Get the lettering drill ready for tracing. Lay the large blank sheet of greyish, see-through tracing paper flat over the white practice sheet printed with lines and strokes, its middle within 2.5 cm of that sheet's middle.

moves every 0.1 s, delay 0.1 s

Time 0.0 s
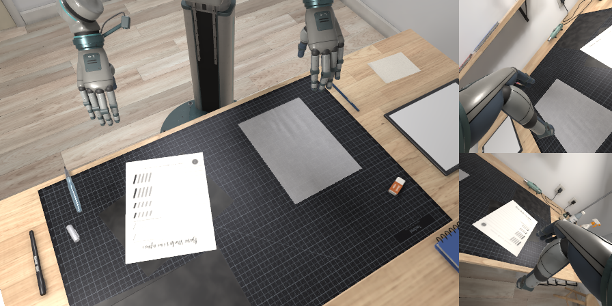C557 R430660390500600499519499402093t515490622i521603619m504605623r487605619l472601598e421565486 L547642398500600501481499598093t515510622i521397619m504395623r487394619l472398598e491559479

hold
Lt507496501i500497499m500499500
Lt534477501i501491496m500490498r500496499
Lt556447489i503477487m500481494r498486493l497496497
Lt551422469i505471479m500465482r497476485l494491493
Lt514414455i504474478m500470481r496471477l491485487
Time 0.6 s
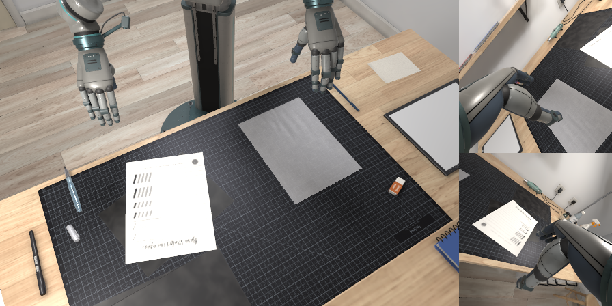C557 R430660390500600499519499402093t515490622i521603619m504605623r487605619l472601598e421565486 L547642398500600501481499598087t550488623i522386614m504385621r487389617l471397598e491559479

Lt485435462r497479481l492485485
Lt477465479m501491491
Lt487488494m501494494r499496495l497496495
Lt493496499
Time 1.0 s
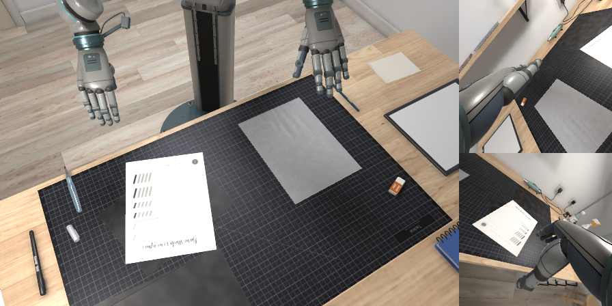C557 R430660390500600499519499402093t515490622i521603619m504605623r487605619l472601598e421565486 L547642398500600501481499598026t560399575i526360593m504354601r483360594l461380582e491559479

Lm500497497
L498502499500501501500t497499499
L494504497500502502500
L491506494499502503500e499502495
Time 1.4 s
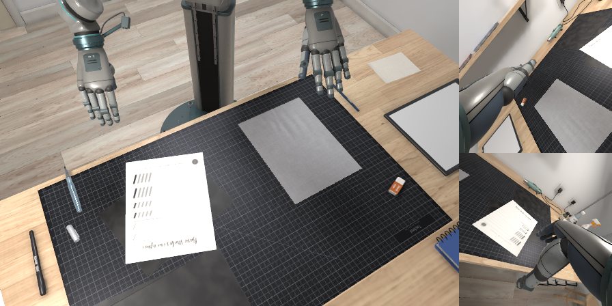C557 R430660390500600499519499402093t515490622i521603619m504605623r487605619l472601598e421565486 L546642398499600501482499598026t555396575i526360593m505350597r483359593l460380581e492558479

L487508492499503503500e498503492
L483511490498504504500e501502491
L480513488498505506500t500499500e503503490
L478515487497505507500e503504488
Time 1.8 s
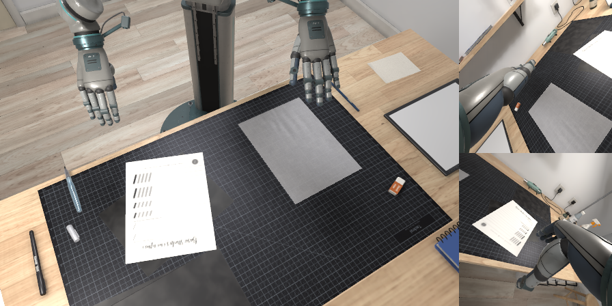C557 R430660390500600499519499402093t515490622i521603619m504605623r487605619l472601598e421565486 L540646394494600499487500599026t555396574i526360593m505350597r483359593l460380581e492560475

L475516486496506508500e503504486
L473517485495506509500e504504485
L471518483494506510500t501500500e505506484
L470518482493505510500e505507483
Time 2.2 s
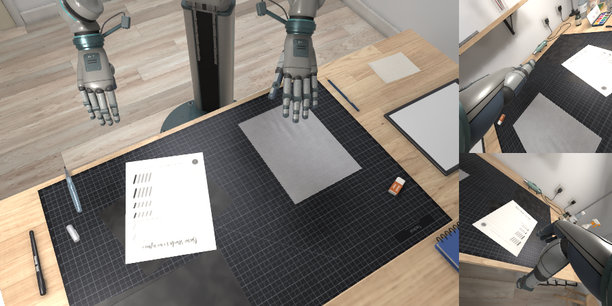C557 R430660390500600499519499402093t515490622i521603619m504605623r487605619l472601598e421565486 L530653388483598495495504600026t555396574i526360593m505350597r483359593l460380581e493561470

L470518482492504510500e504508482
L470519482491503510500
L472519482490501510500t498500500
L475518482489499510500e506511479
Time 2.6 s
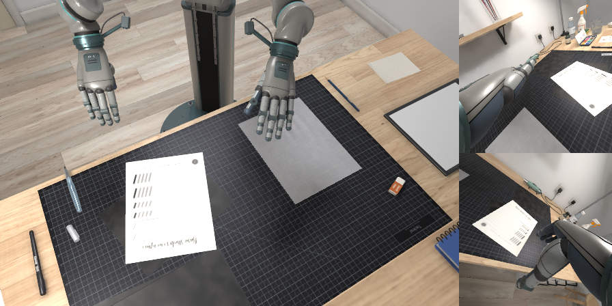C557 R430660390500600499519499402093t515490622i521603619m504605623r487605619l472601598e421565486 L514662379466593484500517599026t557396574i526360592m505350597r483359593l460380581e495566460

L479518482488496509500t499500500e507513479
L484519483487494507500e507515479
L490521484488491505500e507516478
L496522486489487504500t498499500e507517478
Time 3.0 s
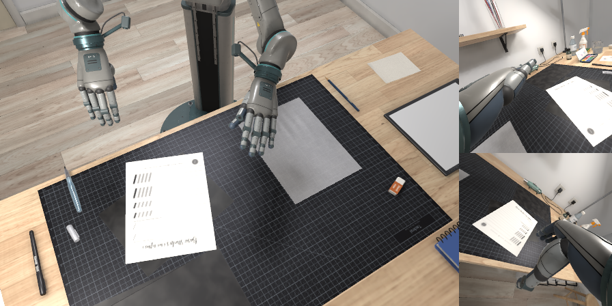C557 R430660390500600499519499402093t515490622i521603619m504605623r487605619l472601598e421565486 L505670371457584466491534594027t557397574i526360592m505350597r483359593l460380581e498572451

L502524489490485502500t499499500e507519479
L509527493491482499500t501500500e507520480
L516530499494479497500e507521481
L522532505497477495500t500501500e508521482
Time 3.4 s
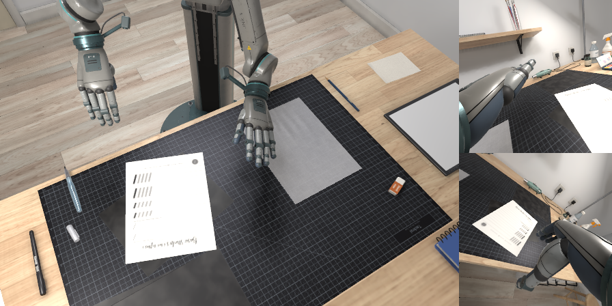C557 R430660390500600499519499402093t515490622i521603619m504605623r487605619l472601598e421565486 L506679366465577447472545585026t556396574i526360592m505350597r483359593l460380581e501578444

L527533511500475493500t499500500e508520484
L531531516503474491500e508518487
L534525517505474491500e507515490
L535516515506474493500e506508494
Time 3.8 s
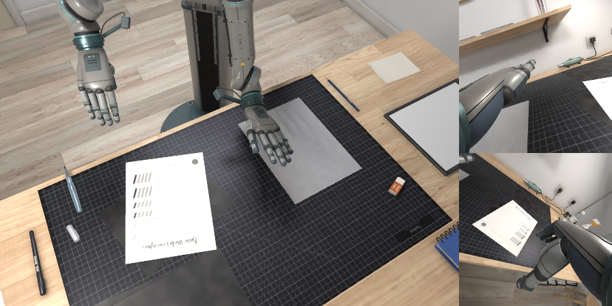C557 R430660390500600499519499402093t515490622i521603619m504605623r487605619l472601598e421565486 L521694371498579439446550567026t555396574i526360592m505350597r483359593l460380581e505589436

L534508514507474496500e505502498
L531502512507475499500e505497501
L527499510506477501500e504495502
L522499510506478503500e504494503
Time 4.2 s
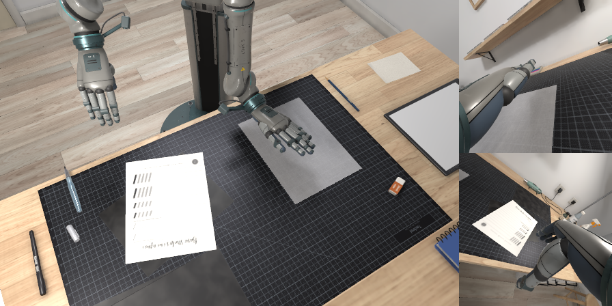C557 R430660390500600499519499402093t515490622i521603619m504605623r487605619l472601598e421565486 L536698377523584451426547547026t555396574i526360592m505350597r483359593l460380581e507588436

L517500512506479504500e504494503
L512501512505481506500e503495503
L508502512505483507500e503495502
L504503511505484507500e503496502
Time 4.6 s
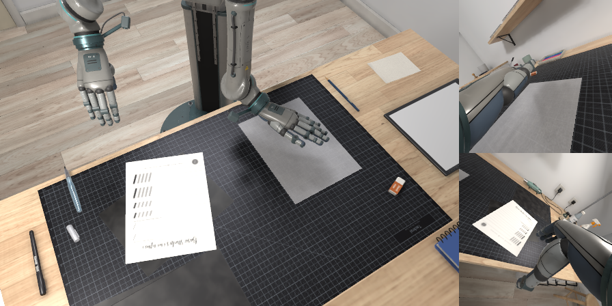C557 R430660390500600499519499402093t515490622i521603619m504605623r487605619l472601598e421565486 L542698382529589465413540529026t555396574i526360592m505350597r483359593l460380581e509586436

L501503510504486508500e503496502
L498504508504488508500e503496502
L497503507503489508500e502497502
L495503506502490508500e502497502
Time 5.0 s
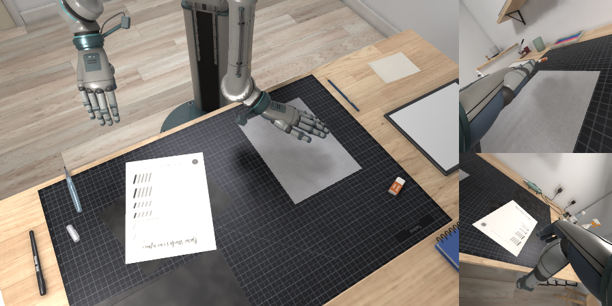C557 R430660390500600499519499402093t515490622i521603619m504605623r487605619l472601598e421565486 L543700387523595478404526509026t555396574i526360592m505350597r483359593l460380581e510584437

L495502505502492507500e502497501
L495502504502494506500e502498501
L495502503501495505500e502499501
L496502501501496504500e502499501
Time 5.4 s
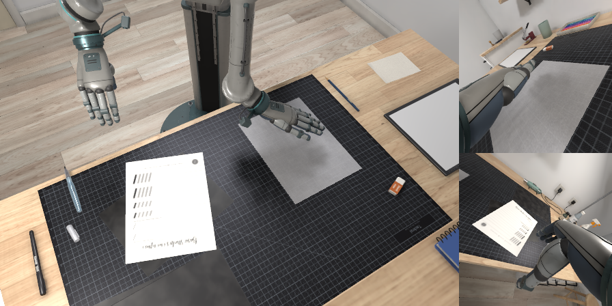C557 R430660390500600499519499402093t515490622i521603619m504605623r487605619l472601598e421565486 L540701390516597482401516498026t555396574i526360592m505350597r483359593l460380581e511583438

L497501501501497503500e501499500
hold
hold
hold
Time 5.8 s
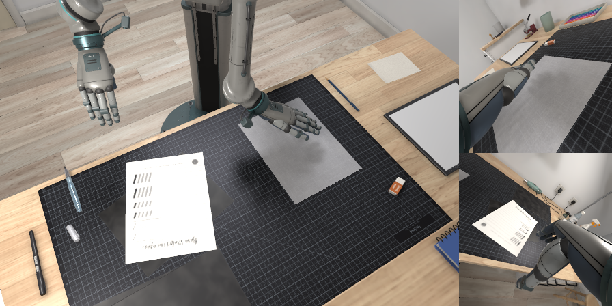C557 R430660390500600499519499402093t515490622i521603619m504605623r487605619l472601598e421565486 L539702390513598484401513495026t555396574i526360592m505350597r483359593l460380581e511583438

L500506500
L500513499
L499521498
L498526499
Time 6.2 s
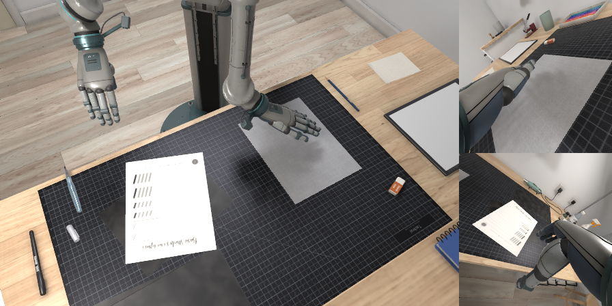C557 R430660390500600499519499402093t515490622i521603619m504605623r487605619l472601598e421565486 L539705390514598484401513495026t555396574i526360592m505350597r483359593l460380581e511587436

L499523499
L499517500
L496511504
L492507509
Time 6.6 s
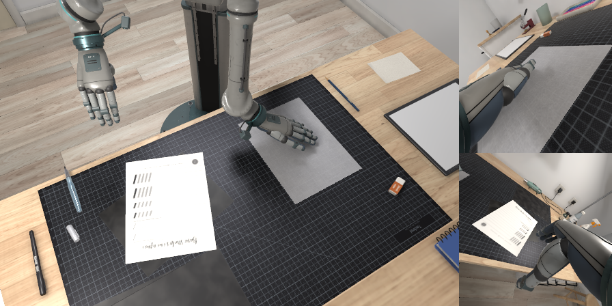C557 R430660390500600499519499402093t515490622i521603619m504605623r487605619l472601598e421565486 L538715390513598484401513495026t555396574i526360592m505350597r483359593l460380581e509594432

L486504516
L480502522e485495505
L477501525e483494506
L476501526m499502502r499502502e485494506
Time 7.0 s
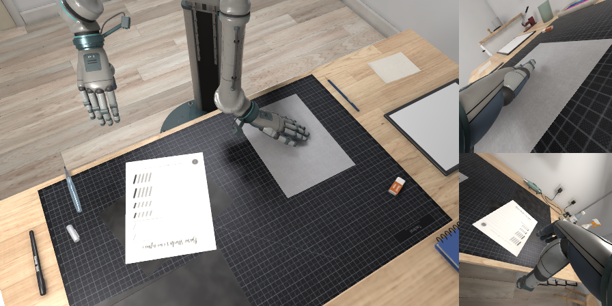C557 R430660390500600499519499402093t515490622i521603619m504605623r487605619l472601598e421565486 L532716397514598483401513495026t555396574i526360592m505349596r483357591l460380581e504592434

L476501526e487495506
L477501525e488495506
L477501525m499502502r499502503e488496506
L478501524m499502503r499502503e487496506
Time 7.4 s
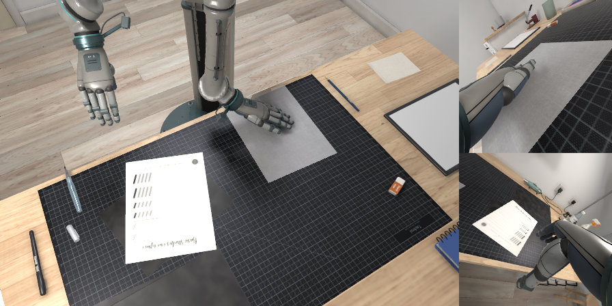C557 R430660390500600499519499402093t515490622i521603619m504605623r487605619l472601598e421565486 L522716409514598483401514495026t555396574i526360592m505350596r483358591l460380581e497591437

L482501519
L488500513r499502502
L495495507
L501487503r499502502
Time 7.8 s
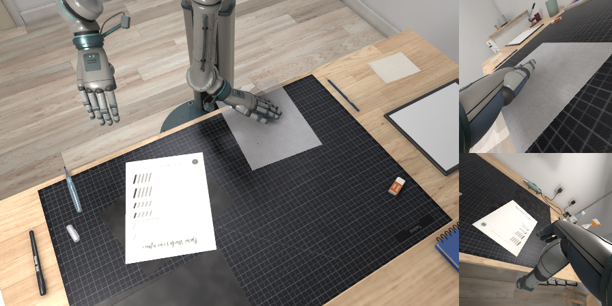C557 R430660390500600499519499402093t515490622i521603619m504605623r487605619l472601598e421565486 L515716416514598483401514495026t555396574i526360592m505350597r482358592l460380581e494590438

L510475505m499500500r500501501
L520466508m500499499r501499499
L531465508
L541469506m501499499
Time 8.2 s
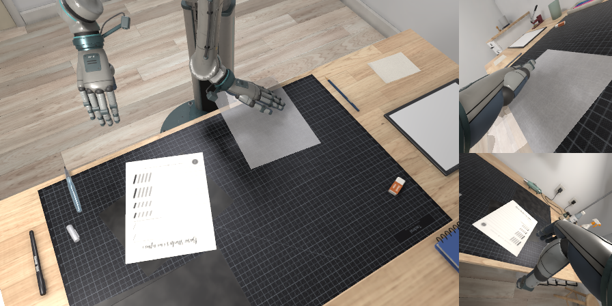C557 R430660390500600499519499402093t515490622i521603619m504605623r487605619l472601598e421565486 L521704418513598483401513495026t555396574i526360592m504351598r482359593l460380581e502576445

L547475503m501499499e522475519
L549478501e519480518
L550478501e519482517
L550478501e519484516
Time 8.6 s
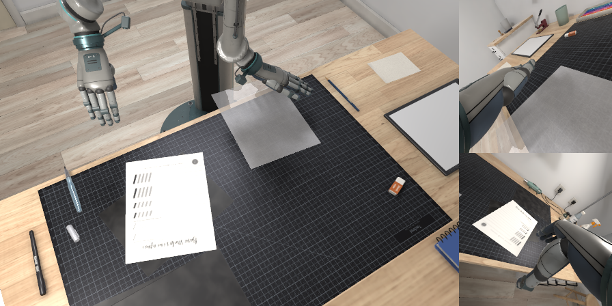C557 R430660390500600499519499402093t515490622i521603619m504605623r487605619l472601598e421565486 L541693420513598484401512495026t555396574i526360592m505350597r483358593l460380581e512567453

L550479501e518487516
L550479500e517489516
L546481500e515491515
L542482500e512493513
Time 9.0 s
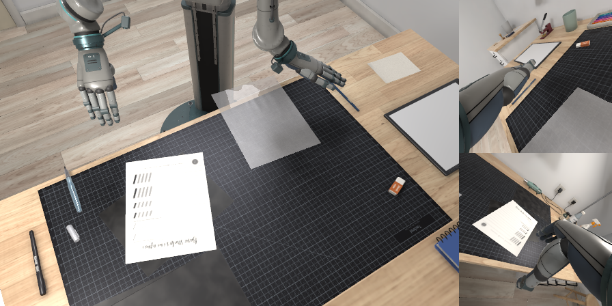C557 R430660390500600499519499402093t515490622i521603619m504605623r487605619l472601598e421565486 L563684420512598484401512495026t555396574i526360592m505350597r483358593l460380581e520561461

L531486501e508495508
L520491500e505497504
L509496499
hold
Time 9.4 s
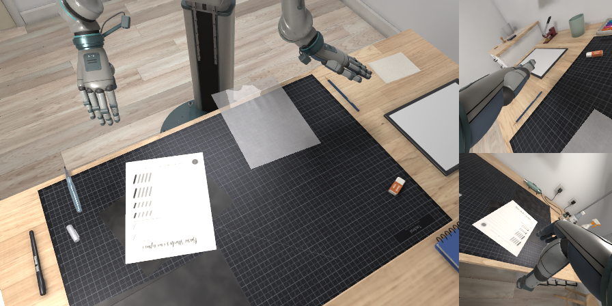C557 R430660390500600499519499402093t515490622i521603619m504605623r487605619l472601598e421565486 L575679420513598484401512495026t555396574i526360592m505350597r483358593l460380581e523560463

hold
hold
hold
Ri501500500r500493502l500499501
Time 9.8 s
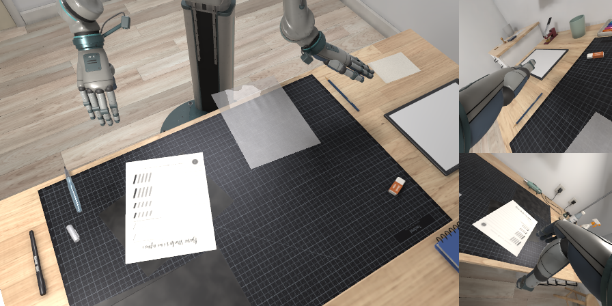C557 R430660390500600499519499402093t515490622i521603619m504605623r487605619l472601598e421565486 L575678420513598484401512495026t555396574i526360592m505350597r483358593l460380581e523560463

Ri502500500m501500500r500469502l501484506
Rm502500500r502440484l505455503
Rm502500500r503438461l508440484
Ri501500500r501460458l508452470
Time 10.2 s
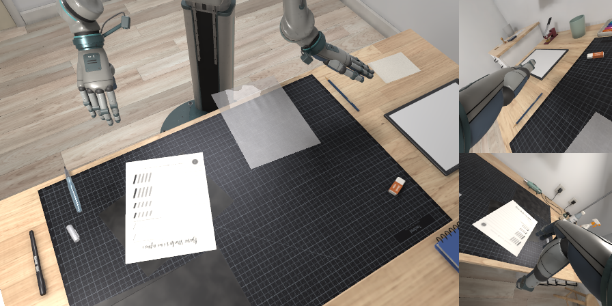C557 R430660390500600499519499402093t515490622i523603619m505605623r490558615l475570605e421565486 L575678420513598484401513495026t555396574i526360592m505350597r483358593l460380581e523560463

Rr501487477l505476473
Rr501497491l503492484
Rr501499497l502498496
R501501500l502499497
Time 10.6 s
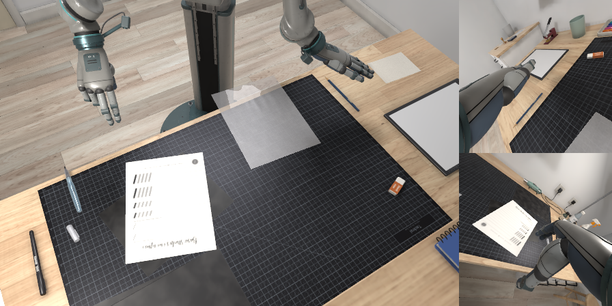C557 R430660390500600499519499402093t515490622i524603619m506605623r491532581l480533575e421565486 L575678420513598484401513495026t555396574i526360592m505350597r483358593l460380581e523560463

R505503502501502498500r500499498l502499498
R512508505502505494500r500500498l501500497
R520514508503509489500l501500498
R527520512505513485500r500500499e494504495
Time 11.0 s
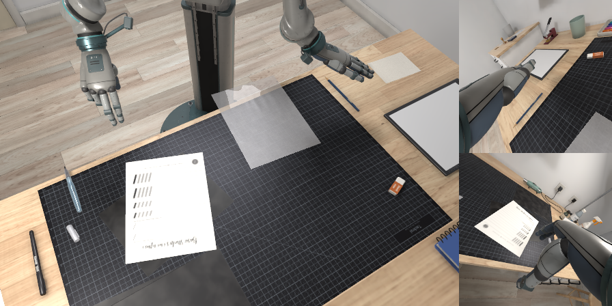C557 R434662392507600501514500401093t515490622i524603619m506605623r491531579l481532572e421566485 L575678420513598484401513495026t555396574i526360592m505350597r483358593l460380581e523560463

R535523517507516482500e493505494
R541524521509519479500e495505493
R546524526511523476500e495506492
R550524531513525474500e494507492
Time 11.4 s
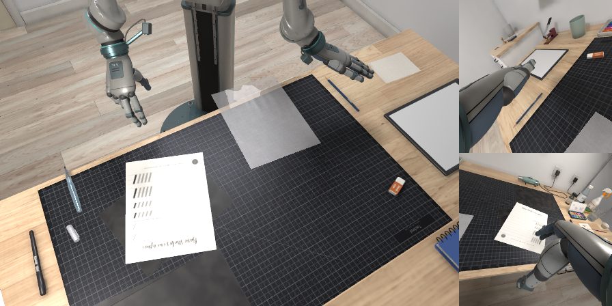C557 R451672400536593507489511401093t515490622i524603619m506605623r491532578l481532571e419568482 L575678420513598484401513495026t555396574i526360592m505350597r483358593l460380581e523560463

R552522535515527473500e493508491
R550518538518528474500e493509491
R548514542520530474500e493509491
R545510543520530474500e493509491
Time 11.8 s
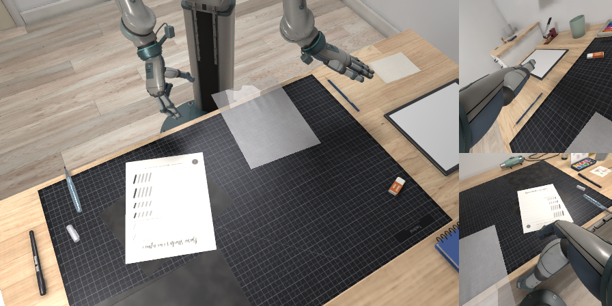C557 R475680415572569504461544419093t515490622i524603619m506605623r491531578l481532571e416572479 L575679420513598484401513495026t555396574i526360592m505350597r483358593l460380581e523560463

R542506545521530475500e493509491
R536502545522529477500e493509492
R529500543522527479500e493509493
R524498541521525482500e493509493
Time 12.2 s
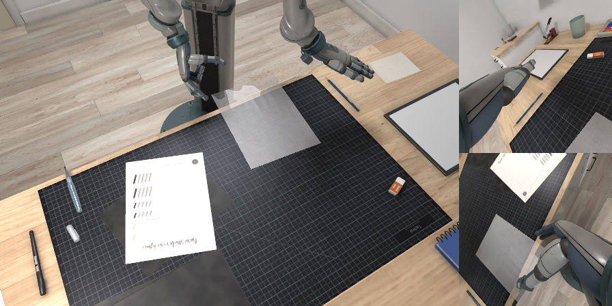C557 R491682432589544487455576453093t515490622i524603619m506605623r491531578l481532571e414574476 L575678420513598484401513495026t555396574i526360592m505350597r483358593l460380581e523560463

R520496537519523484500e493508494
R515495533517521486500e494507494
R511495528515516489500e495506496
R508496522512513491500e496505496
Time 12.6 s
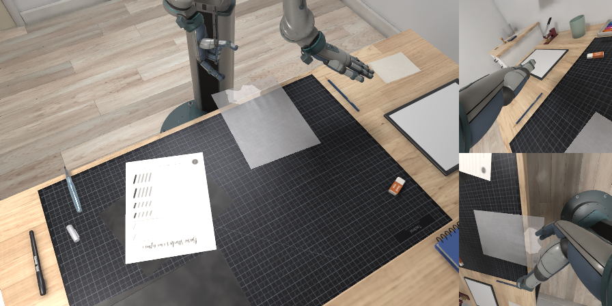C557 R501679449589527463469595496093t515490622i524603619m506605623r491531578l481532571e411578473 L575678420513598484401513495026t555396574i526360592m505350597r483358593l460380581e523560463

R505497516509510494500e497504497
R503498510506506496500e498502499
R501499504e498501500
Re499500500
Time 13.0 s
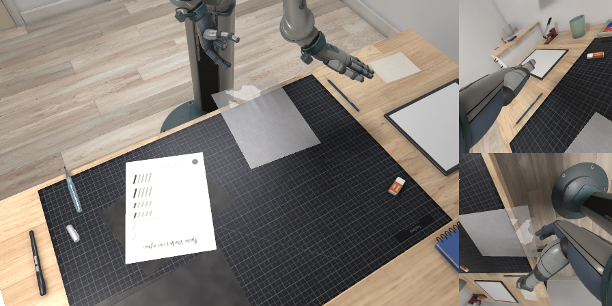C557 R503678455586525455477597511093t515490622i524603619m506605623r491531578l481532571e411580472 L575679420513598484401513495026t555396574i526360592m505350597r483358593l460380581e523560463

hold
R500500500
Rt500501500i500499500m500499500
R500504501500500499500t500512500i500490503m500488500
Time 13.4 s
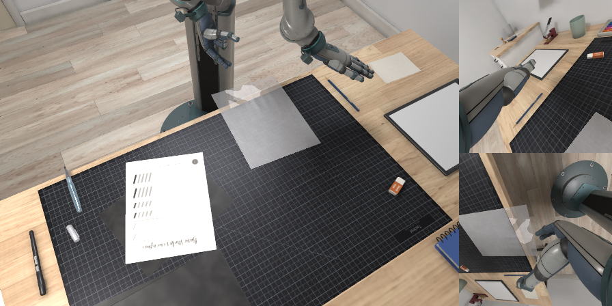C557 R503678455586525455478597511093t515490622i524603619m506605623r491531578l481532571e411580472 L575678420513598484401513495026t555396574i526360592m505350597r483358593l460380581e523560463

R500511501499500497500i500490503
R499522499497500495500t500511500m500489500
R499536499496500492500t500512500i500490502m500489500
R500546500495500490500t500511500i500488501m500488500e485573474
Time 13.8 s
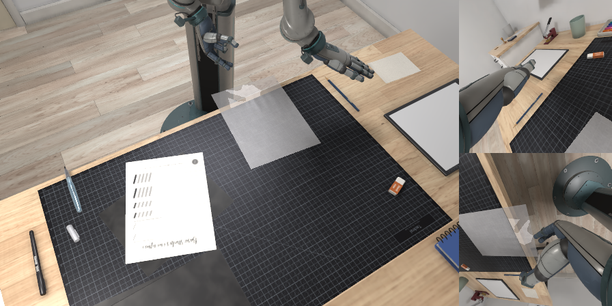C557 R503683455587520454482598509077t515502622i524594622m506593623r491531578l481532571e408589467 L575678420513598484401513495026t555396574i526360592m505350597r483358593l460380581e523560463

R500551501494500489500t500509500i500488501m500488500e486581483
R505544499495500490500t500506500i500490500m500488500e491570492
R513532494497500493500t500505500i500491500m500488500
R519516490498500497500t500505500i500492500m500492500
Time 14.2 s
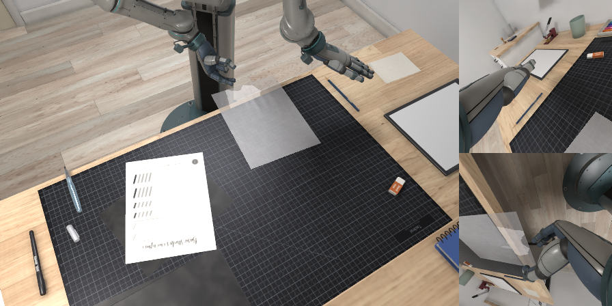C557 R504704454588502453498600501048t515514622i524578623m506576623r491531578l481532571e403625459 L575678420513598484401513495026t555396574i526360592m505350597r483358593l460380581e522560464

R521505490t500506500i500492500m500494500
R519500491t500508500i500494500
R514498492t500508500
R509498495t500500499i500497499m500498499
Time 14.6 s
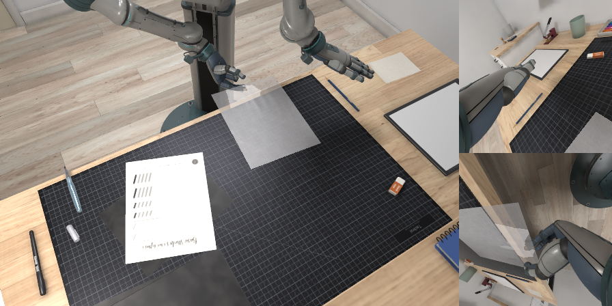C557 R513706450589500453500600500032t515522622i524569623m506569623r491531578l481532571e409627458 L575679420513598484401513495026t555396574i526360592m505350597r483358593l460380581e522560463

Rt500504498i499495499m500496499r500499497l501500498
Rt500503500i500500499m501500500r500500499l501500500
Ri500502500m500501500
Rt501499501i499500500m499500500r500500501
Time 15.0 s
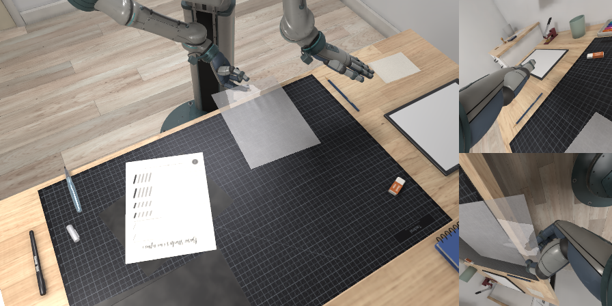C557 R514706449589500453500600500025t515525621i523566622m506566622r491531577l481532570e410627458 L575678420513598484401513495026t555396574i526360592m505350597r483358593l460380581e522560463

Rt502506501i498496499m499497500
Rt503510499i499494499m499497501
Rt502511498i500494498m499497500
Rt502512497i500494498m499497500
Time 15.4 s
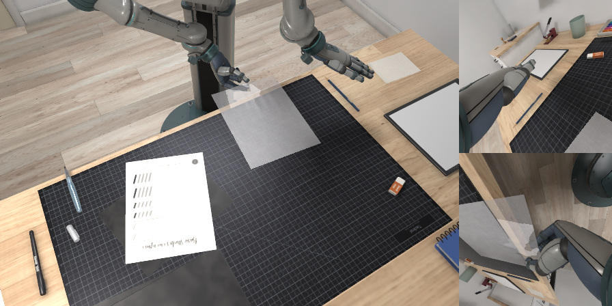C557 R514706449589500453500600500019t517531622i522564622m505565623r491531578l481532571e410627458 L575678420513598484401513495026t555396574i526360592m505350597r483358593l460380581e522560463

Rt502511497i499494498m499497500
Rt502509498i499494498m499497500
Rt502509498i499494498m500497500
Rt502509497i500494498m500497500
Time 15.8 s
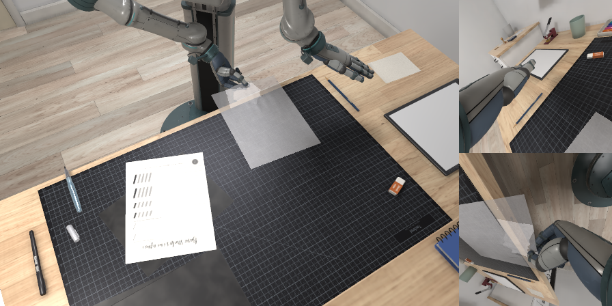C557 R514706449588500453500600500000t519544619i521557620m504561623r491531578l481532571e410627458 L575678420513598484401513495026t555396574i526360592m505350597r483358593l460380581e522560463

Rt502510496m500497500
Rt502512494
Rt502513493m500498500
Rt503513492m500497499
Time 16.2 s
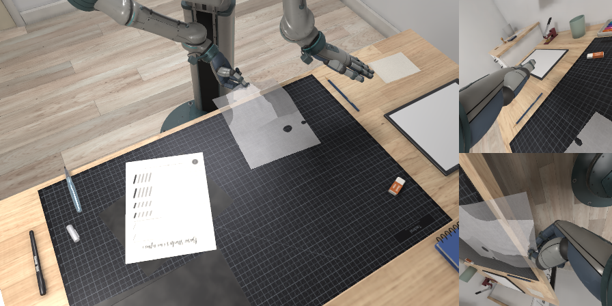C557 R514706449588500453500600500000t520547619i522557620m504559623r491531578l481532571e410627458 L575678420513598484401513495026t555396574i526360592m505350597r483358593l460380581e522560463

Ri499495498m500496499
R500496499501500500500
R501490498502500500500
R502479495503500501500
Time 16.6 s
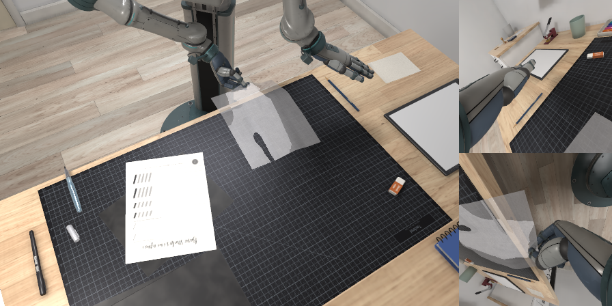C557 R514705449589500453500600500000t522549617i522559620m504557623r491531578l481532571e409626458 L575678420513598484401513495026t555396574i526360592m505350597r483358593l460380581e522560463

R503467492505500503500
R503460489506500503500
R502457488507500503500e505442511
R500456484505500502500
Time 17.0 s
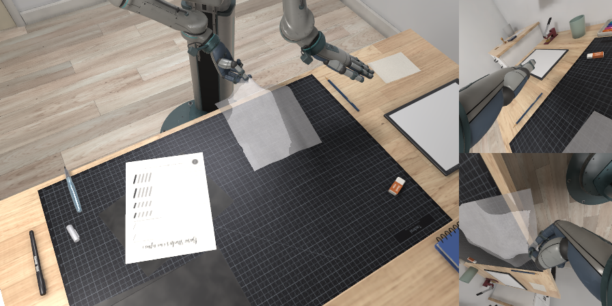C557 R515690445588507454496600509000t522549617i522560620m504557623r491531578l481532571e411604460 L575679420513598484401513495026t555396574i526360592m505350597r483358593l460380581e522560463

R499455480502501501500
R497455475499502500500
R494456471498502499500
R493458469498502499500
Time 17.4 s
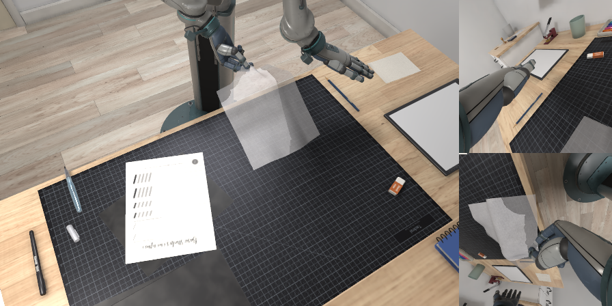C557 R514670436587509452495599511000t522549617i522560620m504557623r491531578l481532571e410584469 L575679420513598484401513495026t555396574i526360592m505350597r483358593l460380581e522560463

R491458468497502499500
R488463465497502499500
R484469461496503498500
R479479458495503498500
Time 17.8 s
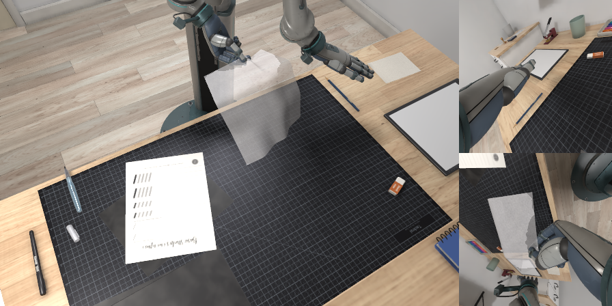C557 R510653421586506449497600507000t522549617i522560620m504557623r491531578l481532571e410573478 L575678420513598484401513495026t555396574i526360592m505350597r483358593l460380581e522560463

R474489455493503498500
R472498455492503498500
R470503455493504498500
R469505456493504498500
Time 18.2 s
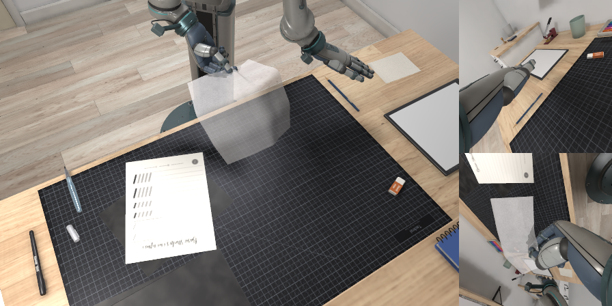C557 R498649402584498445500600497000t522549617i522560620m504557623r491531578l481532571e402579474 L575678420513598484401513495026t555396574i526360592m505350597r483358593l460380581e522560463

R470505457493503498500
R470506457493503499500
R470506456493503499500
R470505456493504498500
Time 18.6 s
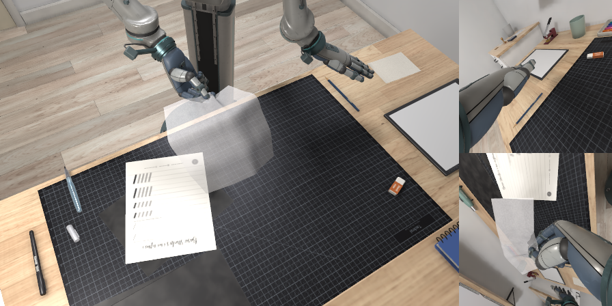C557 R485650382581490442502599486000t522549617i522560620m504557623r491531578l481532571e394591469 L575678420513598484401513495026t555396574i526360592m505350597r483358593l460380581e522560463

R470505457493504498500
R470505457493503498500
R470505456492503498500
R471505458493503498500
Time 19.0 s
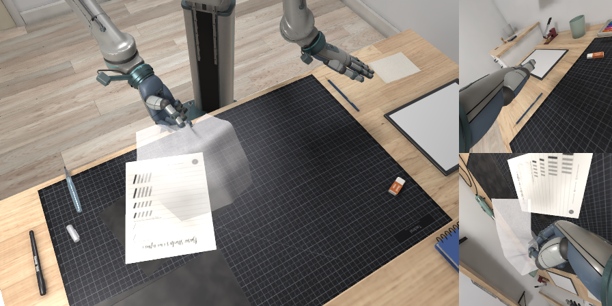C557 R471652363578481440504597476000t522549617i522560620m504557623r491531578l481532571e391605465 L575678420513598484401513495026t555396574i526360592m505350597r483358593l460380581e522560463

R473505461494503498500
R479503470495503499500e505526493
R487502480496502499500
R493501489
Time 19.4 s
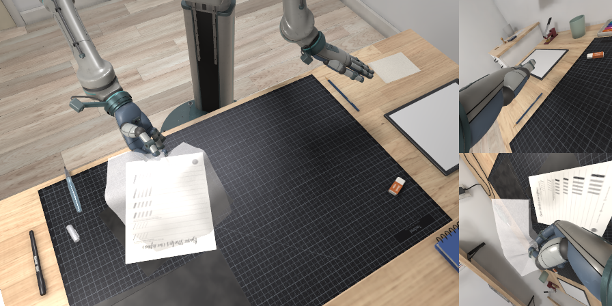C557 R460654348575475439505594467000t522549617i522560620m504557623r491531578l481532571e393616462 L575679420513598484401513495026t555396574i526360592m505350597r483358593l460380581e522560463

hold
R500500500500501500500
hold
R500499500
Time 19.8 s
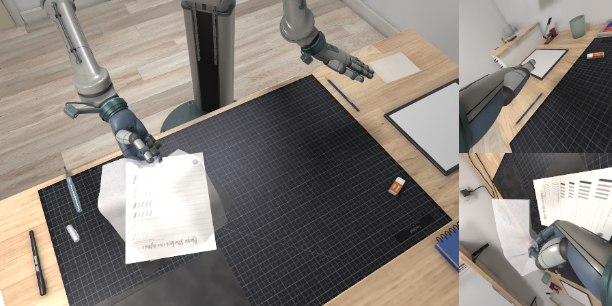C557 R459654346575474439505594466000t522549617i522560620m504557623r491531578l481532571e394617462 L575678420513598484401513495026t555396574i526360592m505350597r483358593l460380581e522560463

R500501501502500500500
R500504503504500501500
R500509506507500501500
R499515511511500502500
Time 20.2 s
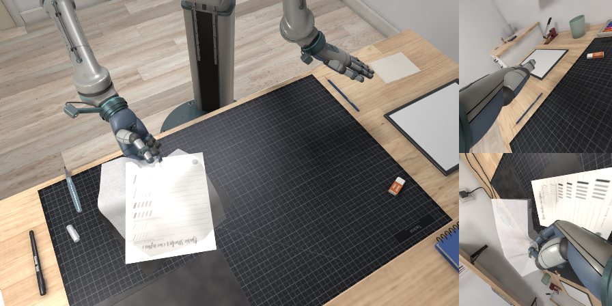C557 R459655347575477438505595470000t522549617i522560620m504557623r491531578l481532571e394614462 L575678420513598484401513495026t555396574i526360592m505350597r483358593l460380581e522560463

R498514513514500503500
R497509513517500503500
R497506515519500503500
R497504517519500503500
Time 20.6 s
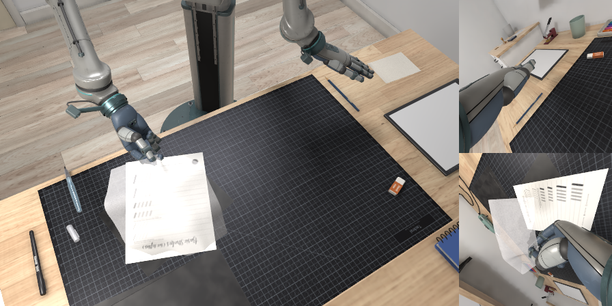C557 R458661353575494434501600492000t522549617i522560620m504557623r491531578l481532571e400603463 L575678420513598484401513495026t555396574i526360592m505350597r483358593l460380581e522560463

R497504515519500503500
R497505512519500503500
R499505510518500503500
R499506509518500503500
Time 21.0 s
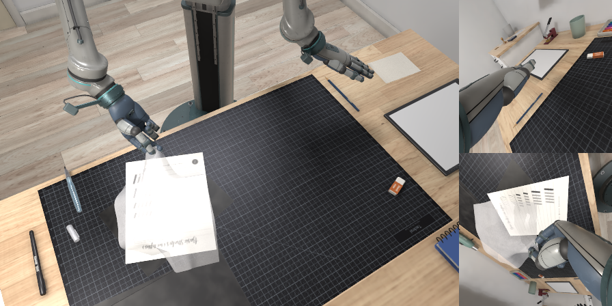C557 R457664359575516436497598520000t522550617i522560620m504557623r491531578l481532571e407597463 L575678420513598484401513495026t555396574i526360592m505350597r483358593l460380581e522560463

R499507508518500503500
R499509509518500503500
R499511509515500503500
R499512508511500502500
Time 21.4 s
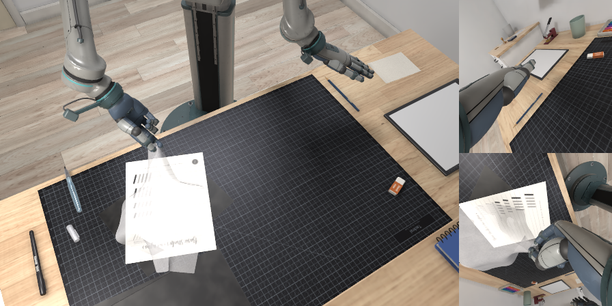C557 R457668363574535442493589545000t522550617i522560620m504557623r491531578l481532571e413601461 L575678420513598484401513495026t555396574i526360592m505350597r483358593l460380581e522560463

R499515510510500501500
R498518512510500501500
R498523513508500501500
R498526513502500501500
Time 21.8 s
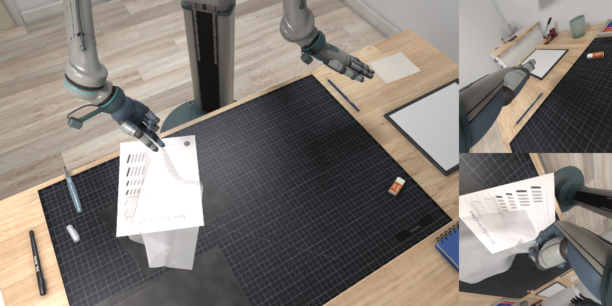C557 R456675368573545448491581558000t522549617i522560620m504558624r491531578l481532571e414605459 L575678420513598484401513495026t555396574i526360592m505350597r483358593l460380581e522560463

R498527513498499500500t498503500m501500499
R498526512496499499500
R498522509495500499500t500505499m501495498
R499518507496500499500t502507498i500495499
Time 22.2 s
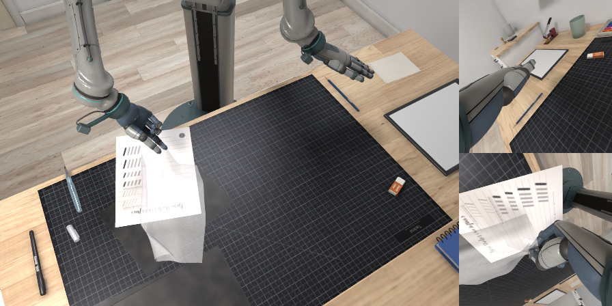C557 R455686373573544448491582556000t520547619i522559620m504564625r491531578l481532571e411604460 L575678420513598484401513495026t555396574i526360592m505350597r483358593l460380581e522560463

R499514506496500499500t505508497i500496499
R499514506496500499500i499497499
R499513505499500500500
R499512504503500501500
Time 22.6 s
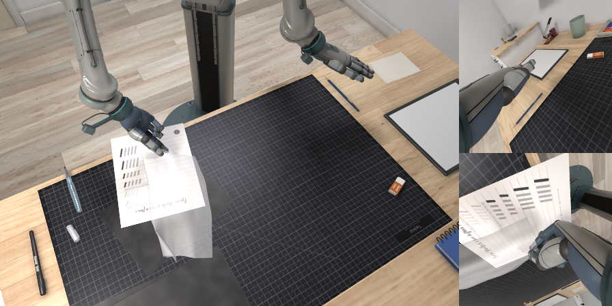C557 R455692375574539445492586550001t518546620i522558620m505565626r491531578l481532571e408604460 L575678420513598484401512495026t555396574i526360592m505350597r483358593l460380581e522560463

R500510503506500501500
R500509503508501501500
R500508503508501501500t509510496
R499507502507500501500i500496499
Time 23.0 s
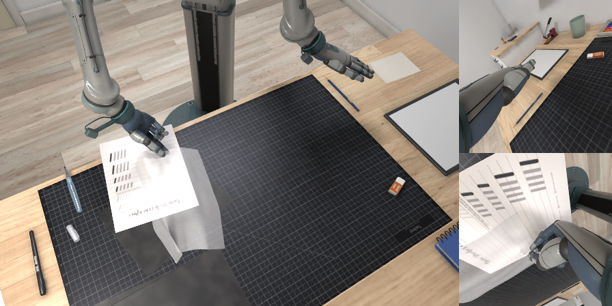C557 R455697377573544448491582557003t516544621i521558620m505566626r491531578l481532571e410608459 L575678420513598484401513495026t555396574i526360592m505350597r483358593l460380581e522560463

R499505501i500495498m500494498
R500502500502500500500
R500500500t508510495i499494498m500496499
Rt507509496
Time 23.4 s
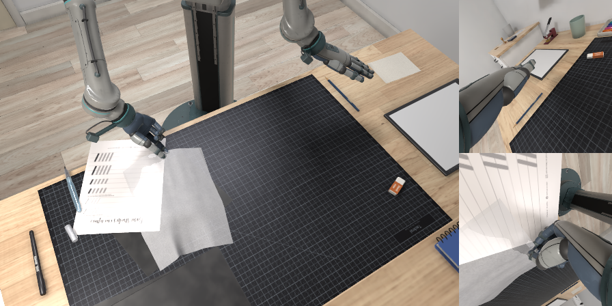C557 R455699378573547450491579561000t520546620i522558620m505563625r491531578l481532571e411610459 L575678420513598484401513495026t555396574i526360592m505350597r483358593l460380581e522560463

hold
Rt501508497m500498499
Rm500497499
Rt500508497m500496499
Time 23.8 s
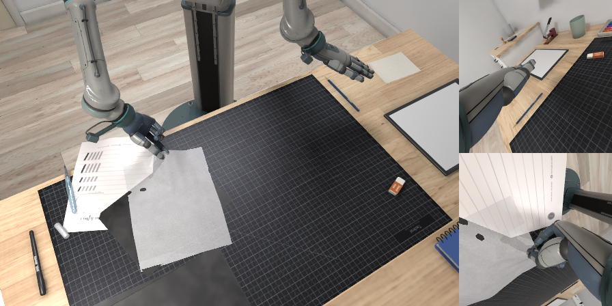C557 R455699378573547450491579561000t522547620i521558620m505562625r491531578l481532571e411610459 L575678420513598484401513495026t555396574i526360592m505350597r483358593l460380581e522560463

hold
hold
hold
hold
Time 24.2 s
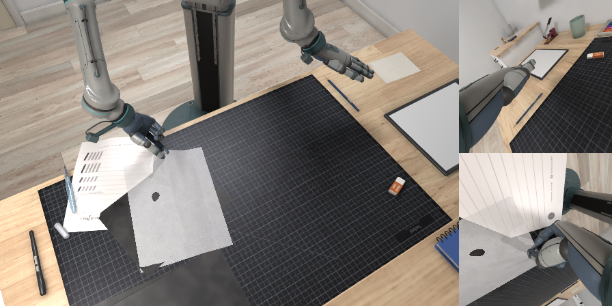C557 R455699378573547450491579561000t521547621i521558620m505561625r491531578l481532571e411610459 L575678420513598484401513495026t555396574i526360592m505350597r483358593l460380581e522560463

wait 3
R501499498498500501500
R501496496495499502500
R502493494492499502500
R503490492491499503500
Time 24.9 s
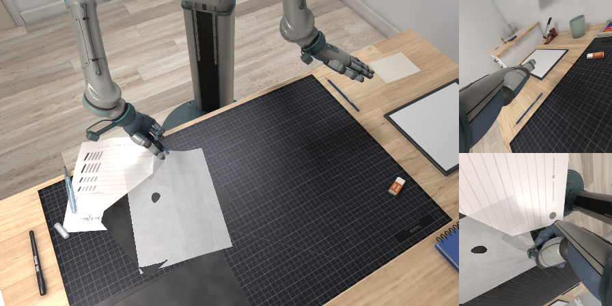C557 R455697376572545448488583555000t521547621i521558620m505560625r491531578l481532571e411607459 L575678420513598484401513495026t555396574i526360592m505350597r483358593l460380581e522560463

R503486491494499503500t502507497
R503482491499499502500m500497499
R502479491503499502500t502507497m500497499
R502477491505500502500t502507497
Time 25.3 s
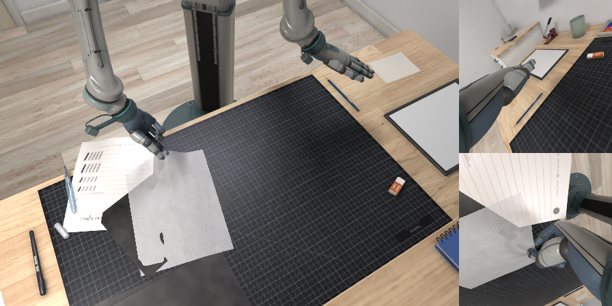C557 R456690372572546448484584552000t522547621i521558620m505558624r491531578l481532571e414605459 L575678420513598484401513495026t555396574i526360592m505350597r483358593l460380581e522560463

R503476491505500502500m500497499
R503476491505500502500m500497499
R503477491504500501500
R503477490501500500500
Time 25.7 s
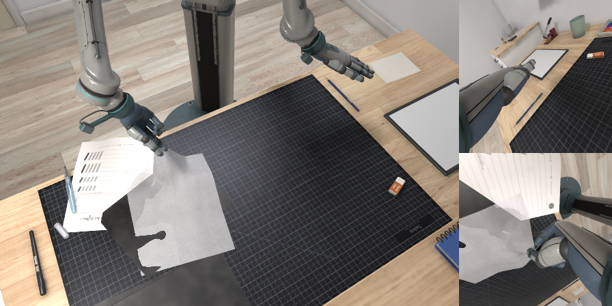C557 R457681369570551451482580558000t522547621i521558620m505556623r491531578l481532571e417606459 L575678420513598484401513495026t555396574i526360592m505350597r483358593l460380581e522560463

R504477488496500498500
R504477488492500497500
R502480491492500498500
R502486493494500498500
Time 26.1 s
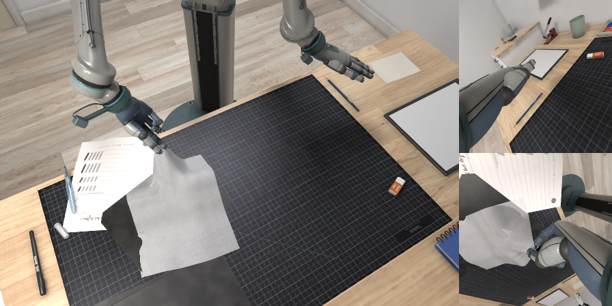C557 R459670364571545447484585551000t522547621i521558620m505556623r491531578l481532571e418604460 L575678420513598484401513495026t555396574i526360592m505350597r483358593l460380581e522560463

R501493496
R500498498499500500500
hold
hold
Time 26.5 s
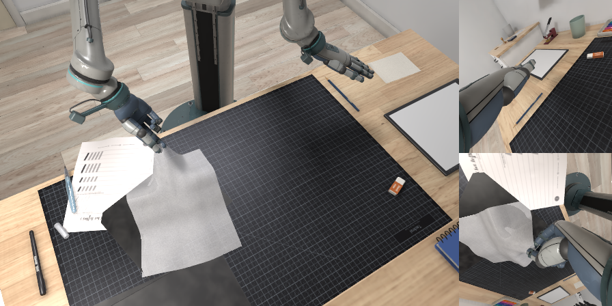C557 R459667363572543446485586549000t522547621i521558620m505556623r491531578l481532571e418603460 L575678420513598484401513495026t555396574i526360592m505350597r483358593l460380581e522560463

R501500500498500499500 L501500500
R501499498495500498500 L502500500
R501496495490500497500 L503499499
R502495494486500496500 L504499499
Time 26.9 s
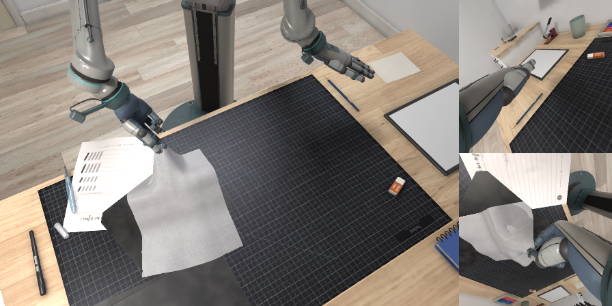C557 R460667361573537442487590541000t522547621i521558620m505556623r491531578l481532571e416600461 L576678420513598484401513495026t555396574i526360592m505350597r483358593l460380581e523560463

R503494492484500495500 L506498499
R503493491483500494500 L508498499
R503494489482500494500 L510498498e501501499
R504495488482500495500 L511497497e497501497
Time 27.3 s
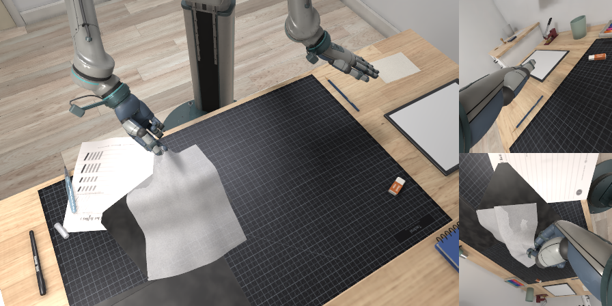C557 R461663358575518436494598521000t522547621i521558620m505556623r491531578l481532571e412597462 L578678420513598484401512495026t555396574i526360592m505350597r483358593l460380581e524560463

R505496488482500495500 L513496497e494502495
R505496487482499494500 L514496497e498502496
R504492486482499494500 L516496497e504502498
R505486486482500494500 L517496496
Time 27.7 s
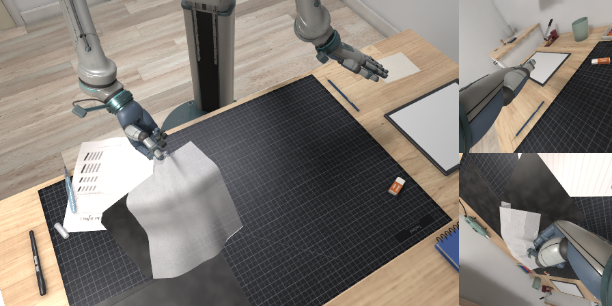C557 R463660352576494435502600494000t522547621i521558620m505556623r491531578l481532571e404602462 L584676418513598484401512495026t555396574i526360592m505350597r483358593l460380581e523561462

R507480491483500495500 L517496496
R510477500485499496500 L517496497
R516482519493496498500 L516496497
R523489536501493501500 L515496497
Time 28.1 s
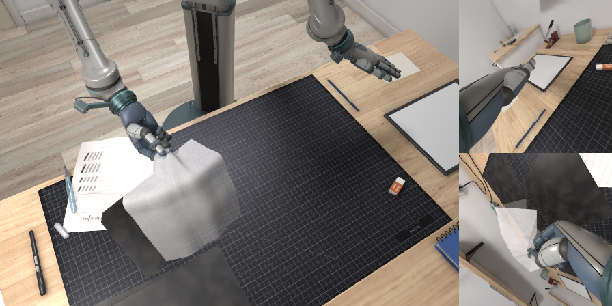C557 R468651352576475440509596472000t522547621i521558620m505556623r491531578l481532571e394610462 L593674416513598484401512495026t555396574i526360592m505350597r483358593l460380581e527561462

R527493544504491503500 L514496498e503502498
R528496546505491503500 L513497499e499503496
R527498545506492503500 L510497497e497503495
R526498544506492503500 L508498497e497502495
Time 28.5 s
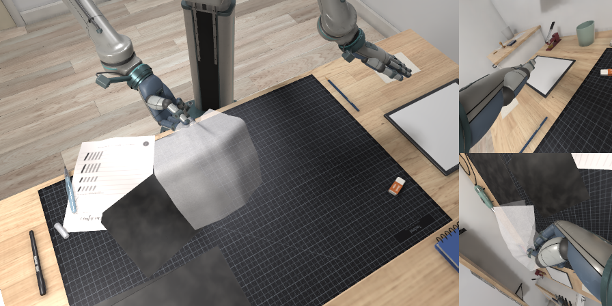C557 R480649372584482448508598480000t522547621i521558620m505556623r491531578l481532571e392598467 L598673415513598484401512495026t555396574i526360592m505350597r483358593l460380581e528562460

R526497545506492503500 L506498498e499501497
R527497545505492503500 L505499499
R527497544505491503500 L504499500
R527497545505491503500
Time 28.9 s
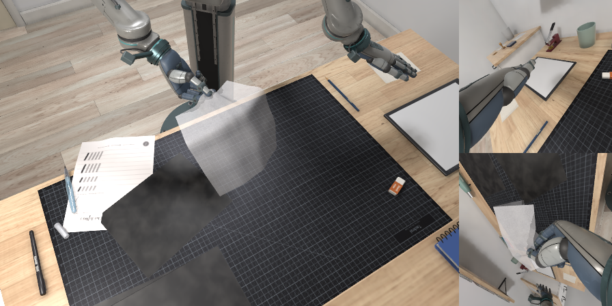C557 R492648392590490458505599488000t522547621i521558620m505556623r491531578l481532571e395588471 L600672415513598484401512495026t555396574i526360592m505350597r483358593l460380581e528563459

R527497545506492503500
R526497543505492503500 L500500500
R525497541505492503500
R523497537505493502500e512486507
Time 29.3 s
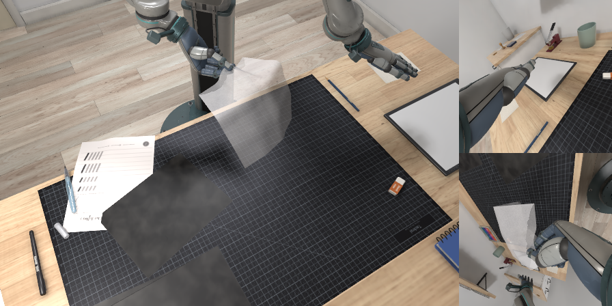C557 R502647410594496467502600495000t522547621i521558620m505556623r491531578l481532571e399580474 L601672415513598484401513495026t555396574i526360592m505350597r483358593l460380581e528563460

R517498527503495502500e508491505
R509498516502497501500e505495503
R504499507501498500500e503498502
R501500502e501500500
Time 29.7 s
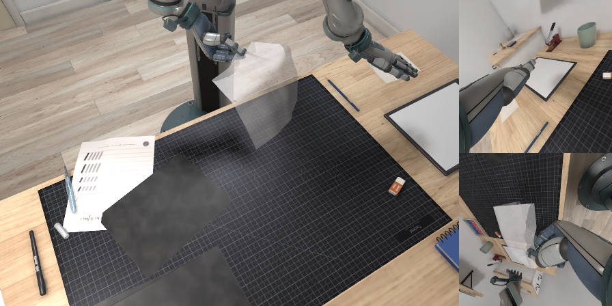C557 R509646420596500473500600500000t522547621i521558620m505556623r491531578l481532571e404575477 L601672415513598484401513495026t555396574i526360592m505350597r483358593l460380581e528563459

hold
hold
hold
Re498502499
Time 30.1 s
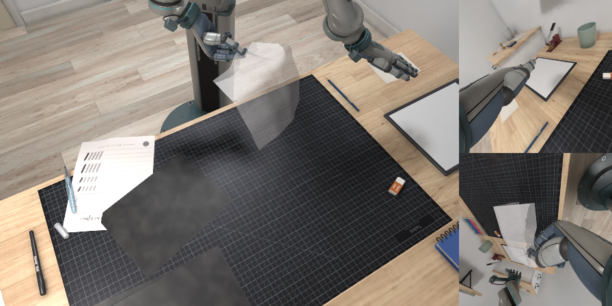C557 R509646420596500473500600500000t522547621i521558620m505556623r491531578l481532571e403576477 L601672415513598484401513495026t555396574i526360592m505350597r483358593l460380581e528563459

Re496504498
Re495505497
Re495505497
R500501500499500502500
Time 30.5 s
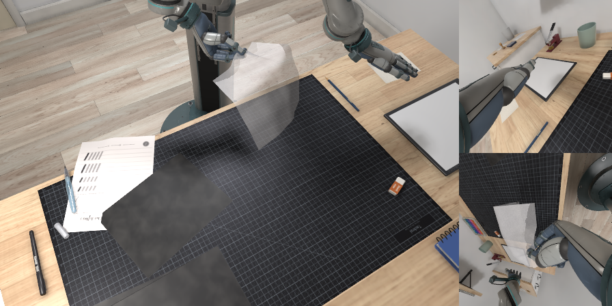C557 R509646420596500473500600500000t522547621i521558620m505556623r491531578l481532571e401577476 L601672415513598484401513495026t555396574i526360592m505350597r483358593l460380581e528563459

R500504500498500504500
R500510501496500508500 L501500500
R499515502495499512500
R498518503497499514500
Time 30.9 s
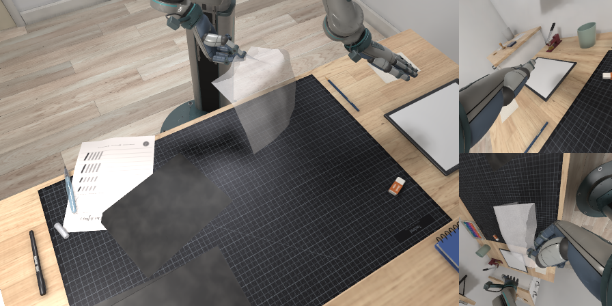C557 R508651421596510474489599495000t522547621i521558620m505556623r491531578l481532571e409573478 L601672415513598484401513495026t555396574i526360592m505350597r483358593l460380581e529563459

R496519505500500515500e532485512
R493521507505500514500e528490510
R490524509511500513500
R489526510512500511500
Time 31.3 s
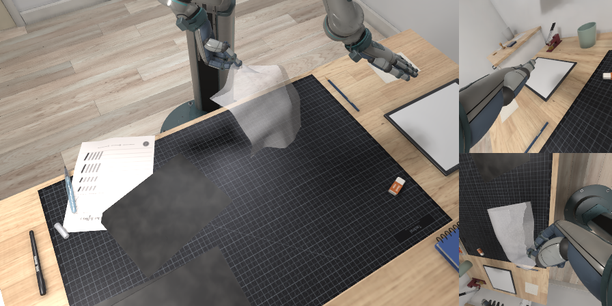C557 R505661424592531476468595502000t522547621i521558620m505556623r491531578l481532571e421568482 L601672415513598484401513495026t555396574i526360592m505350597r483358593l460380581e529563460

R490528511511500509500
R490528511508501505500
R490528511504501501500
R490528511501500498500
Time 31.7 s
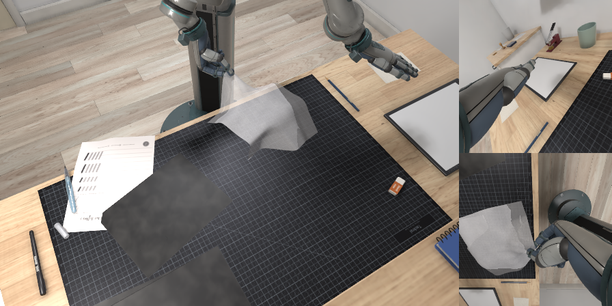C557 R501673429589541479461591513000t523547621i521558620m505556623r491531578l481532571e424571480 L601672415513598484401512495026t555396574i526360592m505350597r483358593l460380581e529563460

R490529512500501497500
R491528510498501495500
R493526509497501493500
R494524508496500492500
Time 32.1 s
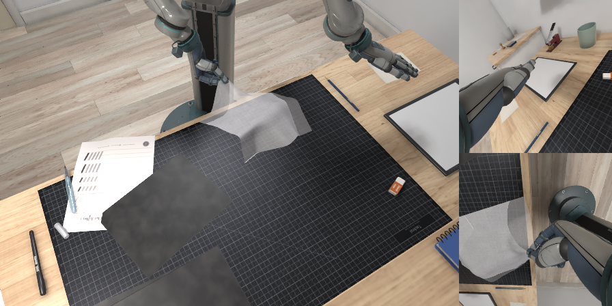C557 R497685433591534478468594511000t523547621i521558620m505556623r491531578l481532571e416579472 L601672415513598484401512495026t555396574i526360592m505350597r483358593l460380581e529563460

R494525507495500492500
R494525506494501492500
R494524506494501491500
R495522506495501491500
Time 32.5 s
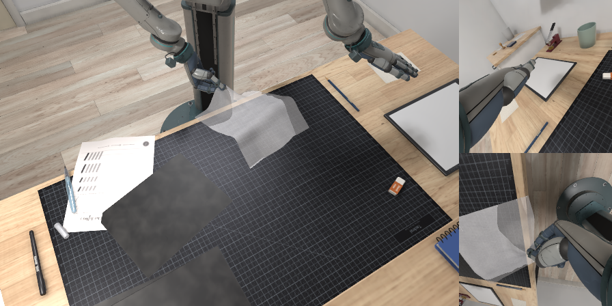C557 R495696436595520475481598503000t523547621i521558620m505556623r491531578l481532571e400598464 L601672415513598484401512495026t555396574i526360592m505350597r483358593l460380581e529563460

R496519505496501492500
R497516504497500493500
R498514503498500494500
R498512502498500494500 L500500500
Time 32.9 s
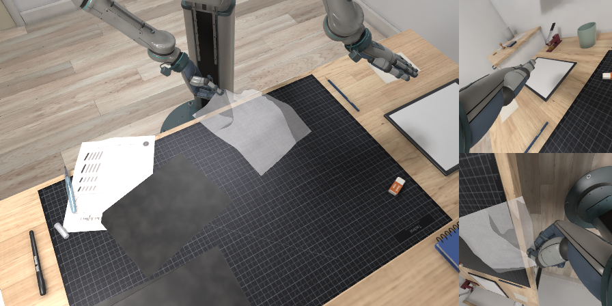C557 R493703437596508474491600498000t523547621i521558620m505556623r491531578l481532571e389616464 L601672415513598484401512495026t555396574i526360592m505350597r483358593l460380581e529563460

R498511502498500495500
R498508502
hold
hold
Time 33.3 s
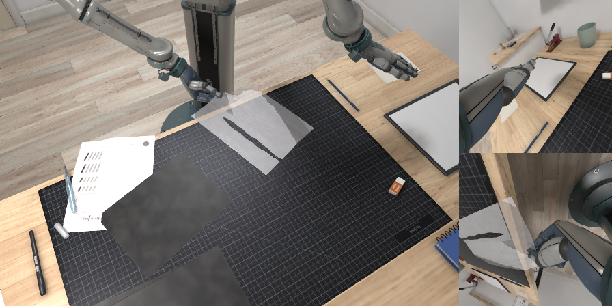C557 R493706438596503474496600497000t523547621i521558620m505556623r491531578l481532571e384624466 L601672415513598484401513495026t555396574i526360592m505350597r483358593l460380581e529563460

R500500500t500507497i500494498
R499500500t500503499i500497499
Rt500499500i500501500m500501500l501500500
R498500501500500499500t500497500i500503500m500503500l500500499
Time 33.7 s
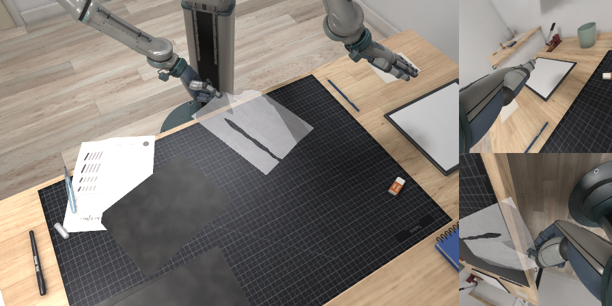C557 R492706438596503474496600497000t522546621i522559620m505556623r491531578l481532571e384624466 L601672415513598484401513495026t555396574i526360592m505350597r483358593l460380581e529563460

R495500502501500498500t500496500i500504501m500505500l499500500
R490500503502500498500t498480501i500516503m500514500l501500500
R486500504502501498500t495480501i501517502m500514500
R483500505502501498500t495484501i501512501m501510500l501500500
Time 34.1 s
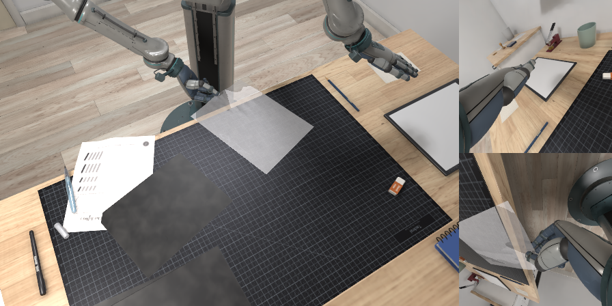C557 R488706439596501473498600499025t520531622i522573623m505569623r491531578l482532570e379626469 L601672415513598484401513495026t555396574i526360592m505350597r483358593l460380581e529563460

R476500505501501498500t495493500i502502500
R469500504500503499500t497497500i501496500
R463501497500509500500i501495500l501501500
R461500491500515500500e476499524
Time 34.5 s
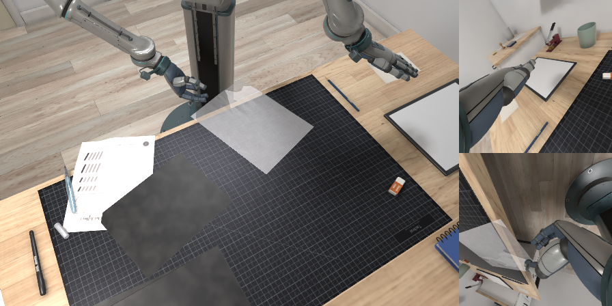C557 R475706440594500466500600500034t516524622i524573623m506572623r491531578l482532570e368627478 L601672415513598484401512495026t555396574i526360592m505350597r483358593l460380581e529563460

R462500487500518500500
R464500485500519500500
R465501486500519500500
R465501486500519500500
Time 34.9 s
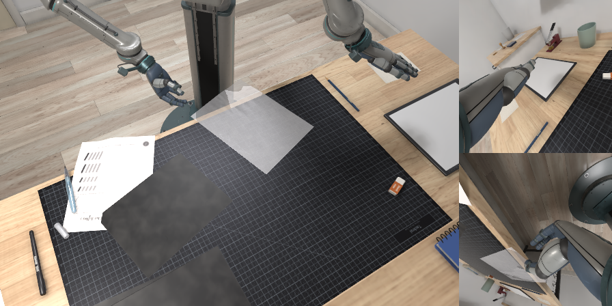C557 R460706434583500445500600500034t516524622i524572623m506572623r491531578l482532570e361627486 L601672415513598484401512495026t555396574i526360592m505350597r483358593l460380581e529563460

R464501485500518500500
R465501485500518500500
R465500485500519500500
R466500485500519500500
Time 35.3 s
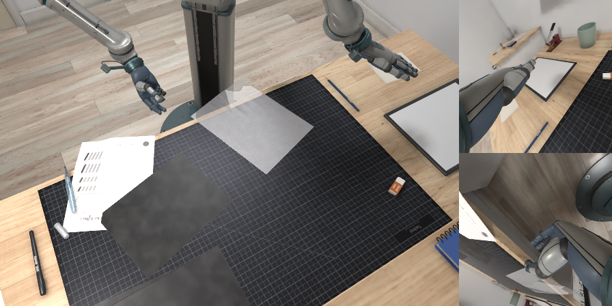C557 R442706426562500421500600500034t516524622i524572623m506572623r491531578l482532570e355629496 L601672415513598484401512495026t555396574i526360592m505350597r483358593l460380581e529563460

R465501485500519500500
R465501484500518500500
R468500482500517500500
R473500479500515500500
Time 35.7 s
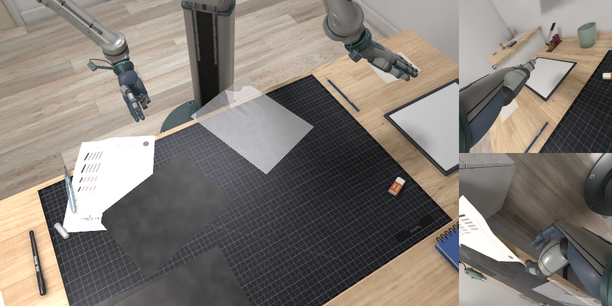C557 R426706418539500408500600500034t516524622i524572623m506572623r491531578l482532570e353629499 L601672415513598484401513495026t555396574i526360592m505350597r483358593l460380581e529563460

R479500475500513500500
R484501475500511500500
R488500479500508500500
R491500485500505500500
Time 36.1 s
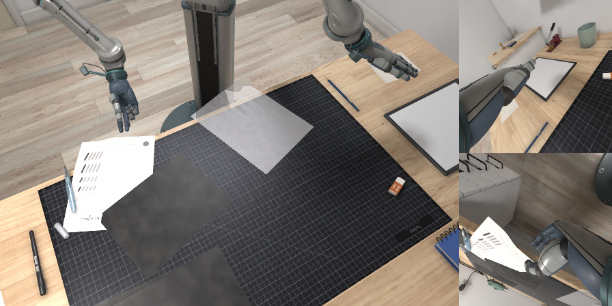C557 R418707409524500403500600500034t516524622i524572623m506572623r491531578l482532570e355629496 L601672415513598484401513495026t555396574i526360592m505350597r483358593l460380581e528563460

hold
R499500498500501500500
hold
hold
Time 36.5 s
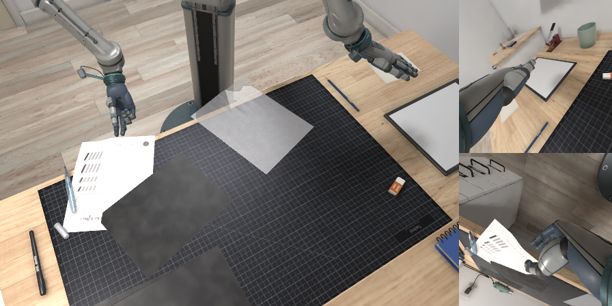C557 R416706406521500402500600500034t516524622i524572623m506572623r491531578l482532570e356629494 L601672415513598484401513495026t555396574i526360592m505350597r483358593l460380581e528563460

R501501496t499504500i500496500m500495499
R501502492
R501503487t500501500i499500500m500498500
R501503483t501506498i500498499m500497499r500500498l500500499
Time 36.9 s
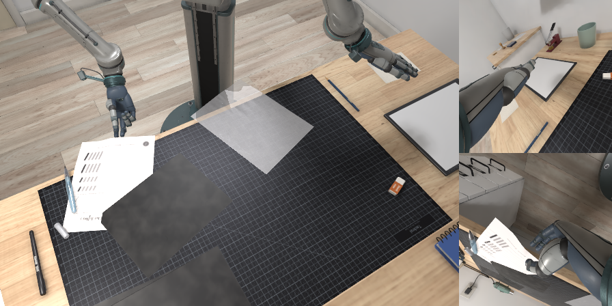C557 R417707403521500402500600500027t515527622i524569623m506568623r491531578l482532570e357630492 L601672415513598484401513495026t555396574i526360592m505350597r483358593l460380581e528563460

R502502483t501500500i501500500m500501500r500500499l500500501
R503501486t500504499i500497500m500498499l501500500
R502500489t500508498i499496500m500496499r500499496l501499497
R501499491t501512496i499494499m500494498l502499496
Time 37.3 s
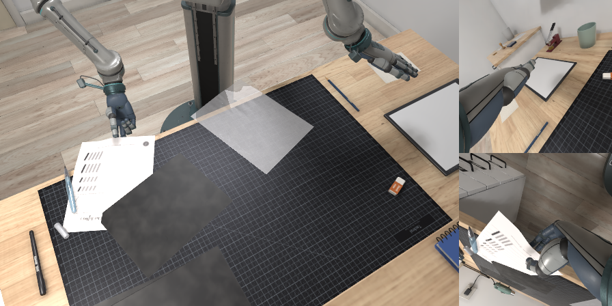C557 R418708396521500402500600500020t515531621i523566623m506566622r491531577l482532569e360630487 L601672415513598484401513495026t555396574i526360592m505350597r483358593l460380581e528563460

R501499495t500497501i500502500m500502501r500500501l500500502
Ri501503501m500503502l500501502
R500500500
Rl500501502
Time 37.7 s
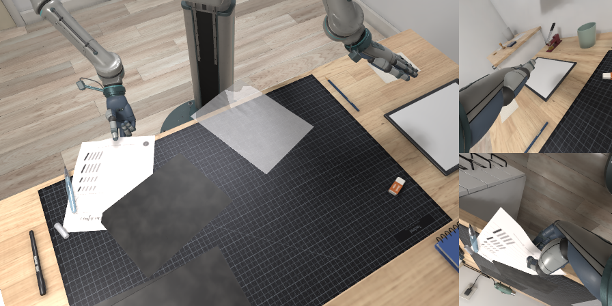C557 R418707395521500402500600500022t515530621i524567623m506567623r491531578l482532569e361630486 L601672415513598484401513495026t555396574i526360592m505350597r483358593l460380581e528563460

Rt503505501i498498500m499497500
Rt503509499i498494499
Rt503510498m499497500
Rt502511497i499494499m499497500
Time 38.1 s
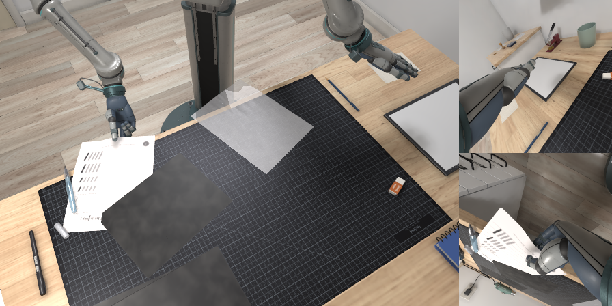C557 R418707395521500402500600500012t518536621i522563623m505564623r491531578l482532570e361630486 L601672415513598484401513495026t555396574i526360592m505350597r483358593l460380581e529563460

Rt502510498i499494499m499497500
Rt502509498i500494499m499497500
Rt501508498
Rt502509497
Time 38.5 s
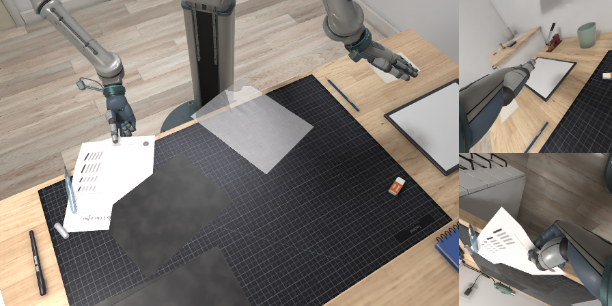C557 R418707395521500402500600500000t520546619i522558622m504561623r491531578l482532570e361630486 L601672415513598484401513495026t555396574i526360592m505350597r483358593l460380581e529563460

Rt502511495i500498500
Rt502513493
Rt502513492m500499499
Rt503513492m500498499
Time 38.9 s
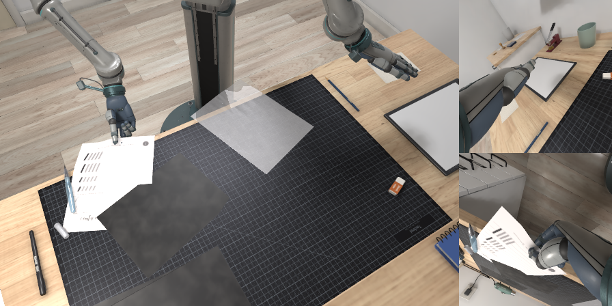C557 R418707395521500402500600500000t521549618i523560622m504561623r491531578l482532570e361630486 L601672415513598484401513495026t555396574i526360592m505350597r483358593l460380581e529563460

Ri499496499m500497498
hold
hold
R503500502
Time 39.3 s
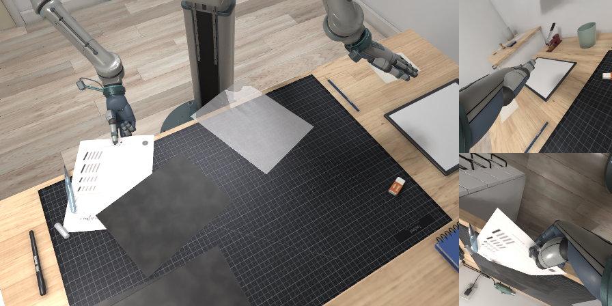C557 R418707395521500402500600500000t521550617i522561623m504561622r491531578l482532570e361630486 L601672415513598484401513495026t555396574i526360592m505350597r483358593l460380581e529563460

R506500503500499500500
R509500505
R510500506500499500500e503498496
R510500506500498500500
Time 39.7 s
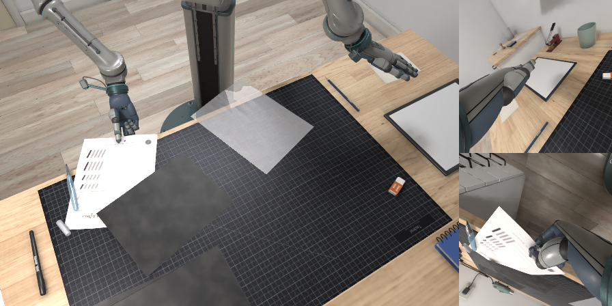C557 R421707397522500402500600500000t522551617i522561623m504561622r491531578l482532570e361629485 L601672415513598484401513495026t555396574i526360592m505350597r483358593l460380581e528563460

R510499505
R509500505500499500500
R507500504500499500500
R504500502
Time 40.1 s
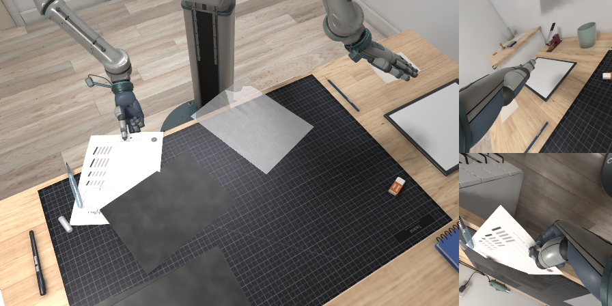C557 R425707399524500403500600500000t522551617i522561623m504561622r491531578l482532570e362629485 L601672415513598484401513495026t555396574i526360592m505350597r483358593l460380581e528563460

hold
hold
hold
hold
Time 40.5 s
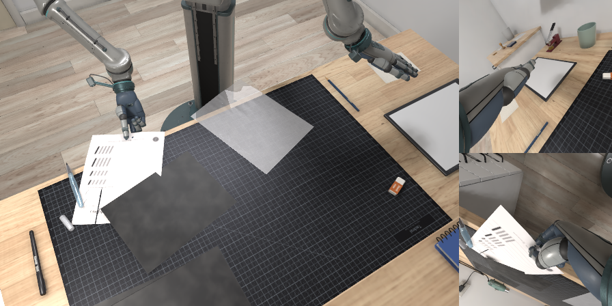C557 R425707399524500403500600500000t522551617i522561623m504561622r491531578l482532570e362629484 L601672415513598484401513495026t555396574i526360592m505350597r483358593l460380581e529563460

L494501497500502500500
L487501494501505499500
L475502489502509498500
L464504483503513498500
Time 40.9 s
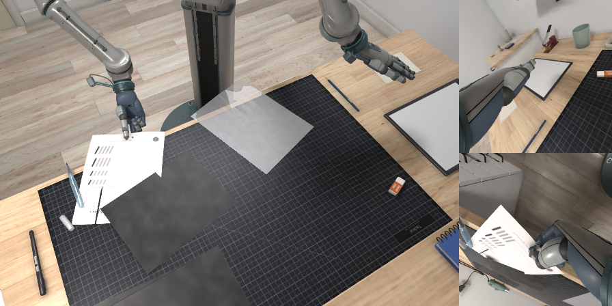C557 R426707399524500403500600500000t522551617i522561623m504561622r491531578l482532570e362629484 L595673412513598484401514503026t555396574i526360592m505350597r483358593l460380581e524563459

L457505479504515498500
L453505478504516498500
L452505478504517497500
L452505478504518497500
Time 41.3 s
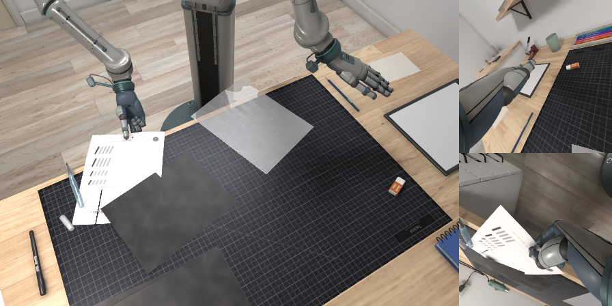C557 R425707399524500403500600500000t522551617i522561623m504561622r491531578l482532570e362629484 L575675403514598487405517527026t555396574i526360592m505350597r483358593l460380581e514563458

L452505478504518498500
L452505477504517498500e477504500
L452504477503517498500e476505499
L452504477504517498500e480505500
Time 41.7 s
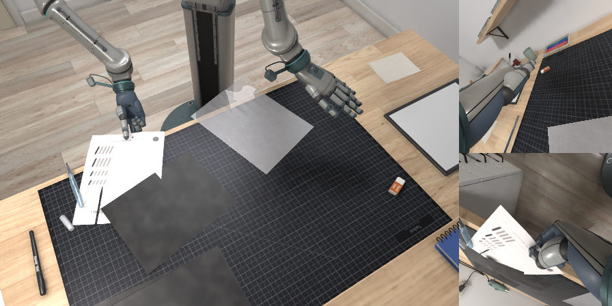C557 R425707399524500403500600500000t522551617i522561623m504561622r491531578l482532570e362629484 L554677393515598489417519552026t555396574i526360592m505350597r483358593l460380581e504565458

L452505477504517497500
L452505478504518497500
L452505479504518498500
L452505479504517498500
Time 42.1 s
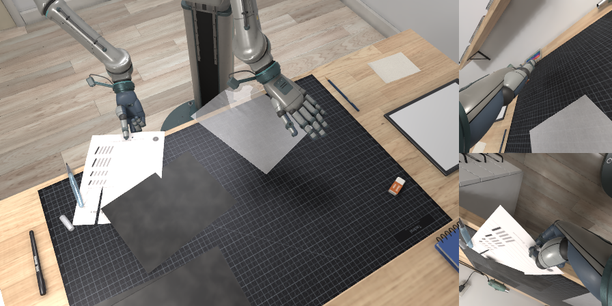C557 R425707399524500403500600500000t522551617i522561623m504561622r491531578l482532570e362630484 L533679384517598491434518573026t555396574i526360592m505350597r483358593l460380581e497568457

L450505480504517498500
L450505482504517498500
L450505484503518498500e499505494
L449506486503518497500
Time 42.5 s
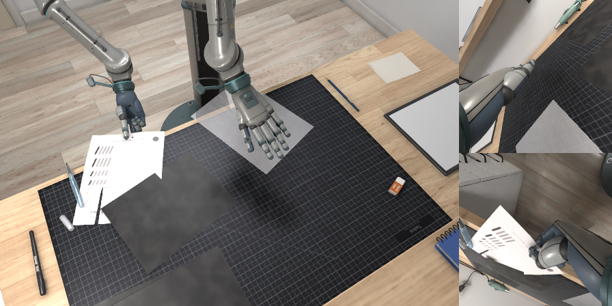C557 R425707399524500403500600500000t522551617i522561623m504561622r491531578l482532570e362629484 L511682376518598492457515589026t555396574i526360592m505350597r483358593l460380581e494570455

L448506489504517497500
R500500500 L448506491504517498500
L448506494504517498500
L448507496504517498500
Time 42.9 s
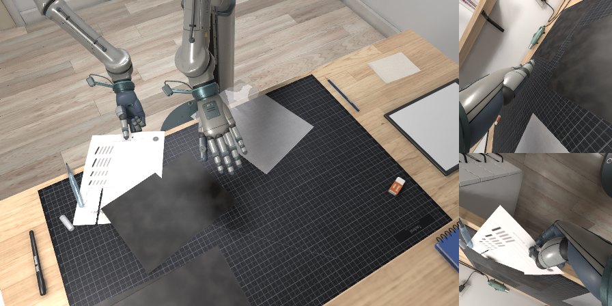C557 R425707399524500403500600500000t522551617i522561623m504561622r491531578l482532570e362629484 L488684372521598493482511598026t555396574i526360592m505350597r483358593l460380581e491574453

L448507498504517498500e499509491
L447507499504517498500e499510490
L448506499503515498500
L448507500503514498500
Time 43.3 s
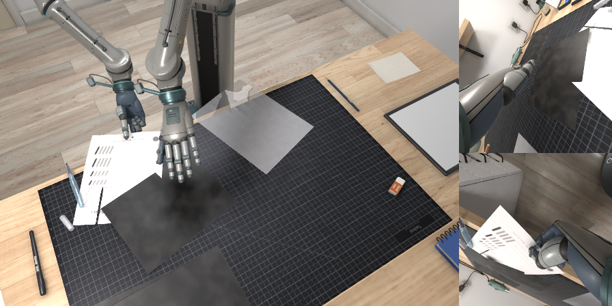C557 R426707399524500403500600500000t522551617i522561623m504561622r491531578l482532570e362629484 L468687371523597493504506600026t555396574i526360592m505350597r483358593l460380581e490577450

L447509501503514498500
L448510501503514498500
L450511501503515498500
L452512502504516498500
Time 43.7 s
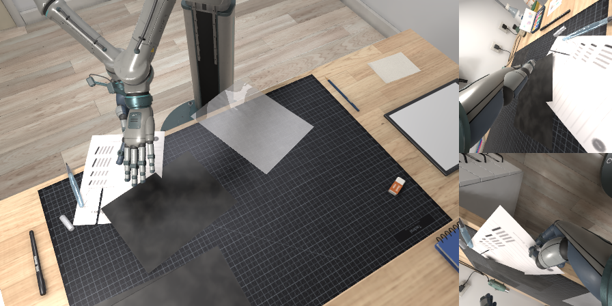C557 R425707399524500403500600500000t522551617i522561623m504561622r491531578l482532570e362629484 L442691372525596493528500596026t555396574i526360592m505350597r483358593l460380581e485587445

L459514503504516498500e491523492
L466516503503515498500
L469518504502513499500
L473519505502511499500
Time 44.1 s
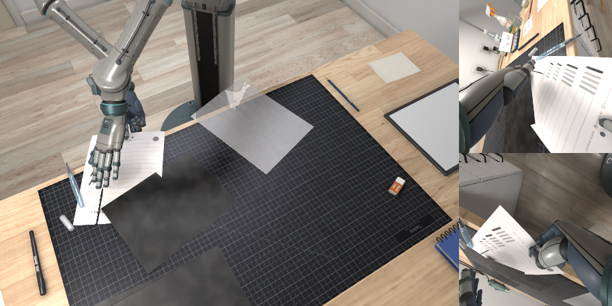C557 R425707399524500403500600500000t522551617i522561623m504561622r491531578l482532570e362629484 L426698373527596492549494587026t555396574i526360592m505350597r483358593l460380581e481598441

L479515504502508499500
L486510502501505500500
L493505501
hold
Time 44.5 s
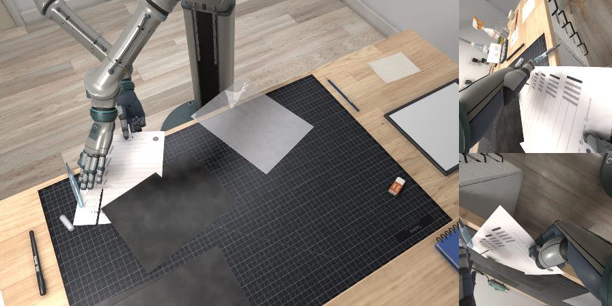C557 R425707399524500403500600500000t522551617i522561623m504561622r491531578l482532570e362629484 L420703375527596491556491582026t555396574i526360592m505350597r483358593l460380581e479605440

hold
hold
L500504499
L500509499
L499513500
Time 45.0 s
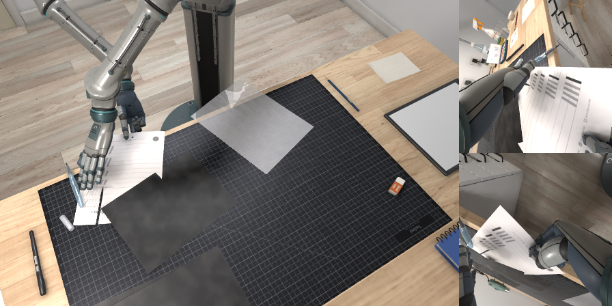C557 R425707399524500403500600500000t522551617i522561623m504561622r491531578l482532570e362629484 L420704374527596491556492583026t555396574i526360592m505350597r483358593l460380581e478606440

L499513500e501512496
L497509499e504512495
L495505497
L492502495
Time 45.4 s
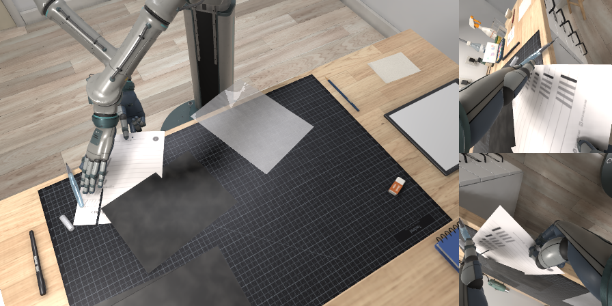C557 R425707399524500403500600500000t522551617i522561623m504561622r491531578l482532570e362629484 L419709374527596491556492583026t555396574i526360592m505350597r483358593l460380581e479610439

L491501495
L491501495
L491500495
L492499496
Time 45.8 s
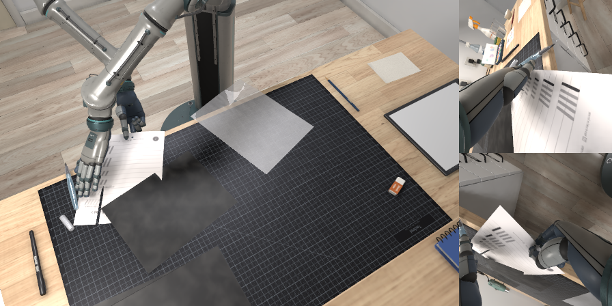C557 R425707399524500403500600500000t522551617i522561623m504561622r491531578l482532570e362629484 L415709372527596491556492583026t555396574i526360592m505350597r483358593l460380581e478616439

L494499497
L500496500
L508492504
L516480507
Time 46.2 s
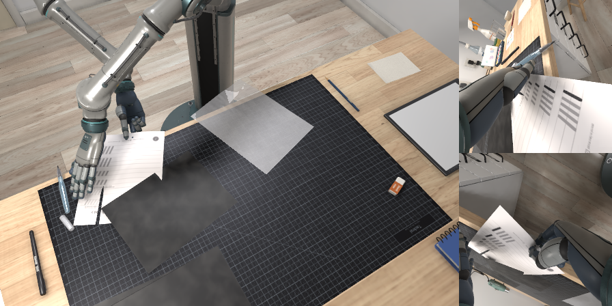C557 R425707399524500403500600500000t522551617i522561623m504561622r491531578l482532570e362629484 L413709371527596491556492583026t555396574i526360592m505350597r483358593l460380581e477618439

L523471510
L535474508500497500500
L546482504500493500500
L552491501500491500500
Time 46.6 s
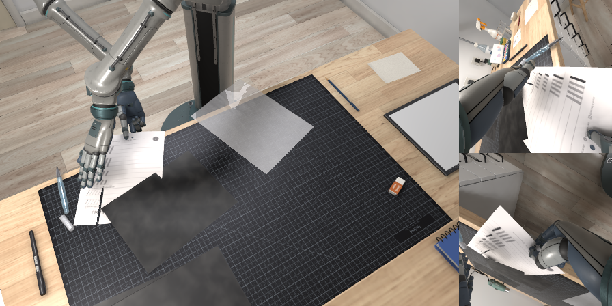C557 R425707399524500403500600500000t522551617i522561623m504561622r491531578l482532570e362629484 L423699374527596491555493583026t555396574i526360592m505350597r483358593l460380581e484600439

L553497499500491500500e520475503
L554499498500491500500e519479503
L554499497500490500500e520482502
L554499498500490500500e521484502
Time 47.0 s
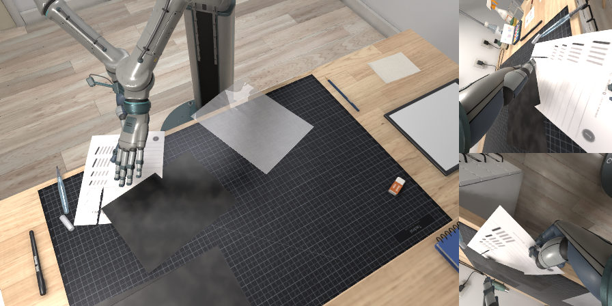C557 R425707399524500403500600500000t522551617i522561623m504561622r491531578l482532570e362629484 L449696374527596494542494591026t555396574i526360592m505350597r483358593l460380581e495587440

L554499498500491500500e521486502
L553500497500491500500
L552502497500491500500
L545507496500492500500
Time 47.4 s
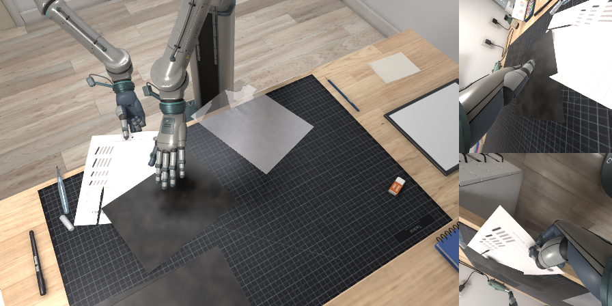C557 R425707399524500403500600500000t522551617i522561623m504561622r491531578l482532570e362629484 L473696373527596498528494596026t555396574i526360592m505350597r483358593l460380581e505581440

L538511493499493500500
L533516491499494500500
L530518491500495500500
L523515493500496500500
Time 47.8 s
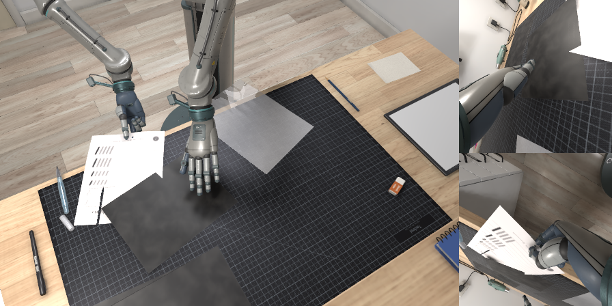C557 R425707399524500403500600500000t522551617i522561623m504561622r491531578l482532570e362629484 L489702370526596500519495598026t555396574i526360592m505350597r483358593l460380581e511585437

L515510495500497500500
L507505498
hold
hold
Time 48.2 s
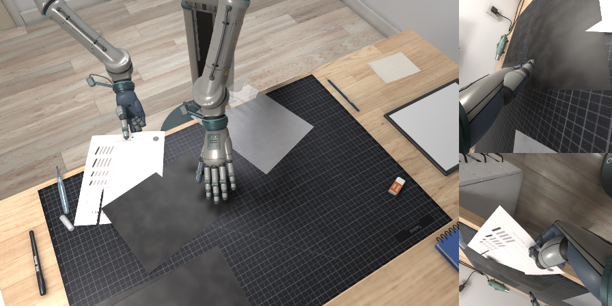C557 R426707399524500403500600500000t522551617i522561623m504561622r491531578l482532570e362629484 L495705369526597501515495599026t555396574i526360592m505350597r483358593l460380581e512587436

L499504500
L500508500
L500511500
L500512500
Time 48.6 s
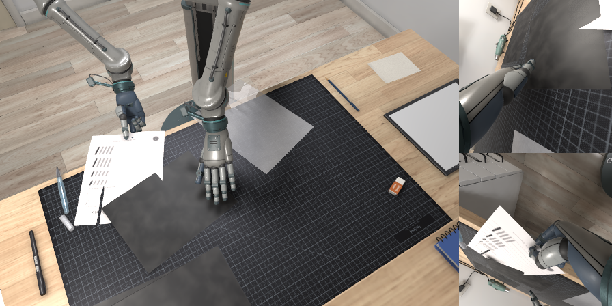C557 R425707399524500403500600500000t522551617i522561623m504561622r491531578l482532570e362629484 L495708369526596501515495599026t555396574i526360592m505350597r483358593l460380581e512589435

L500511500
R500500501 L500509499
R499499504500500502500 L500505500
R498499508500500504500 Li500502502m500502502
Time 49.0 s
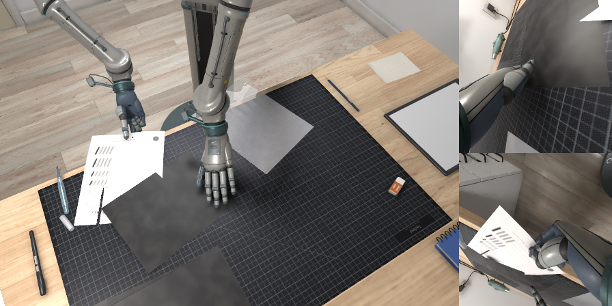C557 R425707399524500403500600500000t522551617i522561623m504561622r491531578l482532570e362629485 L495712369526596501515495599026t555396574i526360592m505350597r483358593l460380581e512592433

R497498513500500506500 Li501502502
R496498517500500506500 L500501500i501501501m500501501
R495497520501500504500 Li501500500
R495496521502500501500 Lm499500500
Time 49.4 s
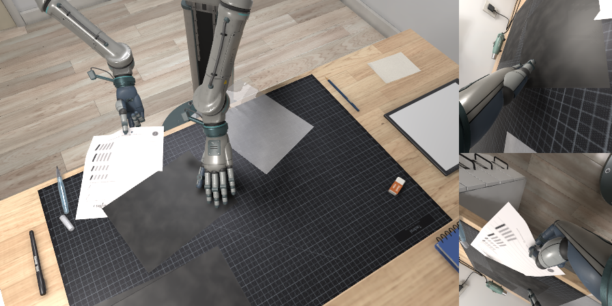C557 R424707406524502403492600500000t522551617i522562623m504560622r491531578l482532570e360626487 L495712369526597501515495599026t555396574i526360592m505350597r483358593l460380581e512592433

R495495522503500500500
R495493521503500500500
R495487519505500500500
R496482516508500501500
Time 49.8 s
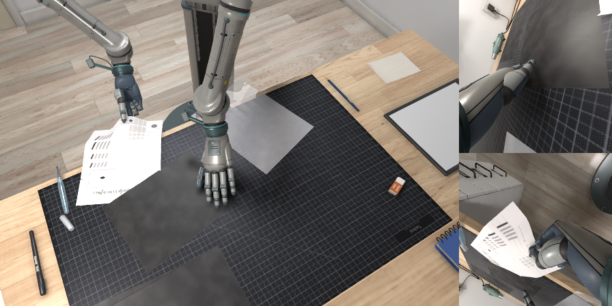C557 R422704415524507403491599505000t522551617i522562623m504560622r491531578l482532570e356622493 L495712369526597501515495599026t555396574i526359592m504350597r483358593l460380581e512592433

R497477511510500501500 Li501501501m500501500
R498473506511500501500 L500501500
R498471505511500500500 Li502501501m501501501
R499470504511500500500
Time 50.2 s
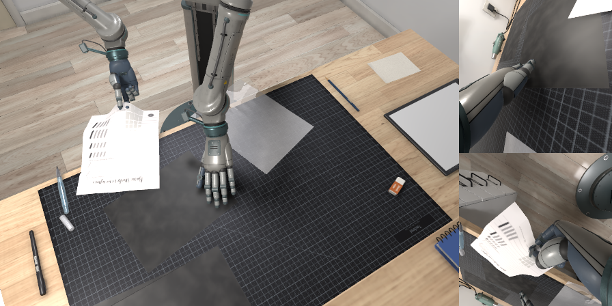C557 R420695420524520405490598518000t522551617i522562623m504560622r491531578l482532570e356611496 L495712369526597501515495599026t555396574i526360592m504350596r483358593l460380581e512592433

R499470502511500501500
R500470500511500501500 Lm500501502
R502470496 Lm500501502
R503470491500500500500 Lm500500501
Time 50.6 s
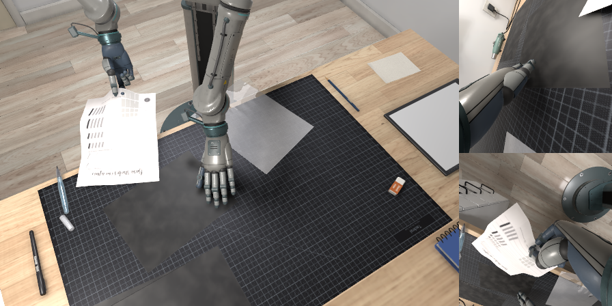C557 R420681422524536410489593534000t522551617i522562623m504560622r491531578l482532570e360591501 L495712369526597501515495599026t555396574i527360592m504350597r483358593l460380581e512592433

R502471487497501500500
R503472485496501500500 Lm500501501
R504472484495500500500 Li500501502m500502502
R504472483494500500500
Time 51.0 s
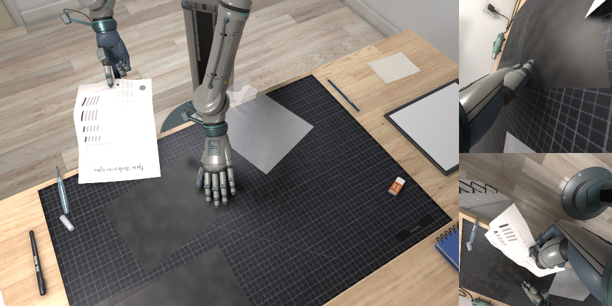C557 R421668416523532408490595530000t522551617i522562623m504560622r491531578l482532570e362587503 L495712369526597501515495599026t555396574i527360592m504350597r483358593l460380581e512592433

R504473481493500499500 Lm501500500
R504476479493499499500 Li500502502
R504478475492499500500 Li500503503
R504479472490499500500 Li500502502
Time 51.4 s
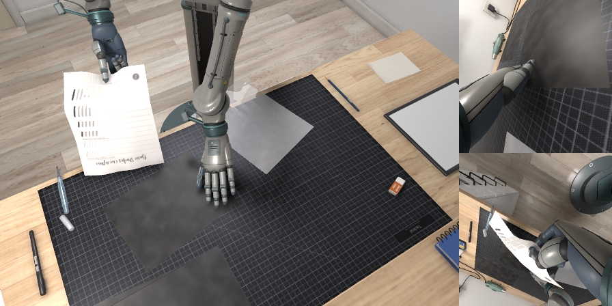C557 R423657408524522406490597520000t522551617i522562623m504560622r491531578l482532570e364585502 L495712369526597501515495599026t555396574i527360592m505350597r483358593l460380581e512592433

R505480471490499499500 Li500501501
R505482472490499499500 Lm499500500
R504486478492500499500 Li500501501
R503491486495500500500
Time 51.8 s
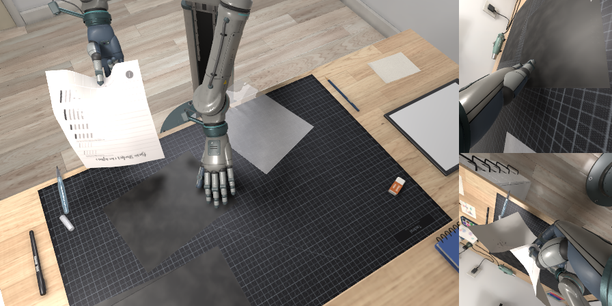C557 R425648397525510404491599507000t522551617i522562623m504560622r491531578l482532570e365585498 L495712369526597501515495599026t555396574i527360592m505350597r483358593l460380581e512592433

R501495493
hold
hold
hold
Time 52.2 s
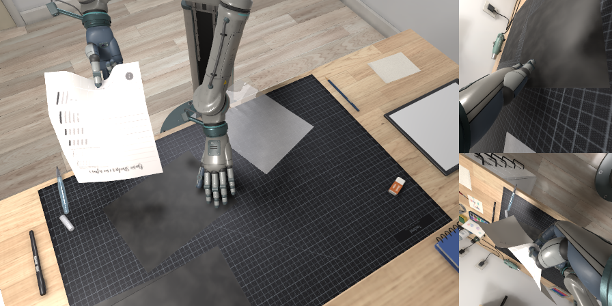C557 R426646393525505403491600503000t522551617i522562623m504560622r491531578l482532570e366585497 L495712369526597501515495599026t555396574i527360592m504350597r483358593l460380581e512592433

L501495500i500502502m501501500
L503487501
L512478502500498500500i500500501
L523472504500497500500i500499499
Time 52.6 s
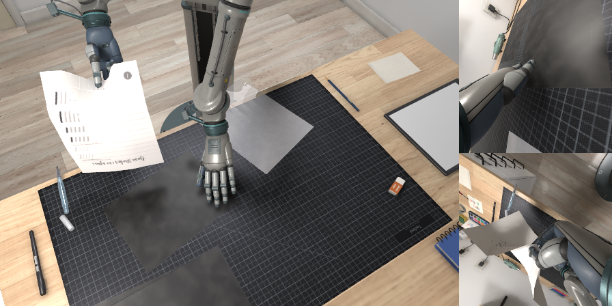C557 R426646393525505403491600503000t522551617i522562623m504560622r491531578l482532570e366585497 L496708369526597501515495599025t555396574i527362594m505351597r483358593l460380581e513587435

L533469505500496500500i500499499m499499500
R501500499 L539468507500495499500i500499499
R504501495 L542470510501494499500i500499499
R508501490500499500500 L544475512501494500500
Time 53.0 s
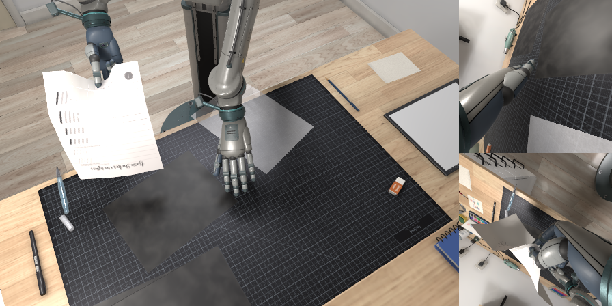C557 R426646393525505403491600503000t522551617i522562623m504560622r491531578l482532570e366585496 L508696371526596502509496599026t555396574i527360593m504350597r483358593l460380581e519579441

R515502480 L547481515500494500500
R522503471500499501500 L548486518500493500500
R528504464500499502500 L548489519501493500500
R531503461500498502500 L547489519501493500500
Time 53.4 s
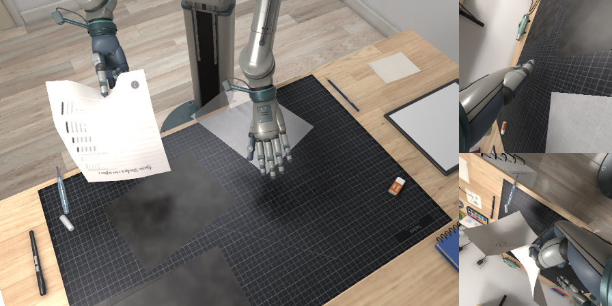C557 R434647382527506404490599503000t522551617i522562623m504560622r491531578l482532570e376586484 L531687379525597505498495600026t555396574i527359592m504350597r483358593l460380581e532569452

R531504461 L548488520500493499500e521490522
R530504461500499501500 L548488520500494499500e519491522
R531503461500498502500 L548488520500494500500e514491521
R531504461500498502500 L547489519500493500500e503491516
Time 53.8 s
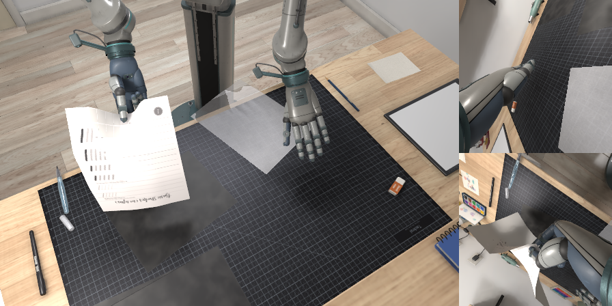C557 R448648365529506405488599503000t522551617i522562623m504560622r491531578l482532570e392591470 L552681387525597507489495599026t555396574i527359592m504350597r483358593l460380581e541565462

R527507465 L547489519501493499500e495491512
R521511472501499501500 L547488519501493499500e495492511
R512517485503499502500 L547487520500493500500e496494510
R504521498505500502500 L547487520500494500500e495495506
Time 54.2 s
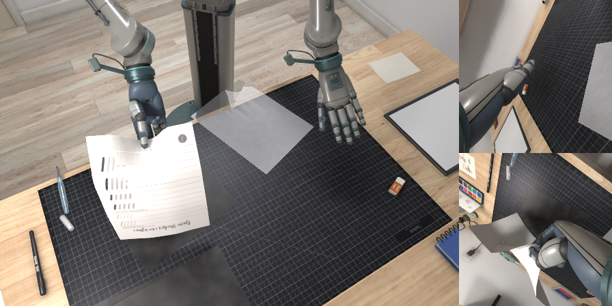C557 R459653351531509405486599504000t522551617i522562623m504560622r491531578l482532570e404600462 L573676396524597510478495597026t555396574i527359592m504350597r483358593l460380581e540561468

R499517506508500501500 L544488518500494499500e493497501
R497511509511500501500 L539490515500494499500
R496506513514500502500 L528493512
R497503517516500503500 L517496507500498500500
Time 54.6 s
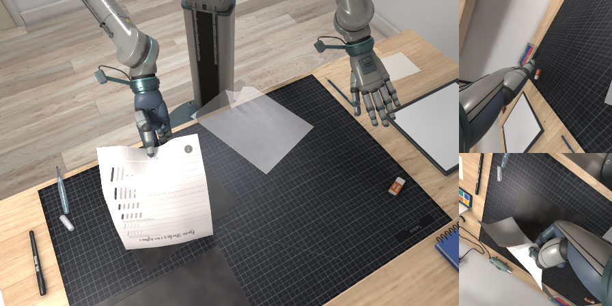C557 R459660354531522407483597518000t522551617i522562623m504560622r491531578l482532570e404601462 L591672403523597512470495595026t555396574i527359592m504350597r483358593l460380581e538561468

R497503517515500503500 L508498503
R498504515514500502500
R499504510511500502500
R499503505507500501500
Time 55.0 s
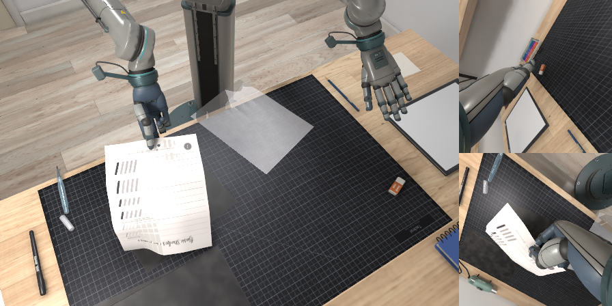C557 R457662361530543415480590538000t522551617i522562623m504560622r491531578l482532570e405601462 L594671405523597512469495595026t555396574i527359592m504350597r483358593l460380581e538561467

R500502502
R500500501
hold
hold
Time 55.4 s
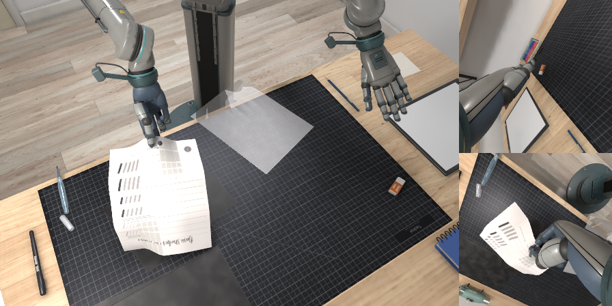C557 R457663363530547417480588542000t522551617i522562623m504560622r491531578l482532570e406601462 L594671405523597512469495595026t555396574i527359592m504350597r483358593l460380581e538561467

hold
hold
R500500503502500500500
R500500508505500500500
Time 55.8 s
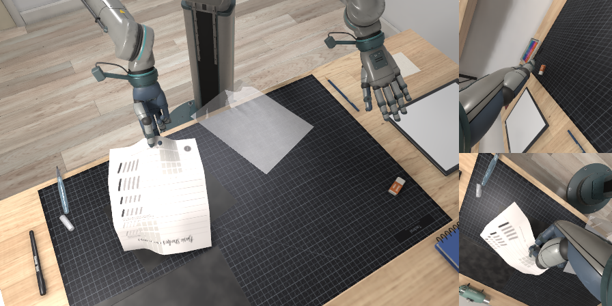C557 R457663363530547417480588542000t522551617i522562623m504560622r491531578l482532570e406601462 L594671405523597512469495595026t555396574i527359592m504350597r483358593l460380581e538561467

R500501512507501500500
R500503514508501501500
R499506513508500501500
R499509510507500501500
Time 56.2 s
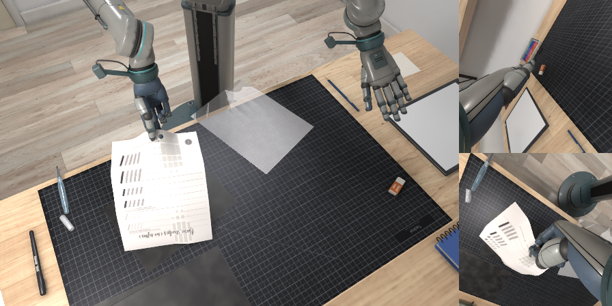C557 R457664369529557423479582553000t522551617i522562623m504560622r491531578l482532570e406600462 L594671405523597512469495595026t555396574i527359592m504350597r483358593l460380581e538561467

R499511507505500501500
R500511504503500500500
R500511502
R499511501
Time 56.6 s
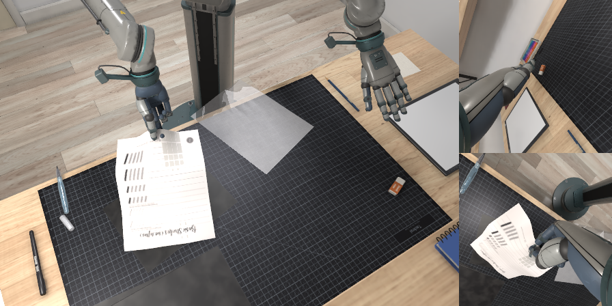C557 R457669371528561426479579557000t522551617i522562623m504560622r491531578l482532570e406602461 L594671405523597512469495595026t555396574i527359592m504350597r483358593l460380581e538561467

R500511501
R500511500
R500511500
R500511500
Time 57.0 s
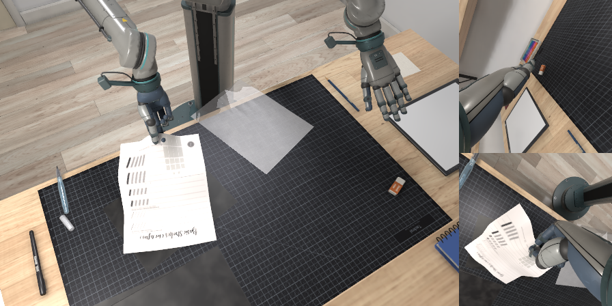C557 R457674371528561426479579557000t522551617i522562623m504560622r491531578l482532570e406604461 L594671405523597512469495595026t555396574i527359592m504350597r483358593l460380581e538561467

R500512501
R500513502499500500500
R500514502498500500500
R500514502497500500500
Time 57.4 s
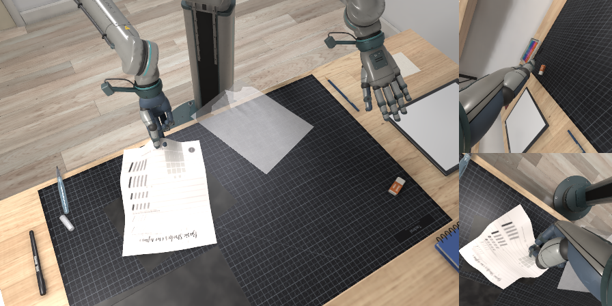C557 R457679372528560425479580556000t522551617i522562623m504560622r491531578l482532570e405606460 L594671405523597512469495595026t555396574i527359592m504350597r483358593l460380581e538561467

R499515502497500499500e497502500
R499515503497500499500
R499513502
R500511502498500500500
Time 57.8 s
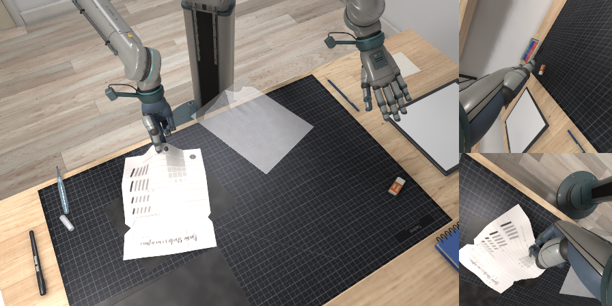C557 R457686372529556422480583552000t522551617i522562623m504560622r491531578l482532570e404607460 L594671405523597512469495595026t555396574i527359592m504350597r483358593l460380581e538561467

R500507501
hold
hold
hold
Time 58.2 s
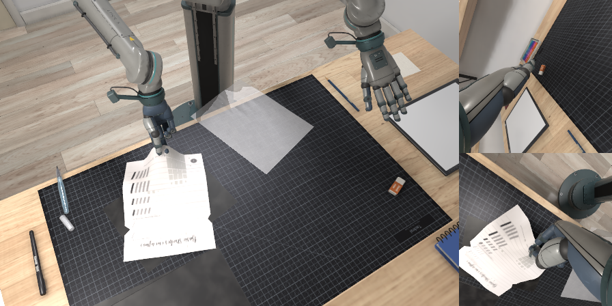C557 R457688373528555422480583551000t522551617i522562623m504560622r491531578l482532570e403608460 L594671405523597512469495595026t555396574i527359592m504350597r483358593l460380581e538561467

R500503501499500500500
R500508502498500499500
R500511502497500499500
R500511502497500500500
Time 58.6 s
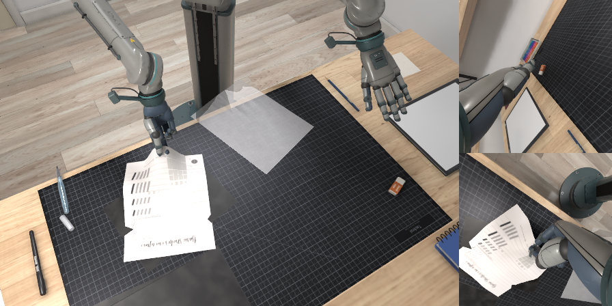C557 R457690373529553420480585549000t522551617i522562623m504560622r491531578l482532570e403609460 L594671405523597512469495595026t555396574i527359592m504350597r483358593l460380581e538561467

R499511503497500500500
R500510503
R500508503498500499500
R500507502497500499500
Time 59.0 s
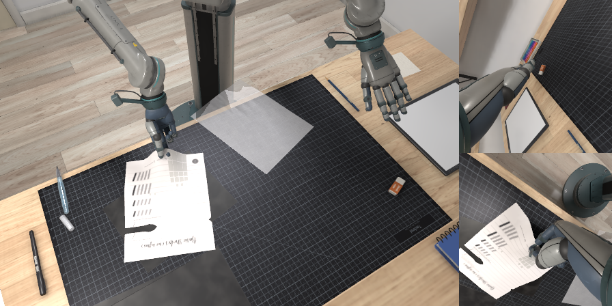C557 R457694374529550418481587546000t522551617i522562623m504560622r491531578l482532570e402610460 L594671405523597512469495595026t555396574i527359592m504350597r483358593l460380581e538561467

R499506502497500500500
R499506502498500500500
R500503501
hold
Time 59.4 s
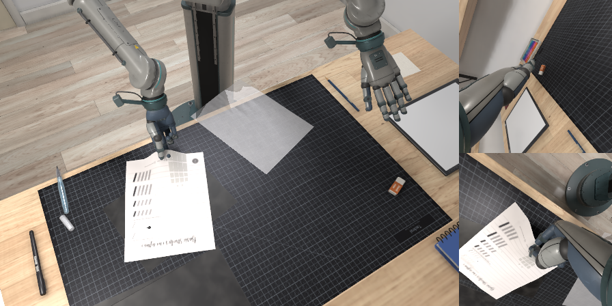C557 R456697375529547417481588543000t522551617i522562623m504560622r491531578l482532570e401610460 L594671405523597512469495595026t555396574i527359592m504350597r483358593l460380581e538561467

hold
R500501500t499500500i500497499m500500501
Rt500499500i500501500m500501500
R500502500502500499500t500498500i500502500m500502500
R500502499504501499500t500497500i500505501m500504500
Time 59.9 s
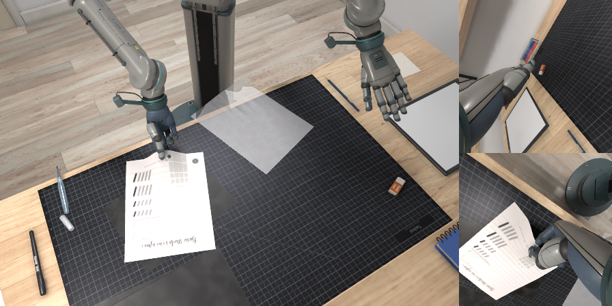C557 R456697375529547417481588543000t522549617i522563623m504561622r491531578l482532570e401611460 L594671405523597512469495595026t555396574i527359592m504350597r483358593l460380581e538561467

R500503499507502499500t498487502i500507500m500508500
R500505500509503498500t496484503i501504500m501505500
R499505501509503497500t495485503i501500499m502502500
R500504502508502498500t496490502
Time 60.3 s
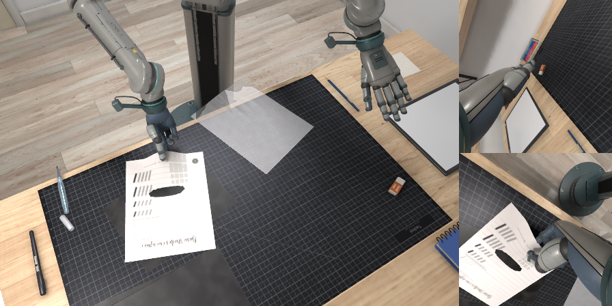C557 R456699375528554421484584552014t520539619i522568624m504567622r491531578l482532570e402614459 L594671405523597512469495595026t555396574i527359592m504350597r483358593l460380581e538561467

R499503503507501499500t497494502i501499500
R500501505506501498500
R500501507
R498501508m501500500
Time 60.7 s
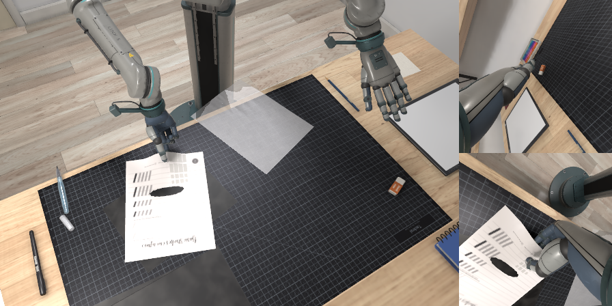C557 R456700377528562427489578562023t516528622i524567623m506567622r491531578l482532570e402616459 L594671405523597512469495595026t555396574i527359592m504350597r483358593l460380581e538561467

R498500508
R498500508
R499500507
R499499508
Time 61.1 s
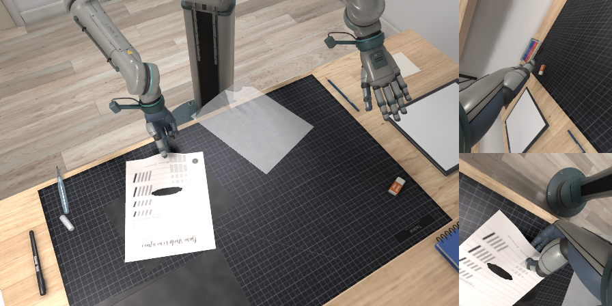C557 R456700380528562427489578562024t515528622i524567623m507567622r491531578l482532570e400615460 L594671405523597512469495595026t555396574i527359592m504350597r483358593l460380581e538561467

R498498512
R497497517
R496492522497498499500
R494487527494496498500
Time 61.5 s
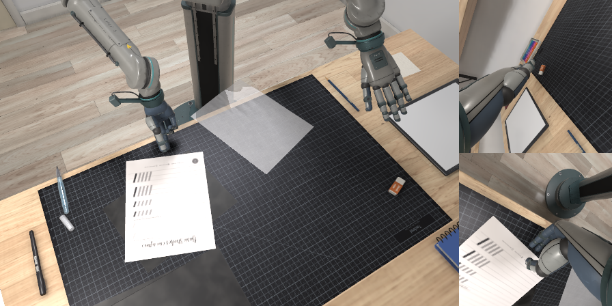C557 R455700385528562427489578562024t515528622i524567623m507567622r491531578l482532570e397611461 L594671405523597512469495595026t555396574i527359592m504350597r483358593l460380581e538561467

R492482533490493497500e472471520
R492480539486491496500e470469525
R495487543486489495500e470479525
R499497545487488494500e469494523
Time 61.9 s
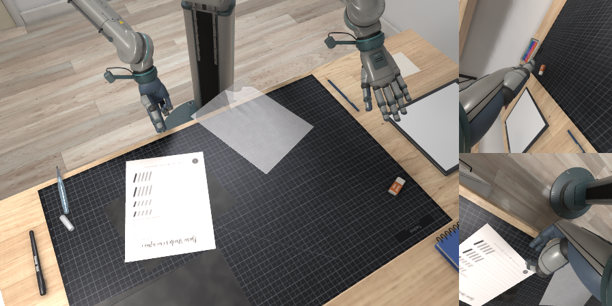C557 R452691401540546421487588545024t515528622i524567623m507567622r491531578l482532570e381598473 L594671405523597512469495595026t555396574i527359592m504350597r483358593l460380581e538561467

R502504546488488494500e466511521
R505508547488487494500
R510511546487486494500
R515513543487486493500
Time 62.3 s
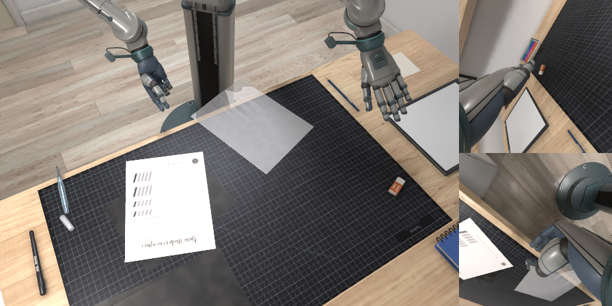C557 R453693422558528423488596525024t515528622i524567623m507567622r491531578l482532570e366608482 L594671405523597512469495595026t555396574i527359592m504350597r483358593l460380581e538561467

R525516537489487493500
R533520533490488493500
R536522530491488493500
R535521526492488494500
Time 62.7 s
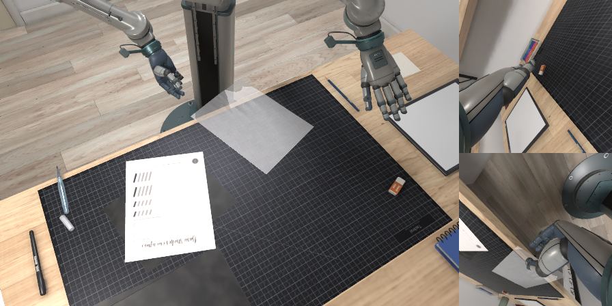C557 R466700438573509433495600508024t515528622i524567623m507567622r491531578l482532570e362631485 L594671405523597512469495595026t555396574i527359592m504350597r483358593l460380581e538561467

R533516515494490496500
R530512504496492498500
R524508497498494499500
R516505495500496500500
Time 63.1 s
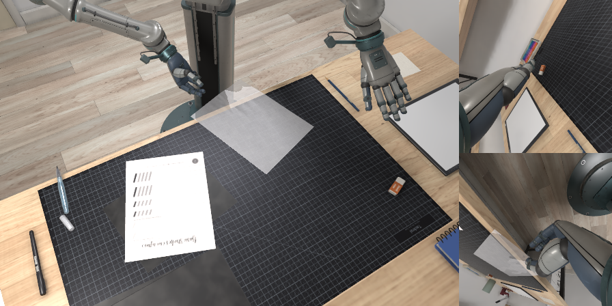C557 R479706444582500442500600500024t515528622i524567623m507567622r491531578l482532570e367640482 L594671405523597512469495595026t555396574i527359592m504350597r483358593l460380581e538561467

R508502497500498500500
hold
hold
hold
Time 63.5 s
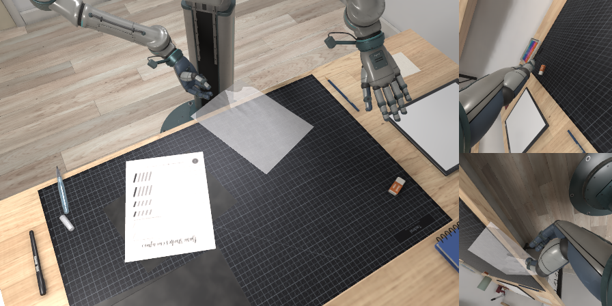C557 R483707443584500445500600500024t515528622i524567623m507567622r491531578l482532570e370642479 L594671405523597512469495595026t555396574i527359592m504350597r483358593l460380581e538561467

R504501498t500501500i500499500m500501500
R509501495m500499500
R513502493
R516502491
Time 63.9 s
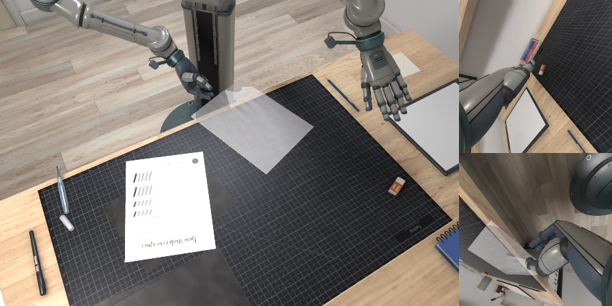C557 R486707441583500445500600500022t516529622i524566623m507567622r491531578l482532570e373642476 L594671405523597512469495595026t555396574i527359592m504350597r483358593l460380581e538561467

R515501491
R513499492
R511499493
R508499495
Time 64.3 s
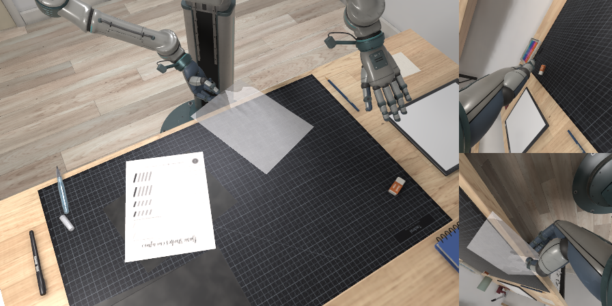C557 R491707438584500445500600500022t516529622i524566623m507566622r491531578l482532570e378643473 L594671405523597512469495595026t555396574i527359592m504350597r483358593l460380581e538561467

R504500497
R501500499
hold
hold
Rt503508499i498495499m499497500
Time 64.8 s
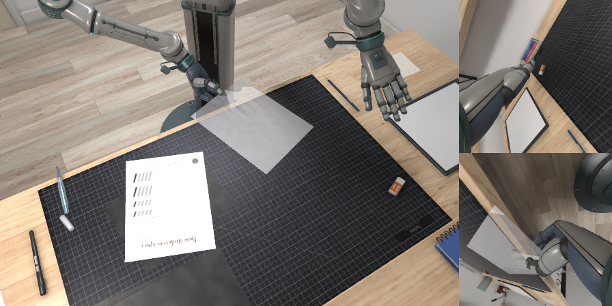C557 R494707437583500445500600500022t516529622i524566623m507566622r491531578l482532570e380643471 L594671405523597512469495595026t555396574i527359592m504350597r483358593l460380581e538561467

Rt503510498i498494499
Rt503510498i499494499m499497500
Rt502510498i499494499m499497501
Rt502509498i499494498m499497500
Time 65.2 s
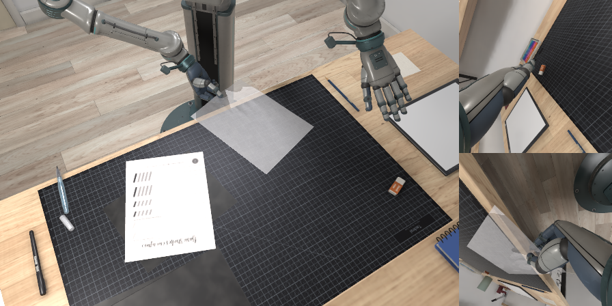C557 R494707437583500445500600500005t519541620i522559622m505562623r491531578l482532570e380643471 L594671405523597512469495595026t555396574i527359592m504350597r483358593l460380581e538561467

Rt502509497i499494498m499498500
Rt502509497i500495499m499499500
Rt502510496i500494498
Rt502510496
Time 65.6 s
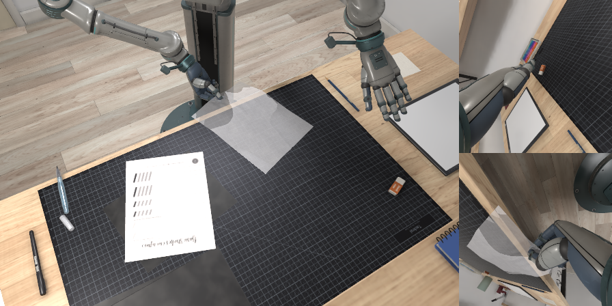C557 R494707437583500445500600500000t520546619i522557622m504560623r491531578l482532570e380643471 L594671405523597512469495595026t555396574i527359592m504350597r483358593l460380581e538561467

Rt502511495
hold
Rt502511494
R500499500t502511494m500499499
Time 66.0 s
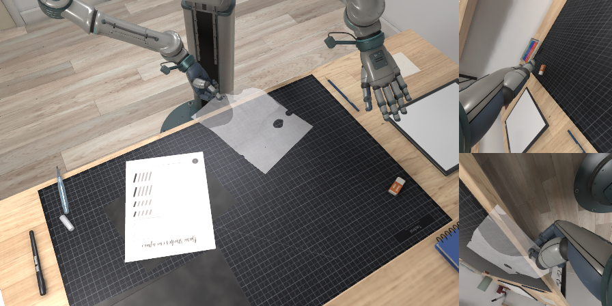C557 R494707437583500445500600500000t520548619i522558622m504561623r491531578l482532570e380643471 L594671405523597512469495595026t555396574i527359592m504350597r483358593l460380581e538561467

R501493499501500501500
R502486497501500503500
R505475495501500504500
R507465494502500506500
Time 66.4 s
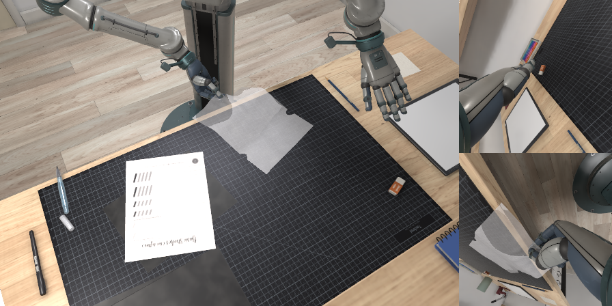C557 R494703436583503445497600501000t520548618i522559622m504561623r491531578l482532570e381639469 L594671405523597512469495595026t555396574i527359592m504350597r483358593l460380581e538561467

R507460492503500507500
R507458490503500507500
R508457486502501505500e519443498
R508455482499504502500e515453503 Le496500497
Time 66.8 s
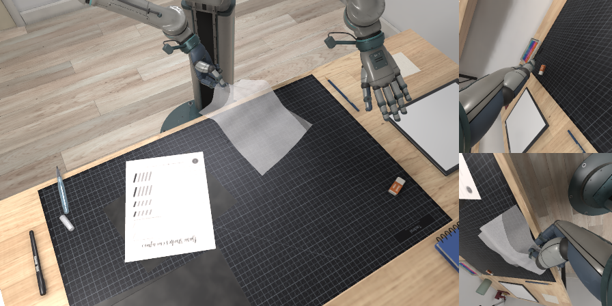C557 R498683431582513445487599505000t520548618i522559622m504561623r491531578l482532570e390610464 L594671405523597512469495595026t555396574i527359592m504350597r483358593l460380581e539561468

R508455478498505500500
R508455475498505499500
R508455473497506499500
R507456471496506499500
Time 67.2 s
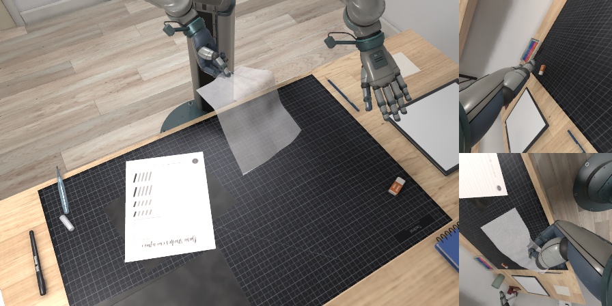C557 R501663420577511438488599502000t520548618i522559622m504561623r491531578l482532570e395595467 L594671405523597512469495595026t555396574i527359592m504350597r483358593l460380581e538561467

R502459468496506499500
R495464463497507498500
R487473459498509499500
R479481457499511500500
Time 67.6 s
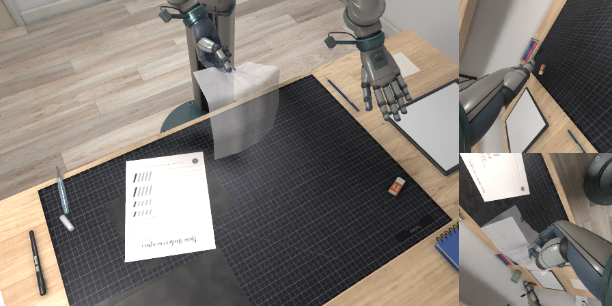C557 R499647404570507429490599499000t520548618i522559622m504561623r491531578l482532570e397588470 L594671405523597512469495595026t555396574i527359592m504350597r483358593l460380581e538561467

R474491458499512500500
R470496458499511499500
R469499458500510500500
R468499458500510500500
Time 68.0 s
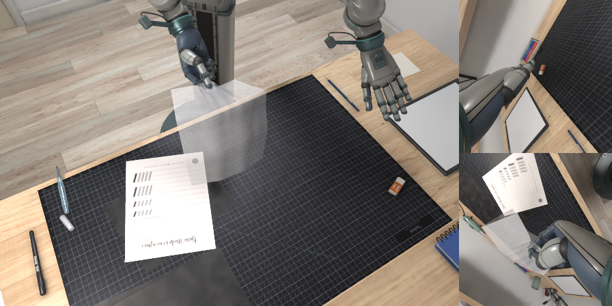C557 R488644388559506420490600500000t520548618i522559622m504561623r491531578l482532570e396589470 L594671405523597512469495595026t555396574i527359592m504350597r483358593l460380581e538561467

R470499458499511500500
R469499458499511500500
R470499459500510500500
R470498459500510500500
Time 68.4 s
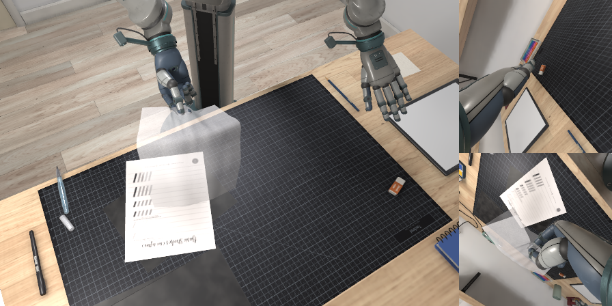C557 R474644369546505411490600501000t520548618i522559622m504561623r491531578l482532570e396593468 L594671405523597512469495595026t555396574i527359592m504350597r483358593l460380581e538561467

R471499461499510500500
R474499465499509500500
R482500475500506500500
R489500485500504500500
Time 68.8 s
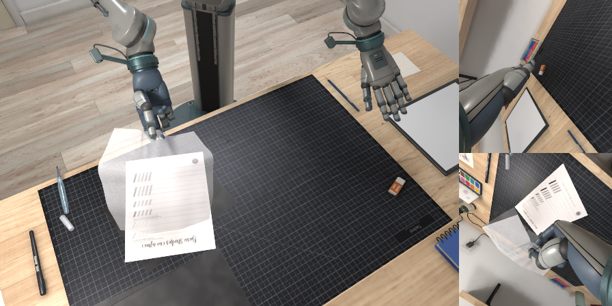C557 R461643353534505406491600502000t520548618i522559622m504561623r491531578l482532570e399598464 L594671405523597512469495595026t555396574i527359592m504350597r483358593l460380581e538561467

R495499493
hold
hold
R500506501500500499500
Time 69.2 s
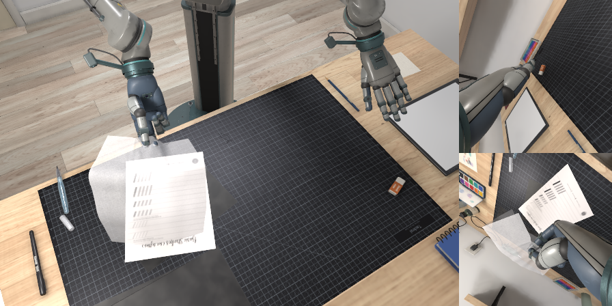C557 R459643350531505405491600502000t520548618i522559622m504561623r491531578l482532570e401600463 L594671405523597512469495595026t555396574i527359592m504350597r483358593l460380581e538561467

R500513502501500497500
R499520503502500495500
R499523504502500495500
R499523504502500496500
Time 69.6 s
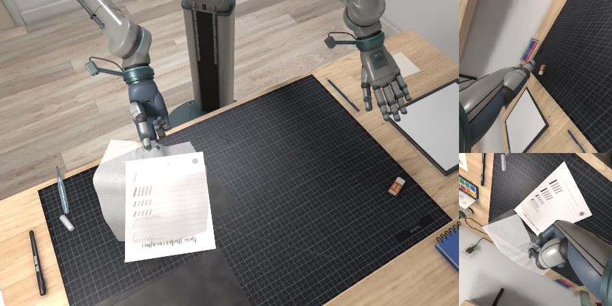C557 R459650351532505405496600504000t520548618i522559622m504561623r491531578l482532570e399602463 L594671405523597512469495595026t555396574i527359592m504350597r483358593l460380581e538561467

R499519504502501497500
R499514504504501499500
R499510505507500500500
R499503508511500501500
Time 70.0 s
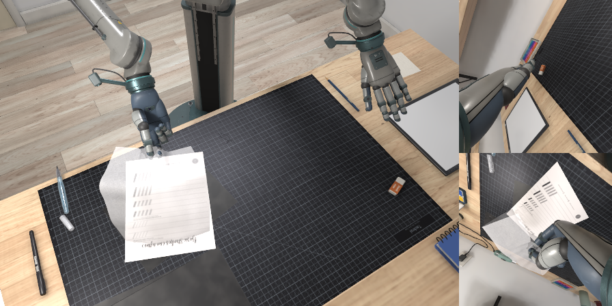C557 R459658353531510406499599511000t520548618i522558622m504561623r491531578l482532570e398606462 L594671405523597512469495595026t555396574i527359592m504350597r483358593l460380581e538561467

R498497511514500502500
R498494512517500503500
R499495513518500503500
R499499514518500503500
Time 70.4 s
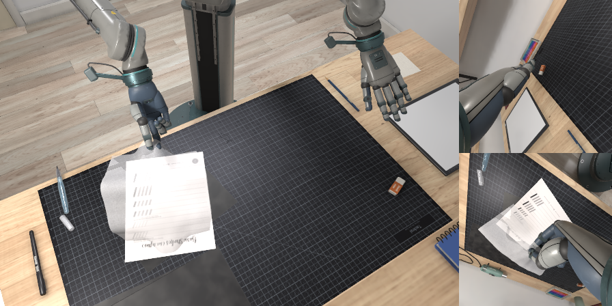C557 R458657358530534411496594534000t520548618i522559622m504561623r491531578l482532570e400603462 L594671405523597512469495595026t555396574i527359592m504350597r483358593l460380581e538561467

R498503516518500503500
R497507516517500502500
R498510515514500502500
R498510511510500502500
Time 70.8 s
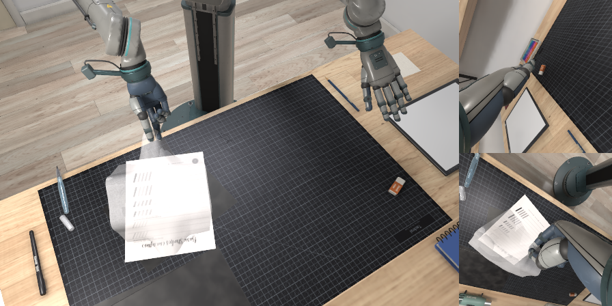C557 R457660365529553421493584554000t520548618i522559622m504561623r491531578l482532570e403603462 L594671405523597512469495595026t555396574i527359592m504350597r483358593l460380581e538561467

R499508508507500501500
hold
R500502501
hold
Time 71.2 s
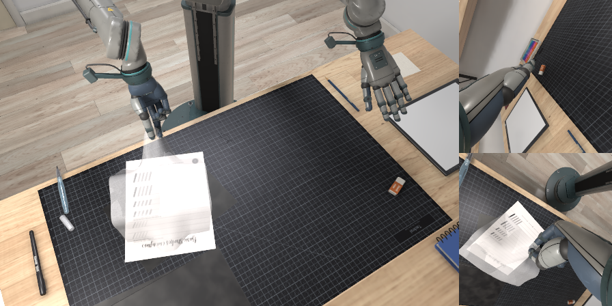C557 R457663368529560426492579561000t520548618i522559622m504561623r491531578l482532570e405604461 L594671405523597512469495595026t555396574i527359592m504350597r483358593l460380581e538561467

hold
R499500505
R498500510
R497501514
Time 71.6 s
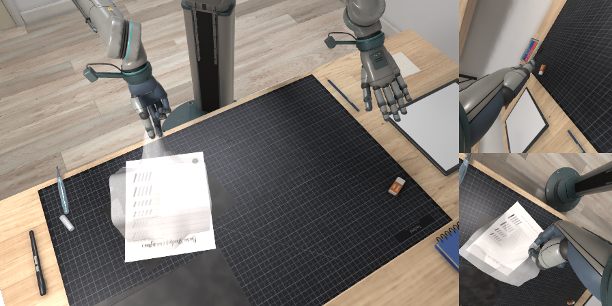C557 R456663370529560425492579561000t520548618i522559622m504561623r491531578l482532570e402603462 L594671405523597512469495595026t555396574i527359592m504350597r483358593l460380581e538561467

R497502515
R498503514501500501500
R499504513
R499504511502500500500e495494504
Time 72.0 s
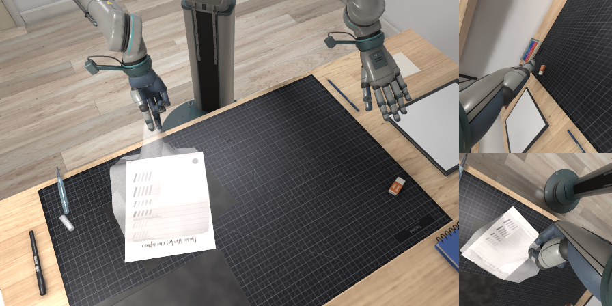C557 R455664376528561426492579561000t520548618i522559622m504561623r491531578l482532570e398601463 L594671405523597512469495595026t555396574i527359592m504350597r483358593l460380581e538561467

R499503509
R499502505
hold
hold
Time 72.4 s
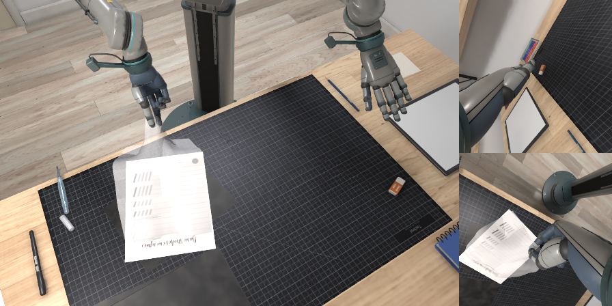C557 R455665379528562427492578562000t520548618i522559622m504561623r491531578l482532570e396599465 L594671405523597512469495595026t555396574i527359592m504350597r483358593l460380581e537561467

hold
R500503500
R500507501
R500509501
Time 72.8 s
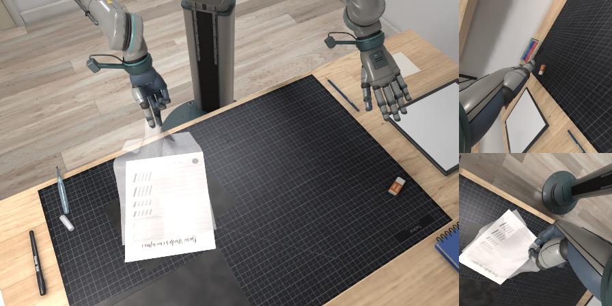C557 R455667379528562427492578562000t520548618i522559622m504561623r491531578l482532570e396600465 L594671405523597512469495595026t555396574i527359592m504350597r483358593l460380581e537561467

R499509500
R499509500
R500509501
R500509502
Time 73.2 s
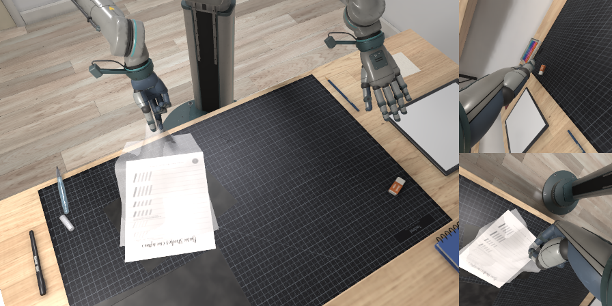C557 R455671379528562427492578562000t520548618i522559622m504561623r491531578l482532570e396602464 L594671405523597512469495595026t555396574i527359592m504350597r483358593l460380581e537561467

R500509502499500500500
R500508501
R500508501
R500508502
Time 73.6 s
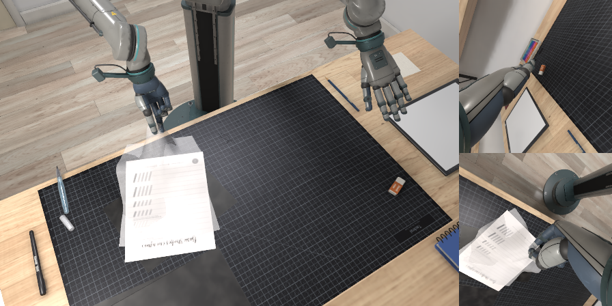C557 R455674380528561426492578562000t520548618i522559622m504561623r491531578l482532570e395603464 L594671405523597512469495595026t555396574i527359592m504350597r483358593l460380581e537561467

R500508502499500500500
R499509503498500500500
R499510504498500499500
R499510504498500499500
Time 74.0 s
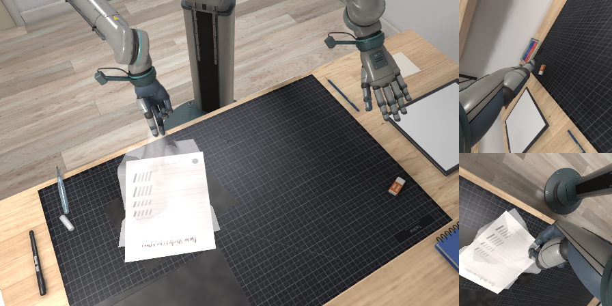C557 R455678381529559425492580560000t520548618i522559622m504561623r491531578l482532570e394604464 L594671405523597512469495595026t555396574i527359592m504350597r483358593l460380581e537561467

R499510503498500500500
R500510502498500500500
R500511502497500500500
R500511501496500499500
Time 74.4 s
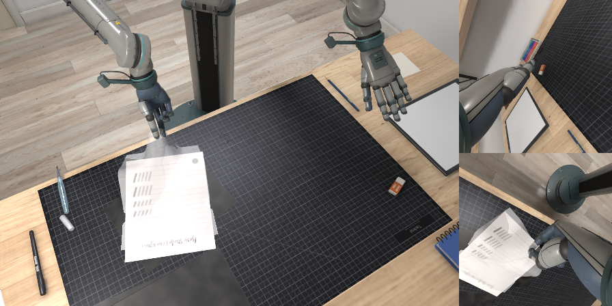C557 R454683382529557423492582557000t520548618i522559622m504561623r491531578l482532570e392606464 L594671405523597512469495595026t555396574i527359592m504350597r483358593l460380581e537561467

R500510500497500499500
R500510500497500500500
R500508500497500500500
R500505500
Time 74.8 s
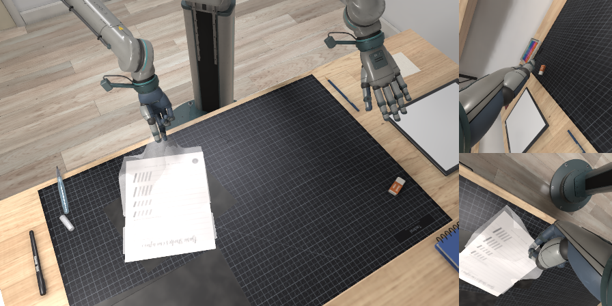C557 R454687382529553420493584553000t520548618i522559622m504561623r491531578l482532570e392607464 L594671405523597512469495595026t555396574i527359592m504350597r483358593l460380581e537561467

hold
hold
hold
R501502499499500499500
R501506497
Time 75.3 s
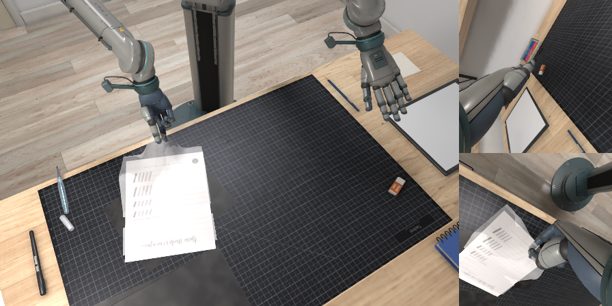C557 R455688382529551419494585552000t520548618i522559622m504561623r491531578l482532570e391608464 L594671405523597512469495595026t555396574i527359592m504350597r483358593l460380581e537561467

R500509497498500500500
R500509497497500500500
R501509497
R500509497498500500500
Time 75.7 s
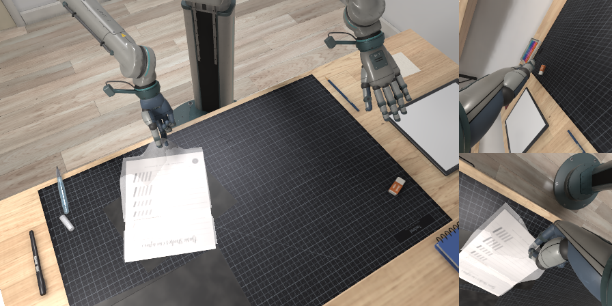C557 R455691380529549418494587550000t520548618i522559622m504561623r491531578l482532570e392610463 L594671405523597512469495595026t555396574i527359592m504350597r483358593l460380581e537561467

R500508498498500500500
R500507499
R500506499498500500500
R501505500
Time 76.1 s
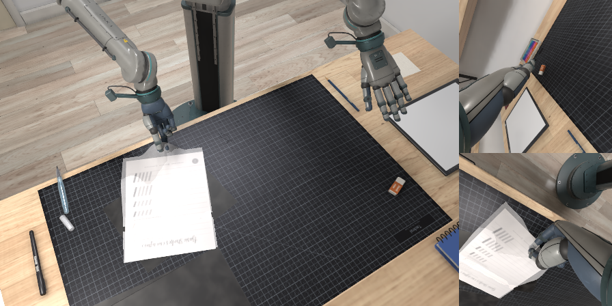C557 R455695379529547417494588547000t520548618i522559622m504561623r491531578l482532570e393612463 L594671405523597512469495595026t555396574i527359592m504350597r483358593l460380581e537561467

R501505500499500499500
R500506499499500499500
R499506499499500500500
R500505500499500500500
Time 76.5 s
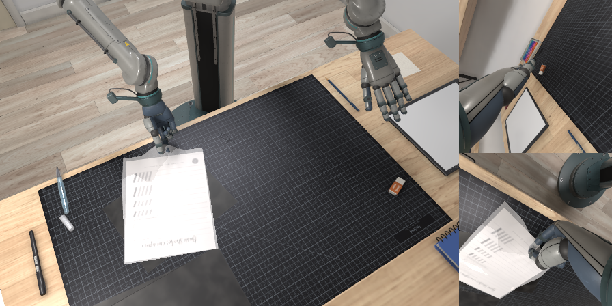C557 R455697379530545416494589546000t520548618i522559622m504561623r491531578l482532570e393613463 L594671405523597512469495595026t555396574i527359592m504350597r483358593l460380581e537561467

hold
R500501500
hold
hold
R500500499501500500500
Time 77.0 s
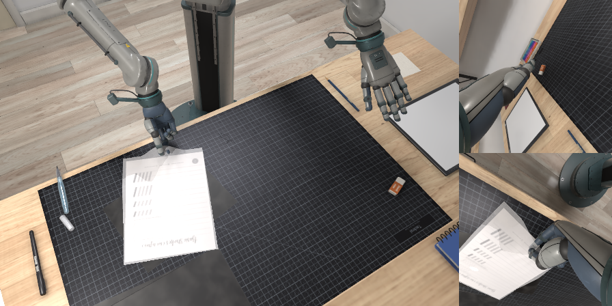C557 R455698379530545416495589545000t520548618i522559622m504561623r491531578l482532570e393614462 L594671405523597512469495595026t555396574i527359592m504350597r483358593l460380581e537561467

R501501499503500501500
R501502498504500501500
R500501498503500500500
hold
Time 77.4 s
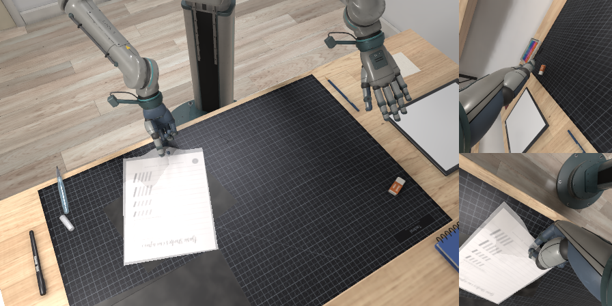C557 R455698378530549418494587549000t520548618i522559622m504561623r491531578l482532570e394615462 L594671405523597512469495595026t555396574i527359592m504350597r483358593l460380581e537561467

R500500499501500500500
hold
hold
R500501501t500502499i499494498
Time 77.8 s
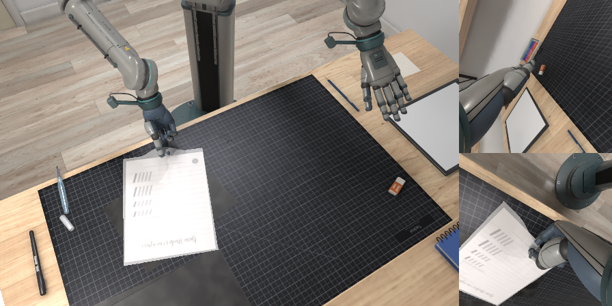C557 R455698378530549418494586550000t520548618i522559622m504561623r491531578l482532570e394615462 L594671405523597512469495595026t555396574i527359592m504350597r483358593l460380581e537561467

R500502500t500501500i500498500m500499500
R499502500501500501500t500499500i500502500m500501500
R500501500504500501500t500497499i500504500m500504500
R500501500507500502500t500496500i500505500m499506500
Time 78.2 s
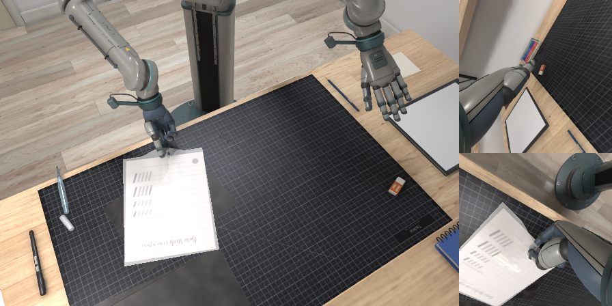C557 R455699378529552420493585552000t520546619i522561622m504562623r491531578l482532570e395616461 L594671405523597512469495595026t555396574i527359592m504350597r483358593l460380581e537561467

R500502501509500502500t498486502i501509501m501506500
R499502502508500501500t496486503i501505501m502503500
R499501504506500501500t496488502i501501500
R499500506t497493501i501499500
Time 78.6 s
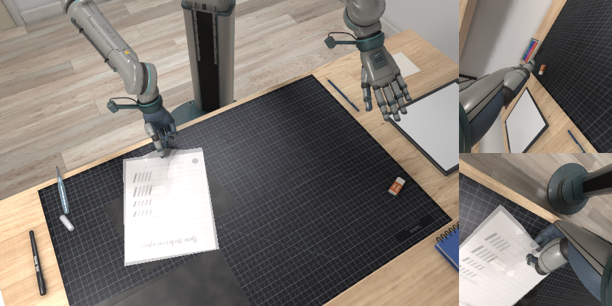C557 R455700379528561426491579561019t518533621i523568623m505567623r491531578l482532570e397617460 L594671405523597512469495595026t555396574i527359592m504350597r483358593l460380581e537561467

R499500507501500500500m501500500
R499500506
R499500506
R499500507
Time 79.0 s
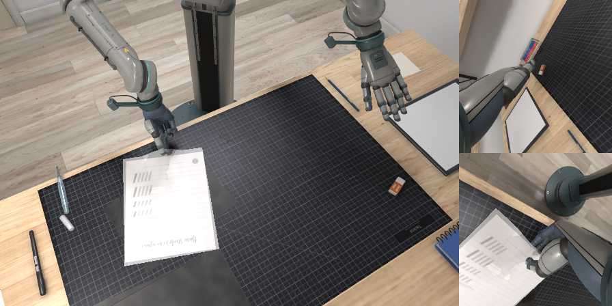C557 R454700382528562427491578562023t516529621i524567623m506567623r491531578l482532570e396616461 L594671405523597512469495595026t555396574i527359592m504350597r483358593l460380581e537561467

R499500508
R498500507
R499500507
R499499509
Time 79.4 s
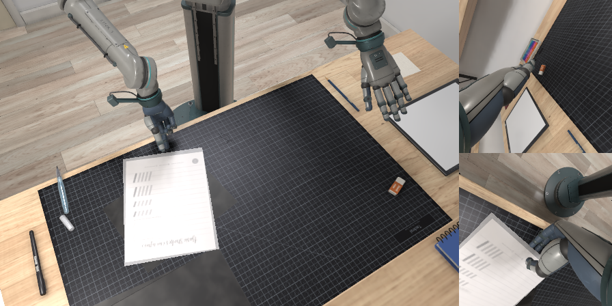C557 R454700386528562427491578562023t516529621i524567623m506567623r491531578l482532570e394614462 L594671405523597512469495595026t555396574i527359592m504350597r483358593l460380581e537561467

R498497512
R497492517499500500500
R497485521498500500500e488480509
R497474522495500499500 Le500500501
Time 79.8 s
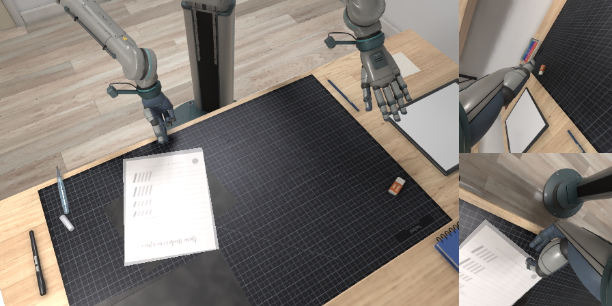C557 R453697393528560425491579561023t516529621i524567623m506567623r491531578l482532570e389609465 L594671405523597512469495595026t555396574i527359592m504350597r483358593l460380581e537561467

R497465523493500499500
R497462523493500499500
R497465520493500499500
R498475514495500499500
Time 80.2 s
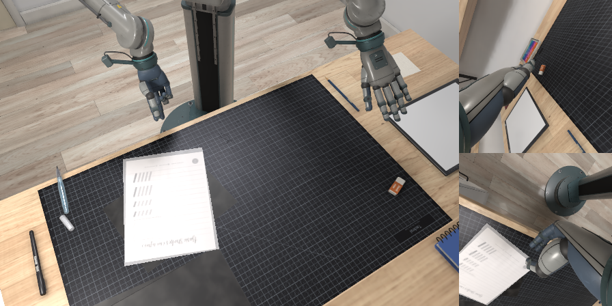C557 R452683401529553420492584553023t516529621i524567623m506567623r491531578l482532570e383599471 L594671405523597512469495595026t555396574i527359592m504350597r483358593l460380581e537561467

R499485508497500499500
R500493503
hold
hold
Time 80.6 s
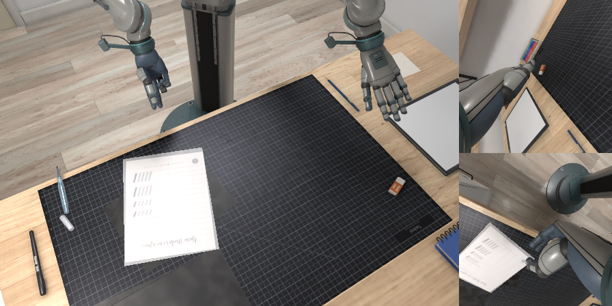C557 R451677404529549418493587549023t516529621i524567623m506567623r491531578l482532570e380594476 L594671405523597512469495595026t555396574i527359592m504350597r483358593l460380581e537561467

hold
hold
hold
hold
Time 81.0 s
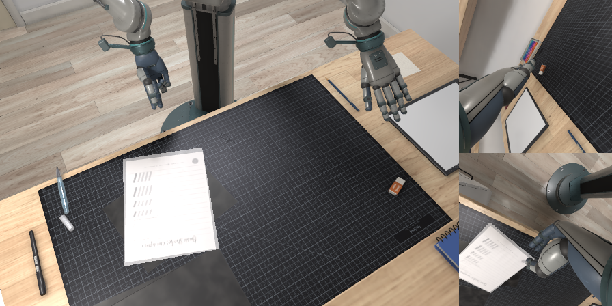C557 R451677404529549418493587549023t516529621i524567623m506567623r491531578l482532570e380594476 L594671405523597512469495595026t555396574i527359592m504350597r483358593l460380581e537561467

hold
hold
hold
hold
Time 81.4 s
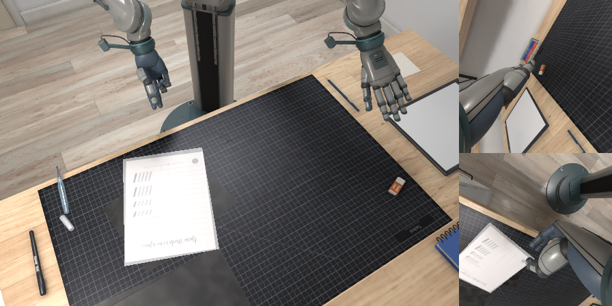C557 R451677404529549418493587549023t516529621i524567623m506567623r491531578l482532570e380594476 L594671405523597512469495595026t555396574i527359592m504350597r483358593l460380581e537561467

done
